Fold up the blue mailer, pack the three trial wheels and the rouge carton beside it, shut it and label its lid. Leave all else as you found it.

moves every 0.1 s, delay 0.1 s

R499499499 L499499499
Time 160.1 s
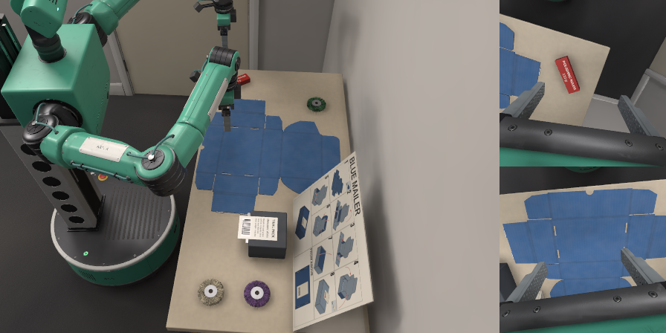C552 R482738483500600500497500600110e446697399 L475741586500600501497499600110e407698649

B504500497
B515501488
B528503477
B538503469
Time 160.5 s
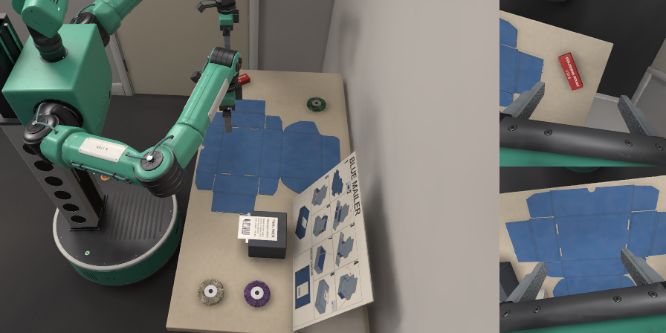C552 R484737480501600500499500600110e447697397 L480740583500600500499500600110e412698648

B542503465
B540503467
B531503474
B519501484
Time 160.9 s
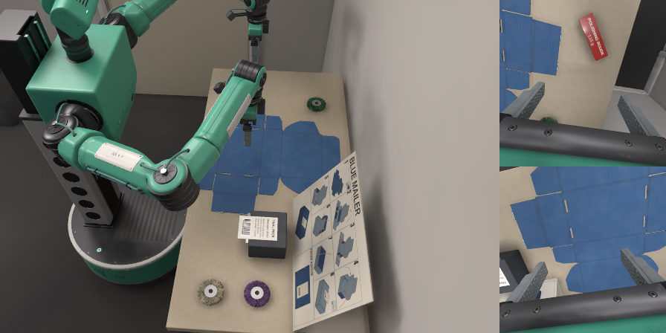C552 R500739467500600500509500600110e453697389 L507742570499600501509499600110e443698642

hold
hold
hold
hold
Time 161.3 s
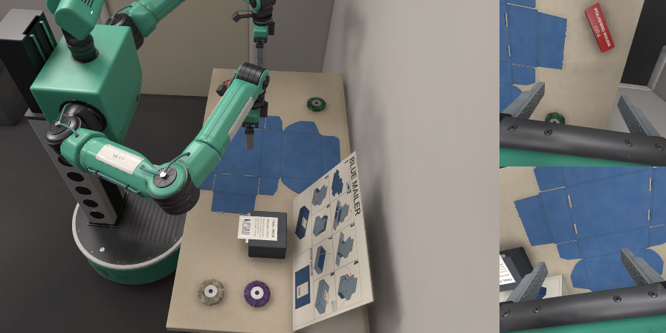C552 R501737465500600500511500599110e454697386 L509741567500600501511499599110e451698639

hold
hold
hold
hold
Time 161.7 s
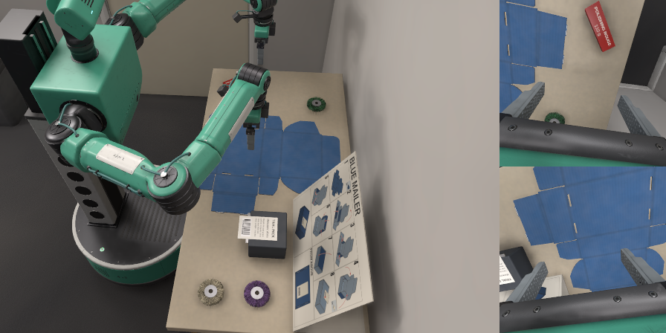C552 R502738465500600500511500599110e454697386 L510741567500600501511499599110e451698639

R502510490500500500460 L502509490500500500460
R507523480500500500460 L507522480500500500460
R510533472500500500460 L511531472500500500460
R511537469500500500460 L512534468500500500460
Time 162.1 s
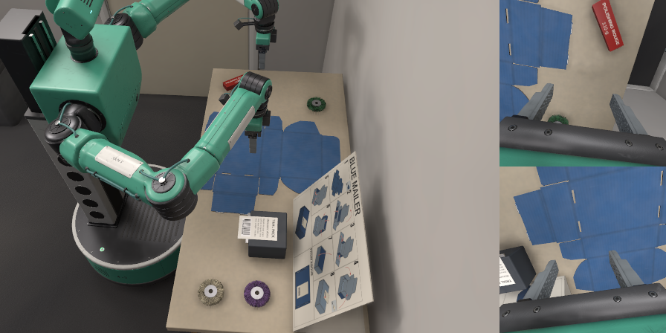C552 R504745460500600500511500599070e453700384 L512748562500600500511500599074e454699637

R510539468500500500460 L512536466500499500460
R511539468500499499461 L512536467500499499460e524510474
R511538468 L512536467500500499472e522510474
R510537468500500500500 L512535468499500499500e522513472
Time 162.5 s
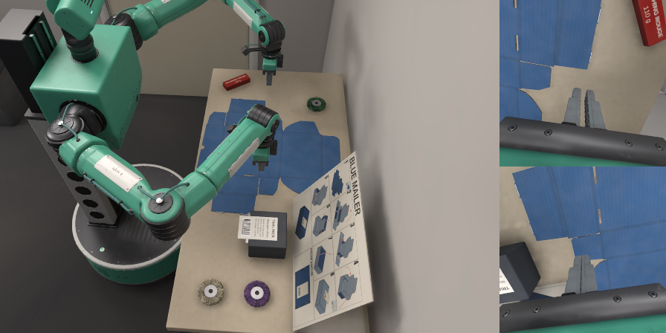C552 R509762446500600500510500600000e449709376 L518764548500600501510499599000e464704627

R509532473 L509530473
R507524480 L507522480
R503512490 L503511489
R500503497 L500503497
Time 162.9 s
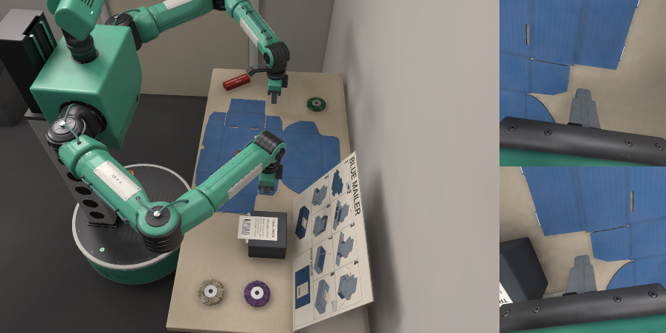C552 R513775435500600500510500599000e445716372 L522776537500600500510500599000e472709617

hold
hold
hold
hold
R499498500 L499498500
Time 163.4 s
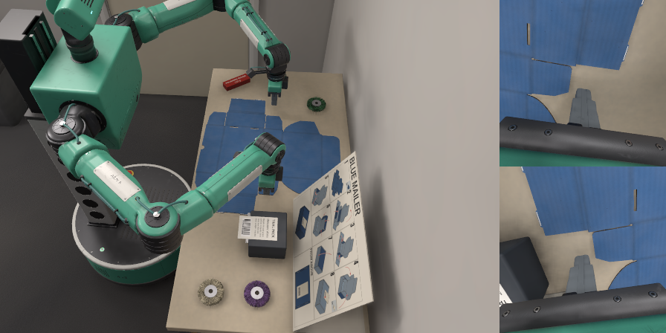C552 R513775435500600500510500599000e445717371 L522776537500600500510500599000e472710616

hold
R498498501
hold
R499499500
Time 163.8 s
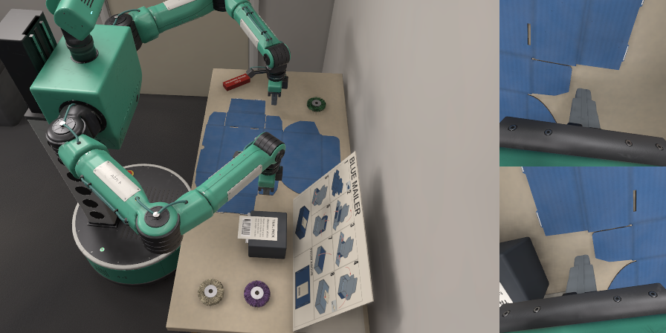C552 R513775435500600500510500599000e445717371 L522776537500600500510500599000e472709616

hold
R499504500 L499504499
R499513500 L499512498
R499522500 L499520498
R499526501e502508502 L499525498
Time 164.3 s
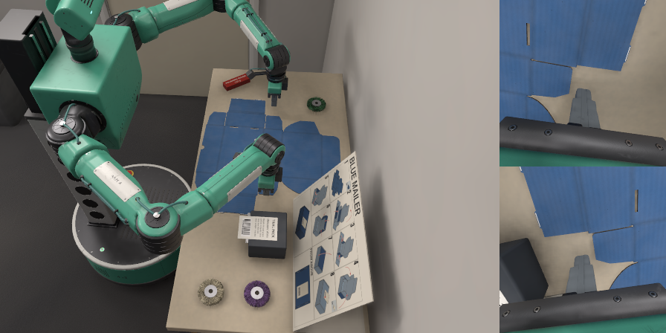C552 R513777435500600500510500599000e445718371 L522778536500600500510500599000e473711616

R499524501e502507502 L498523498e504509494
R499516501e502508502 L499516499e503506496
R498509500 L499508499
hold
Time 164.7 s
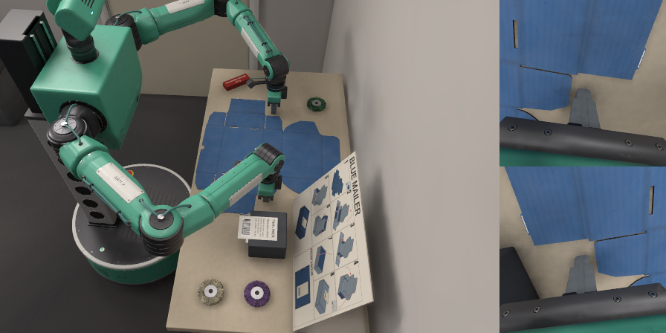C552 R513787435500600500510500599000e445721372 L522787536500600500510500599000e474714614

hold
R498503505 L497502494
R497499509 L496499490500501500500
R497498512 L496498487
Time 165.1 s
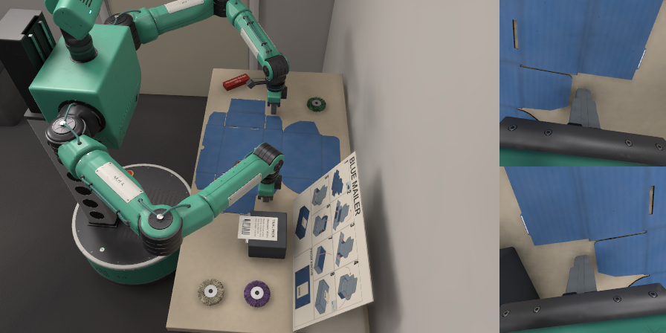C552 R513787435500600499510501599000e446721372 L522787535500600500510500599000e474714614

R498498509 L497498491
R499496506 L497496494
R499493506 L497493494
R499486507 L498486493
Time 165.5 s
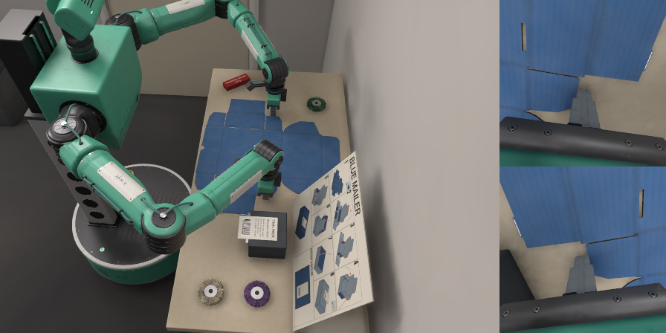C552 R512786437500600499511501599000e447721373 L521787533500600501511499599000e475714612

R499480509 L498479492
R500478512 L497477489
R500480513 L497480487
R500488511 L498488489
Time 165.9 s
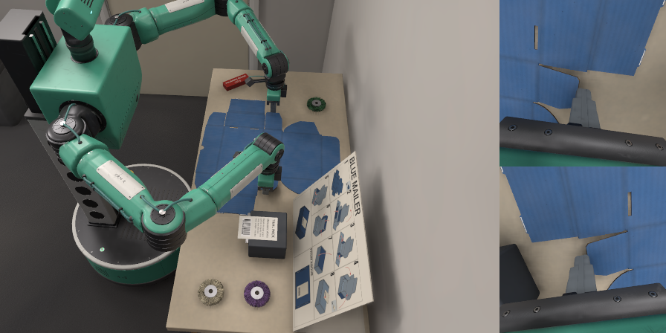C552 R512779439500600498511502599000e447718374 L521780531501600501511499599000e475711611

R499496506 L498496495
R498507493 L500507507e497502506
R497516484 L501516517
R498522487 L500521514
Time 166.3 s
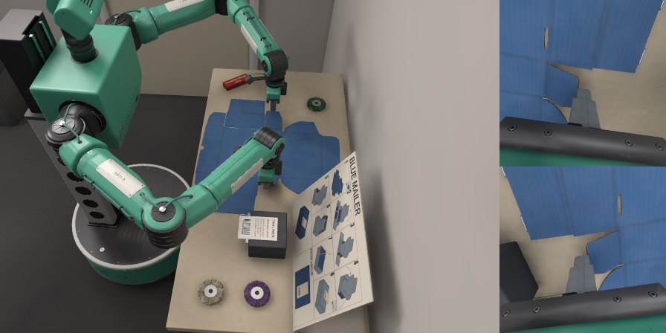C552 R512777440500600499510501599000e448717374 L520778530501600501511499599000e475710611

R499521496 L499522505
R499514503 L499514497
R500502507 L499502493
R500486510 L498486490500500500500
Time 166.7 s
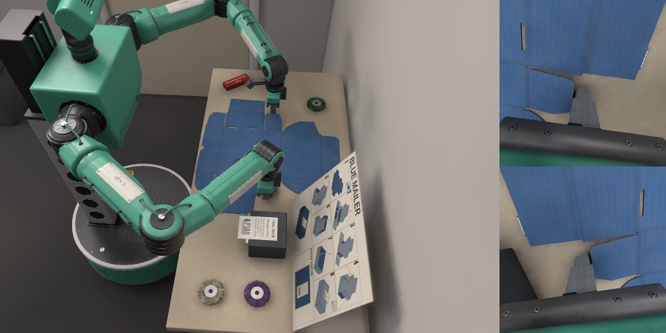C552 R512786437500600500510500599000e446721373 L521786533500600500511500599000e474714613

R500474512 L497474488
R500473517 L496473483e506486486
R501478521 L497478479
R502483525e513490516 L497483475
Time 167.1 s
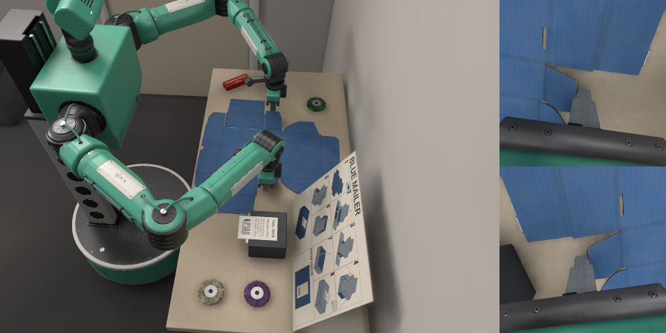C552 R513778442500600500510500599000e448718375 L520778528500600500511500599000e476710610

R502487529 L496487472499500500500
R502493531503500499500 L496493471497500500500
R502498530506500499500 L496498471494500501500
R502503527507500499500 L496504472493500501500
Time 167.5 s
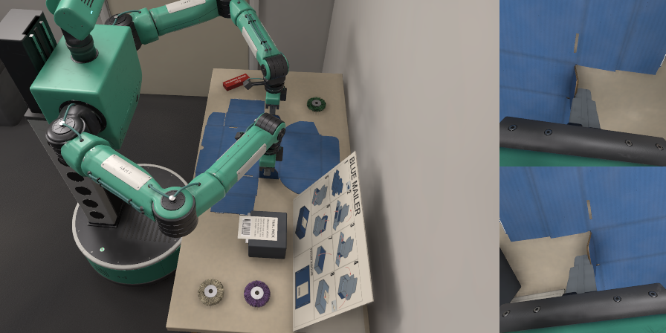C552 R514773454500600501510499599000e454715382 L519773517500600499511501599000e479708602

R502508526507500499500 L496508474493500500500
R501512524507500499500 L496512477493500500500
R501514520507500499500 L497514481493500501500
R500516515507500499500 L498516486493500501500e502514496
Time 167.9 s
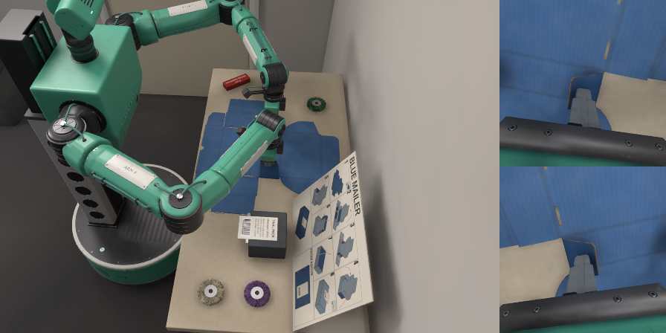C552 R515776465501599511510489599000e457719386 L518776505499599488511512599000e481713597

R500516510506500499500 L498516490494500500500e501511498
R499513506504500500500 L498514494496500500500
R499510505502500500500 L499510497
R500506509 L500505505499500500500
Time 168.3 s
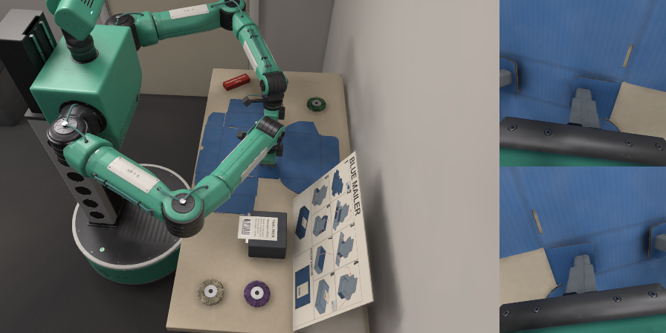C552 R515783470502598520510480598000e457725386 L517783500498598480511520597000e482718597

R500504513 L500504512
R500504518 L501504518
R501504519 L501503519
R501504513 L501503513500500500500
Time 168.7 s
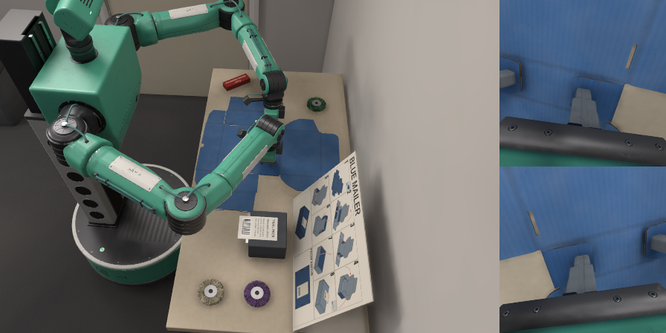C552 R516784474503598520510480597000e459726389 L517784504498598479511521597000e480719600

hold
hold
L499503501
R499501500 L499500502501500500500
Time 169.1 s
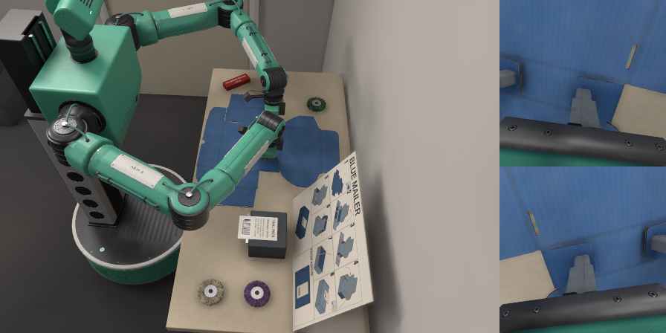C552 R516784477503598520510480597000e460726392 L518784507498598479511521597000e479719603

R498486496495500501500 L499486505506500500500
R498468490490500501500 L500468509510500499500
R500454484487500501500e505464508 L502454513513500498500e502465489
R503454478487500501500 L506454518513500499500e501465489
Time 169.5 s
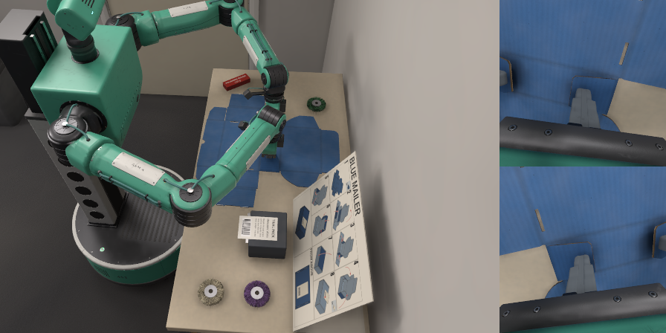C552 R516778476501599513510487599000e461721393 L518779509499599486511514598000e480714601

R516471469491500500500 L520471525509499499500
R528492462496500498500 L533492530
R534507460498500493500 L540507532501500500500
R534513463498500487500 L540513530
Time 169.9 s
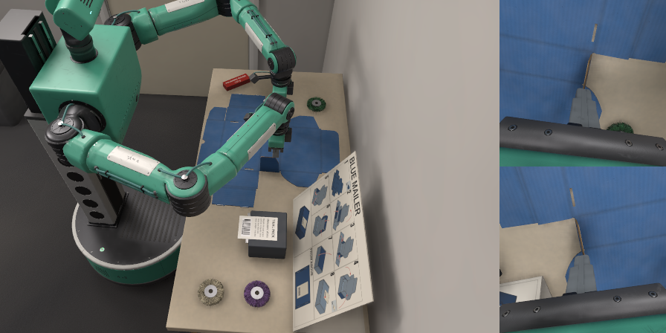C552 R523766463502600500510500599000e461711393 L527766519500600499510501599000e479705600

R532516467498500483500 L538517527
R530518471498500482500 L536521525e505513491
R525525476499500484500 L530528520e505516490
R518531482499500488500 L521534514e505520490
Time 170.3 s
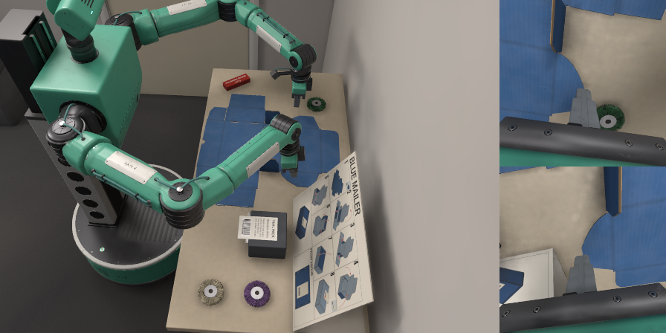C552 R537773448523597497510500599000e457715386 L544773531500600500511501599000e480711600

R509530491499500493500 L510531506e504516491
R502522498 L502522502e502513495
R499511500 L498510500e501508497
hold
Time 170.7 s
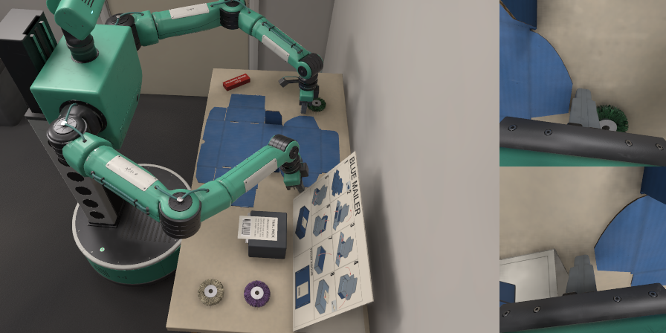C552 R543785443534594496511500599000e455721383 L550786535500600500511500599000e481717598

hold
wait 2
R499501501 L499501500
R499503501 L499503500
hold
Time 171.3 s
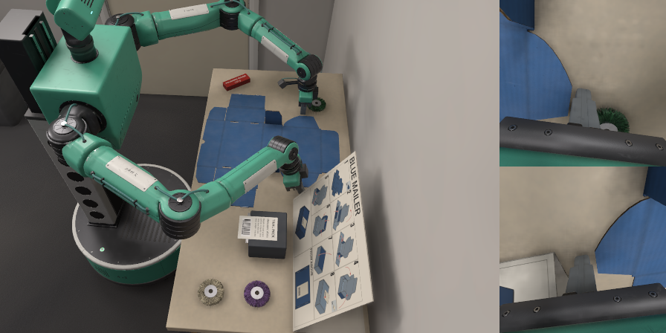C552 R543786443535594496511500599000e455721384 L550787535501600500511500599000e481717598

hold
R498501504 L497500496
R498499508 L496498493
R498498510 L496498491
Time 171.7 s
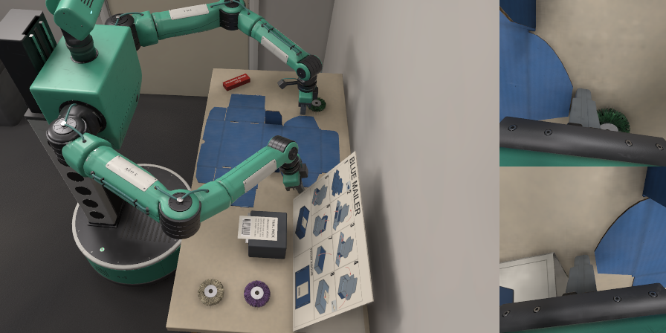C552 R543786443535594495511501599000e455721384 L550787534500600500511500599000e481717597

R499498509501500500500 L497497493500500500500
R499496505 L498496496
R499494505 L498494496
R499488506 L498488495
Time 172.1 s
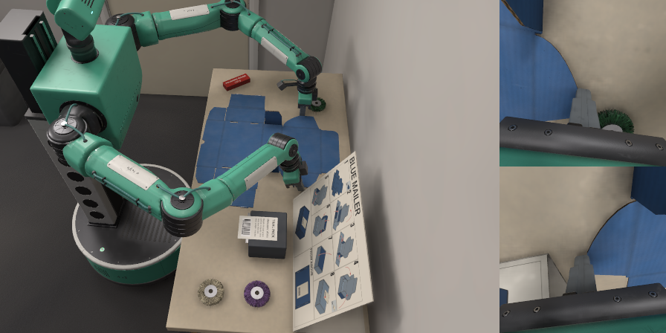C552 R542785445534594495511501599000e456721385 L549786533500600501510499599000e482717596

R499482507 L498482493
R499479510 L498480491
R499481511 L498482490
R499488510 L498487491
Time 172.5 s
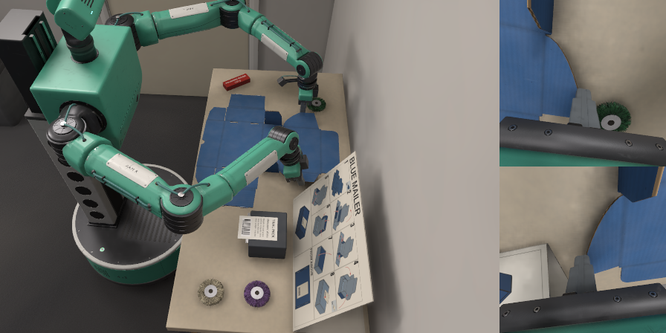C552 R543778447534594495511501599000e456718386 L549780531500600501510499599000e482714596

R499495505 L498494496
R499503494 L500503507
R498510485 L501511516e498504507
R498517487 L500518514
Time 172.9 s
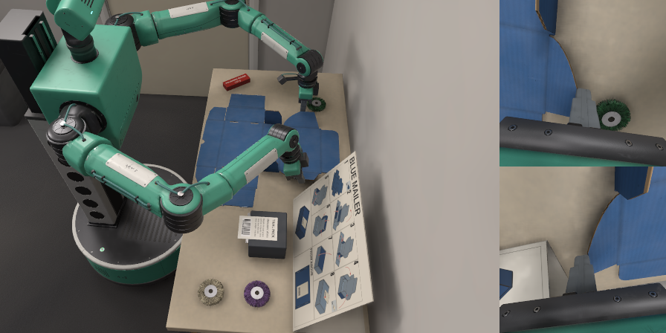C552 R542778446534594496511500599000e457718386 L549779532500600500511500599000e482714596

R498521496 L499521504
R499514504 L499515497
R500502507 L499502493
R500488508 L498487491
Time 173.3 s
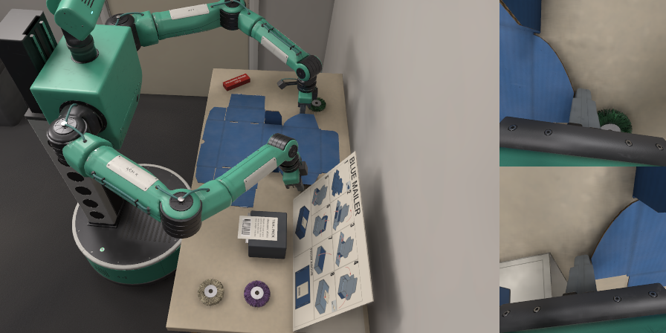C552 R542785445534594496511500599000e455721384 L549786533500600500511500599000e481717597

R499479510 L497478490
R500477515 L497477485
R501480519 L497481482
R502484523 L496484477
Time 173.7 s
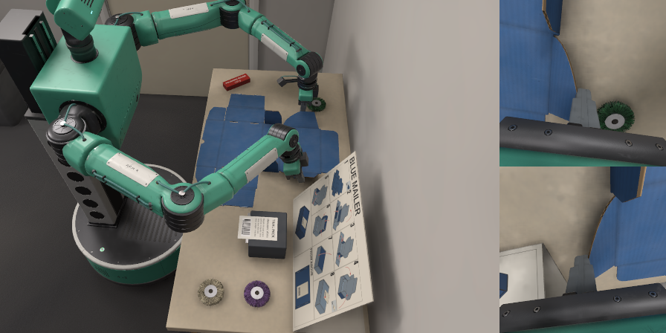C552 R543777450534594496511500599000e457718386 L549778528500600500510500599000e482714595

R502488527 L496488474e506495478
R502494528503500500500 L496495473497500501500e504500482
R502500527506500500500 L496500473494500501500e504505485
R502504525507500499500 L496504475492500500500e504509489
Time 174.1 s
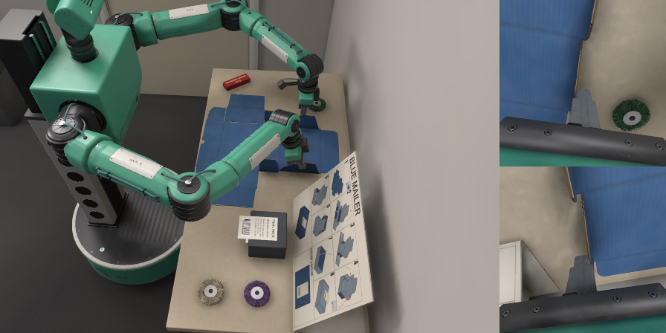C552 R544773460534594499511497599000e461716393 L548774518500600498510502599000e484712588

R501507523507500499500 L496507477493501500500e502512492
R501509520507500499500 L497510480493500501500e501513493
R501512518508500499500 L497512483493500501500e502513493
R500514514507500499500 L497514487494500500500
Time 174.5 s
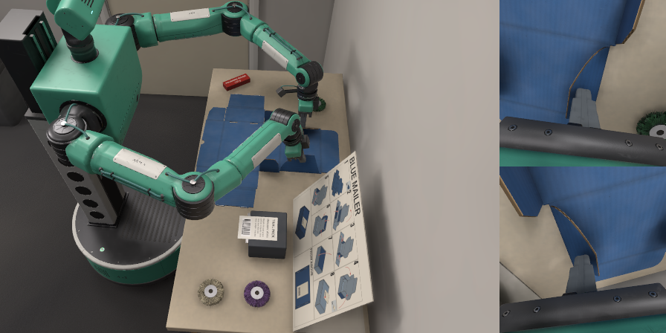C552 R545777470535593508511487599000e463720396 L547778508499599487510513599000e484715585

R500513510505500499500 L498513490495500500500
R499512507504500499500 L498512494496500501500
R499508504 L499508496497500500500
R499504501 L499504498
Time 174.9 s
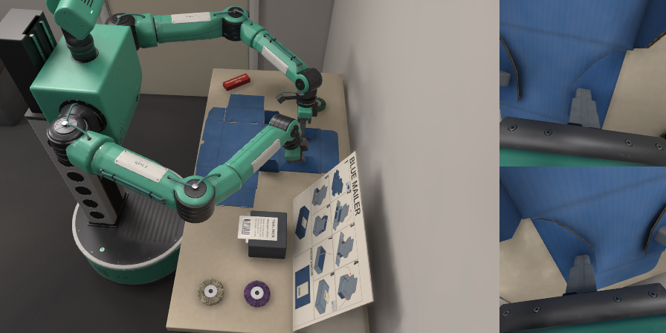C552 R545783473536592515511480597000e463725397 L546784505498598480510520597000e485720585

R499501501501499500500 L499501500499500500500
hold
R499500500
hold
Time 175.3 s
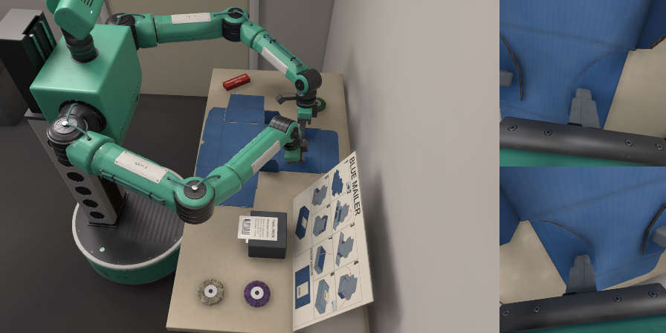C552 R545783474536592516510479597000e463726397 L546785504498598479510521597000e484721585

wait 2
R499497500499500500500 L499497500501500500500
R497484498494500501500 L499482503506500499500
R493468494489500501500 L498466506511500499500
R486460489487500501500 L493458514513500499500e500469493
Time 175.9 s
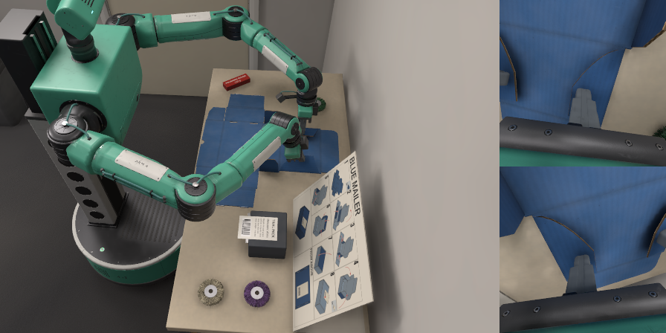C552 R545779473536593511510485598000e463723397 L546780505499599485510515598000e485719584

R479463482487501501500 L487461523513500499500e497469504
R471477474491501501500 L479475533508500499500e493480525
R465491469 L472491539
R460499468 L466500540501500500500
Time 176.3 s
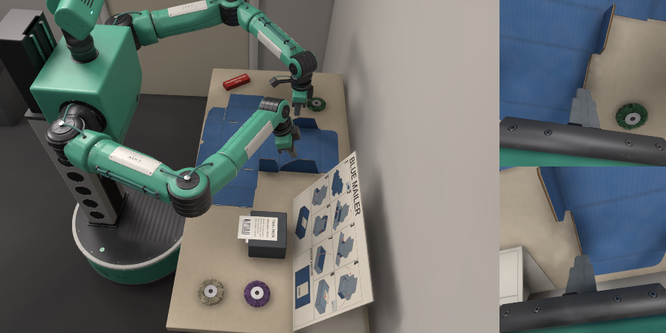C552 R535767464535594496511500599000e461712394 L540767517500600500511500599000e483707589

R457501471500500501500 L462501536
R453503478500500503500e477499469 L456503529e482499541
R450505485501500506500e480499475 L453505523e482500536
R449506491501500508500 L451506518e482502533
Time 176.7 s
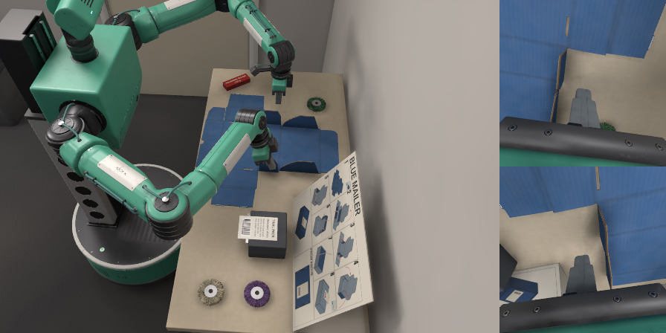C552 R516768454532595496511500599000e451711378 L522768531501600500511500599000e476706609

R448508494501500509500 L450508516e483502528
R447509495501500510500 L450508515
R447508494501500510500 L449507514
R447508495501500509500 L449507514
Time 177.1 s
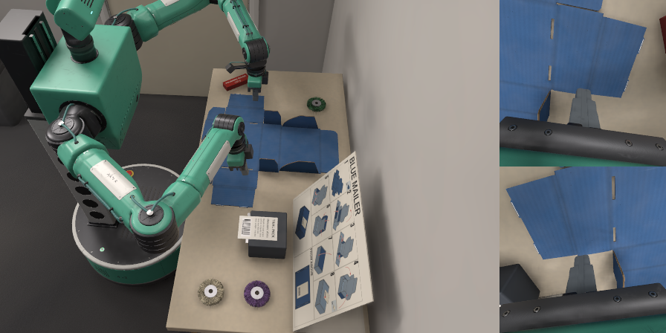C552 R493771451520598498511500599000e443712369 L501771538501600500510500599000e467706623

R446508495501500510500 L449508515
R447508496501500510500e485503486 L450508515e482504520
R449510496501500509500e486503488 L452510514e482504520
R459519496501500507500 L460518511e487509514
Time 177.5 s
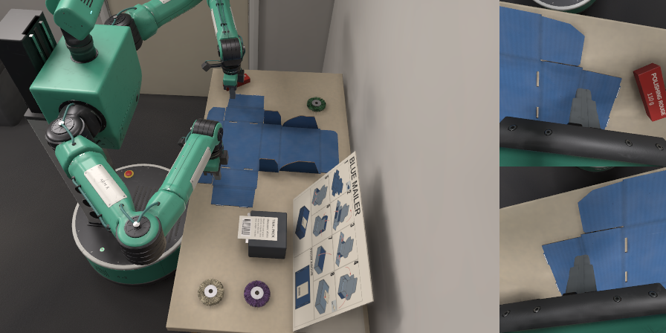C552 R471775449507600499511500599000e436714363 L480775545501600500511500599000e459708634

R472528497501500506500 L471527508e492513509
R487527499 L486527504
R496520500 L496521502
R498510500 L499511501
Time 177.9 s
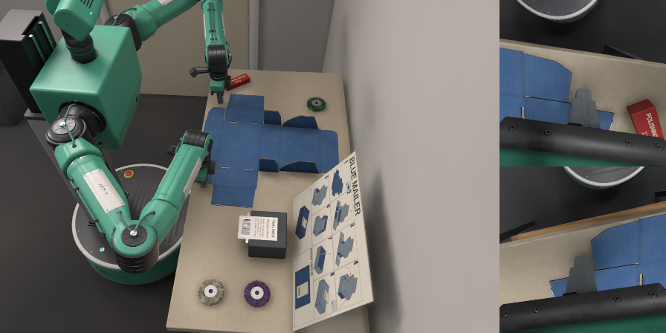C552 R461785448500600500510500599000e432719360 L470785548500600500511500599000e455713638

hold
hold
R498500503 L497500494
R498499505 L495499489
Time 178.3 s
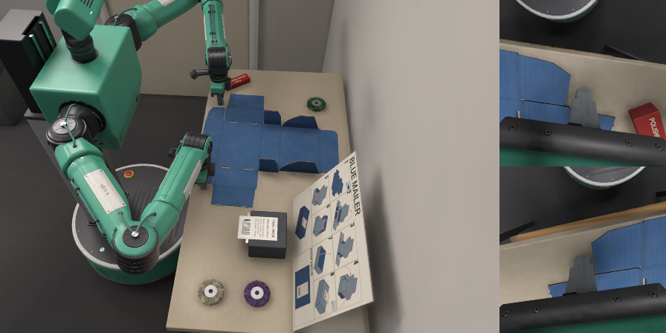C552 R461787448501600500511500599000e432721360 L470787548500600500510500599000e455714638

R499499507 L495499488
R500498507 L497498491
R500497505 L499497495
R499494505 L499494496
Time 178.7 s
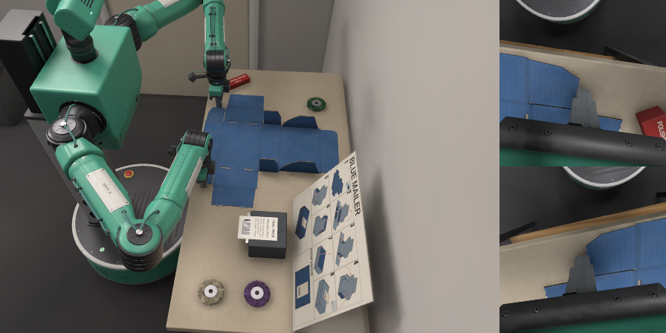C552 R461786450500600499511501599000e434721362 L468787545500600501510499599000e458714635

R499487506 L499486494
R500480507 L498480492
R501478510 L498479490
R501481511 L498481489
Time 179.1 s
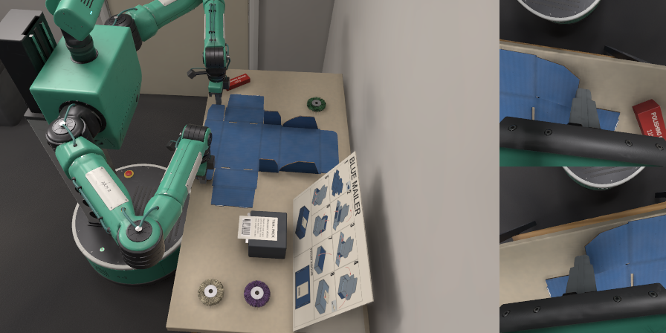C552 R461781451500600499510501599000e435718362 L468781543500600501510499599000e459712635

R501488509 L498487490
R500496505 L499495495
R499506493e492501494 L500506508
R498516483 L501516518
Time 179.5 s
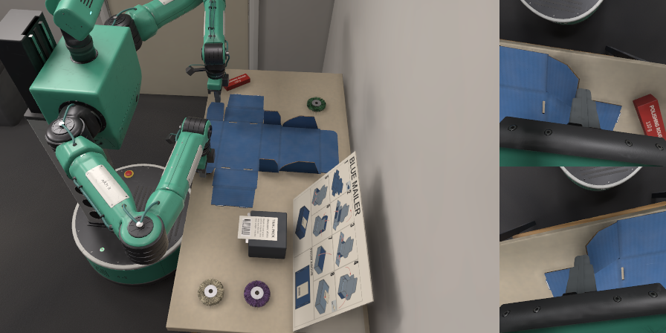C552 R461776453500600499510501599000e437716364 L468777541500600501511499599000e460710633

R498522487 L500522514
R498522496 L499522504
R500514503 L500514496
R501502507 L500502492
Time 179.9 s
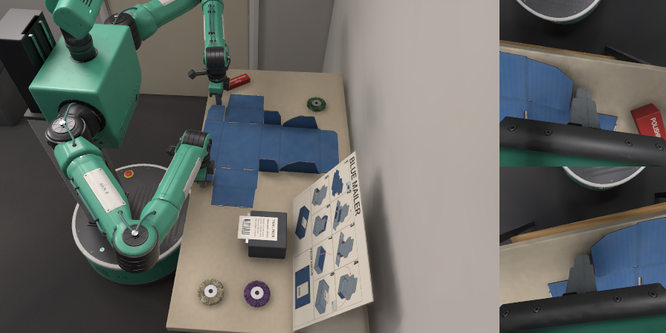C552 R460786448500600500510500599000e433720361 L468786546500600500511500599000e456714637

R500486510 L498486490
R500475512 L497474489e507485492
R500474517 L497474484
R501478520e518487517 L497478480
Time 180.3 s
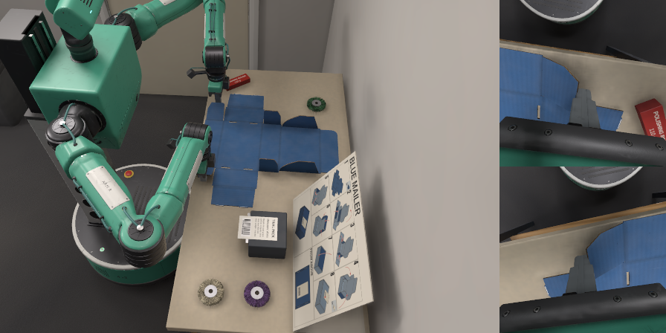C552 R461779453500600500510500599000e436718363 L468779541500600500510500599000e459712634

R502483525 L497483475
R502487529 L496487471
R502493530503500500500 L496493469497500500500
R502499529506500499500 L496498470494500500500e513499482
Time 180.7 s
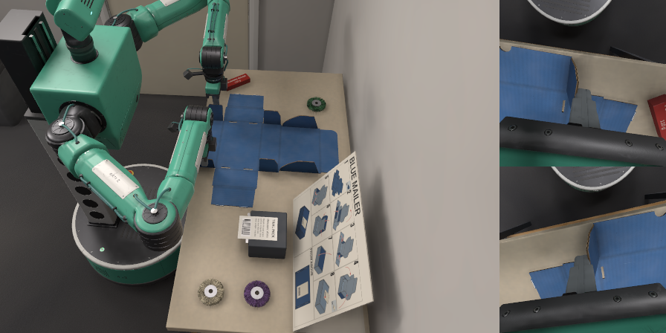C552 R462773464500600500510500599000e445714371 L467773530500600500511500599000e466707624

R501504528507500499500 L496504473493500501500
R501507526507500499500 L497507475493500501500
R502512523507500499500 L498512477492500500500
R501515520508500499500 L497515480492500500500
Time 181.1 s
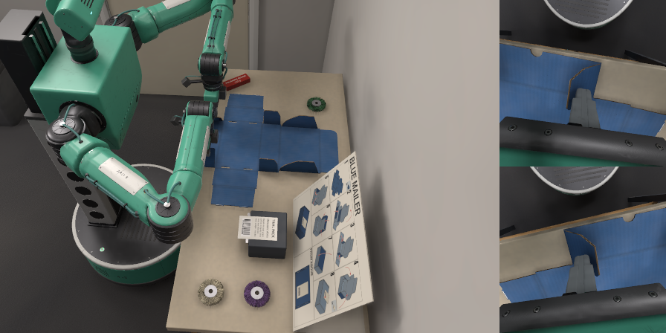C552 R463775475501599510510490599000e451716378 L466775519499599490510510599000e472709617

R501516515507500499500 L497517485494500500500
R500516510505500499500 L498516490495500500500
R499514506504500500500 L499513494496500500500
R499509504503500500500 L499510497497500500500
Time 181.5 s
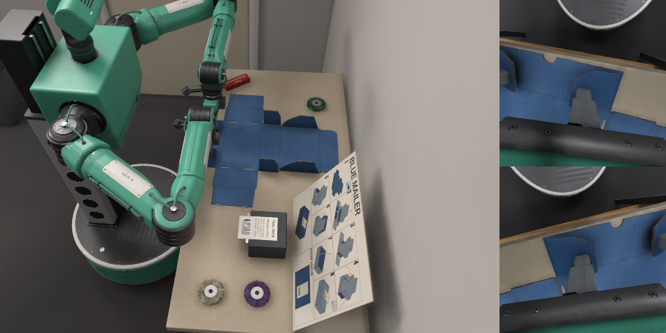C552 R464782481502598519510481598000e452723379 L465783513498598481510519598000e473715615

R500505501 L499505498
R499499500e500496500 L499498500501500500500
R499486496495500500500 L499484500506500500500
R498470492490500501500 L501468500510500499500
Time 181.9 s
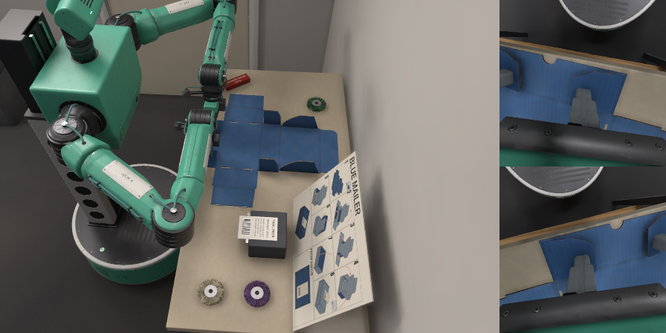C552 R464783482502598520510480597000e451725379 L465783513498598481510519598000e473717615

R496459490488500501500 L508462493510500499500
R492457489487500501500 L517467484508500499500e511472471
R478470487491500501500 L526485475501500500500
R465486487495500501500 L533503470494500501500
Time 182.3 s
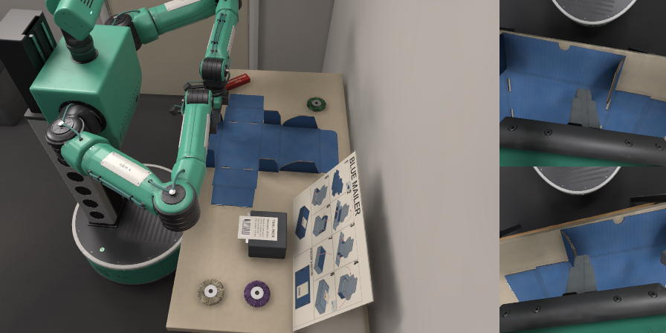C552 R461767477501600503511497599000e455712383 L471770508500600494510506599000e477706605

R466505485 L532518471492500501500
R475518485 L528526476493500500500
R486524488500500500500e492512487 L518533485495500500500
R495523494 L508534495
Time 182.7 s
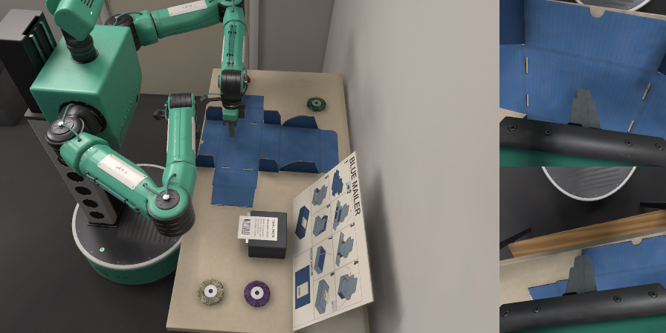C552 R449771471500600500511500599000e452711380 L484778496498599484510516598000e481712598

R499515499 L501528500
L499520501
L499512500
hold
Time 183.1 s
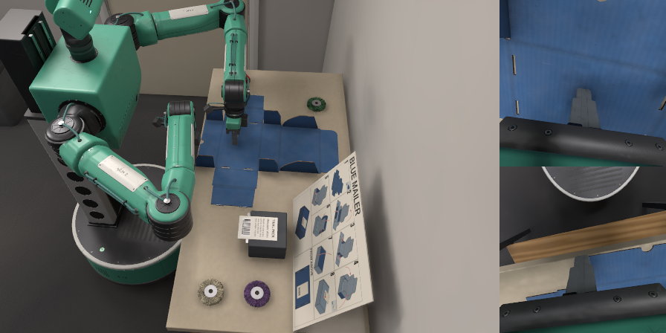C552 R448776470500600500510500599000e451714378 L485786496499598482510518598000e481719597

hold
hold
hold
R501499499
hold
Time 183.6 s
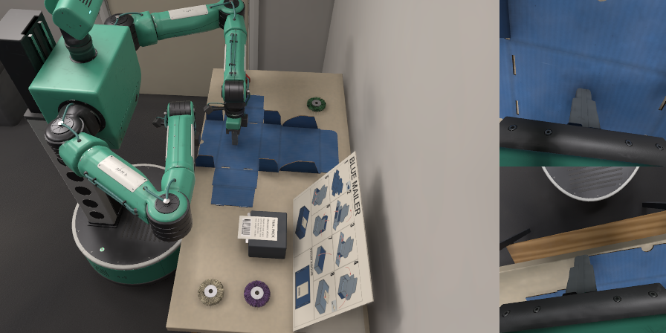C552 R448776470500600500510500599000e451715378 L485786496499598482510518598000e481719597

hold
hold
R505495499
R511491497
R513488497
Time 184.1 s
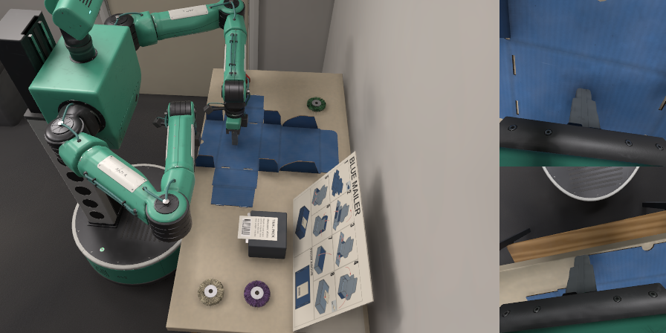C552 R449775470500600500510500599000e451714378 L485786496498598482510518598000e481719597

R514487498
R518486498
R523487497
R528491497
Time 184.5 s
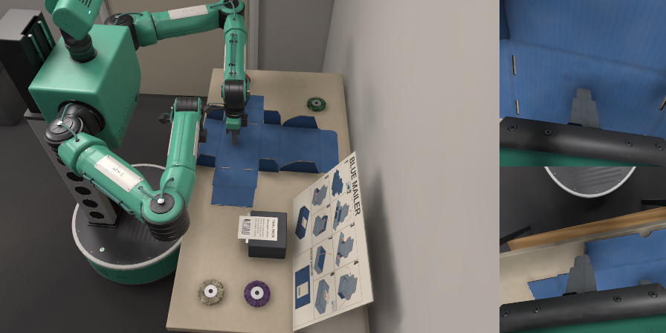C552 R455769469500600500510500599000e449711377 L485786496499598482510518598000e481719597

R532496497
R533502497
R532508497e502502501
R530513496
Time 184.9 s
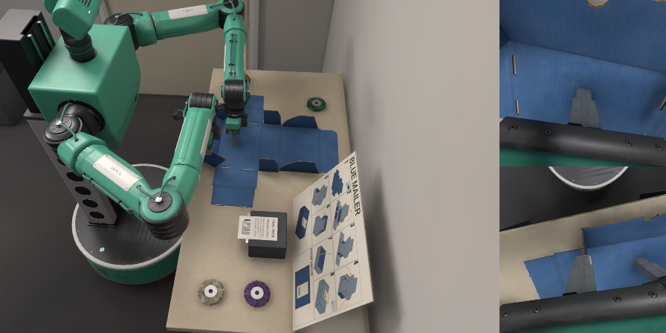C552 R467765468500600500510500599000e449710377 L485786496499598482510518598000e481719597

R526515497
R515514498
R506511499
R505500499
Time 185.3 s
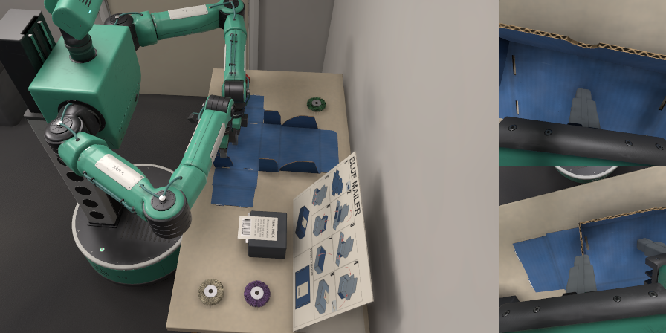C552 R478767466501600500511500599000e451711378 L485786496498598482510518598000e481719597

R512489498
R529485497
R542489496
R548496496
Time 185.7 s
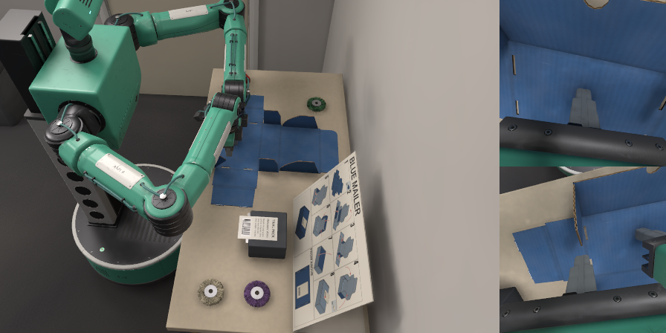C552 R485764466500600500510500599000e452710379 L485786496498598482510518598000e481719597

R550500496
R550501496e512501517
R550502495e513498520
R549504495e514502522
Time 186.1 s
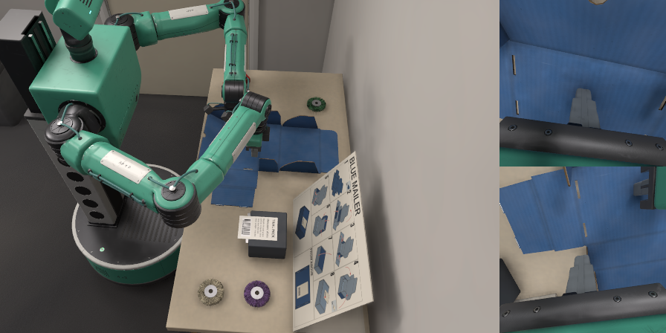C552 R506763464500600500510500599000e456710386 L485786496498598482510518598000e481719597

R545507496e512506520
R531516497
R516523498
R506526499
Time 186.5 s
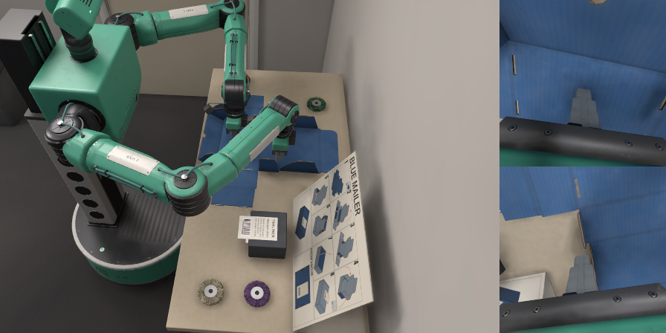C552 R524766462500600500510500599000e461712394 L485786496498598482510518598000e481719597

R500522500
R494510501500500497500
R489498501500500494500
R488490501499500491500
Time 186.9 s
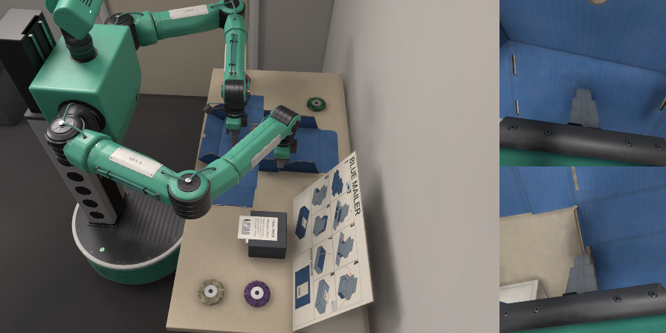C552 R525775462502600500510500599000e461716394 L485786496498598482510518598000e481719597

R486489501499500489500
R484488502499500488500
R480487502499500487500
R477488502498500485500
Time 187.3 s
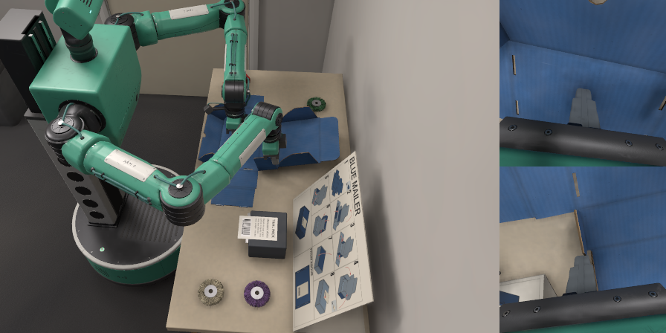C552 R520770462519598498511500599000e457712387 L485786496498598482510518598000e481719597

R474490502498499484500
R472493503498499483500
R471496503498500483500
R472501503498500483500
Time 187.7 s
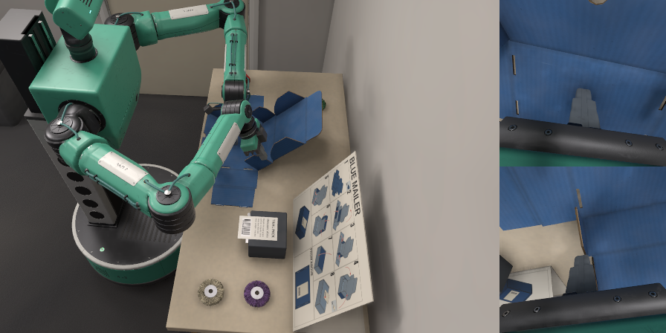C552 R510765463543590495510500599000e452709380 L485786496498598482510518598000e481719597

R472505503499500483500
R473509503499500484500
R476512502498500485500
R485512501499500491500
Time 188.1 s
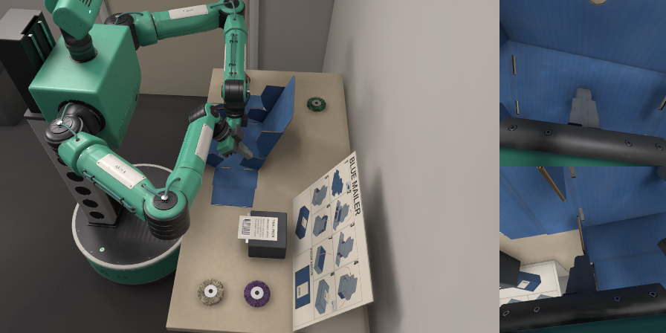C552 R499766464565575493511500599000e450712377 L485786496499598482510518598000e481719597

R493510501
R498507501
R500505500
hold
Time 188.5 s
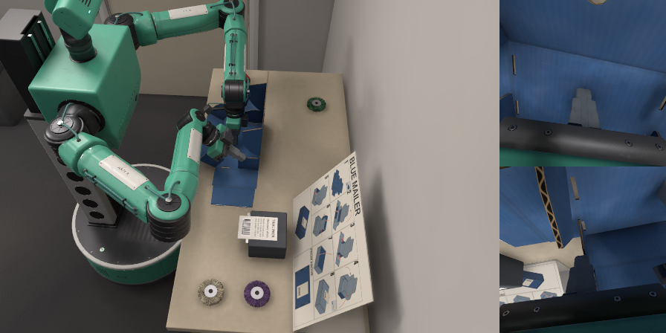C552 R494769465571570493510500599000e451715378 L485786496499598482510518598000e481719597

hold
R500507499
R498510499 L499509501
R498513499 L500498502501499499500
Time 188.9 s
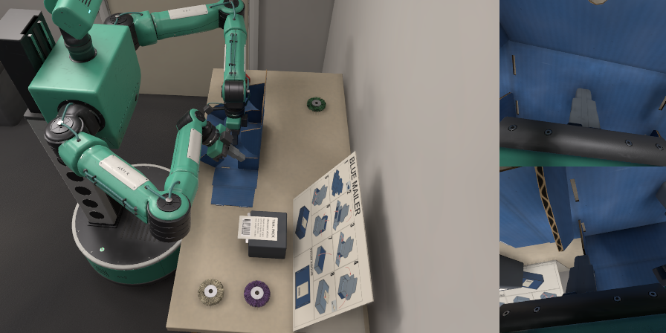C552 R494770465571570493510499599000e451715378 L485786496499598482510518598000e481719597

R500514499 L500483504502499496500e500485499
R499514499 L503466506504499491500e499470500
Re501504501 L507455506505499487500
L512455502505499485500
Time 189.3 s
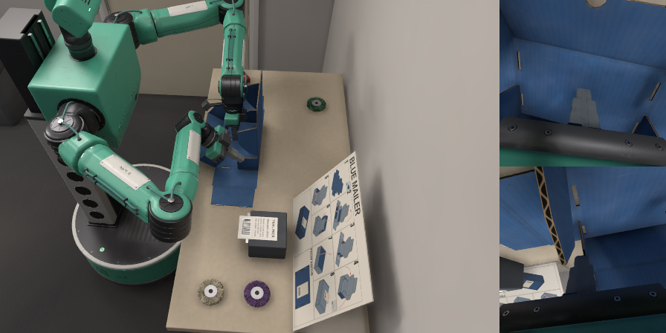C552 R493771465573568493510499599000e451716378 L486779497506599485510514598000e481712597

L517456498504499484500
L518460495503499484500
L519460495503499484500
L518462495503499484500e496469488
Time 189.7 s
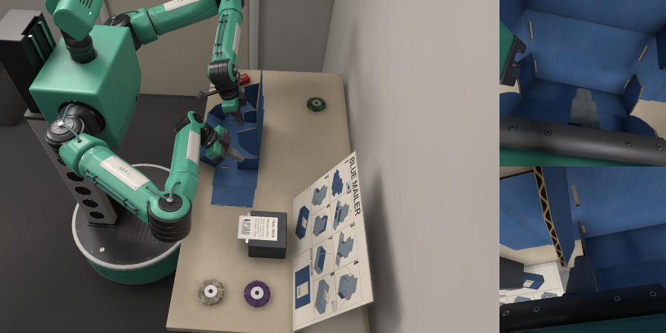C552 R493771465573568493510499599000e451716378 L492760497529595491511506599000e480698594

L517467495503499486500e497475489
L521479496501499491500e499489493
L525494498e500499497
L528502499500500500500
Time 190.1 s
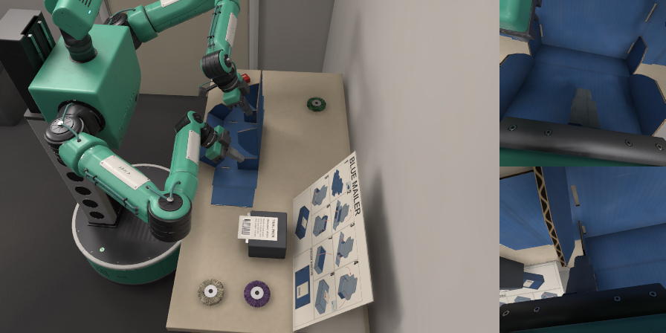C552 R493771465573568493510499599000e451715378 L500747495547588495510500599000e479688590

L527505498500500501500
L528508497500500503500
L530513497501500505500
L530519498501500507500
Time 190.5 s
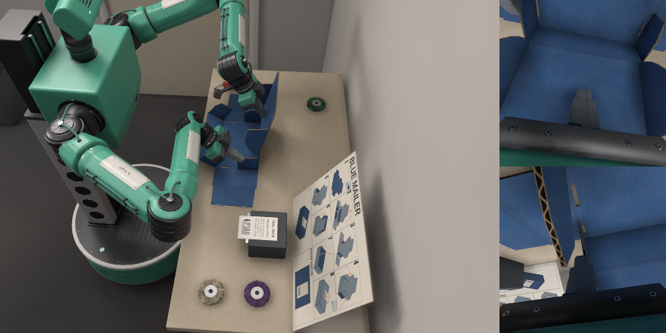C552 R493771465573568493511499599000e451715378 L512748494545589495510500600000e480691589

L528525498501500509500
L528528498500500510500e507519487
L527530498500500509500
L520531498501500507500
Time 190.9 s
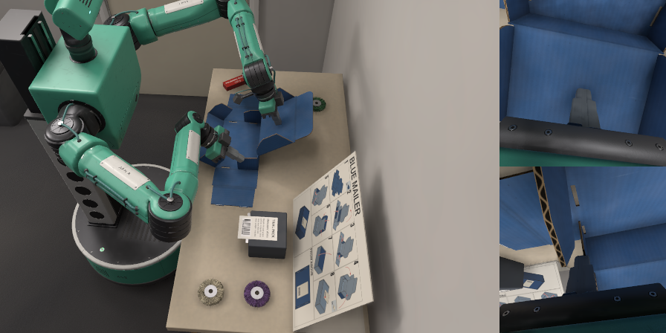C552 R493771465573568493511499599000e451715378 L525758493533594497510500600000e483699584

L513535499501500506500
L504533499
L496530501e502515499
L492524501e501510501
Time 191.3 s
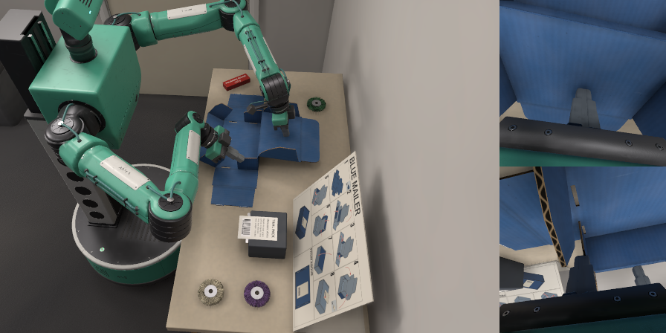C552 R493771465573568493511499599000e451715378 L531772492524597498510500600000e485708580

L491517501500501500500e500507503
L487504502501505501500e499500505
L483490502503510501500
L479476502504515501500
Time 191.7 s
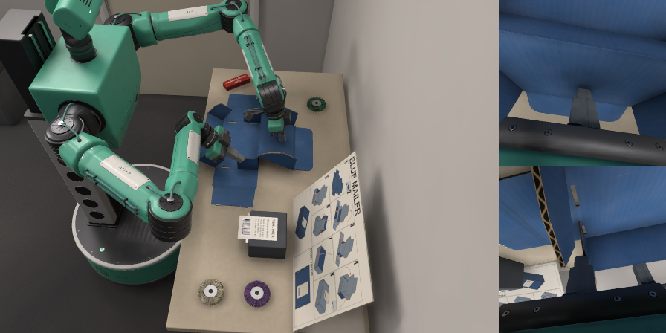C552 R493771465573568493510499599000e451715378 L528777493525597497512499599000e485709581

L477470502504518501500
L477466503504518501500
L479467504504518500540e495479508
L479472505504518500540
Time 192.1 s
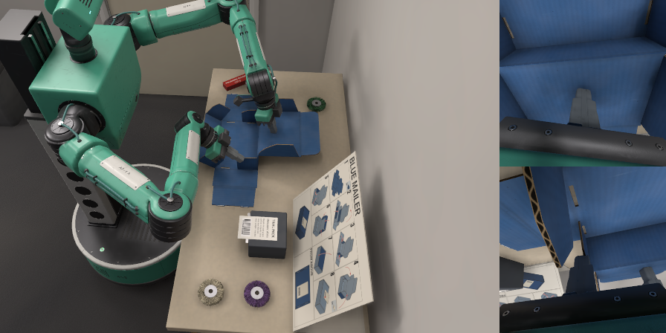C552 R493771465573568493510499599000e451715378 L518766494524597497536494593000e483703585

L478479508504518501540
L478487512505518500540
L478493516505518500540
L478497517504518500520
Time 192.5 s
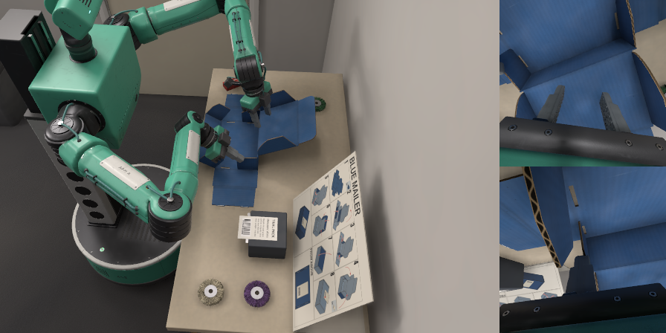C552 R493771465573568493510499599000e451715378 L509756497524597497560488579063e481696591

L477499518504518500500
L477500518504518500500e492495518
L478500518504517501500e492496518
L478500518505517501500
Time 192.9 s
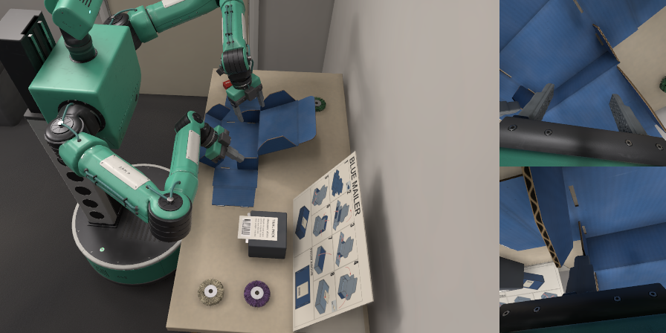C552 R493771465573568493510499599000e451715378 L499755505523597496579483559083e478695599

L477499518505518500500
L477499518504518500500
L478500518504517500500
L478502518505518500500
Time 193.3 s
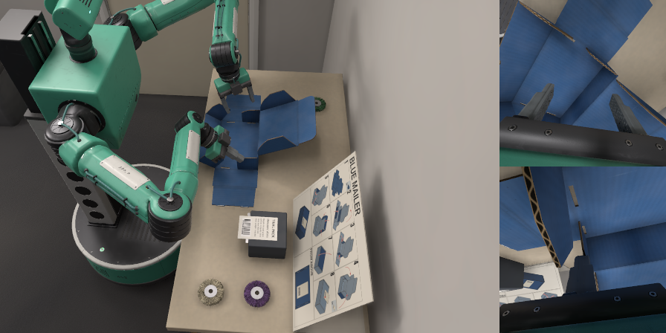C552 R493771465573568493510499599000e451715378 L489755513522597497592480535083e474694607

L478504518505518500500
L478507518504517500500
L479510517504517501500e491502515
L483510513504515501500
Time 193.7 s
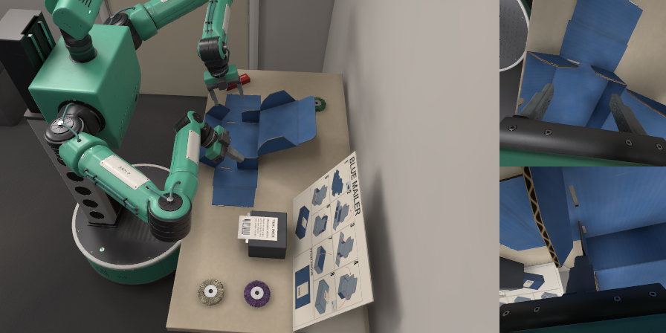C552 R493771465573568493510499599000e451715378 L479757521522598497597478508083e470696615

L487508510503511500500
L493504506502506500500
L498501502
hold
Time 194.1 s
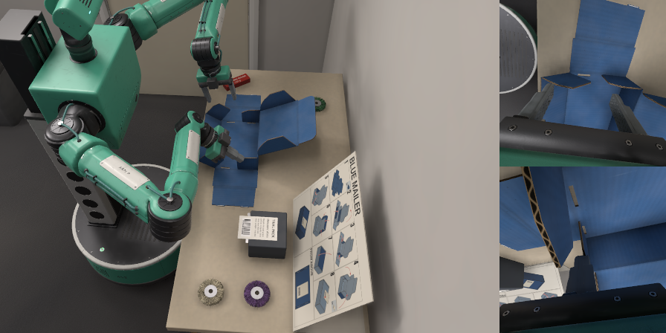C552 R493771465573568493511499599000e451715378 L474760526521598498597479490083e468696619

hold
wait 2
L501501499
hold
hold
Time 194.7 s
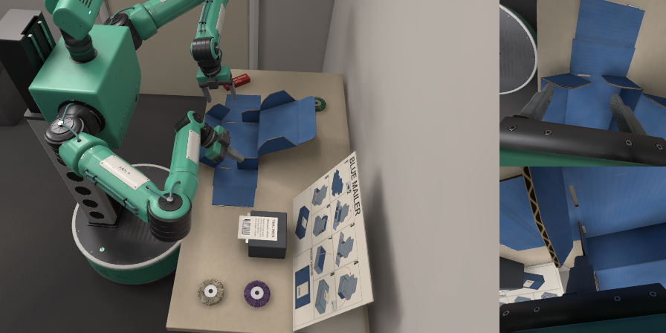C552 R493771465573568493511499599000e451715378 L474760526521598498597479490083e468696619

hold
L495509498500498500500
L493516497500497500500
L501513497
L511506498500499500485
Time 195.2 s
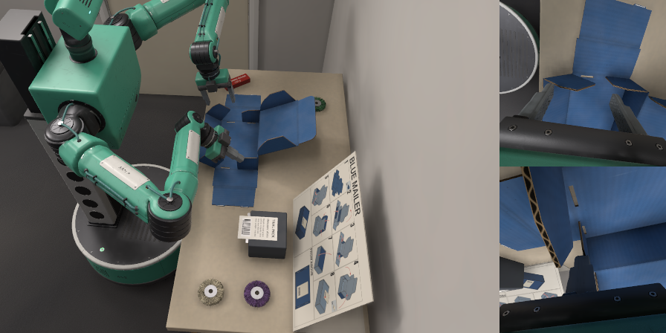C552 R493771465573568493511499599000e451715378 L472764525521598499597479493083e469698618

L519501499
L523499499500500502484
L523503498500500507500
L522507498500500511500
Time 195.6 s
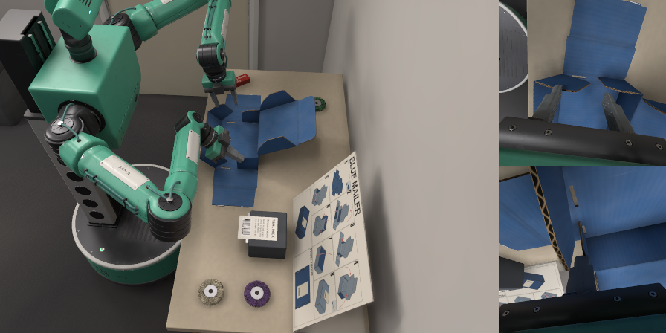C552 R493771465573568493511499599000e451715378 L479765524520598499598480493060e470700617

L521511498500500512500
L518513499501500511500e506508493
L512514499501500507500e505506494
R500511499 L506514500
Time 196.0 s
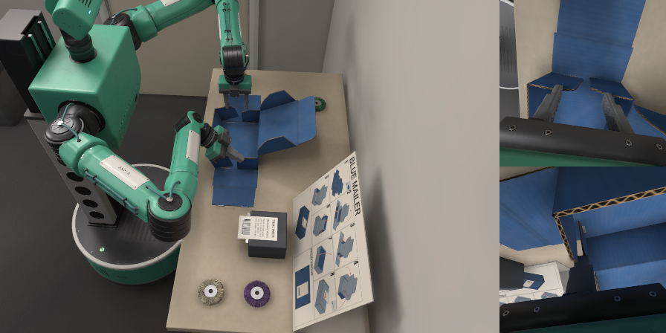C552 R493771465573568493511499599000e451715378 L488768524502600500600498493059e472703615

R500500497499500504500 L502515500
R500488492499500506500 L501516500
R499481480500500510500 L498515500
R495481469501499515500
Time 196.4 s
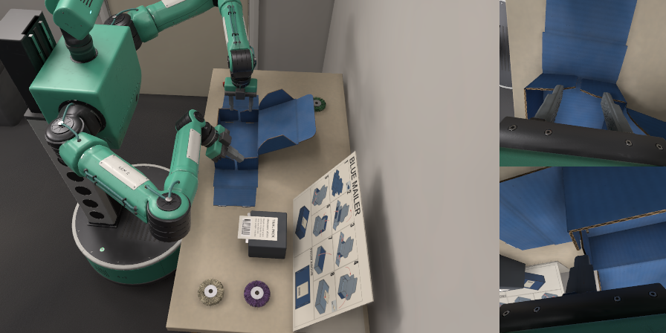C552 R493769464570571493510500599000e450713377 L491770523499600500600501493057e473704614

R494489463501499517500
R495497460502499518500
R496508459502499518500
R496516457501499518500
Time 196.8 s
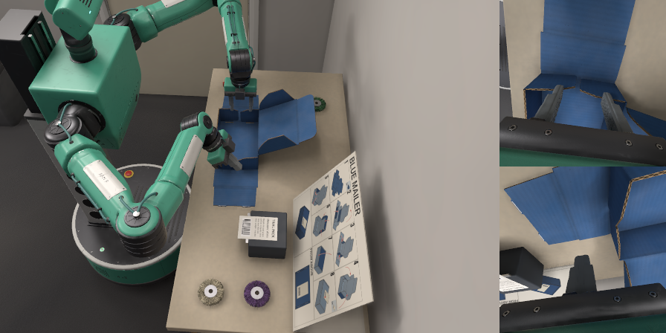C552 R491764449551586495509500600000e435708363 L491770523501600500600499493057e473704614

R497521456501499517500
R497525458501499516500
R497531467501500512500
R498535479500500508500e493510495
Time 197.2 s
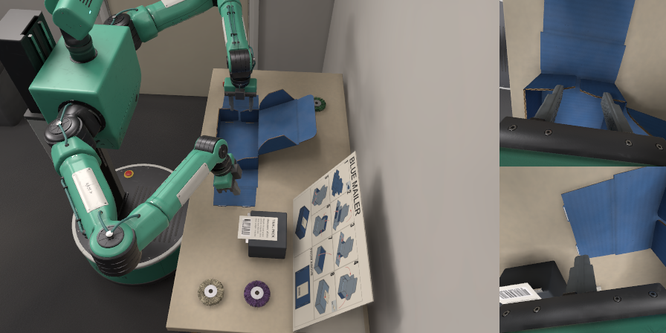C552 R489773430528596498507500600000e423712354 L491770523501600500600499493057e473704614

R500530490
R500522497
R500511500
hold
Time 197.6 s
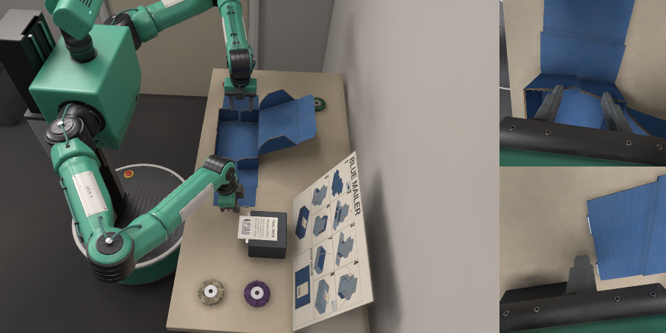C552 R489785424521598499507500600000e421716353 L491770523501600500600499493057e473704614

hold
R504500505500499500500
R507499509500497500500
R506499511
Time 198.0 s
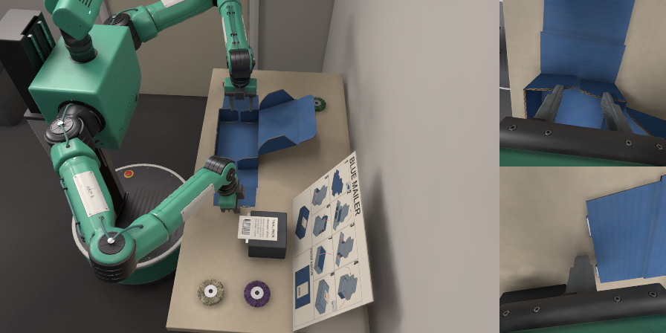C552 R490786425521598499506500600000e422716354 L491770523501600500600499493057e473704614

R502499509
R501497505
R500495504502500500500
R500490504508500500500
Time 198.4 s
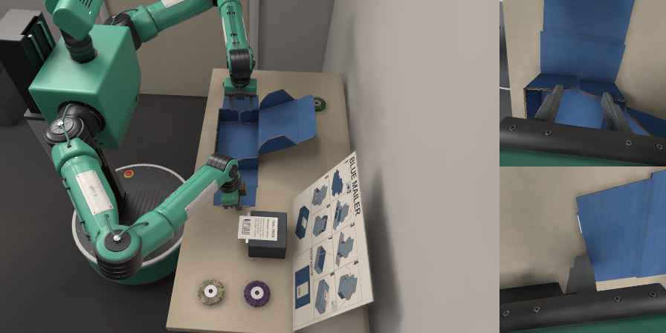C552 R491786427521598499505500600000e425716355 L491770523501600500600499493057e473704614

R500486505515500499500
R500480509519500499500
R500477513520500499500
R501476521521500499500
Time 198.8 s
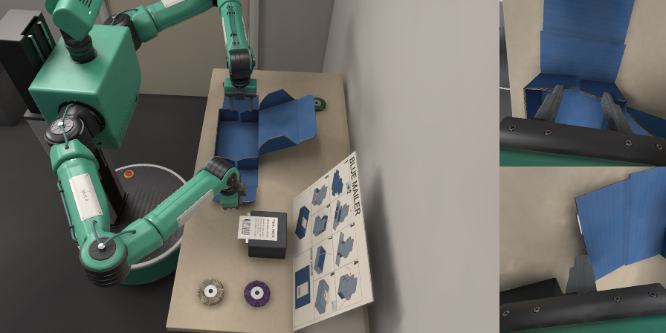C552 R491779428522596519505479598000e417717351 L491770523501600500600499493057e473704614

R501480526521500499500
R501487525521499499500e492505496
R500495522520500499500
R500503521520500500500
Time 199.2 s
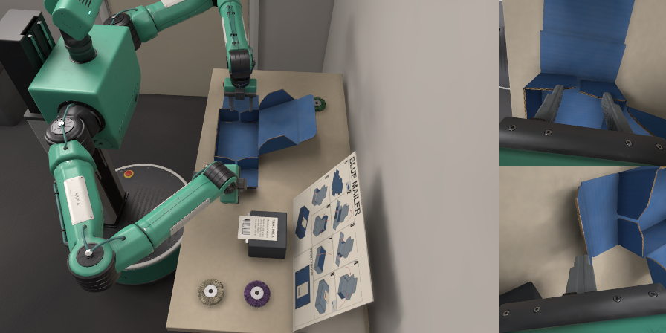C552 R491771437523585547503451587000e412718349 L491770523501600500600499493057e473704614

R501512520518500500500
R501528515511500500500
R500540509502500501500
R502528508493500502500
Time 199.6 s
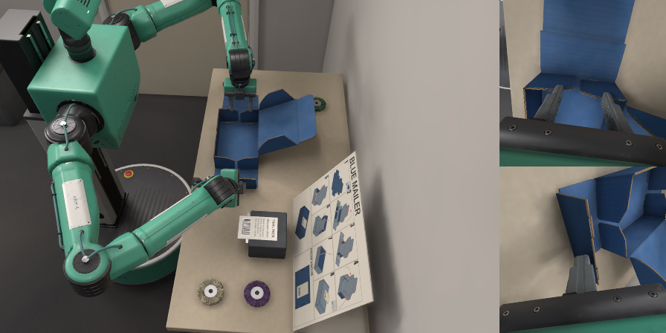C552 R491777442524574563503434575000e408723348 L491770523501600500600499493057e473704614

R501494506486500501500
R500479509482500500500e524478510 Le502506498
R500477511482501500500e527477512
R500484508489501500500e518484510
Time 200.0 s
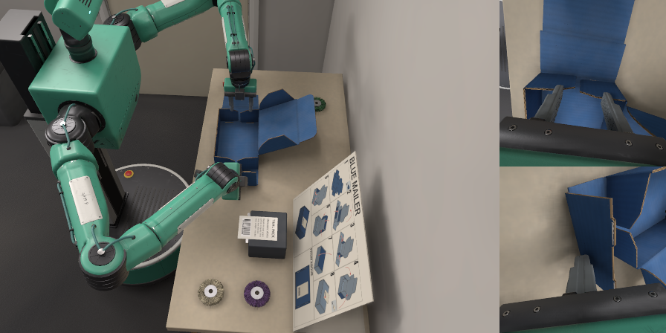C552 R492776445523585548503451587000e416721351 L491770523501600500600499493057e473704614

R500493504e507495503
hold
hold
hold
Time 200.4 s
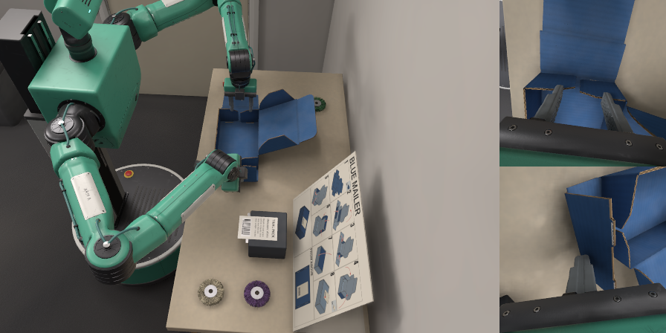C552 R492773446523588542504456590000e420717353 L491770523501600500600499493057e473704614

R501490508492499500500
R502481516483499500515
R502479524480500501500
R502483529480500501524e547470539
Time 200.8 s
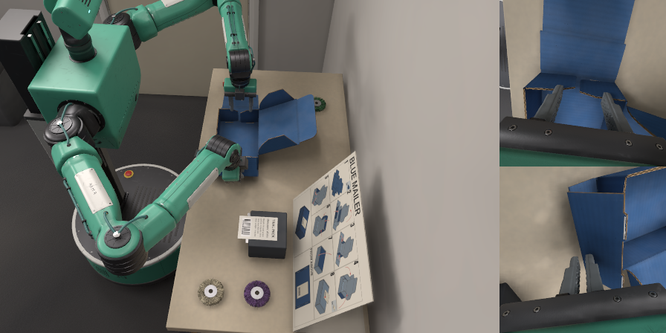C552 R492768450522593528503470595015e427713357 L491770523501600500600499494057e473704614

R502489531480500500500
R501494532481500500519
R501502531488501500500
R501509528494500500508
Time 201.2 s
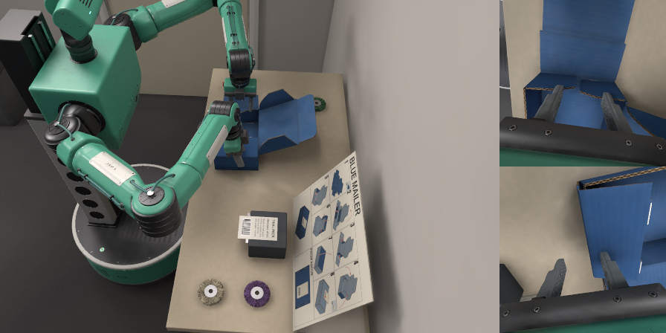C552 R493764464521598502503497600052e446702375 L491770523501600500600499494057e473705614

R500513518498500499500
R500514509500500497500
R500515503500500492500 L497508501
R500516501499500487493 L497503500
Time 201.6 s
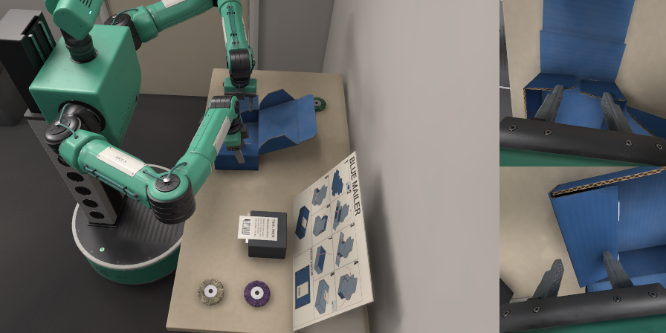C552 R493770470524597499504500600059e453702383 L491770523501600500600499493057e473704614

R499518499499500484500 L497499500
R498517497500500484488 L498495499
R498516496498500486500 L498495499
R498515496496500488496
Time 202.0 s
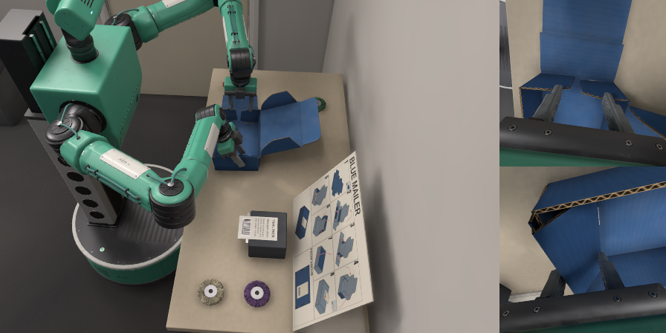C552 R493777470546589498504500600045e453706382 L491769523500600500600500493059e473704614

R498509495495499493500
R498505493496500498485
R499502491496501501500
R500502491496501501490
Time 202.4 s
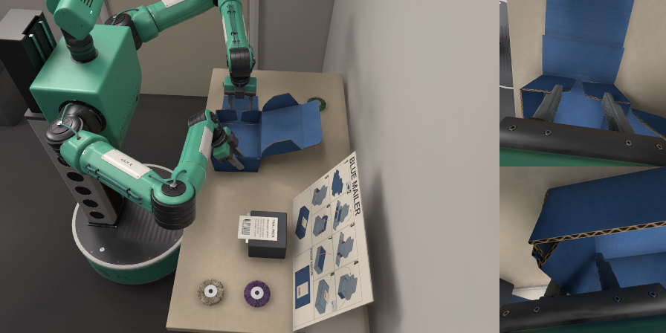C552 R493779468554584495504504600036e454708382 L490769523500600500600500493059e473704614

R500501493496500501490
R499501496496500501490
R500504498497501501490
R500507498497501501490
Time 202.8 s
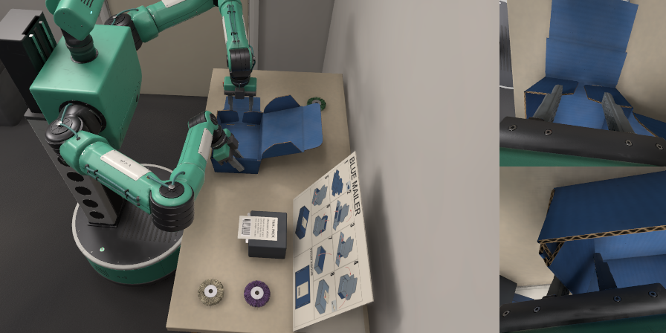C552 R493779466554584494503505600032e453708381 L490769523500600500600500493059e473704614

R500514499497501501490e506503507
R500520499497501501490 L500498501
R500526500497500501490 L500488503500497500500
R500527500497500502490 L500477506500493500460e495487504
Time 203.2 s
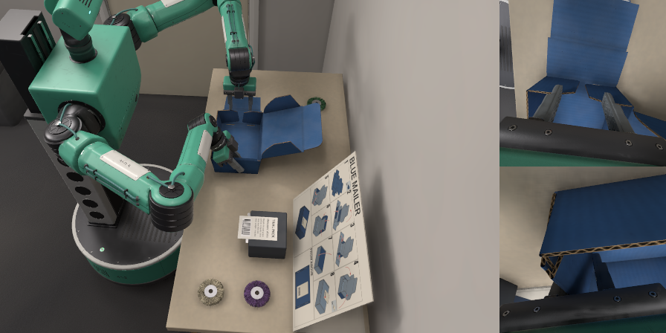C552 R493782466555584494504505600029e453708381 L490768523500600500600500494059e473704614

R500526499 L500480511499488500460e492489509
L501490514499483500460e491496513
R502519500 L501498516500481501465e491499514
R502515501 L501501516500481501500e491499513
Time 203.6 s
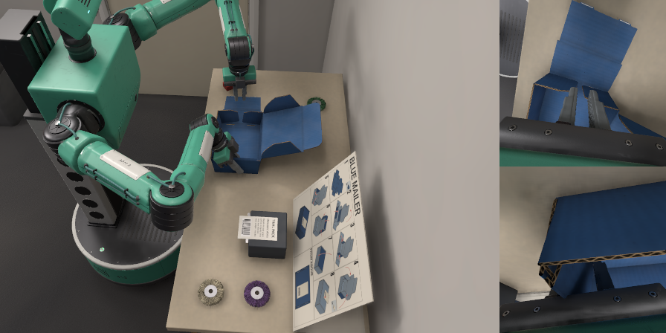C552 R492783465551586493504506600028e453709382 L490761528501600500599499514006e470700618

L501503517500481500500
R502514501498499497500 L500503517500481500500
L499504517500481500500
R503514501498500497490 L500504517500481500500
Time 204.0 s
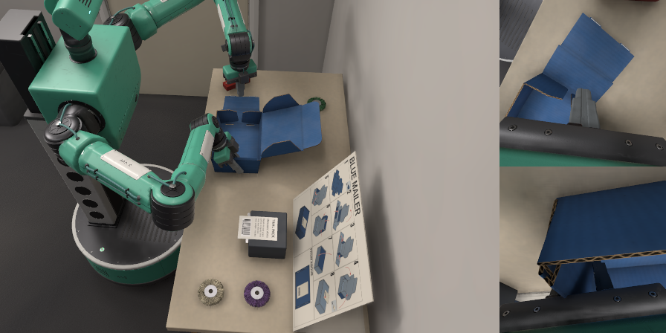C552 R492783466550586493504507600027e453709382 L490762535501600500591500542000e466700624

L500505516500482501500
L501506517500481501500
L501507517500481500500
R503514500499500496500 L501507518500481500500e489500512
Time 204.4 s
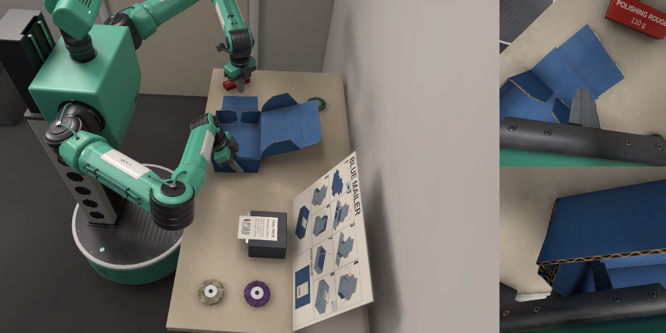C552 R492783466550586492504507600026e454709382 L490765542500600500575500566000e461702630

L501508519500481500500
L501509519500481500500
L502510519500481500500
L502510519501481500500
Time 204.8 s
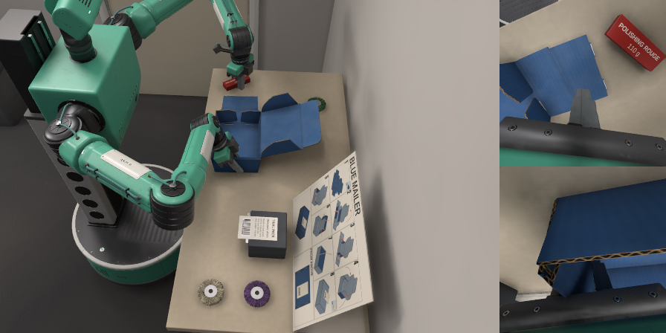C552 R492783465550586492504507600025e454709382 L490768550501600499553500585000e456703636

L502511519501481501500
L502511519500481501500
L502510519500481500500
L502512519500482500500
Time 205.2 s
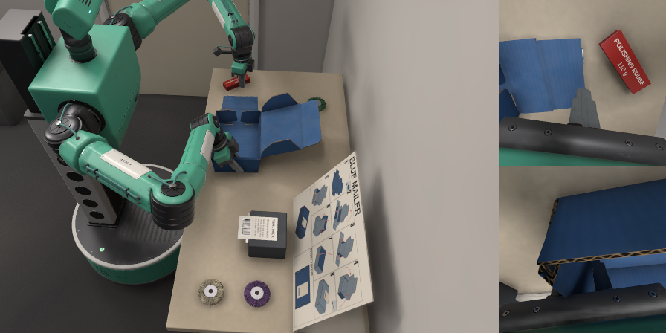C552 R492783465550586492504507600025e454709382 L491773559500600500526500596000e451706641

L502520516500484500500
R503514501499500496490 L502528513500486500500e494507506
L501529508500492500500
R502514500498500496490 L500523503
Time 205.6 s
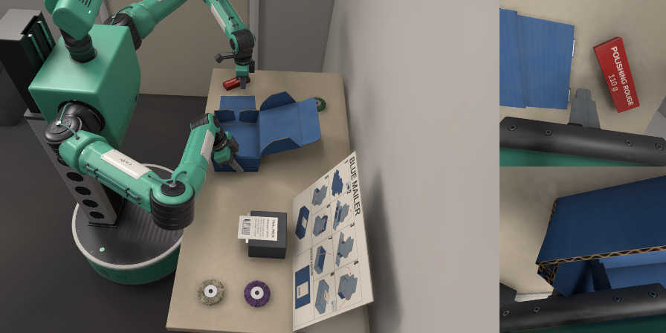C552 R492783466550586493504506600023e454709382 L492782565500600500504500600000e447710645

R502514499498500496490 L500513500
R502514500499500496490
hold
R502514500498501496490
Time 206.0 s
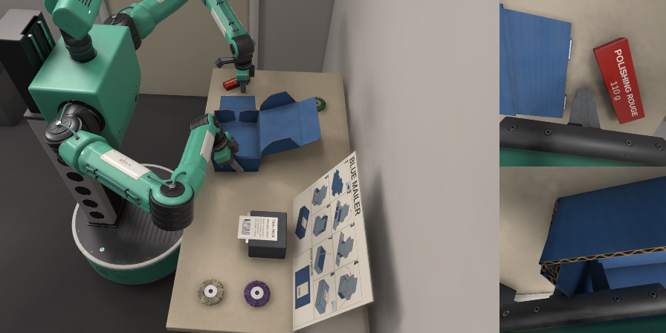C552 R492783466550586493503506600020e453709382 L492787565500600500503500600000e447712645

hold
hold
hold
hold
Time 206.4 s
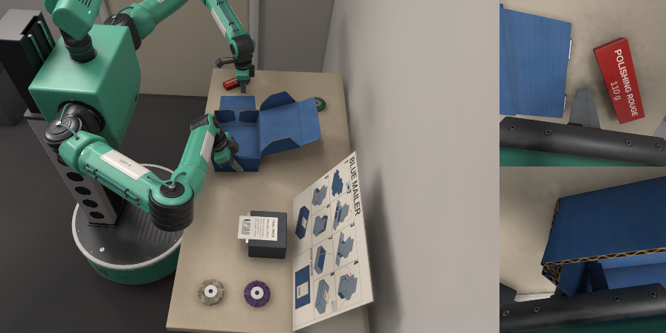C552 R492783465550586493503506600019e453709382 L492787565500600500503500600000e447712645

hold
R501502501498499496510
R500493500498498496509
R500489499499498495500
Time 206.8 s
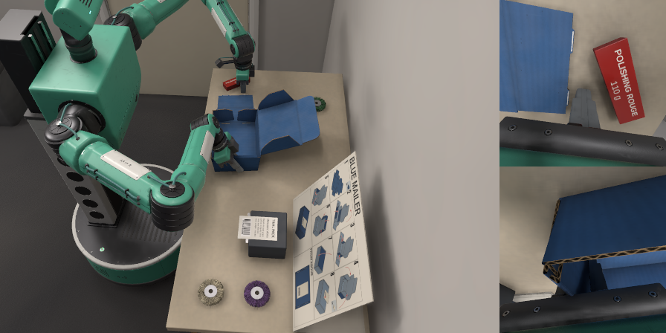C552 R492783466550586494501506600026e453708382 L492787565500600500503500600000e447712645

R500491498
R500494496
R500497495498501499500
R499499496
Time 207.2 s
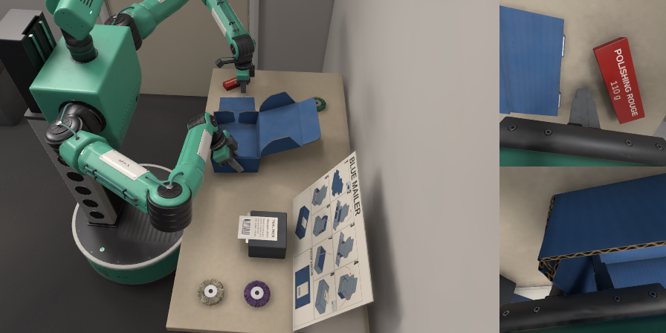C552 R492780465553584494500507600028e452707380 L492787565500600500503500600000e447712645

hold
hold
R500500500500500500490
R500499500500500500490
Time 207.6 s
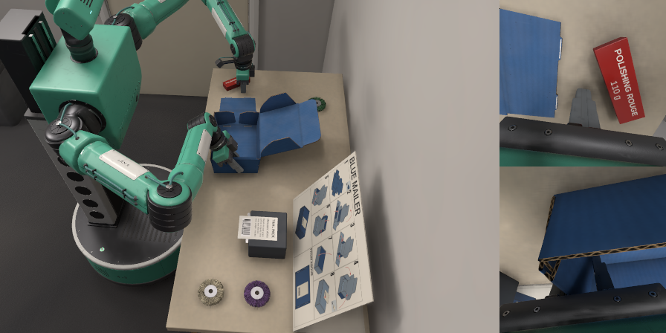C552 R492780464553584493501508600026e452706380 L492787565500600500503500600000e447712645

R499499499499500500490
R499500499
hold
R500501499499501500494
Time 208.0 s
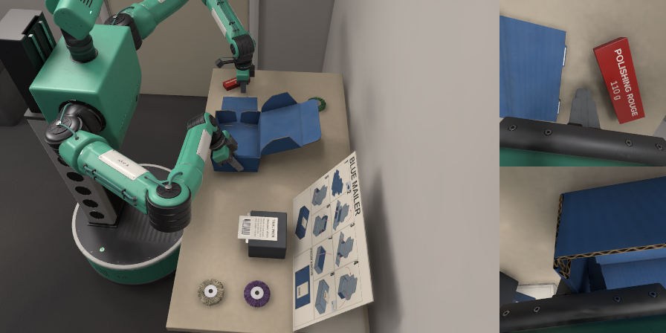C552 R492779464553584493501507600015e451706380 L492787565500600500503500600000e447712645

R500500499499501500494
R500500500499500500500
R499501500
R499503499
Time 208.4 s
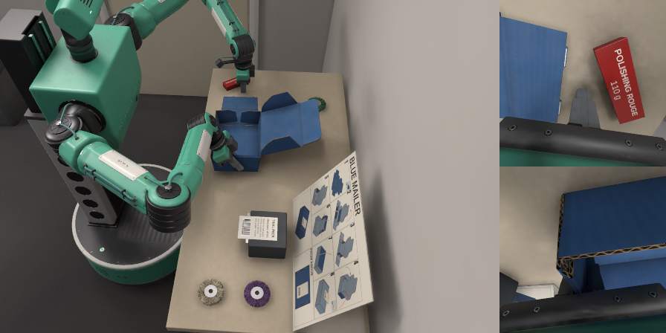C552 R492779464553584494501507600012e451706380 L492787565500600500503500600000e447712645

R499507499
R500512499
R500516500
R500519499
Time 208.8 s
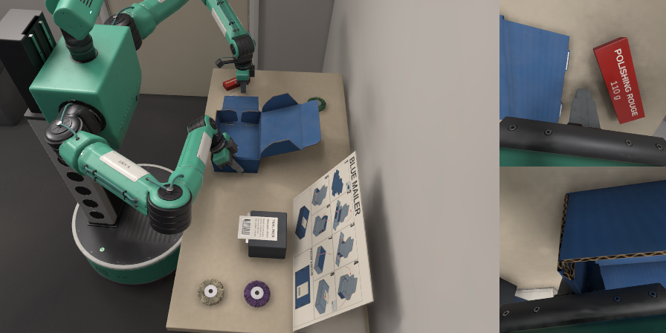C552 R492782464554584494501506600013e452708380 L492787565500600500503500600000e447712645

R499525499
R500526499
R500524499498500499507
R502517499497500496506
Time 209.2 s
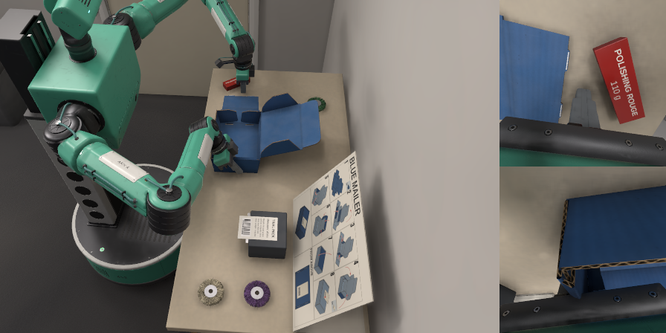C552 R492784464550587495501506600012e452709379 L492787565500600500504500600000e448712645

R502512499
R503510499
R503510500498500494500
hold
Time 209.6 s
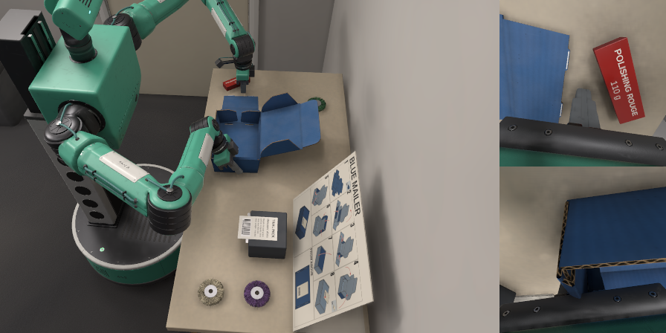C552 R491784464549587494500506600012e452709380 L492787565500600500504500600000e447712645

hold
hold
hold
hold
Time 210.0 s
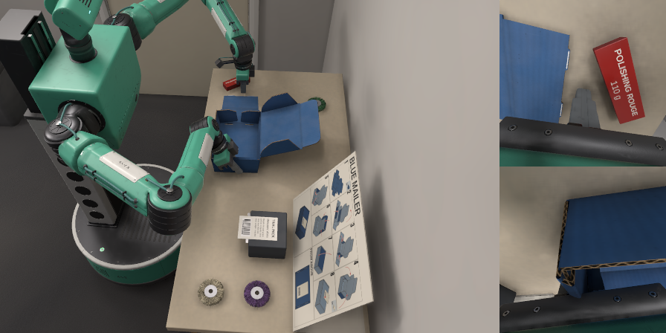C552 R491784464549587494501506600012e452709380 L492787565500600500504500600000e447712645

hold
hold
hold
hold
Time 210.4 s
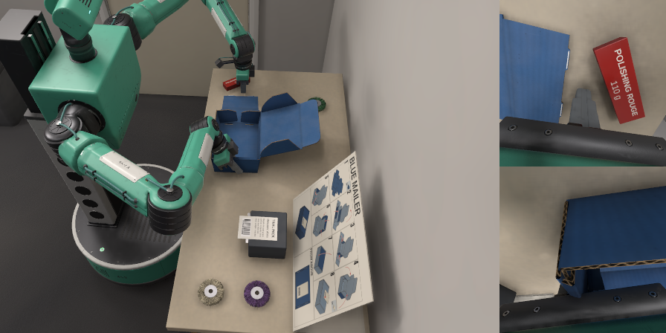C552 R491784464549587494501506600012e452709380 L492787565500600500504500600000e447712645

hold
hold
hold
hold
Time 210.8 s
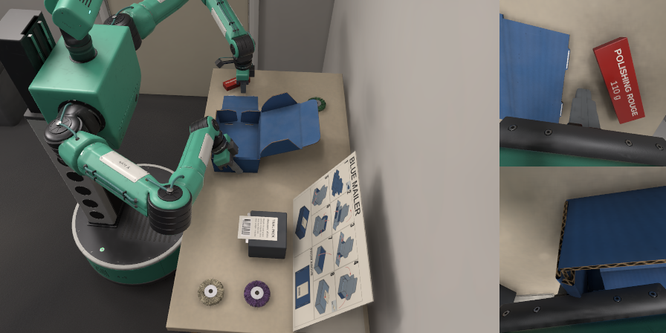C552 R492784464549587494501506600012e452709380 L492787565500600500504500600000e447712645

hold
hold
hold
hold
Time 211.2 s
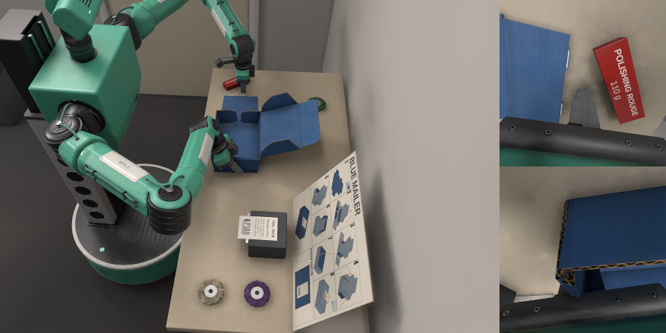C552 R492784464549587494501506600012e452709380 L492787565500600500504500600000e447712645

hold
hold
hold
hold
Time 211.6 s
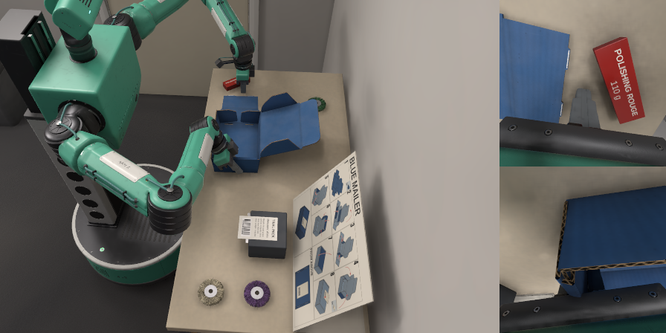C552 R492784464550587494501506600012e452709380 L492787565500600500504500600000e447712645

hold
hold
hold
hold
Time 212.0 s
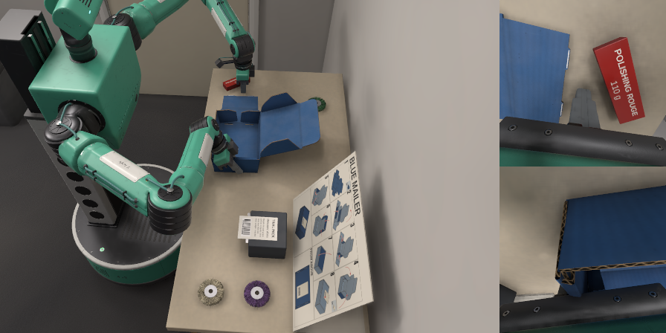C552 R492784464550587494501506600012e452709380 L492787565500600500504500600000e447712645

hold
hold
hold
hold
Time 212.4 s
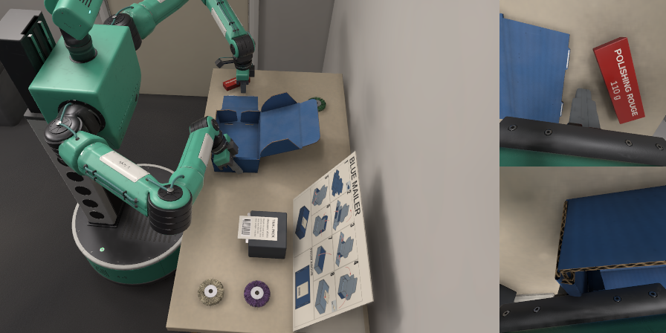C552 R492784464550587494501506600012e452709380 L492787565500600500504500600000e447712645

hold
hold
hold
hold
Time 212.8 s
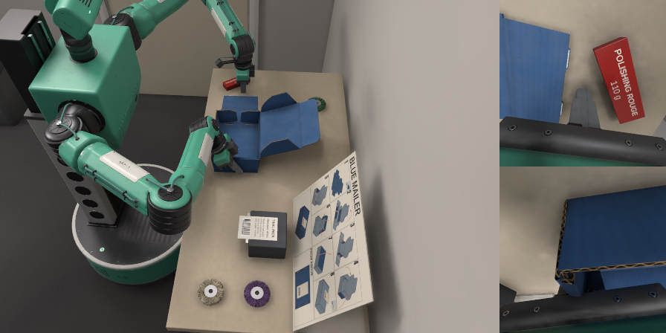C552 R492784464550586494501506600012e452709380 L492787565500600500504500600000e447712645

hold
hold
R502512497
R502513496
R502516495
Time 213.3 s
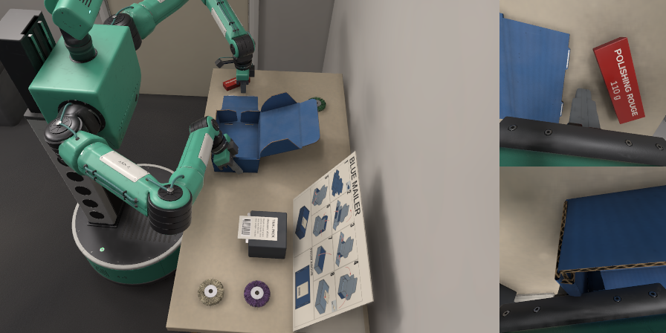C552 R492784464550586494501506600012e452709380 L492787565500600500504500600000e447712645

R502519494
R502522494
R502524494
R502525494
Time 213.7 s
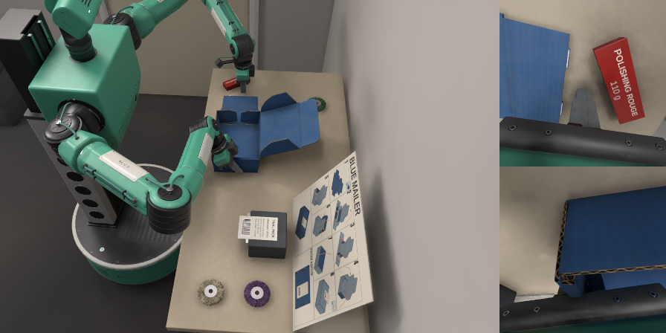C552 R492784464550587494501506600012e452710380 L492787565500600499504501600000e447712645

R503526494
hold
hold
hold
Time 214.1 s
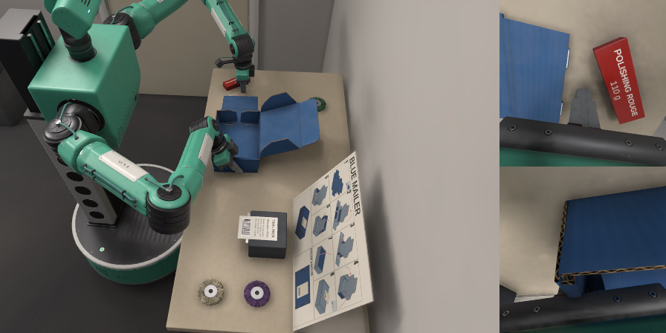C552 R492784464549587494501506600012e452710380 L492787565500600499504501600000e448712645

hold
hold
hold
hold
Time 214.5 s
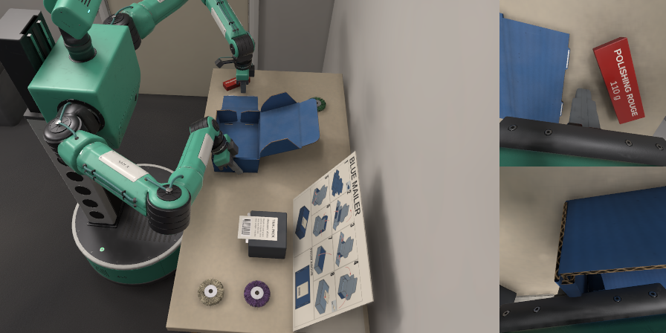C552 R491784464549587494501506600012e452710379 L492787565500600499504501600000e448712644

R503520494
R502514494
R503507495
R503501496e501499501
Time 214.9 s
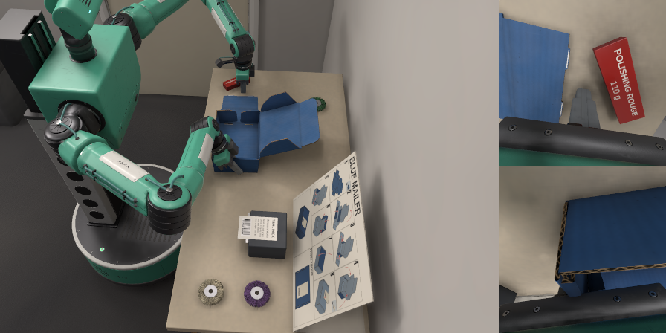C552 R491784464549587494501506600012e452710380 L492787565500600500504500600000e448712645

R503497497e501496501
R502495498
R501496499
hold
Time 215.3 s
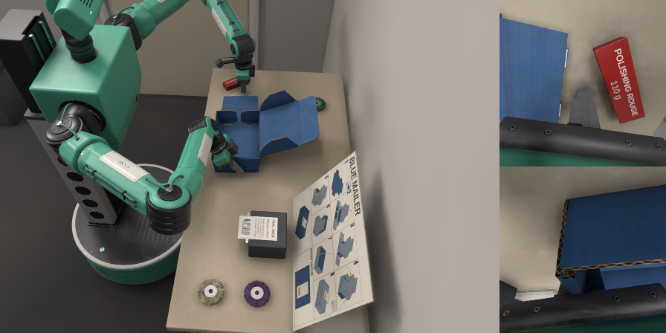C552 R492783464552585494501506600012e451708379 L492787565500600500504500600000e447712645

hold
hold
R500504499
R500509498
R499511498
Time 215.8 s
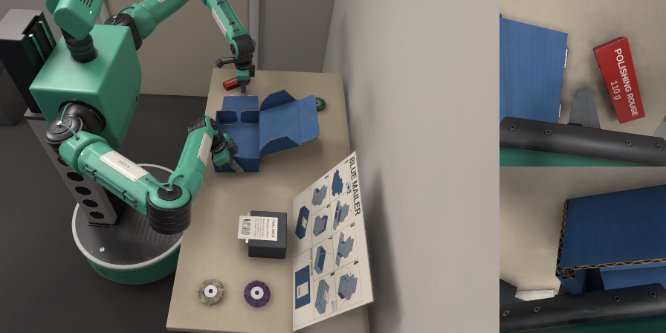C552 R492783464553585494500506600012e451708379 L492787565500600500504500600000e447712645

R499513498498500498510
R499514498498500497506
R499516498
R499518498
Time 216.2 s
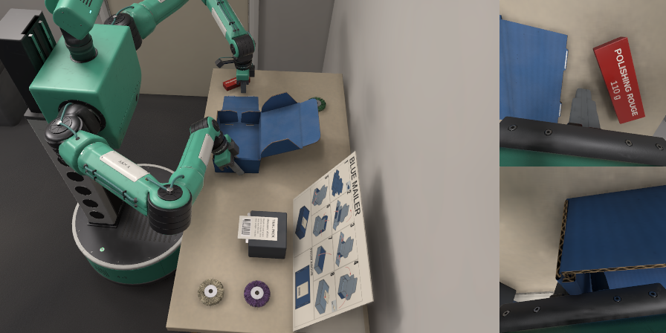C552 R492784463550586494500507600018e452709379 L492787565500600500504500600000e447712645

R499521498
R499523498
R499525498
hold
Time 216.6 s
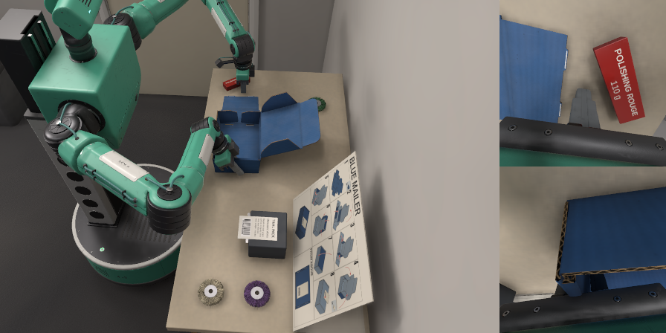C552 R492784463549587494500507600018e452709379 L492787565500600500504500600000e447712645

hold
hold
R501524497498501495492
R501523496
R502523495498501494495
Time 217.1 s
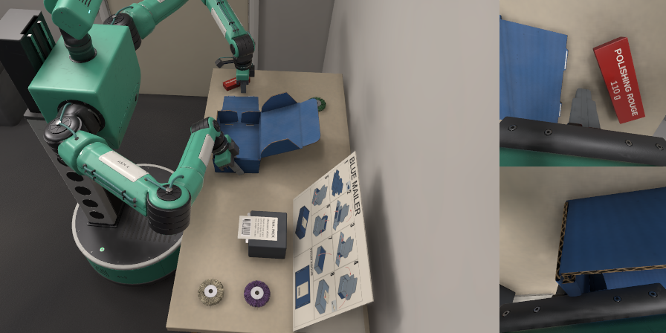C552 R492784464549587495500506600013e451709379 L492787565500600500504500600000e448712645

R503522494
R503523494497500494496
R503524494
hold
hold
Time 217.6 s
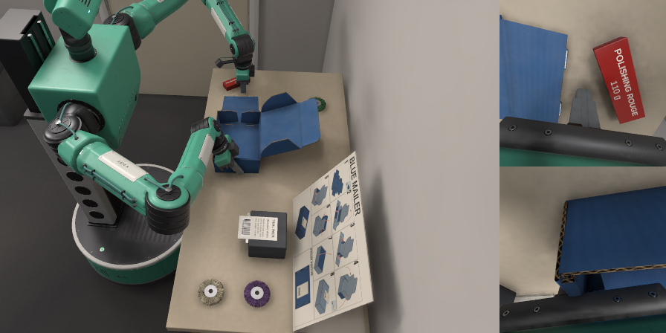C552 R492784464549587494501506600012e451709379 L492787565500600499504501600000e448712645

hold
R503521495 L498500494501499500500
R503517495 L497499489
R503515496 L498499486500499500500
R503512496 L499499487
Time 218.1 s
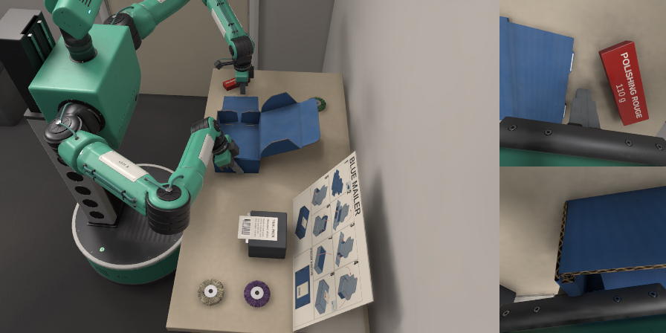C552 R492784464549587494501506600012e451709379 L491787563501600500503500600000e449712643

L499499489
L499498491
L500497494
L500495495498500500500
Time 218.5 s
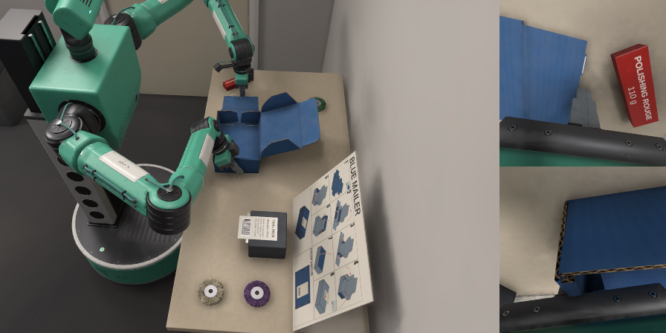C552 R492784464549587494501506600012e451709379 L491787560501600501502499600000e452711641

L499491494491500500500
L499487493484500500500
L499481491481501500500
L500477487480501500500
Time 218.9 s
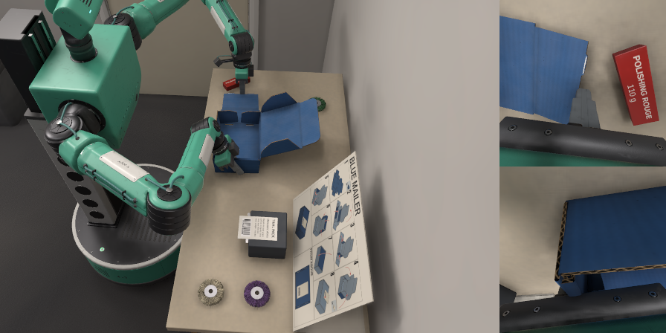C552 R492784463549587494501506600012e451709379 L491782559500599486502514599000e447712645

L500478480479500500500
L500481475479500500500e488502508
L499487476480500501500e491506506
L500493480480500501500e489510508
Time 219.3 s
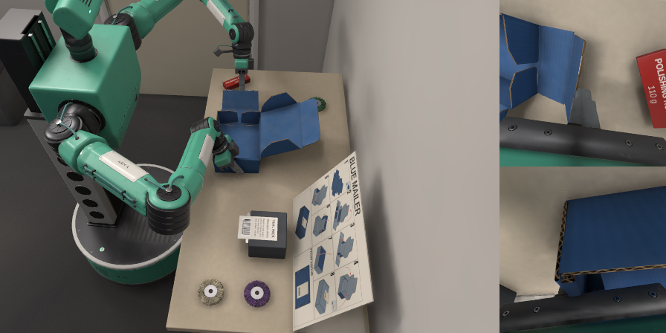C552 R492784463549587494501506600012e451709379 L491773551499591458503542591000e440714650

L500502482481500500500
L500509482482500500500
L500523487489500500500
L500530493497499500500
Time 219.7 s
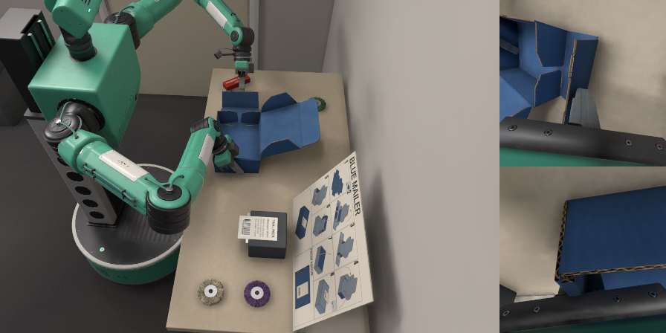C552 R492784463549587494501506600012e451709379 L491775544498576435502565576000e436718652

L500516495507500500500
L500494493514500500500
Re504509505 L500481490518500499500e525478484
L500478488517500499500
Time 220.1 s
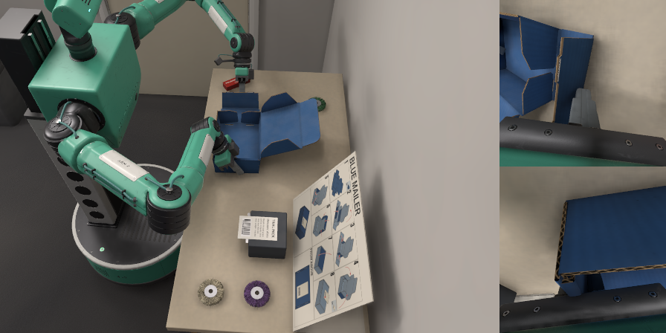C552 R492784463549587494501506600012e451709379 L491779542499583445502555583000e440719650

L500485491511500499500
hold
hold
hold
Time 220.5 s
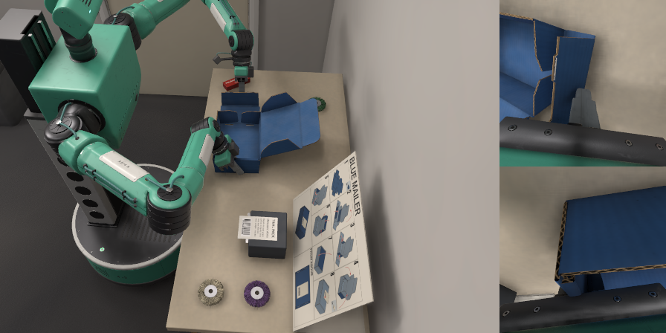C552 R492784463549587494501506600012e451709379 L491774540500590456502544590000e447713645

hold
L499490491509500500500
L498481483517500500515
R502512496498500495500 L498479475520500500500
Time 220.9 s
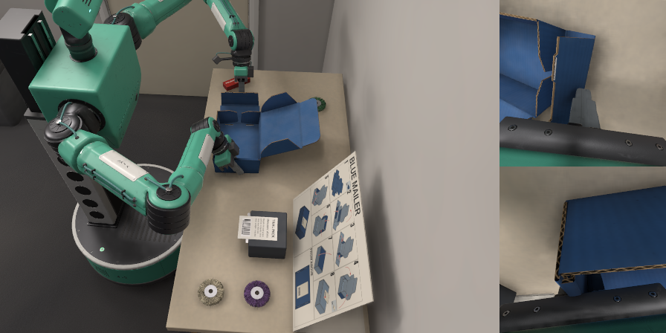C552 R492784463549587494501506600012e451709379 L491771538500593463503537593000e450711643

L498483472520500500534e540470451
L498489469520500500500e539470445
L499495468518500499519e535475442
L502502469513499494500
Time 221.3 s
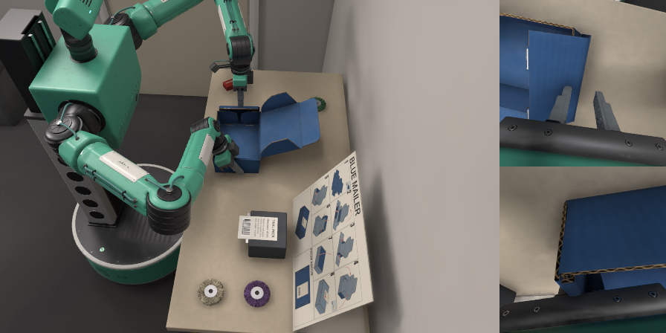C552 R492784463549587494501506600012e451709379 L490765526500600491502509600043e466699623

L506508473507499488508
L506511482502500485500
L504512491500500484500
L502515497500500484500
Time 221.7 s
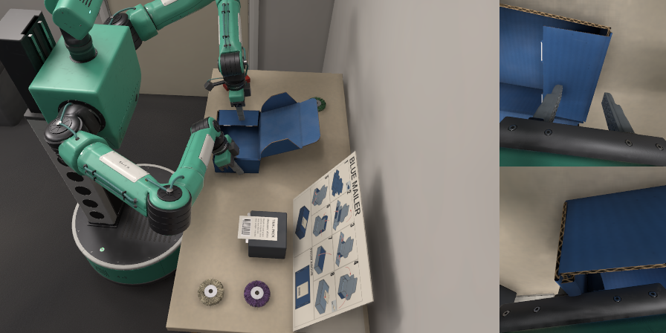C552 R492784463549587494501506600011e451709379 L492769517517598500502500600059e474694608

L501516499500500484493
L500518501500500483500e504504493
L499518502500500484492e504504492
L499517503502500486500e506507489
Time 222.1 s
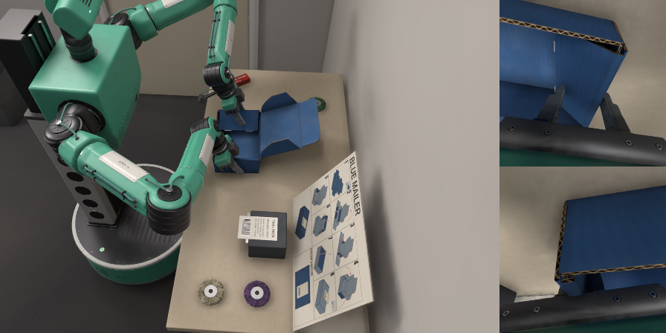C552 R492784463549587494501506600011e451709379 L492776516541591499502500600046e475695605

L500515504504500489495
L500508505504500494500
L500502507504500498487
L500498507504500499500
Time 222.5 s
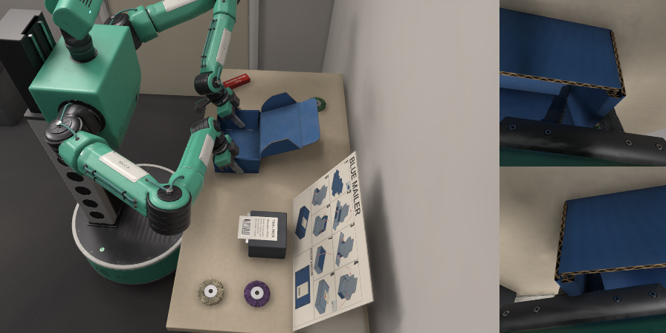C552 R492784463549587494501506600011e451709379 L492780518553585502502496600031e478697601

L500498507503500500500
L501498506502499500480
L501498506502499500500
hold
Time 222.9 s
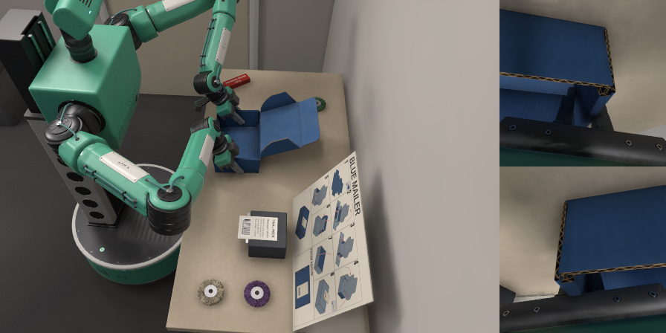C552 R492784464549587495501505600011e451709379 L492780520554584503503494600017e477697602

L501500501
hold
hold
L501504500
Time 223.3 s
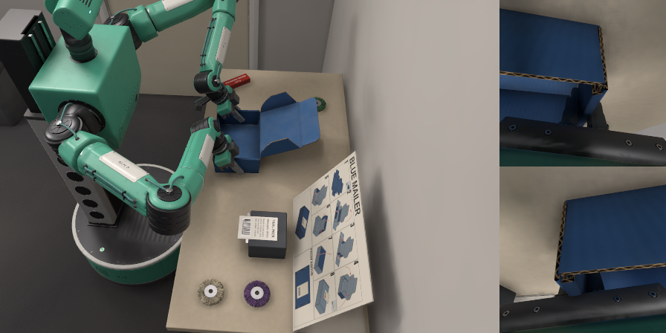C552 R492784464549587495501505600011e451709379 L492780521553584505502493600011e477697602

L501509500
L500515500501500500497
L500519500
L500521500e505511492
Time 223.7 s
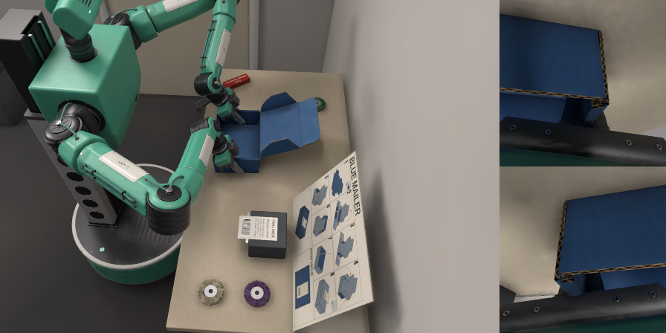C552 R492784464549587495501505600011e451709379 L492783521554584504503494600012e477698602

L500522500e505510490
L501522500
L502522500
L503521500
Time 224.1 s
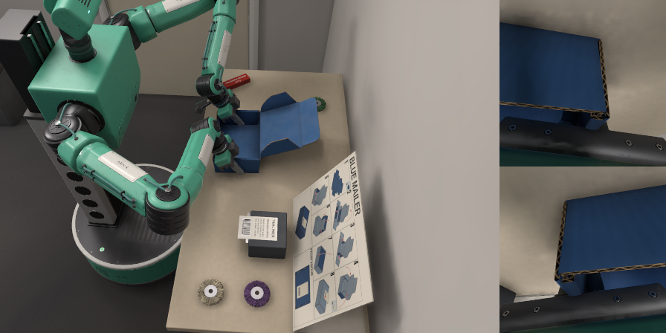C552 R492784464549587495501505600011e451709379 L491785521550587503503494600012e478700602

L504521500503499495508
L504521500503499494507
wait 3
R506503498497501494510 L504517501
R510495499496502492506 L504513501
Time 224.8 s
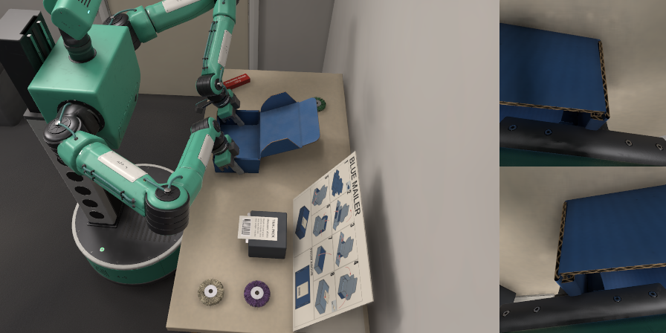C552 R492784464549587495501505600011e451710379 L491785521549587503503495600012e477700603

R510490499495502487500 L504510501
R505491499495500486500 L504507501
R500498498496499490500 L503507501
R499508498
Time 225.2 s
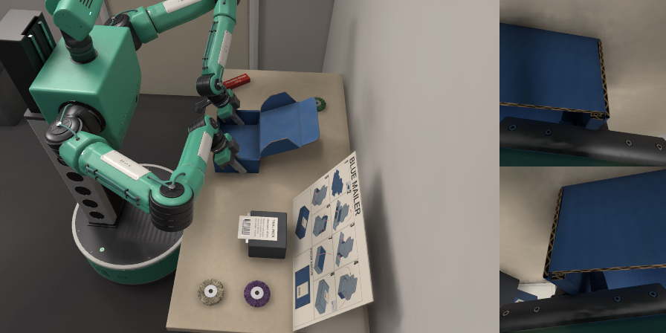C552 R495781463560580489503511599018e453709382 L491785521550587504503494600012e477700603

R498515497
R498521496 L503508501
R499524496
R499526495
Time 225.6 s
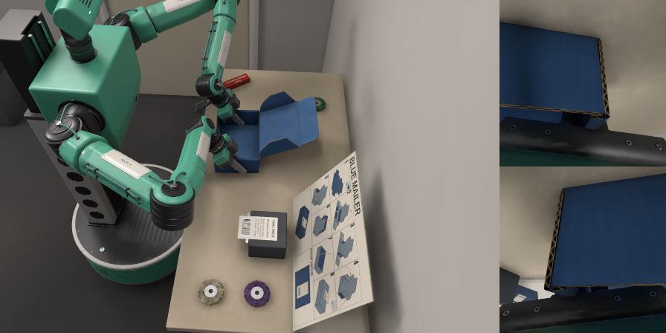C552 R495782463561578489503512599018e453709382 L491784521551586504503494600012e478700602

R500525495
hold
hold
hold
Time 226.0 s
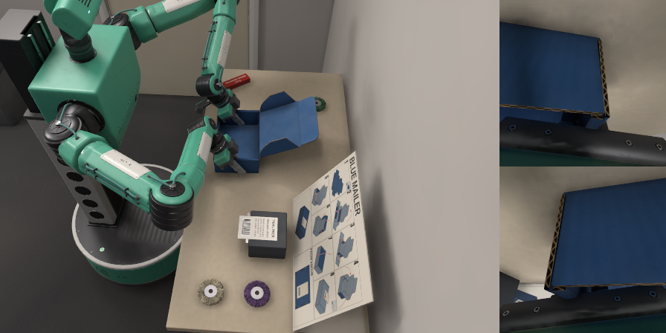C552 R494783463558581489503512599018e453709382 L491784521551586504503494600012e478700602

R502513498499500494500e503509502
R502505500500500495500e503501504 L503507501502500496518
R503497501502500495500e500498501 L502501500
R503491501502501497513 L502493498
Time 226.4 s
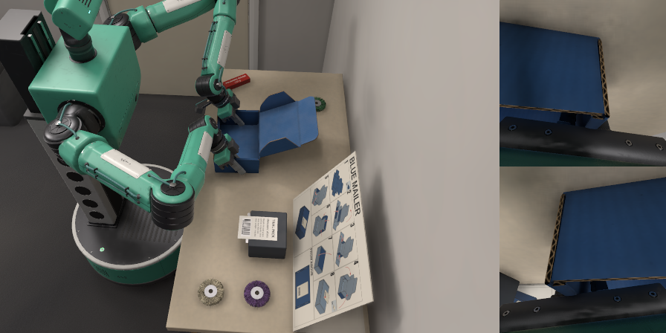C552 R494783463557582490503511599017e453708382 L491784521551586504503493600026e477699602

R502486501502501502500 L502485497500499499500
R500484501503501506500 L500480497499499501500
R499486501502501507500 L498481499500499503500
R499489501501500506500 L498486500500500503500e496489502
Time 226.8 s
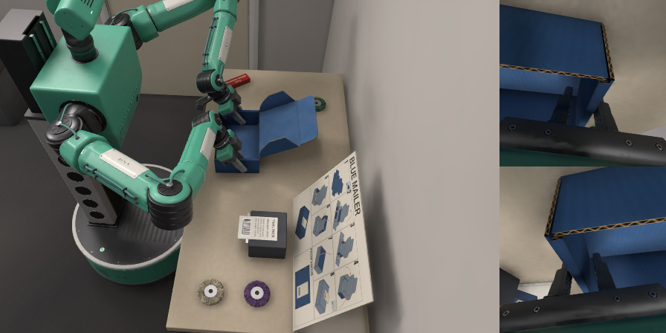C552 R495777463551586492504507600031e452705381 L492778520550587505502493600030e477696603

R500494501500500504500 L500493500500500502500
hold
hold
hold
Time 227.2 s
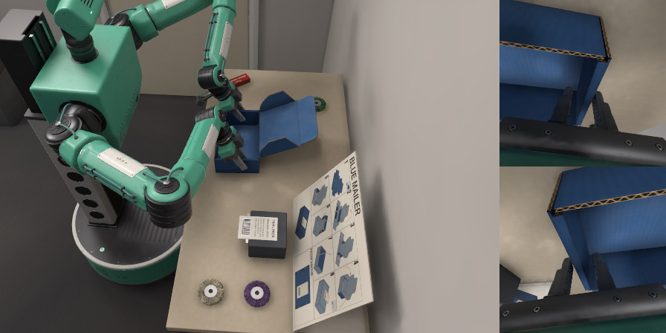C552 R495775464547588492504507600031e451703381 L493775520547588505502493600030e476693603

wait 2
R498501501 L498501500
R497501501
L498500501
hold
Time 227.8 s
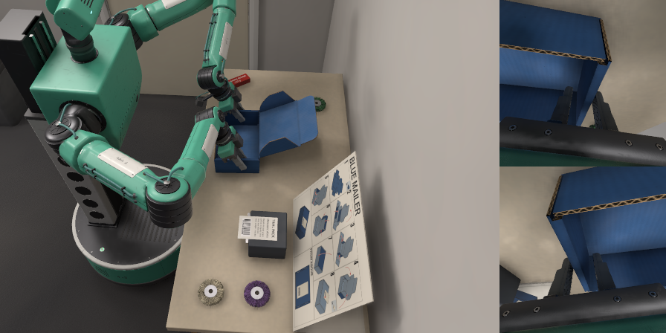C552 R495775464547588492504507600031e452703381 L492776520547588505502493600030e476693603

hold
hold
R498497500 L498496500
R497491500501500500500 L496491500500500501500
R495480499502500504500 L494479500498500504500
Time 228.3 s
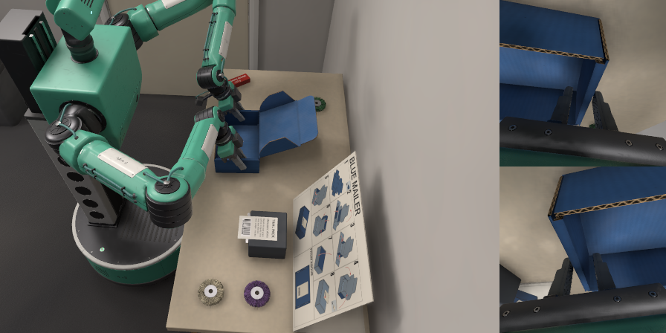C552 R495775464547588492504507600031e451703381 L492774520547588505502493600030e475693603

R494471497504500508500 L493470503496499508500
R491466488505500510500 L490468515495499512500
R489468477505499510500 L487474528496499514500e474494543
R488483464503499508500 L488489540497499514500e471504546
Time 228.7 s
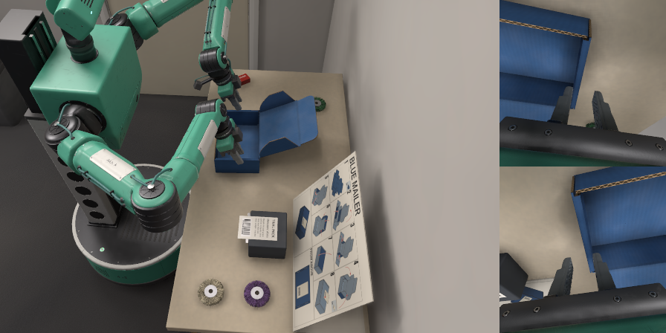C552 R492762460536593498503501600031e446698376 L488763524535594501501499600030e470689612

R489497453501500507540 L494503546499500513540e471514546
R489504448500501506540 L513510541500500511540e479517534
R489505447500500505540 L533508530501500508540
R489505448499500505540 L545505515501500506540
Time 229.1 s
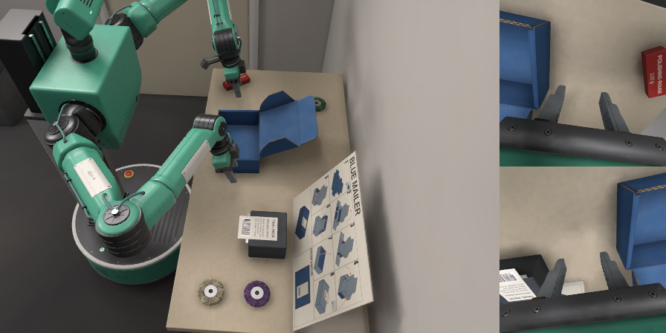C552 R487760440527596500503499600062e430699361 L491763542517598499501501600061e458693630

R489505448499500505524 L551503506500500504524
R489504448500500505500e460509480 L553503503500500503500e517503481
R488504448500500505500e460509482 L553502502500500503500
R489503449500500505500e463510485 L553501502500500502500
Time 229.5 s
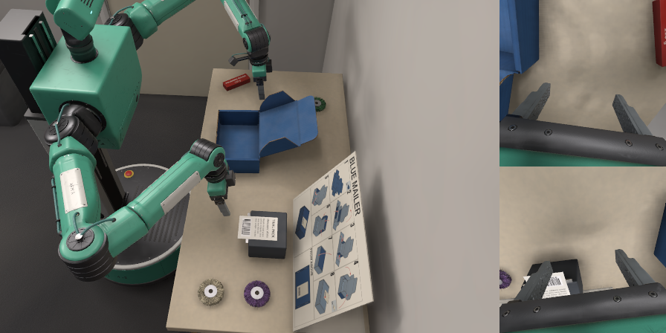C552 R482763417520598500502500600094e411704350 L513765545510599499501500600093e462696627

R489504449499501505500e466510488 L553502502501500502500
R489504448499501505500 L553503502501500502500
R489504449500500505500 L552502502500500502500
R489503449500500504500 L553502502500500502500
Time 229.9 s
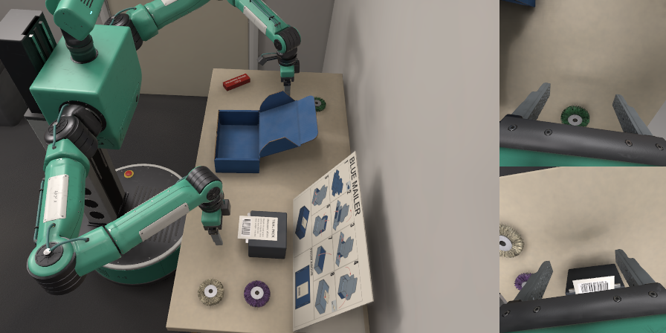C552 R478765395512599500503500600094e395709344 L536767546505600500501500600093e470698617

R489503449499500505500 L553504502500500502500e523511458
R489503449499500505500 L551508502500500502500e523514453
R489505450500500505500 L546514502500500502500e520519452
R489510452500500505500 L528523501
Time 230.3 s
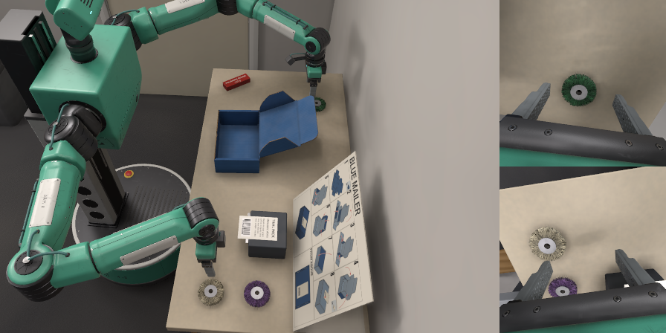C552 R473767372505600500502500600094e383713342 L559769547501600500501500600093e479703600

R491515458499500504500 L511526500
R494521474 L502518501
R497524491
R499517499
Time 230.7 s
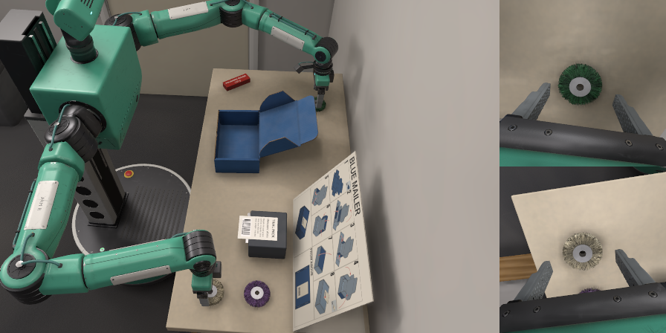C552 R470775357500600500502500600094e378716341 L564778547500600500501500600093e483710592

hold
R499499501
hold
hold
hold
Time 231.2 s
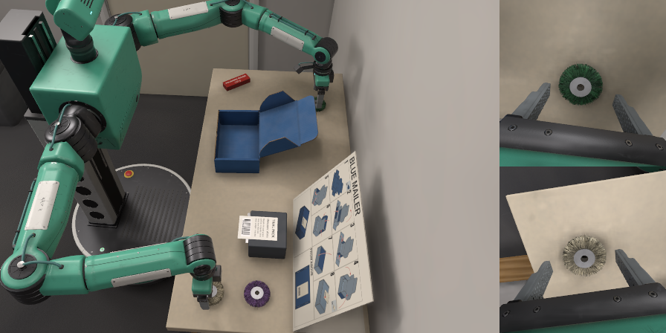C552 R470778357501600500502500600094e378716341 L564778546501600500501500600093e483710592

R500498502 L499499501
R500497502 L499498501
hold
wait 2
R501507501 L498508499
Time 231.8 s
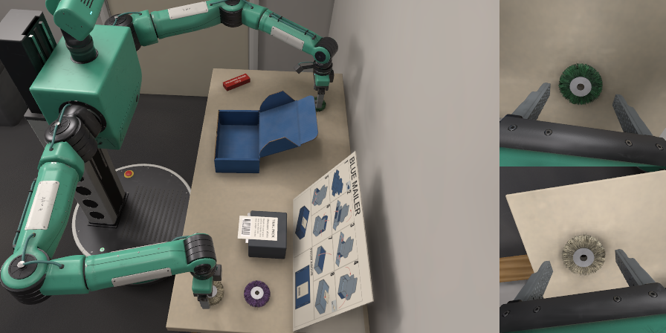C552 R470778357501600500502500600094e378716341 L564778546501600500501500600093e483710592

R503516501 L497516497
R503517500 L497518498
R501512500 L498513500
R499506501500500500500 L498506501
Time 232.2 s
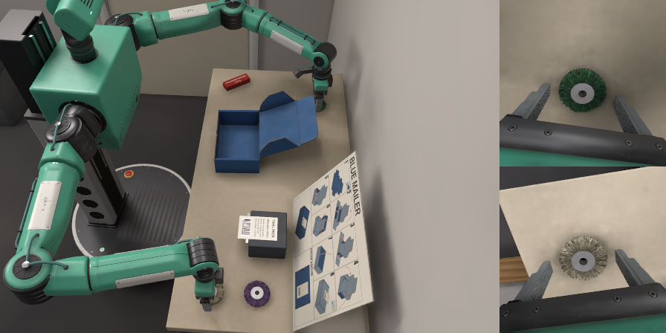C552 R471783357500600500502500600094e380717341 L564783545501600500502500600093e483713592

hold
hold
R500498501500500500474 L500499501500499500474
L500500501
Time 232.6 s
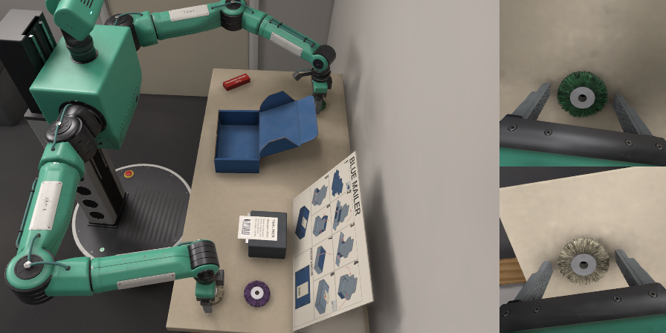C552 R471785357500600500502500600094e380717341 L564785545501600500502500600093e483714592

R500499501 L499500500500500500500
hold
hold
R499499501500500500492 L499500501500500500493
L499500501500500500504
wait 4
L498485501e500491498
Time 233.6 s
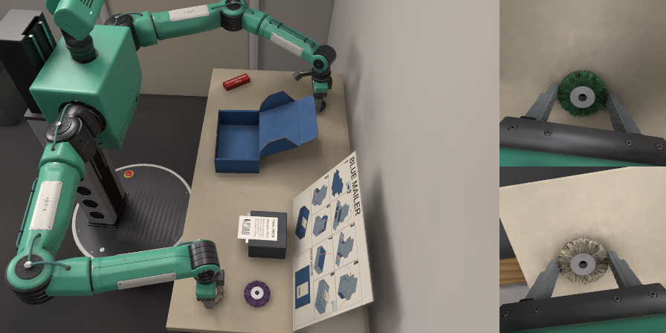C552 R471785357500600500502500600073e380717341 L564785545500600500501500600072e483714591

L494469500e498483503
L481460497e494477514
L466464494e490476523
L458468493e487477527
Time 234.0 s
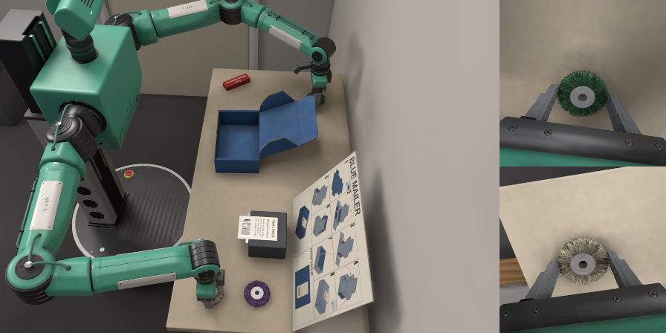C552 R471785357500600500502500600073e380717341 L560775545501600500501500600072e481707595

L453473492e487482526
L451475491e486483524
L451476491e487484520
L450475490e487485518
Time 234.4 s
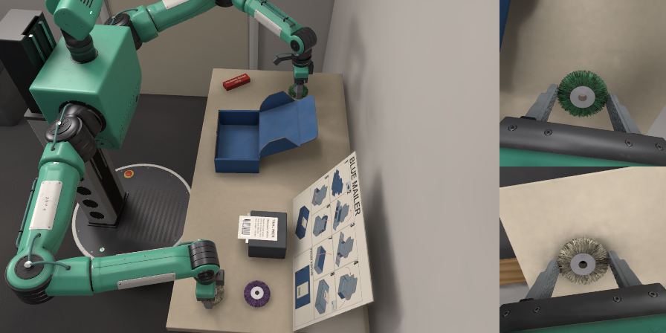C552 R471785357500600500502500600073e380717341 L541763541501600500501500600072e475698608

L450475490e487486516
L451476491e488486513
L451476491e489487511
L451475490e489486509
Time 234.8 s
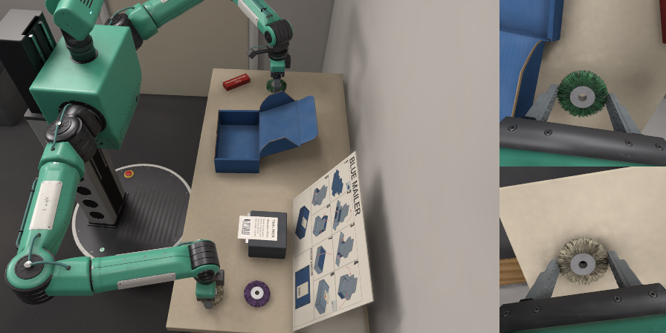C552 R471785357500600500502500600073e380717341 L520753537501600500501500600072e469691616

L450475490e490485506
L450477488e492485503
L452480484e495485498
L459489474e504488485
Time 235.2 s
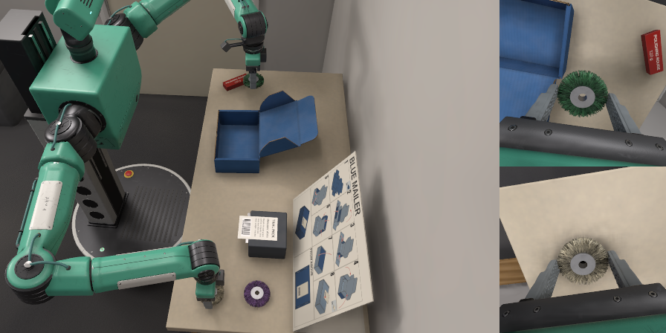C552 R471785357500600500502500600073e380717341 L499743532501600500501500600072e464684619

L468499462e513490472
L484512455e521496461
L496520453e524502455
L502525452e524507453
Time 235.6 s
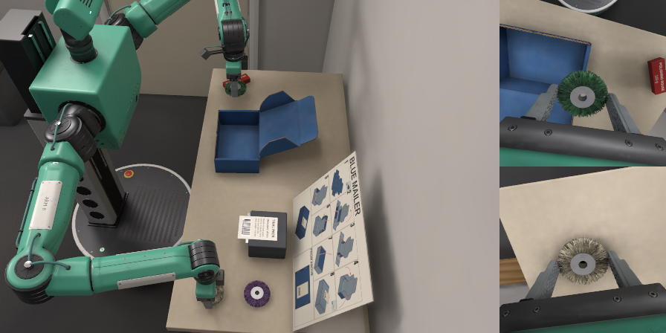C552 R471785357500600500502500600073e380717341 L486742517501600500501500600072e468680609

L504525454e521509453
L505526454e519511452
L505525455e516513453
L504521461e512512459
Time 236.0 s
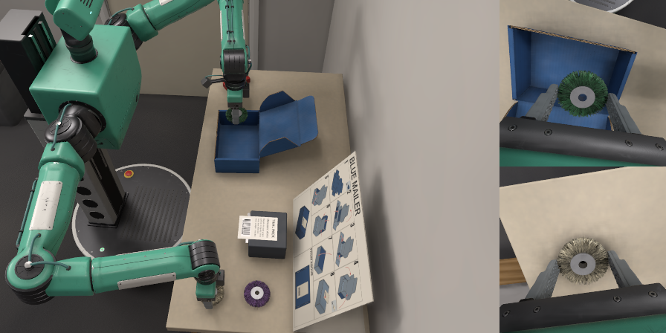C552 R471785357500600500502500600073e380717341 L487753497500600500501500600072e477683588

L503515471
L501508485
L500503496
hold
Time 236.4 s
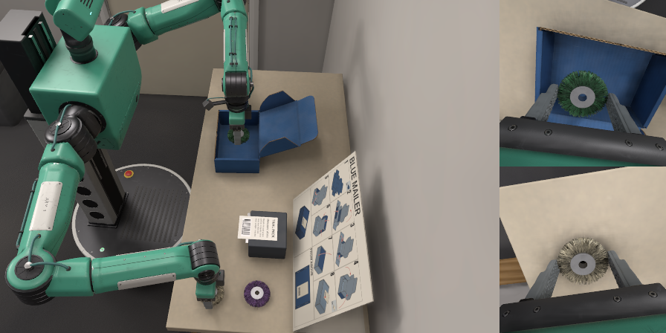C552 R471785357500600500502500600073e380717341 L489761483500600500501500600072e481687575

hold
R499483503500501500500 L500514500500501500500
R500468507e501494501 L500530500
R503464523e508490501 L500542501500501500500
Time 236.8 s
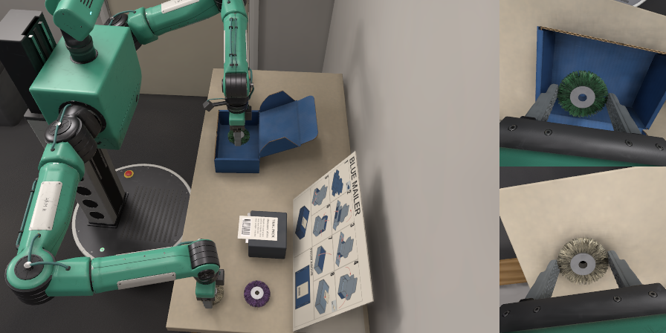C552 R471783357500600500503500600073e380717341 L489763483501600500501500600072e481688575

R505470540500501500500 L500544501
R506477550 L500538501
R507483553500500500500 L500526501
R507485554 L499513500
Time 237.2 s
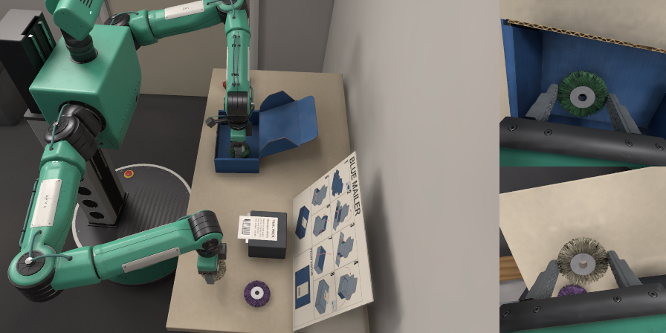C552 R473770372500600500504500600073e385713342 L489781483500600500502500600072e484698572

R506484555e533485508 L499504501500500500511
R506484555 L499500501e500499497
R508484554 L499497501
R507486555 L499483501
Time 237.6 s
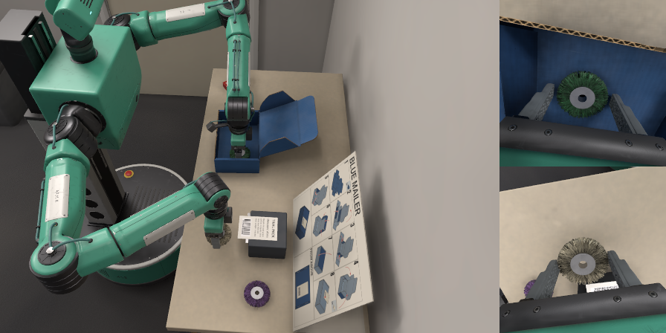C552 R477764395500600500504500600073e399707345 L489785483500600500502500600083e485700571

R506488555 L499469501
R507490556 L499457501
R507493556e543487524 L498452503e493476506
R507496556e543486528 L498456513500498500500e491476515
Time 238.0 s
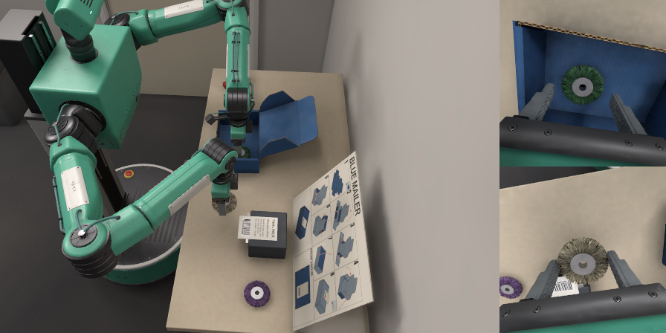C552 R480759419500600500504500600073e416702352 L489773483500600500502500600083e483694573

R507499555e543489530 L498466526500496500500e490481526
R508500557e543493533 L497482540500494500500
R508501557e542494536 L497497549500492500475
R507502556e540494540 L497505553500491500500
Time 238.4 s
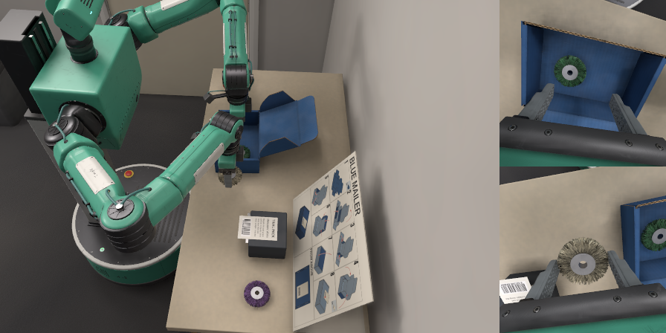C552 R484758443500600500504500600073e435696365 L489759493501600500497500600083e479685584

R507502556e537495541 L497505552500491500500
R507502555e535498543 L497505552500491500500
R507502554e533499546 L497504552500491500500
R505502547e526500540 L497504552501491501500
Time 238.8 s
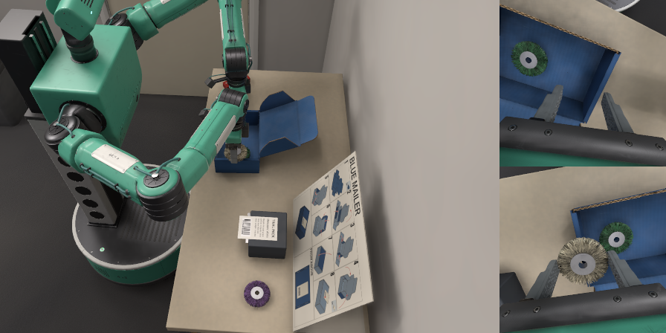C552 R488760467500600500504500600073e451694383 L488761515501600499483501599058e472686606

R503501536e519501532 L497504551501491501500
R501500518 L497505551501492500500
R500499505 L497504551500492500500
L496504551500491500500
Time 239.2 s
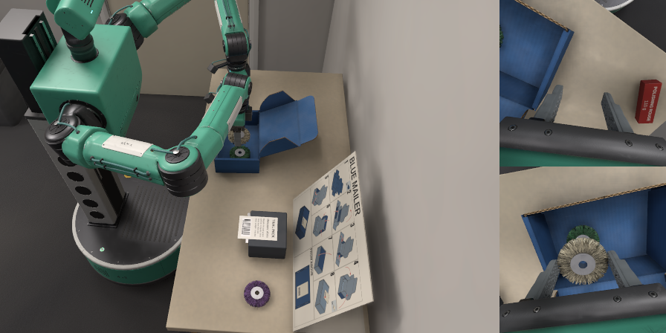C552 R490760483500600500504500600073e459693396 L487764538500600500470500596058e461689626

R499499499 L496504550501491500500e467512535
L497504551501491500500e464512534
L497505551501491500500e463516532
L497511548501492500500e465518528
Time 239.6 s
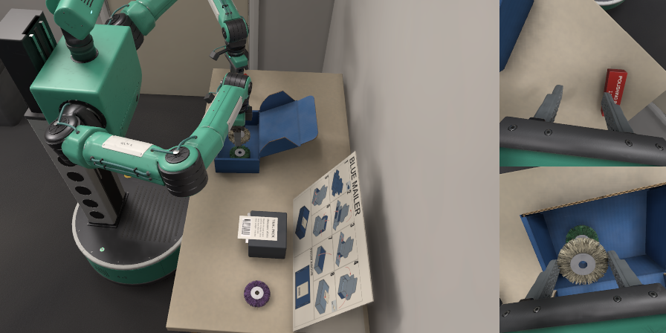C552 R490760483500600500504500600073e459694396 L486766561500600499458501591058e445696644

L497517542500493500500
L498523525501495500500
L499525510
L500516501
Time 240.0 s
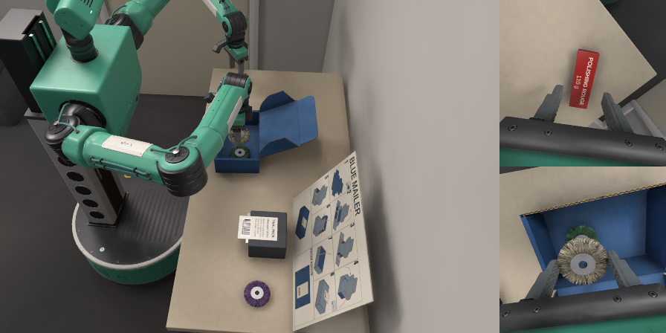C552 R490760483500600500504500600073e459694396 L485773578500600499449501586058e432704653

L499505499
hold
hold
hold
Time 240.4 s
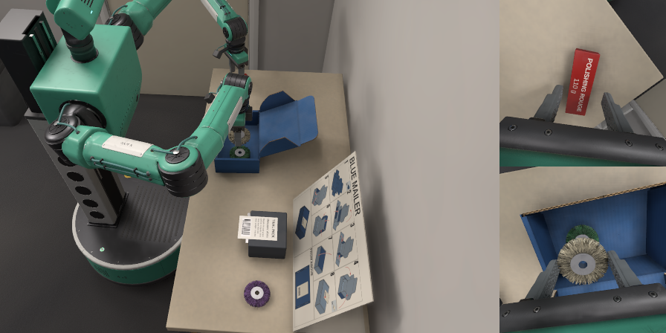C552 R490761483500600500504500600073e459694396 L485778578500600500448500586058e433705653

hold
R499499498 L500498498
R499500497
L499498498
hold
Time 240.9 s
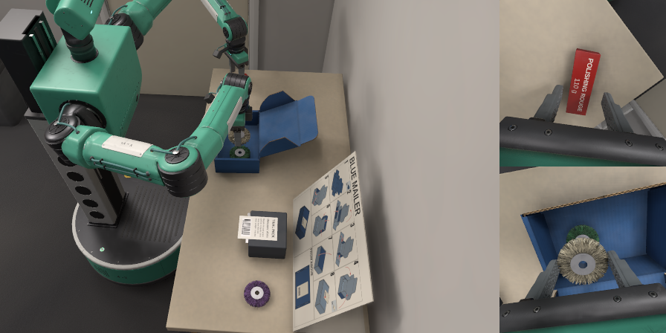C552 R490761483500600500504500600073e459694396 L486777578500600500448500586058e433705653

L499499499
hold
R499504499 L498503498
R499516500500499500500 L496511496500502500500
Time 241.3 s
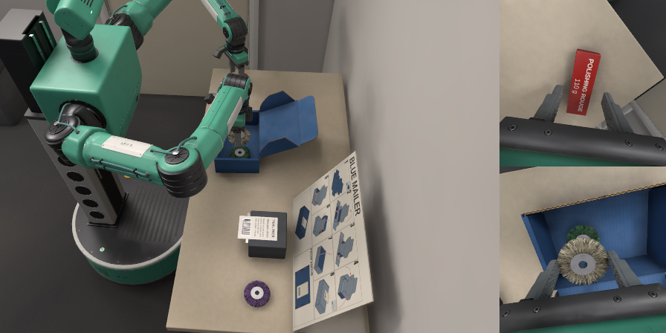C552 R490761482500600500504500600073e459694396 L485778578500600500448500586058e433705653

R499529500 L495516495500503500500
R499538500 L496515497
R499537499e505518502 L498510498500500500474
R499528499 L499504499
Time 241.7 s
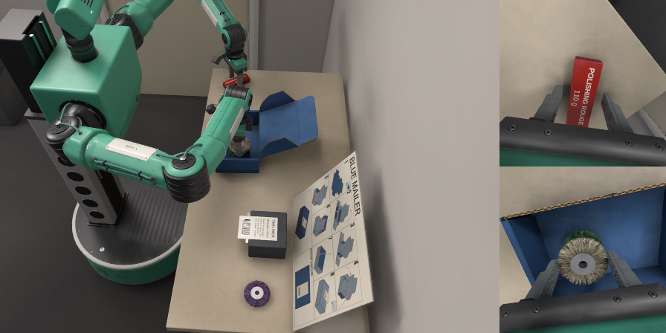C552 R490775483500600500503500600073e461700396 L484784577500600500451500587056e434706653

R499516500 L499501500
R499507499 L499500500500500499495
R499501499500500500510
hold
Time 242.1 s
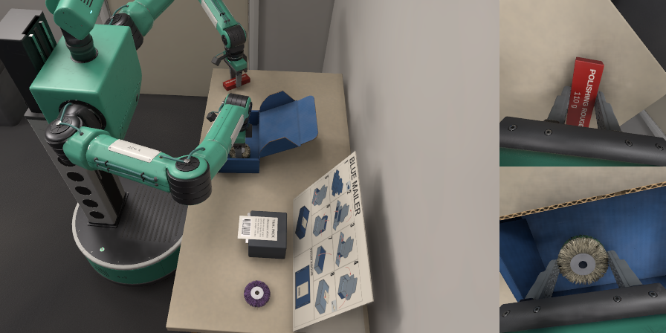C552 R490781483500600500503500600074e462704397 L484785577501600500450500587035e435707653

R499499500
R499498500
R499492500
R499481499
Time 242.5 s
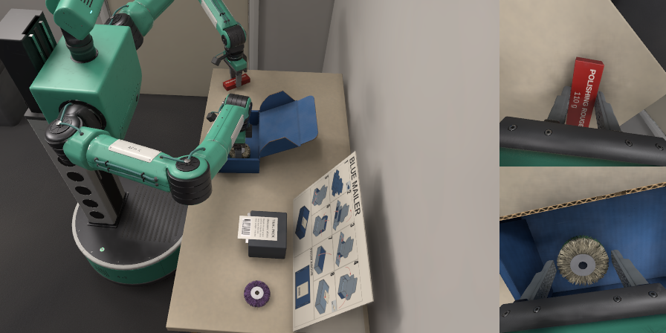C552 R490781483500600500503500600083e462704397 L484785577501600500450500587035e435707653

R499469499
R499459499
R499457500
R499465500e495481500
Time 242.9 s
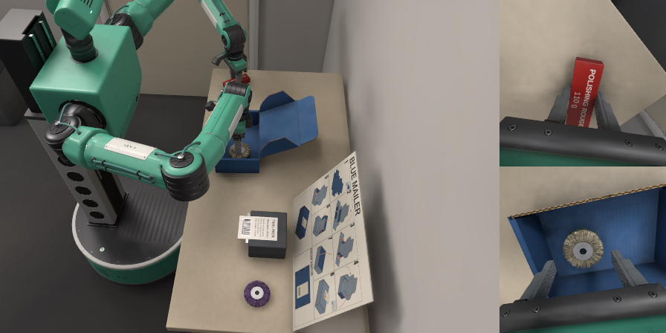C552 R490766483500600500503500600083e460698396 L484785577501600500450500587035e435707653

R499476499 Le503497497
R499488499
hold
hold
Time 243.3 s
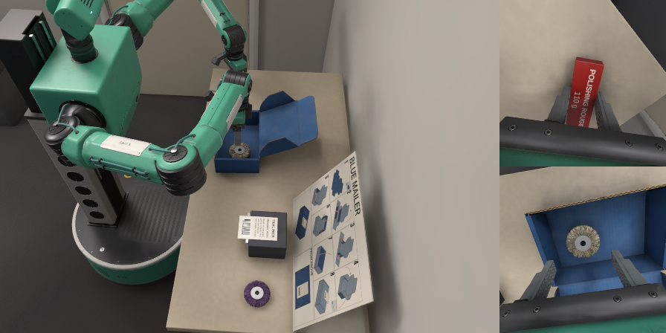C552 R490758483500600500503500600083e459692396 L484785577500600500450500587035e435706652

hold
R501497484 L498485498500501500500
R503495467500502500500 L497469495
R504492454500503500500 L494461481500504500500
R504492448500503500511 L490462468500507500500
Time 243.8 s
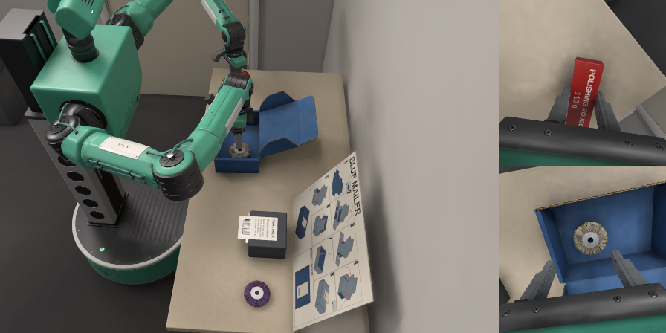C552 R491757476500600500504500600083e456693390 L484779576500600500451500587035e434705653

R505492446500503500500e473501464 L488467459500510500500e526477479
R505492446500503500500e472500467 L487473454500511500500e531475474
R505491447500503500500e472502470 L490477452500511500500e534476468
R505492446500503500500e472505472 L493481450500512500500e536478463
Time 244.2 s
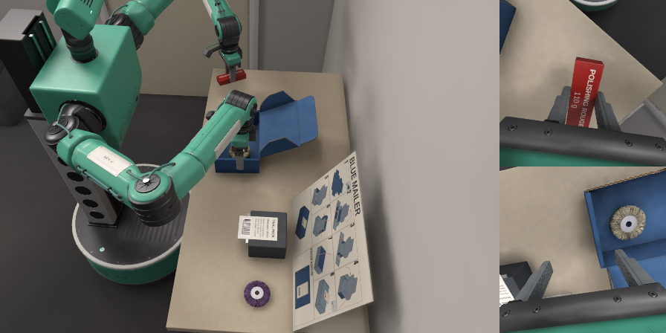C552 R493754453500600500509500600094e444693375 L479765560501600500463500593035e443695645

R505492446499503500500e473505474 L499485448499512500500e536482459
R505492446499503499500e474505477 L504490447499511500500e536485455
R505493447500503499500e475506479 L511496449500511500500e535490452
R505494446500504500500e476507482 L516499449500511500500e534494451
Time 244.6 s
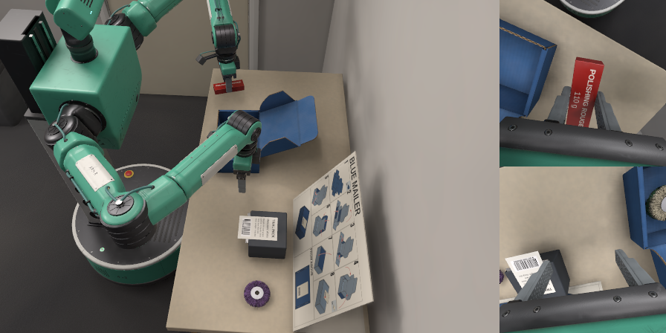C552 R496751430500600500513500599094e431695363 L479759538500600500480500598035e459687627

R506496446499504500500e479507485 L518502451499510500500e530499452
R506497446499503500500e480506487 L519503452499510500500e526501453
R505498448500503500500e482506489 L516503460499509499500
R505497447500503500500 L512502469499507499500
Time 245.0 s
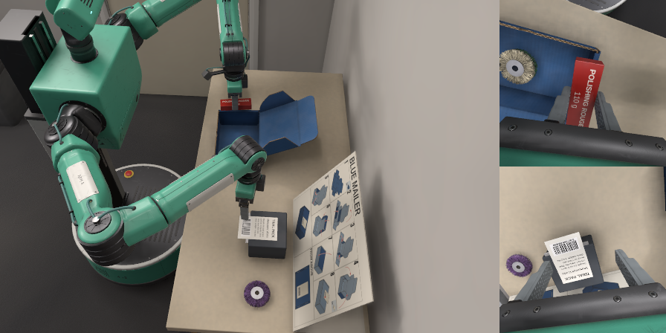C552 R498749406500600500518500598094e420698355 L486759516500600500496500600035e472685606

R505497447499503500500 L507500484
R505499448499503500500 L502499497500501500500
R505503450499503499500
R505510450499503499500e494506496
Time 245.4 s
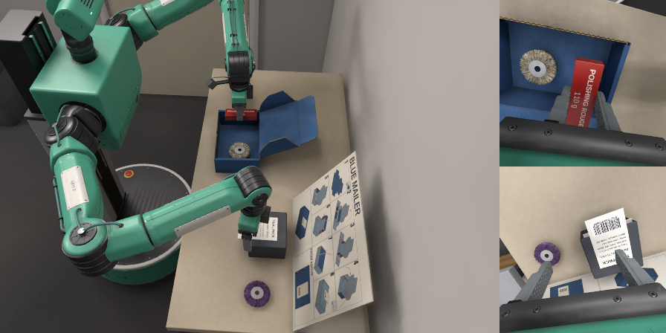C552 R501749382500600500523500597094e413701351 L490760507500600500502500600035e475686597

R504522455500503500500e496508497
R504533462500503500500e499511498
R503542469e502513499
R502544478499501500500
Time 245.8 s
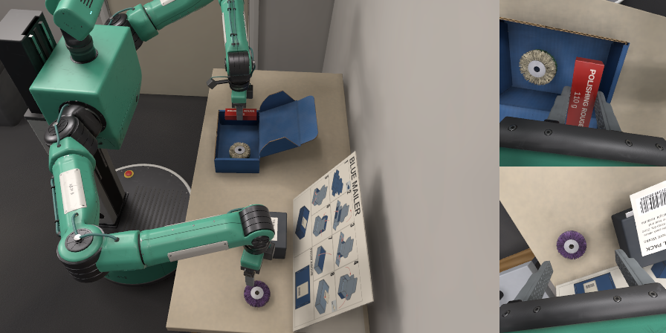C552 R503758362500600501527499596094e411705349 L490760507500600500502500600035e476686598

R501540488
R500532496
R499517500
R499504501
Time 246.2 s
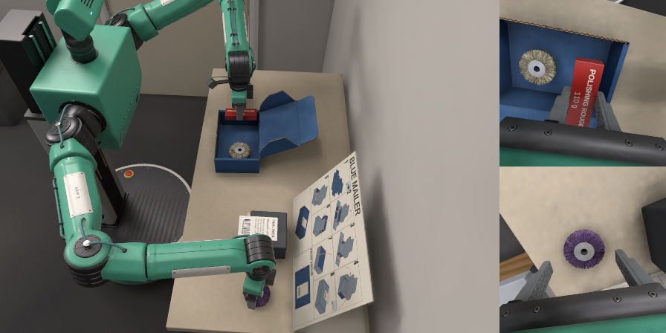C552 R504776355500600500528500596094e412711349 L490760507500600500502500600035e475686598

R499498501500501499500
R499498501
hold
hold
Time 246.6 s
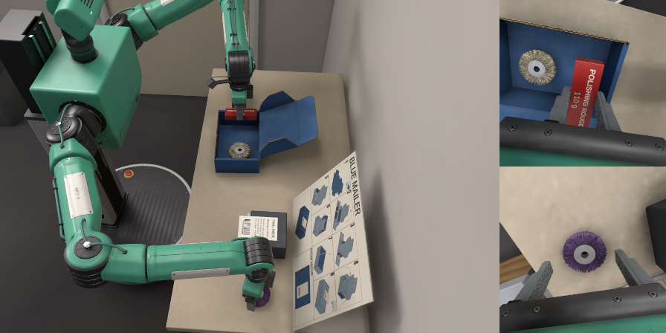C552 R504778355500600500529500596094e411711349 L490760507500600500502500600035e475686598

hold
R499498503 L499499502
L499499503
R499498503
R499498502
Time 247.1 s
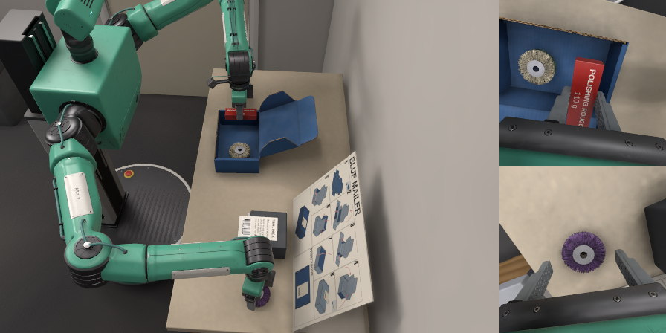C552 R504777356500600500529500596094e411711349 L490760508500600500502500600035e475686598

hold
hold
R499507501 L498514502
R499515500 L498530502
R500517500 L500542502
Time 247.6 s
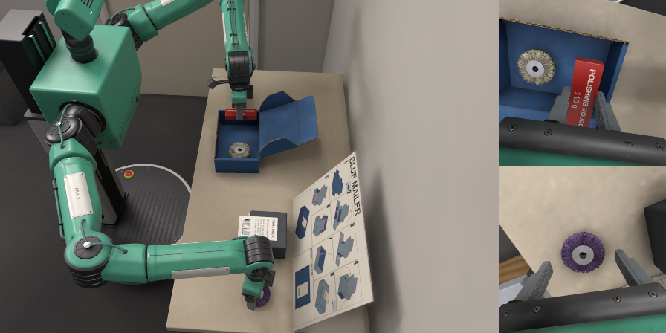C552 R504779356500600500529500596094e411712349 L490763508500600500502500600035e476687598

R500513501500500500474 L500546502e509523493
R499506501 L499538502e507518493
R498501501 L498525502e504512497
L499512502
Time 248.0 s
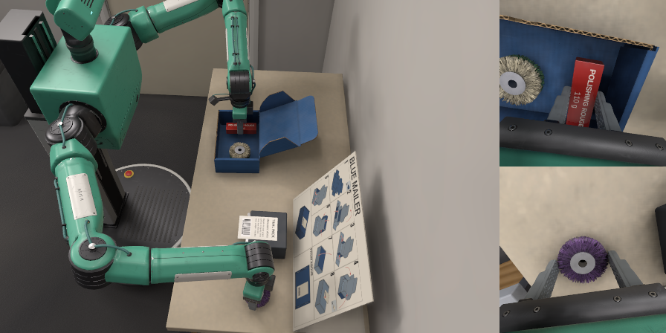C552 R504785356500600500529500596074e412713349 L490781508500600500503500600035e479696596

L499503501500500500512
L500500500
R499500501500500500490
hold
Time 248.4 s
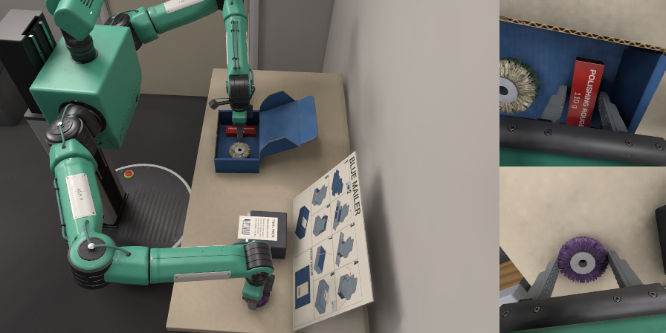C552 R504785356500600500529500596074e412713349 L490784508500600500503500600047e480698596

L499496501
L499483501
L499468501
L499457501
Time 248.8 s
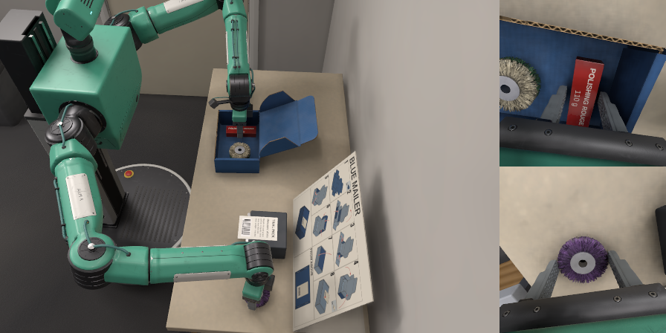C552 R504785356500600500529500596074e412713349 L490781508500600500503500600047e479696596

L499451501e492477504
L499456501e492478503
L499466501e494484502
L499481501
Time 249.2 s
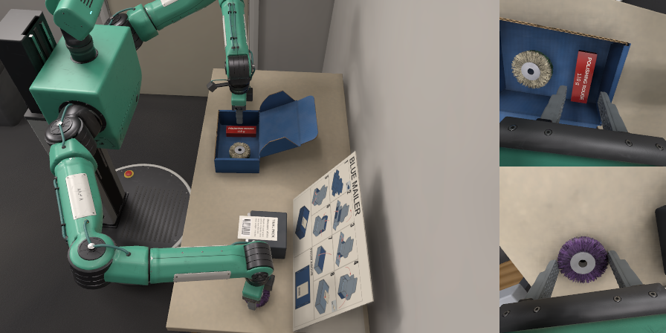C552 R504785356500600500529500596074e412713349 L490762508500600500502500600047e476687598

hold
hold
hold
hold
R499485501 L500499505498505498500
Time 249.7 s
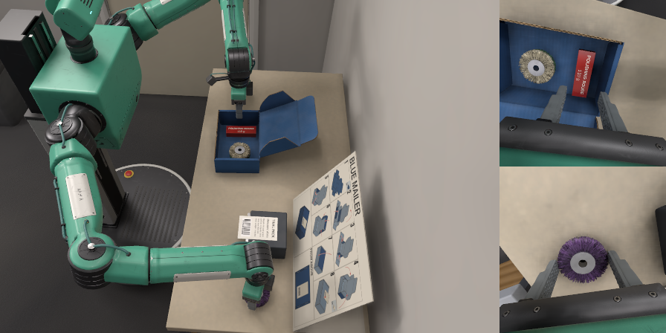C552 R504785356500600500529500596074e412713349 L490758508500600500502500600047e475685599

R499469502 L501499509497510497500
R498454509 L501499513496515496500
R497450516499499500500e501483502 L501499514495517495460
R497450521499498500500e503482503 L501500514495518495460
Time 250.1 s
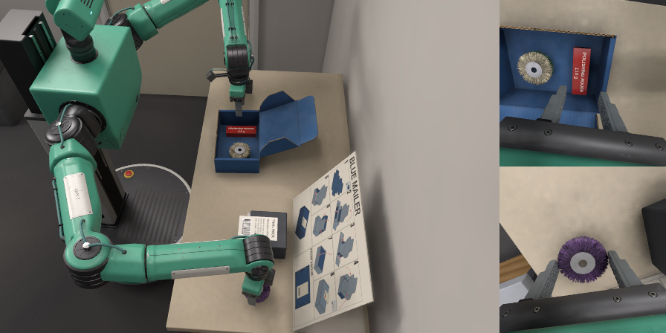C552 R504774357500600500529500596074e411710349 L490758511503600496516503599047e473686604

R497452526500498500500e505483504 L502500514496518496460
R496460534500498500500 L502499513496518496500
R494468541500498501500 L502499514496518495500
R493479547500497501500 L502499514495517495500
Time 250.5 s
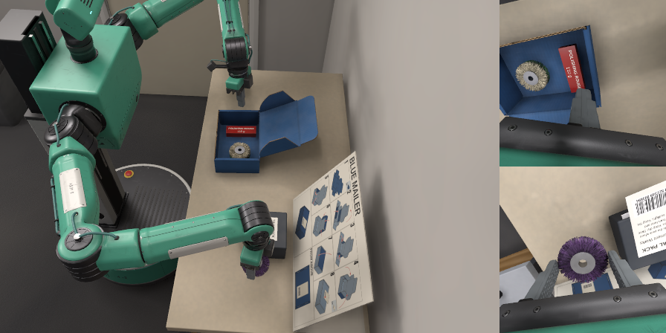C552 R502754368501600500526500597074e411703350 L491758517507599488542508590000e469690614

R493489551500497500500 L501499514495518496500e488509522
R494496552501497500500 L501499514496518496500
R494498553501497500500 L501499514496517495500
R493499554500497500500e518491511 L501499514495518495500
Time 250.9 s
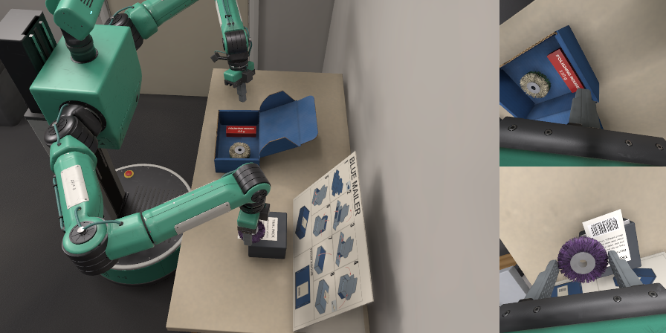C552 R500748389500600500522500598074e415700352 L492758522509597479566510575000e464694624

R493500554500497500500 L501499514495518495500
R493500553500497500500 L501499514495518496500
R493502552501497500500 L501499513496518496500
R493504552501497500500e525494518 L500499513496518495500
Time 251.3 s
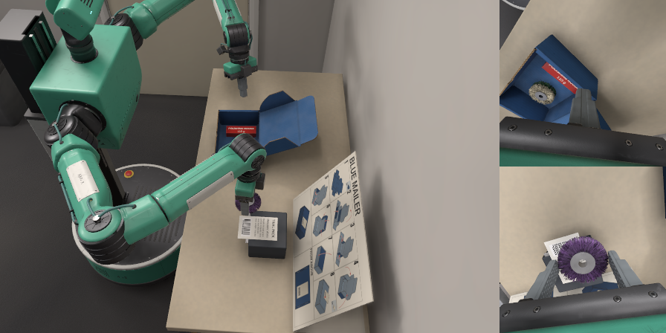C552 R498749412500600499517501598074e423697357 L493757528509595469584510554000e458700633

R493506551500497500500e526493520 L500499513495517495500
R493507553500496500500e529496523 L500499514495518495500
R493508552e529496525 L500499514496518495500
R493508551501497500500 L500499513496518496500
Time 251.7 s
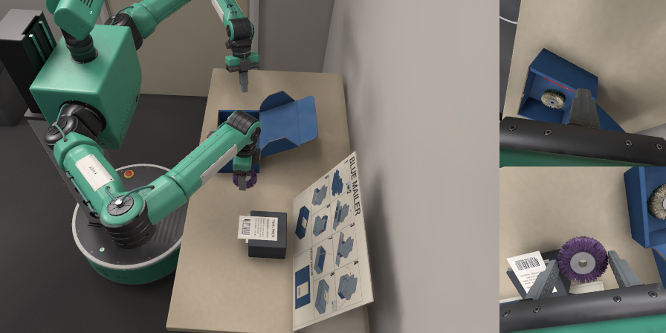C552 R495752435500600499512501599074e434695365 L494757534506592460596506528000e451705640

R493508550501497500500 L500498512496517496500
R494509552501497500500 L500499511496515496500
R494509551500497500500 L499499509497512497500
R493508551500497500500e528498538
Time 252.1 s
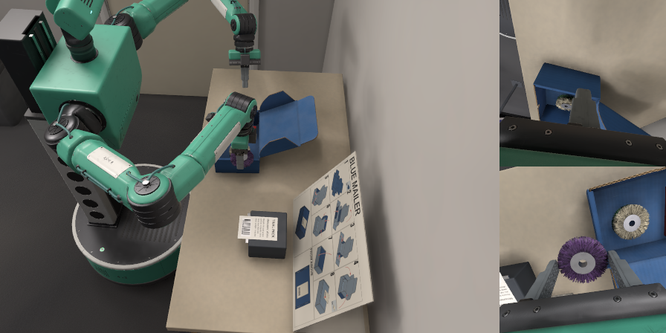C552 R493756458500600500508500600074e447694378 L494757539500589454600501504000e447709645

R493508549501497499500e524497537 L499499500500502499500
R494507541501497499500 Le502497498
R495505530500498500500
R497502517
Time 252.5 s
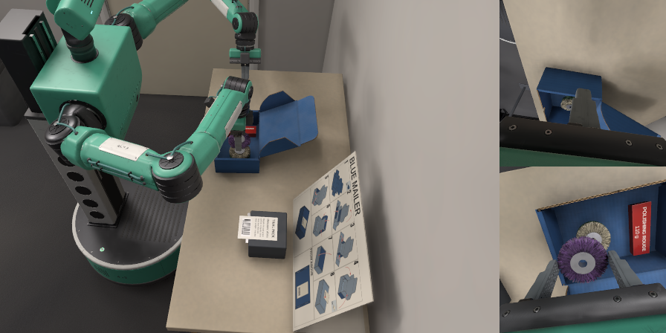C552 R491760479500600500504500600074e457693393 L494757540499588453600500497000e446709646

hold
hold
hold
hold
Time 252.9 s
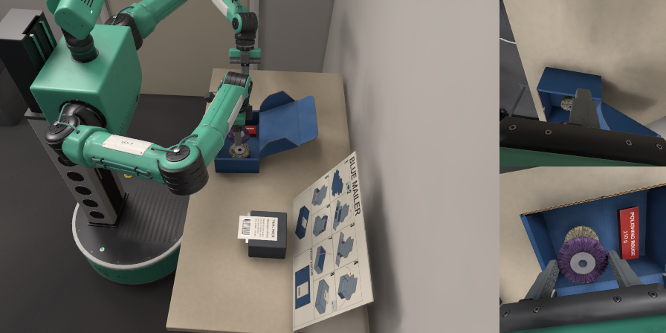C552 R490760483500600499503501600074e459693397 L494757540499588453600500497000e446709646

L499499500
R499499498
R499500497 L499499499
L499499498
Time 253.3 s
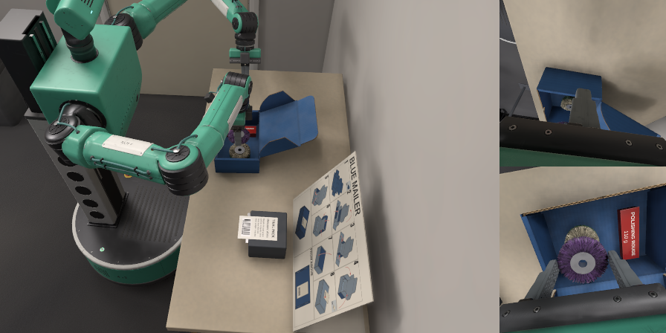C552 R490760483500600499503501600074e459693397 L494757540499588453600500497000e446709646

hold
hold
hold
R498509499
R499521499
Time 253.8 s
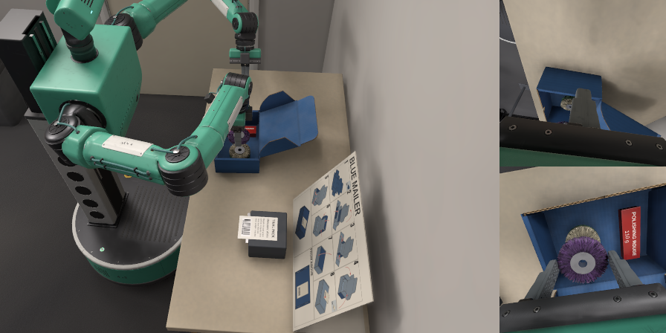C552 R490761483500600499503501600074e459693396 L494757540499588453600500497000e446709646

R499530499
R499531500
R499526500
R499518499
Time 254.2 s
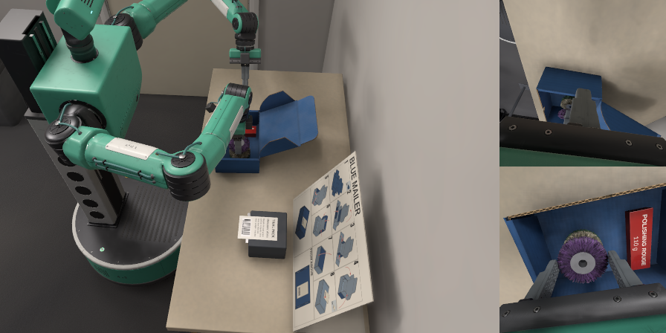C552 R490772483500600499503501600074e461700397 L494757540499588453600500497000e446709646

R499508499
R499502499501499500510
R499502499500499500509
R499501499500500500500
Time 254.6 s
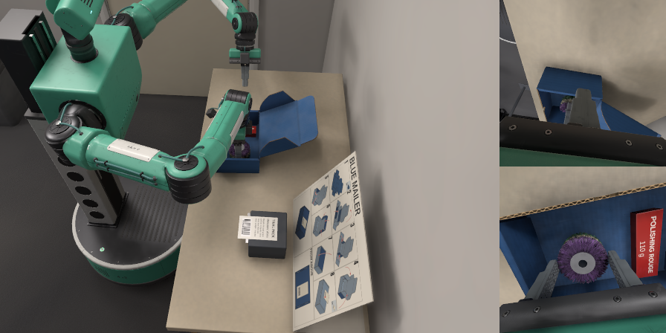C552 R490777483500600500502500600075e462702397 L494757540499588453600500497000e446709646

hold
R499495499
R499483499
R500468500e496482499
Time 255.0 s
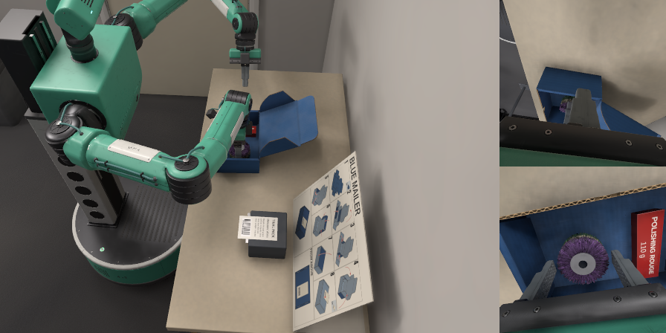C552 R490777483500600500502500600083e462703397 L494757540499588453600500497000e446709646

R503457501501503499500e494476498
R508453501502506497500
R515464502504510496500
R522478502506514494472 L499499499
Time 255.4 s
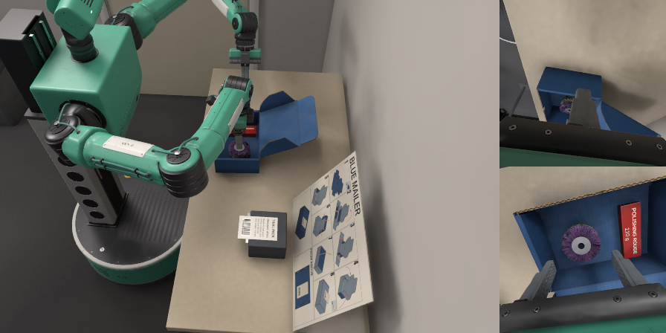C552 R492761483502600501507499600083e459694396 L494757540499588453600500497000e446709646

R526487503506516494500
R526488503506517493500
R525488504506517493500
R525488503506516493500
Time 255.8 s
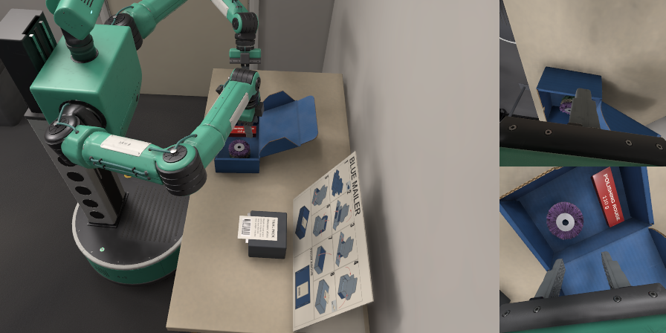C552 R503753485512599508529489595055e458692396 L494757540499588453600500497000e446709646

R525489503507516493500
R526489503507516493500e501496504
R526489503506516493500
R526488503506517493500
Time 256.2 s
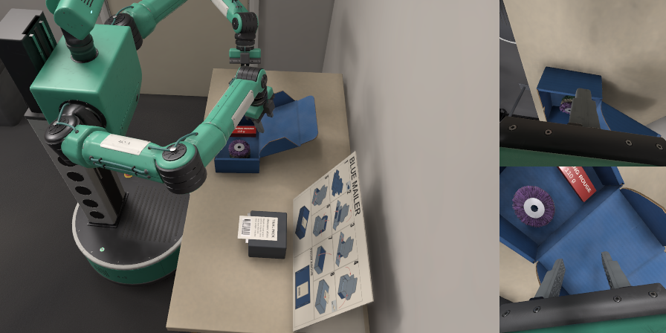C552 R514749486524596513549476584055e458690397 L494757540499588453600500497000e446709646

R525489503506517493500
R525488502506516493500
R526488502507516493500
R525488502507516493500
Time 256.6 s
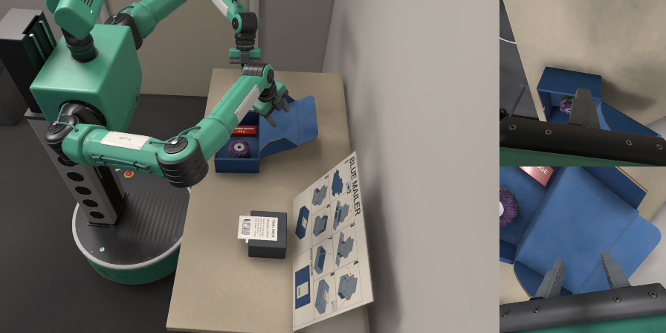C552 R526744488537592514565464566055e459688400 L494757540499588453600500497000e446709646

R525488501506516493500
R525487501506517493500
R525488502506517493500
R525488502506516493500
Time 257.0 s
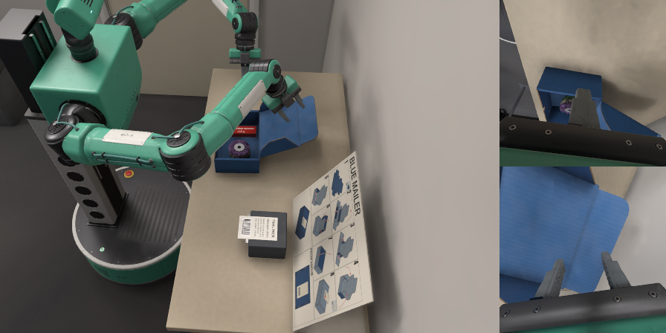C552 R538739489549586512575451545055e461687404 L494757540499588453600500497000e446709646

R526487501506516493500
R525487500507516493500e505496517
R524488501507516493500
R524488501506516493500
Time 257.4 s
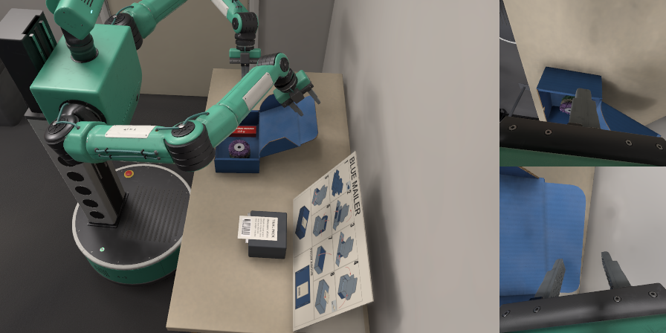C552 R549734490559580506578441520055e463686410 L494757540499588453600500497000e446709646

R520490501505514494500
R515492500504511495500
R508495499
hold
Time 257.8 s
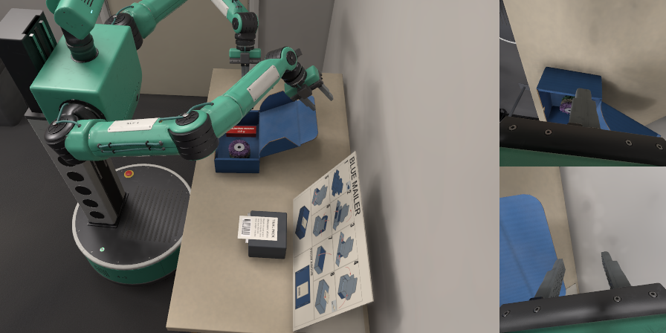C552 R559730490567575499575433499055e465685417 L494757540499588453600500497000e446709646

hold
hold
R504507499500500501500 L498504486
R511515499500500502500 L497510472
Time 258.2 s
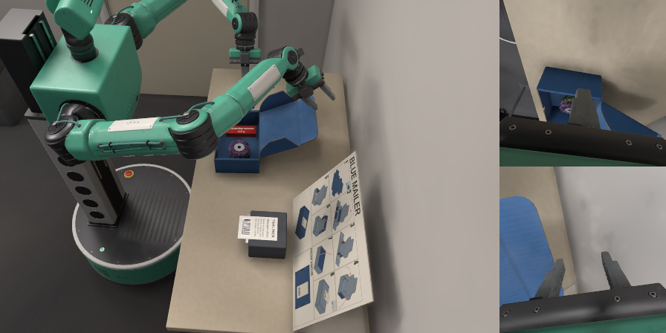C552 R559730490567574498574433498055e465685418 L494757540499588453600500497000e446709646

R515522499500500502500 L496516461
R515523498500500502500 L496518459e529502474
R506518499 L497521471e520503482
R495511499 L498522488
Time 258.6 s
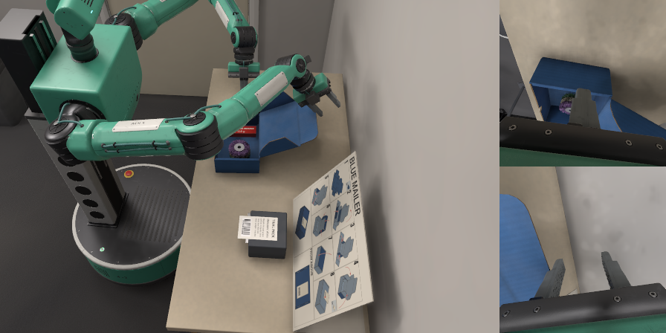C552 R566738490564576498576436499055e468691421 L493764526499588453600500497000e456709637

R487505500 L498519497
R483501500 L498515499
R478499500 L499512500
R473499502
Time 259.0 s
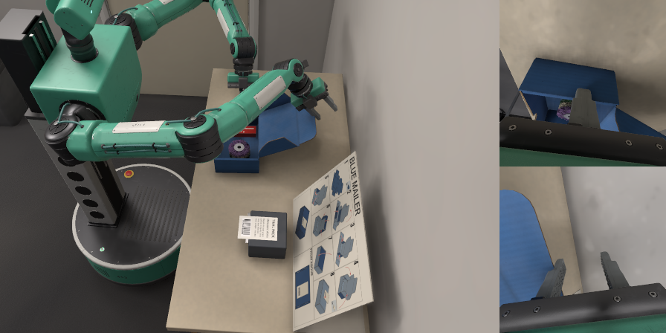C552 R562741489565576498576435498052e467692419 L493770522500588452600499497000e458712635

R468496503
R463490503
R459487502
R458488502501500502500e490484487
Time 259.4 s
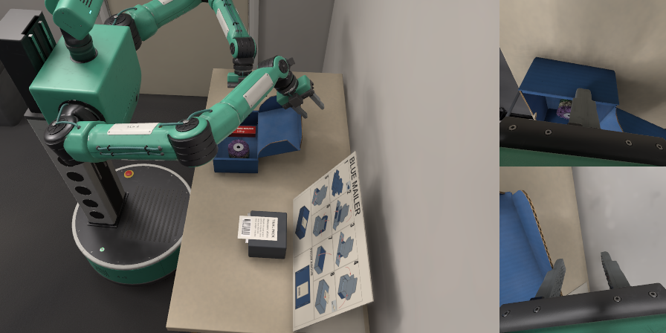C552 R550738490565576498576435499054e464687413 L492770522499587451600499497000e458712635

R467490502501500503500
R476491501500500504500
R474489501500500507500
R467486501500500509500
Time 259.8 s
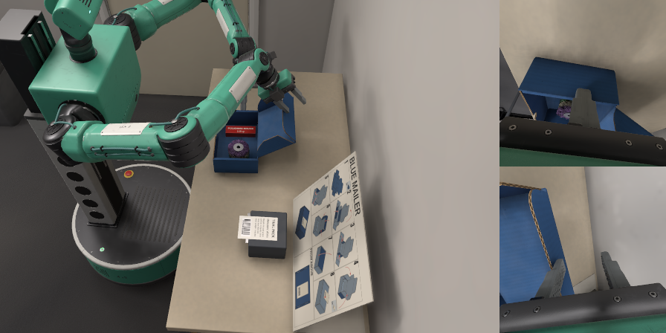C552 R536733490563578498578437499054e461682408 L492770522499587451600499497000e458712635

R461487501501500510500
R459492501501500510500
R458498500500500510500
R458504500500500510500e495495494
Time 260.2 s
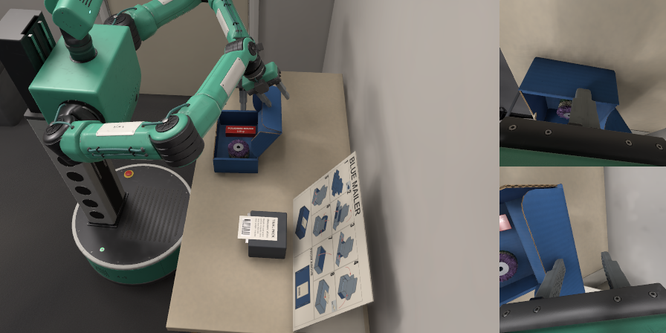C552 R521728491553585499585447498054e457677405 L492770522499587451600499497000e458712635

R459510500500500510500e496498494
R459515500500500510500e498502494
R461521500500500510500e501506495
R464525499500500510500e502508494
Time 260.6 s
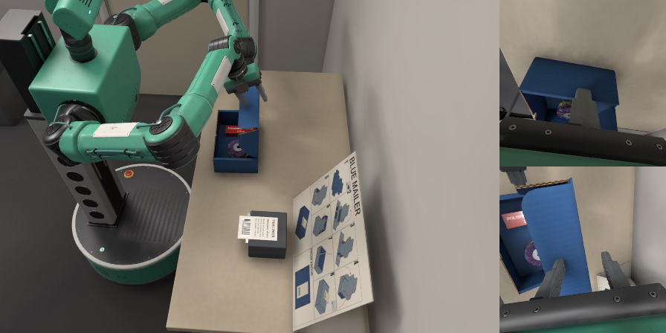C552 R503731491540592499592460498055e455676403 L492770522499587451600499497000e458712635

R467530499500500509500
R471534499500500507500
R476537499
R481538499
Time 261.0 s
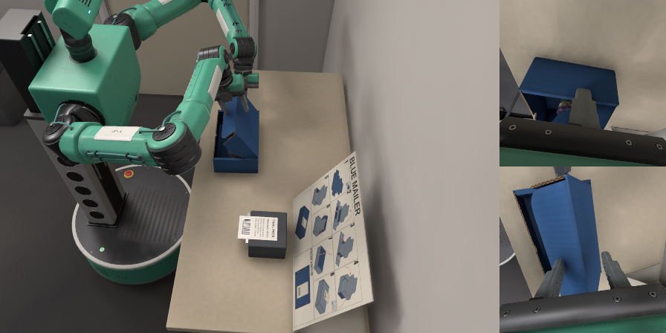C552 R488743492529596499596471498056e457680401 L492770522499587451600499497000e458712635

R488536498
R493531498
R495523499
R496515499e502503502
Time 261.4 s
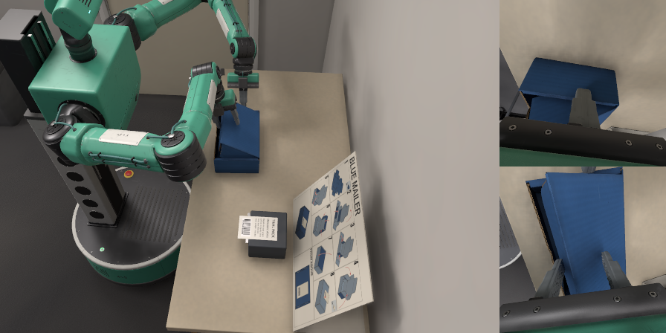C552 R481757492528596499596472498056e459687401 L492770522499587451600499497000e458712635

R497511499e501501501
R498509499
R495510499500500500497
R492510499500500500517
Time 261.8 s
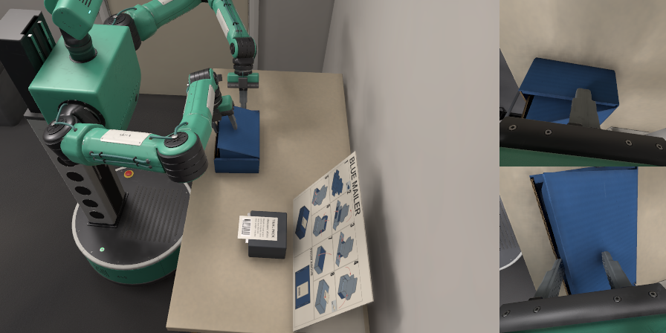C552 R479762492528596499596472498057e460688402 L492770522499587451600499497000e458712635

R493511499
R496511500
R497511500
R498511500
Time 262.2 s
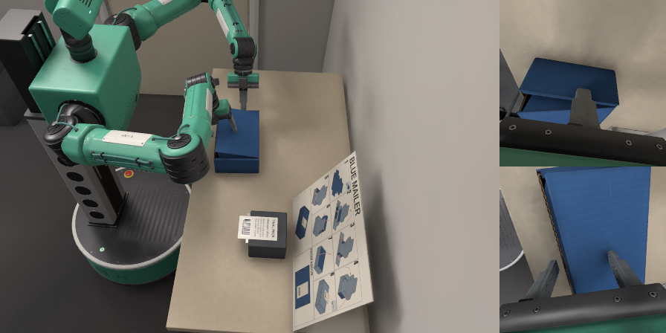C552 R477767491528596499596472498074e461690402 L492770522499587451600499497000e458712635

R499512500
R500512500
R500508500
hold
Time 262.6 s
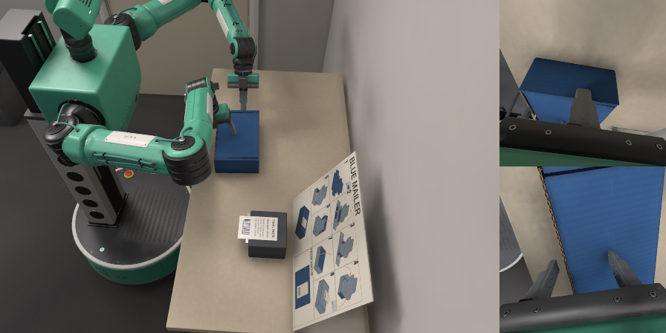C552 R477771492529596499596471498074e462693403 L492770522499587451600499497000e458712635

hold
R500490498
R500476494500500501472
R503471480500500498500
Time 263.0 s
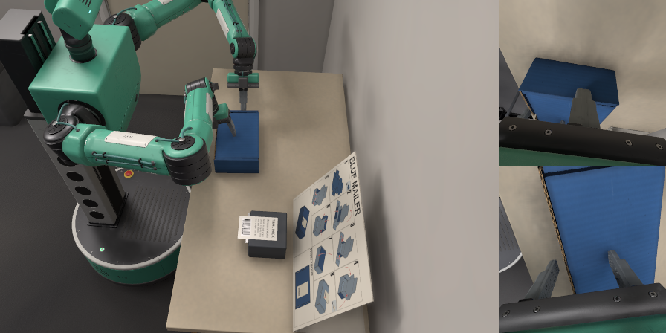C552 R476770491529596499596471498074e462692403 L492770522499587451600499497000e458712635

R504474465500500495500e476485464
R506480454500501493500e470489456
R506485451500501493500e467495454
R506487450499501493500
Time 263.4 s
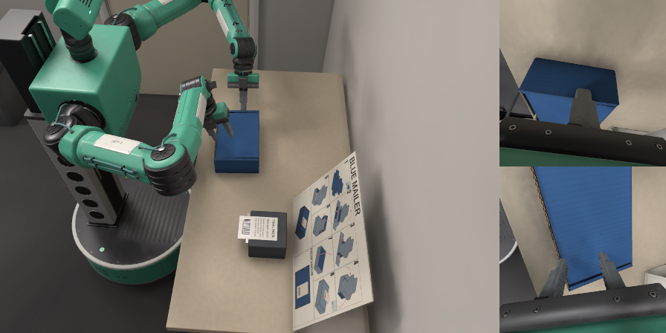C552 R478759478535594499594465498046e452686389 L492770522499587451600499497000e458712635

R506488449499501492500
R507490450499501492500
R507492449500501492500
R507496450500501492500e454514462
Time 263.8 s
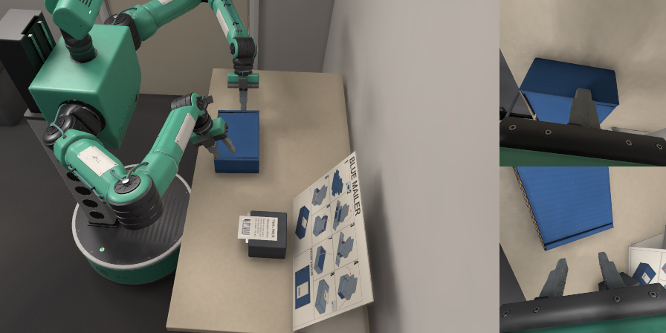C552 R481754456546589498589454497046e435688369 L492770522499587451600499497000e458712635

R506498450499501492500
R506500450499501492500
R507503450499500493500
R507506449499501493500
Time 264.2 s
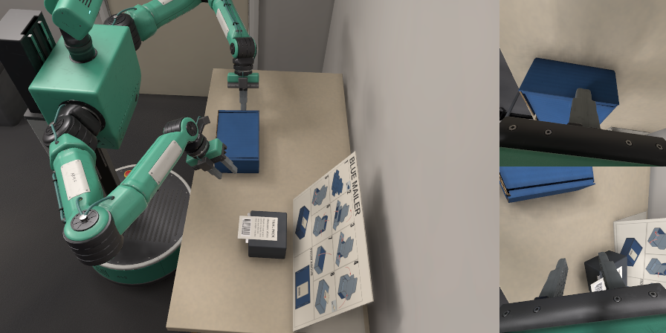C552 R483753434556583497583444496046e414696352 L492770522499587451600499497000e458712635

R506507450500501492500
R506507451500501492500e449525484
R506507452500501492500e453521490
R506506459499501493500
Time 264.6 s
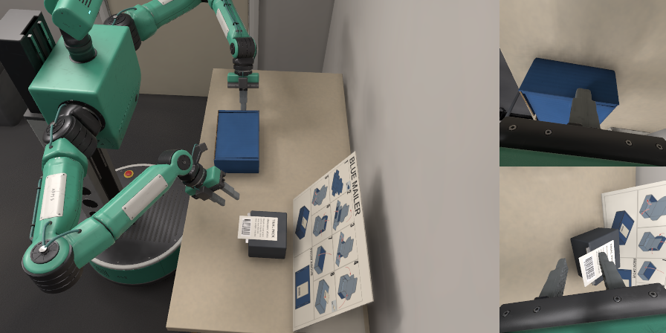C552 R486756412565576497576435496046e391708343 L492770522499587451600499497000e458712635

R504505470499500495500
R502503484
R501500495500500499500
hold
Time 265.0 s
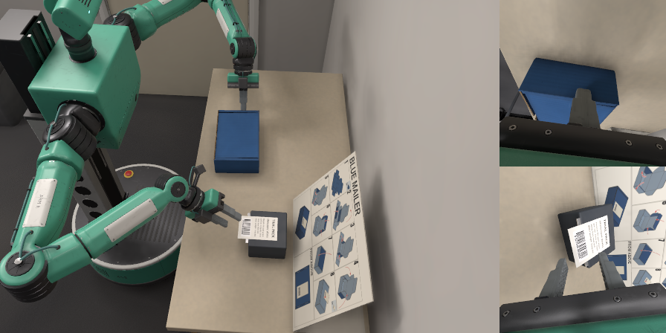C552 R488758399571571496571429496046e378714341 L492770522499587451600499497000e458712635

R500500501
hold
hold
R500500502
R501500502
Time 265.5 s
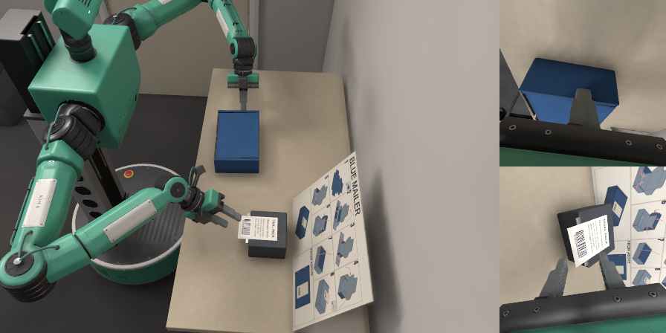C552 R488758399571570496570429496046e378714341 L492770522499587451600499497000e458712635

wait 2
R500500501
hold
R505507501500501500500
R515518501
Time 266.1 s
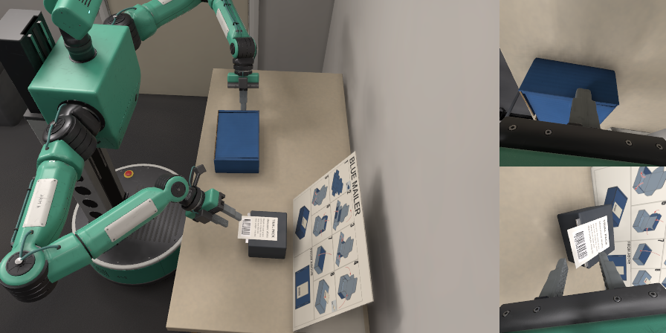C552 R488758399571570496570429496046e379714341 L492770522499587451600499497000e458712635

R521524501
R521523500
R515514500
R506502500
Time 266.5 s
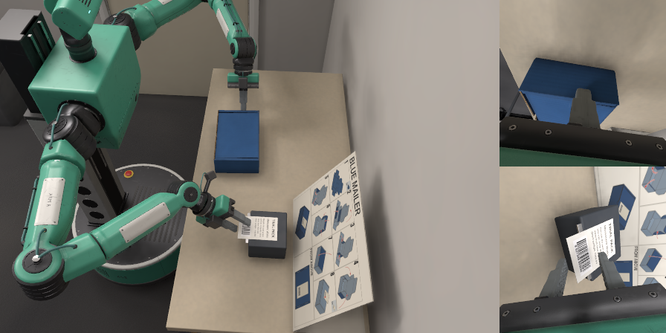C552 R495767399571570495570429495046e387713342 L492770522499587451600499497000e458712635

R500493500500500500486
R499489500
R500490501500500500484
R501492501
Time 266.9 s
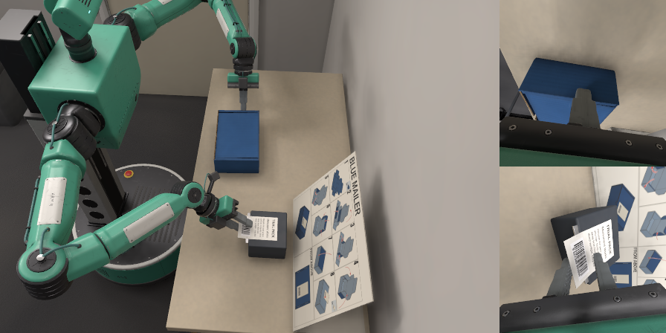C552 R497766399571571495570429495032e388713342 L492770522499587451600499497000e458712635

R502495500
Re501494501
hold
hold
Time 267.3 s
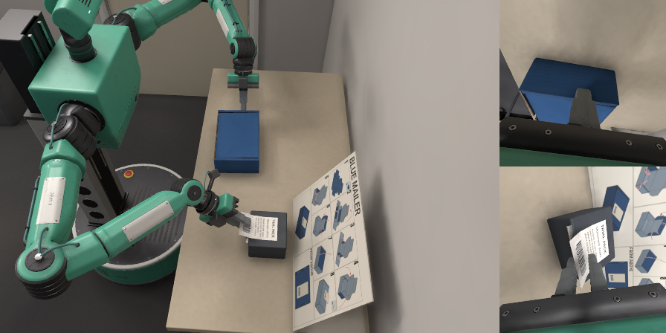C552 R497763399571571495570429495017e388711342 L492770522499587451600499497000e458712635

R500500501500500500483
hold
hold
hold
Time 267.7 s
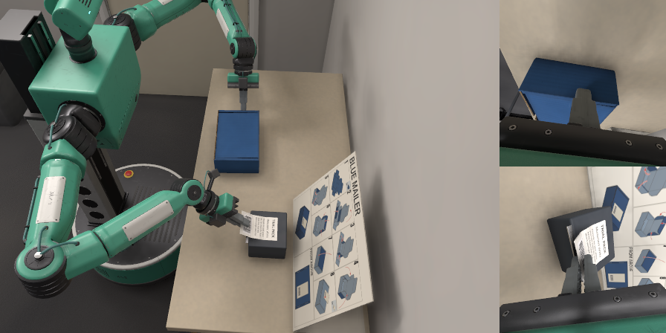C552 R497763399571570495570429495000e388711343 L492770522499587451600499497000e458712635

R499493500
R498481501
R496469501
R493459501
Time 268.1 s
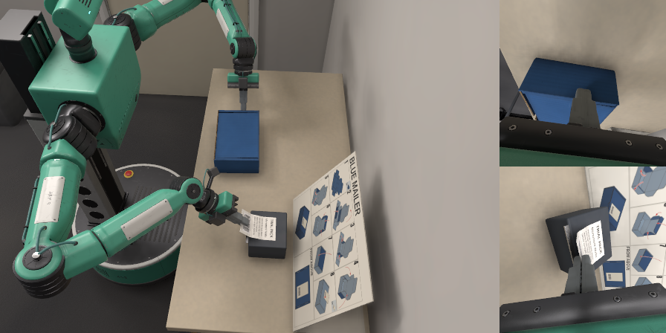C552 R497760399571570495570429495000e387710342 L492770522499587451600499497000e458712635

R492459510
R493466526
R495479541
R497491549500499500500e539478512
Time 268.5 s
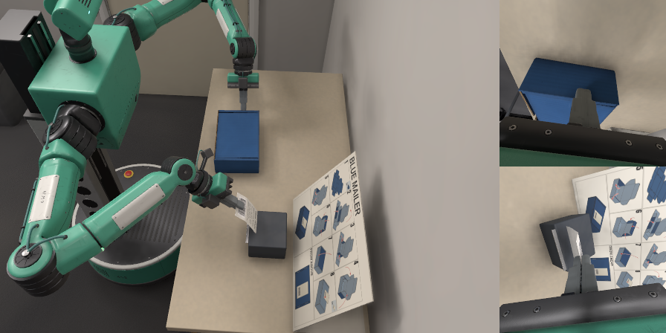C552 R493743404571570495570429495000e388707343 L492770522499587451600499497000e458712635

R498499554e546476516
R498501555500499500500e550475521
R497501555e551476525
R497500555500499500500e552478530
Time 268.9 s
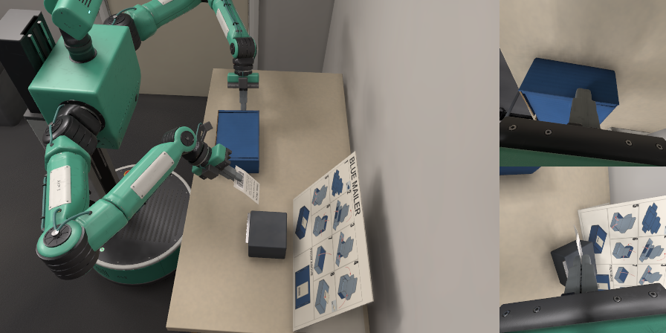C552 R492741427571570496570429496000e407697349 L492770522499587451600499497000e458712635

R498500554e551480533
R498501555500498500500e551481540
R498501554e548483543
R498501554e546484547
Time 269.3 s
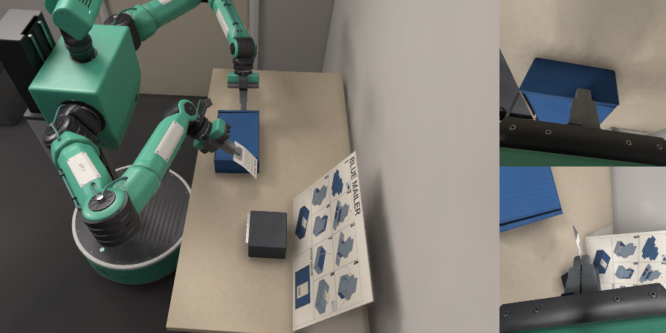C552 R491741450571570497570429497000e429688364 L492770522499587451600499497000e458712635

R498501554500499500500e542487549
R497500554e538489551
R498500549500499500500e532492548
R498500540e524495540
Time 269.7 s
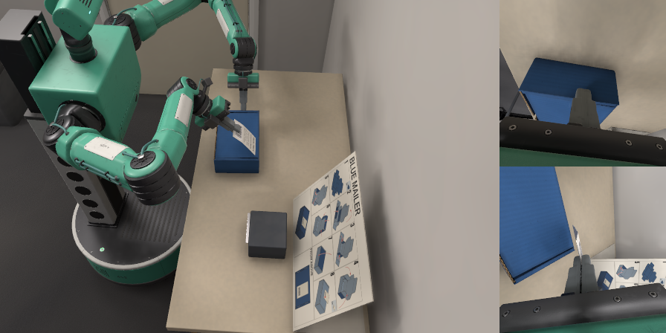C552 R490742474571570497570429498000e448681386 L492770522499587451600499497000e458712635

R498501526501499500500e514497526
R499500511
hold
hold
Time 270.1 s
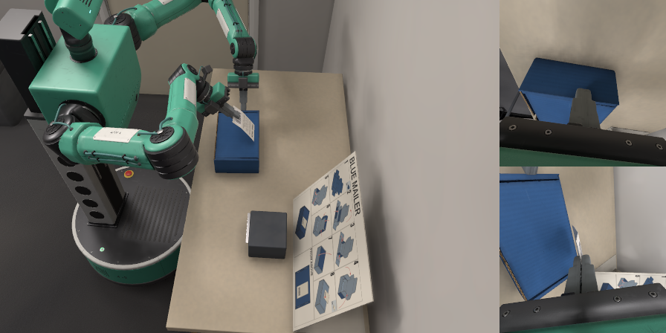C552 R490742487571570498570429498000e455679398 L492770522499587451600499497000e458712635

hold
hold
R501500498
hold
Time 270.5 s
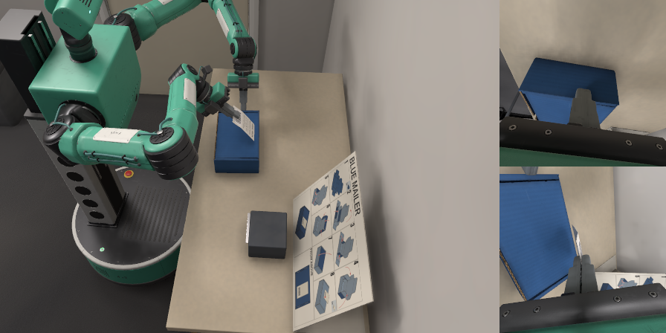C552 R490742487571570499570429498000e455679398 L492770522499587451600499497000e458712635

R500500498
hold
hold
hold
R502508500
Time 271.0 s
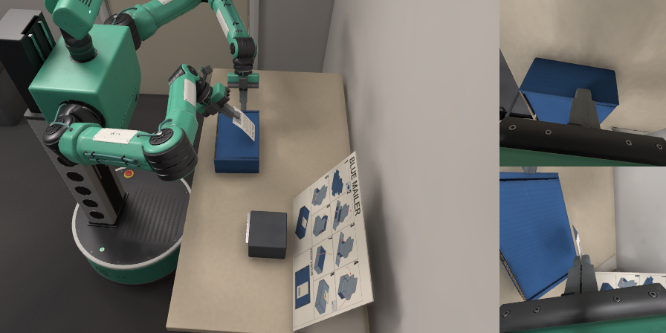C552 R490742486571570499570429498000e455680397 L492770522499587451600499497000e458712635

R502516500 L499509500503499500524
R497519500 L499497496
R490519500 L498485488
R485518499 L500476471e519485477
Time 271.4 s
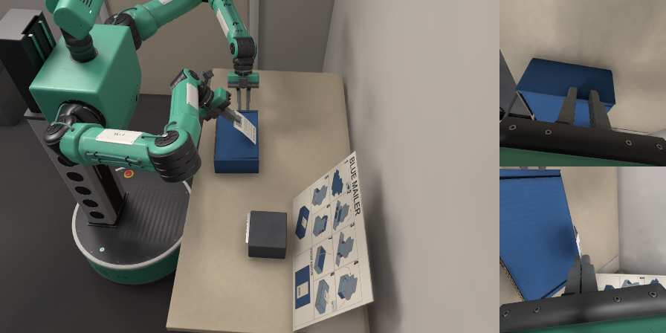C552 R490748486571571499570429499000e456683398 L493770522499588452600500498023e459712635

R482518499 L501476457500500499500e526482466
R484521499 L502485449500500499500
R487523499 L502494448500500499500
R492522500 L500503449
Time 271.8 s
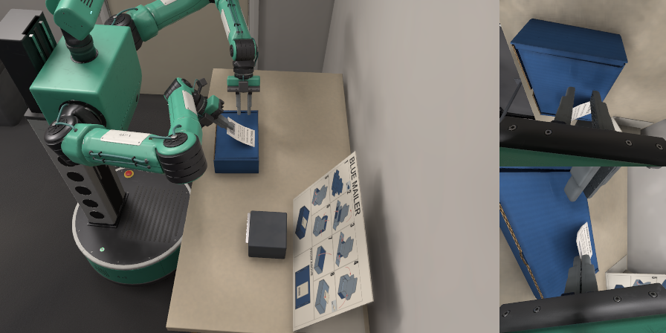C552 R484756486571570499570429498000e459687401 L493761506500588453600499498024e469705621

R494519500e506510506 L499510453e523500456
R496511500e503505504 L499515469
R498503500500500500513 L499516485
L498511496
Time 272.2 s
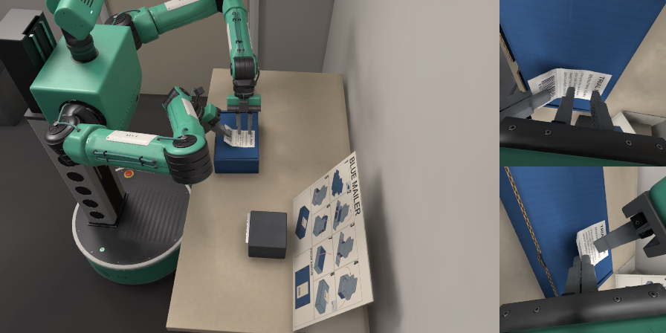C552 R482764486571570499570429498000e462691404 L494765487500588453600498498024e478705604

R498496500
R489488499 L499501500
R482480495500500502500
R490481479500500508500
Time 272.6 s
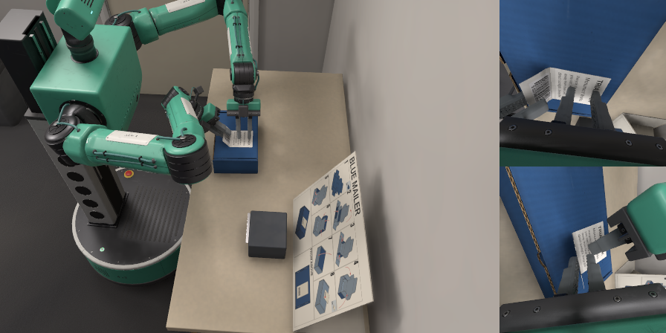C552 R480762486571570499570429498013e462690403 L494768486501588453600498498023e478707603

R503487461500500514500
R509489451500500517500
R510490451500500517500e457500444 L499499499
R510490453500500517500 L496488500
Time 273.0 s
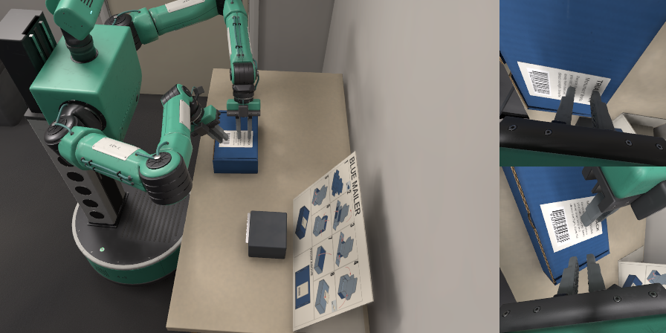C552 R479755472558582499582442499013e449687383 L493768486501588453600498498023e478707603

R510490455500501517500 L490477501
R508491461500500514500 L475481501
R506493471500500511500 L463492501e497489503
R503496485500500506500 L470505501
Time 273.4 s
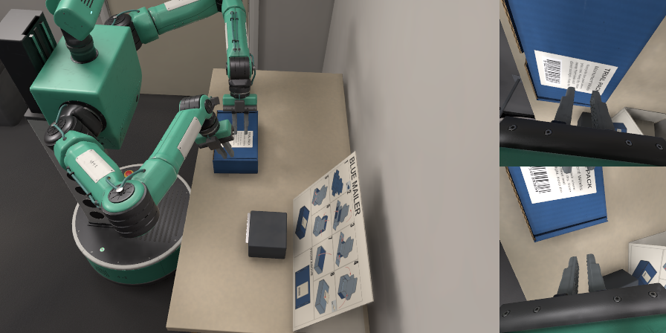C552 R484752453536593499593464498013e433689366 L488761486501588453600498498024e478703604

L483514502
L493518501
L498515501
R499499500 L500508501
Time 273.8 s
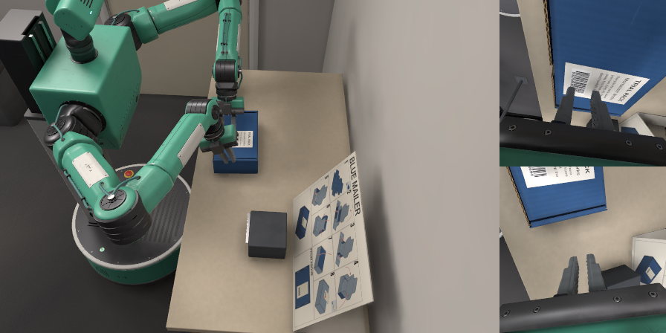C552 R485751449531595500595469498013e431690364 L480766486501588453600498498024e478704604

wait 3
L499500500
hold
R498499501
R498499502
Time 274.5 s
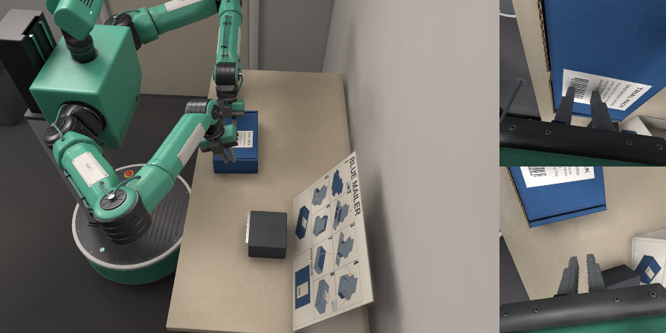C552 R485751449531595499595469498013e431690364 L480768486501588453600498498024e478705604

hold
hold
hold
L499503500
L499505500
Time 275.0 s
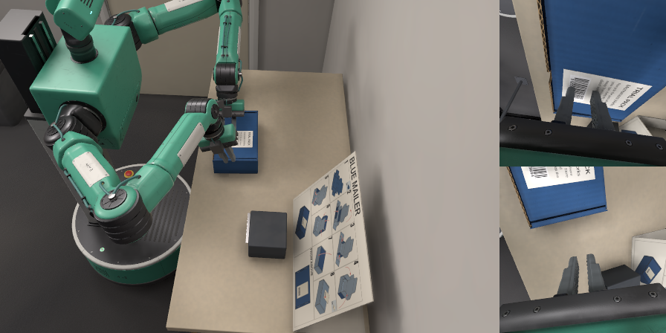C552 R484751449531595499595469498013e431690364 L480768486501588453600498498023e478705604

hold
hold
R500500500500500500540 L499493502
R500499500500500500540 L499481507
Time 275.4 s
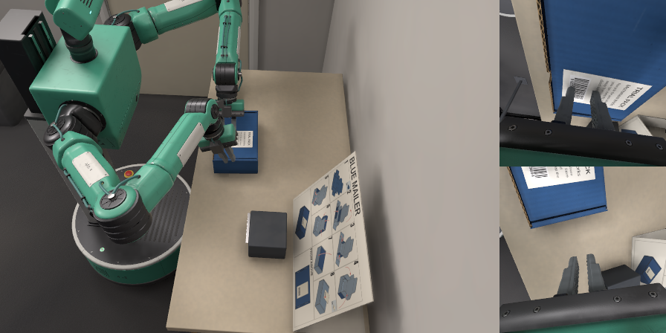C552 R484751449531595499595469498014e431690364 L480768486501588453600498498024e478705604

R499498501500500500540 L499474521e488487521
R498498501500500500535 L498475535
L499479544
L499482546
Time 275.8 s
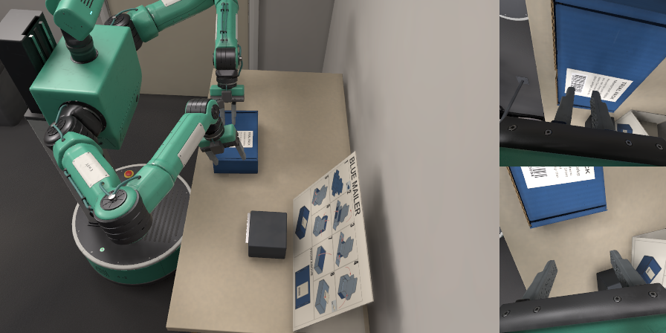C552 R484751449531595500595469498080e431690364 L480758497501588453600498498024e473701613

L500484545
L499485543501500500540e471500536
L499487535501501500540e475498529
L499489526500501500540
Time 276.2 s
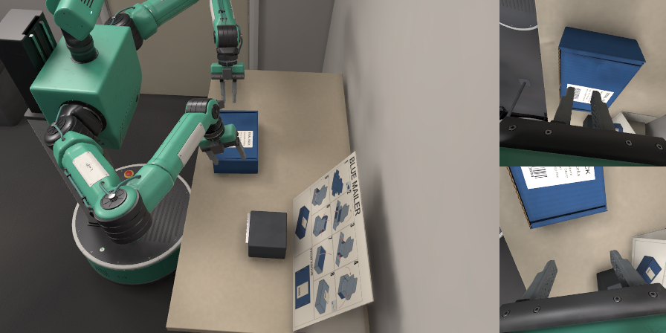C552 R484751449531595500595469498080e431690364 L480752516501588453600498498036e460701631

L500494515500500500533
hold
hold
hold
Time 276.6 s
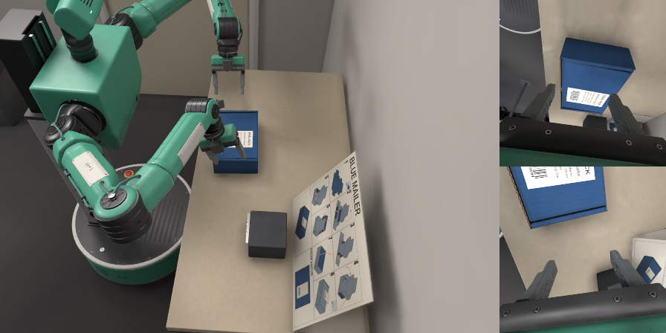C552 R484751449531595499595469498080e431690364 L480750521501588453600498498079e455702637

hold
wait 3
R498499500
hold
hold
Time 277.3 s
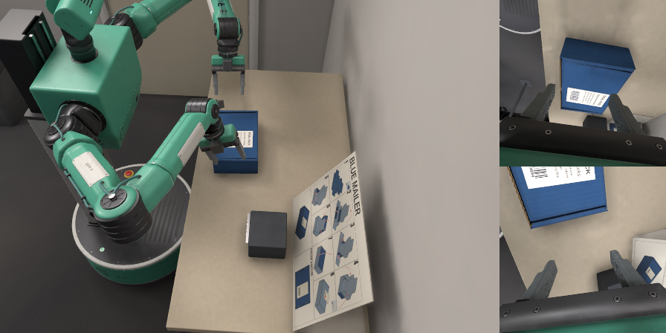C552 R484751449531595500595469498080e431690364 L480750521501588453600498498079e455702637

hold
hold
hold
hold
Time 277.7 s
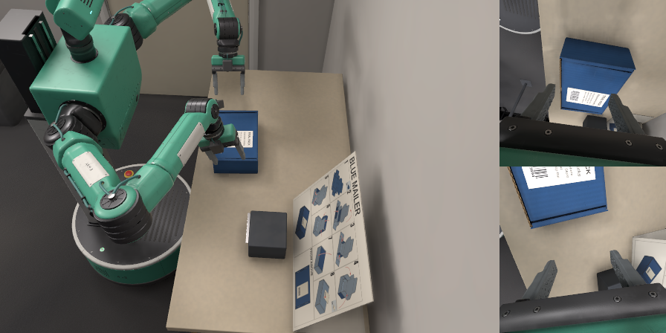C552 R484751449531595500595469498080e431690364 L480750521501588453600498498079e455702637

hold
hold
hold
hold
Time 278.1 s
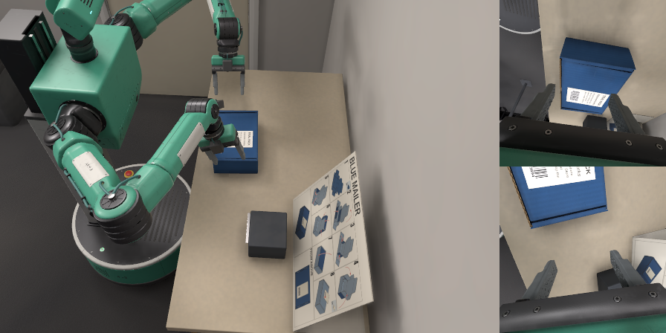C552 R484751449531595500595469498080e431690364 L480750521501588453600498498079e455702637

done
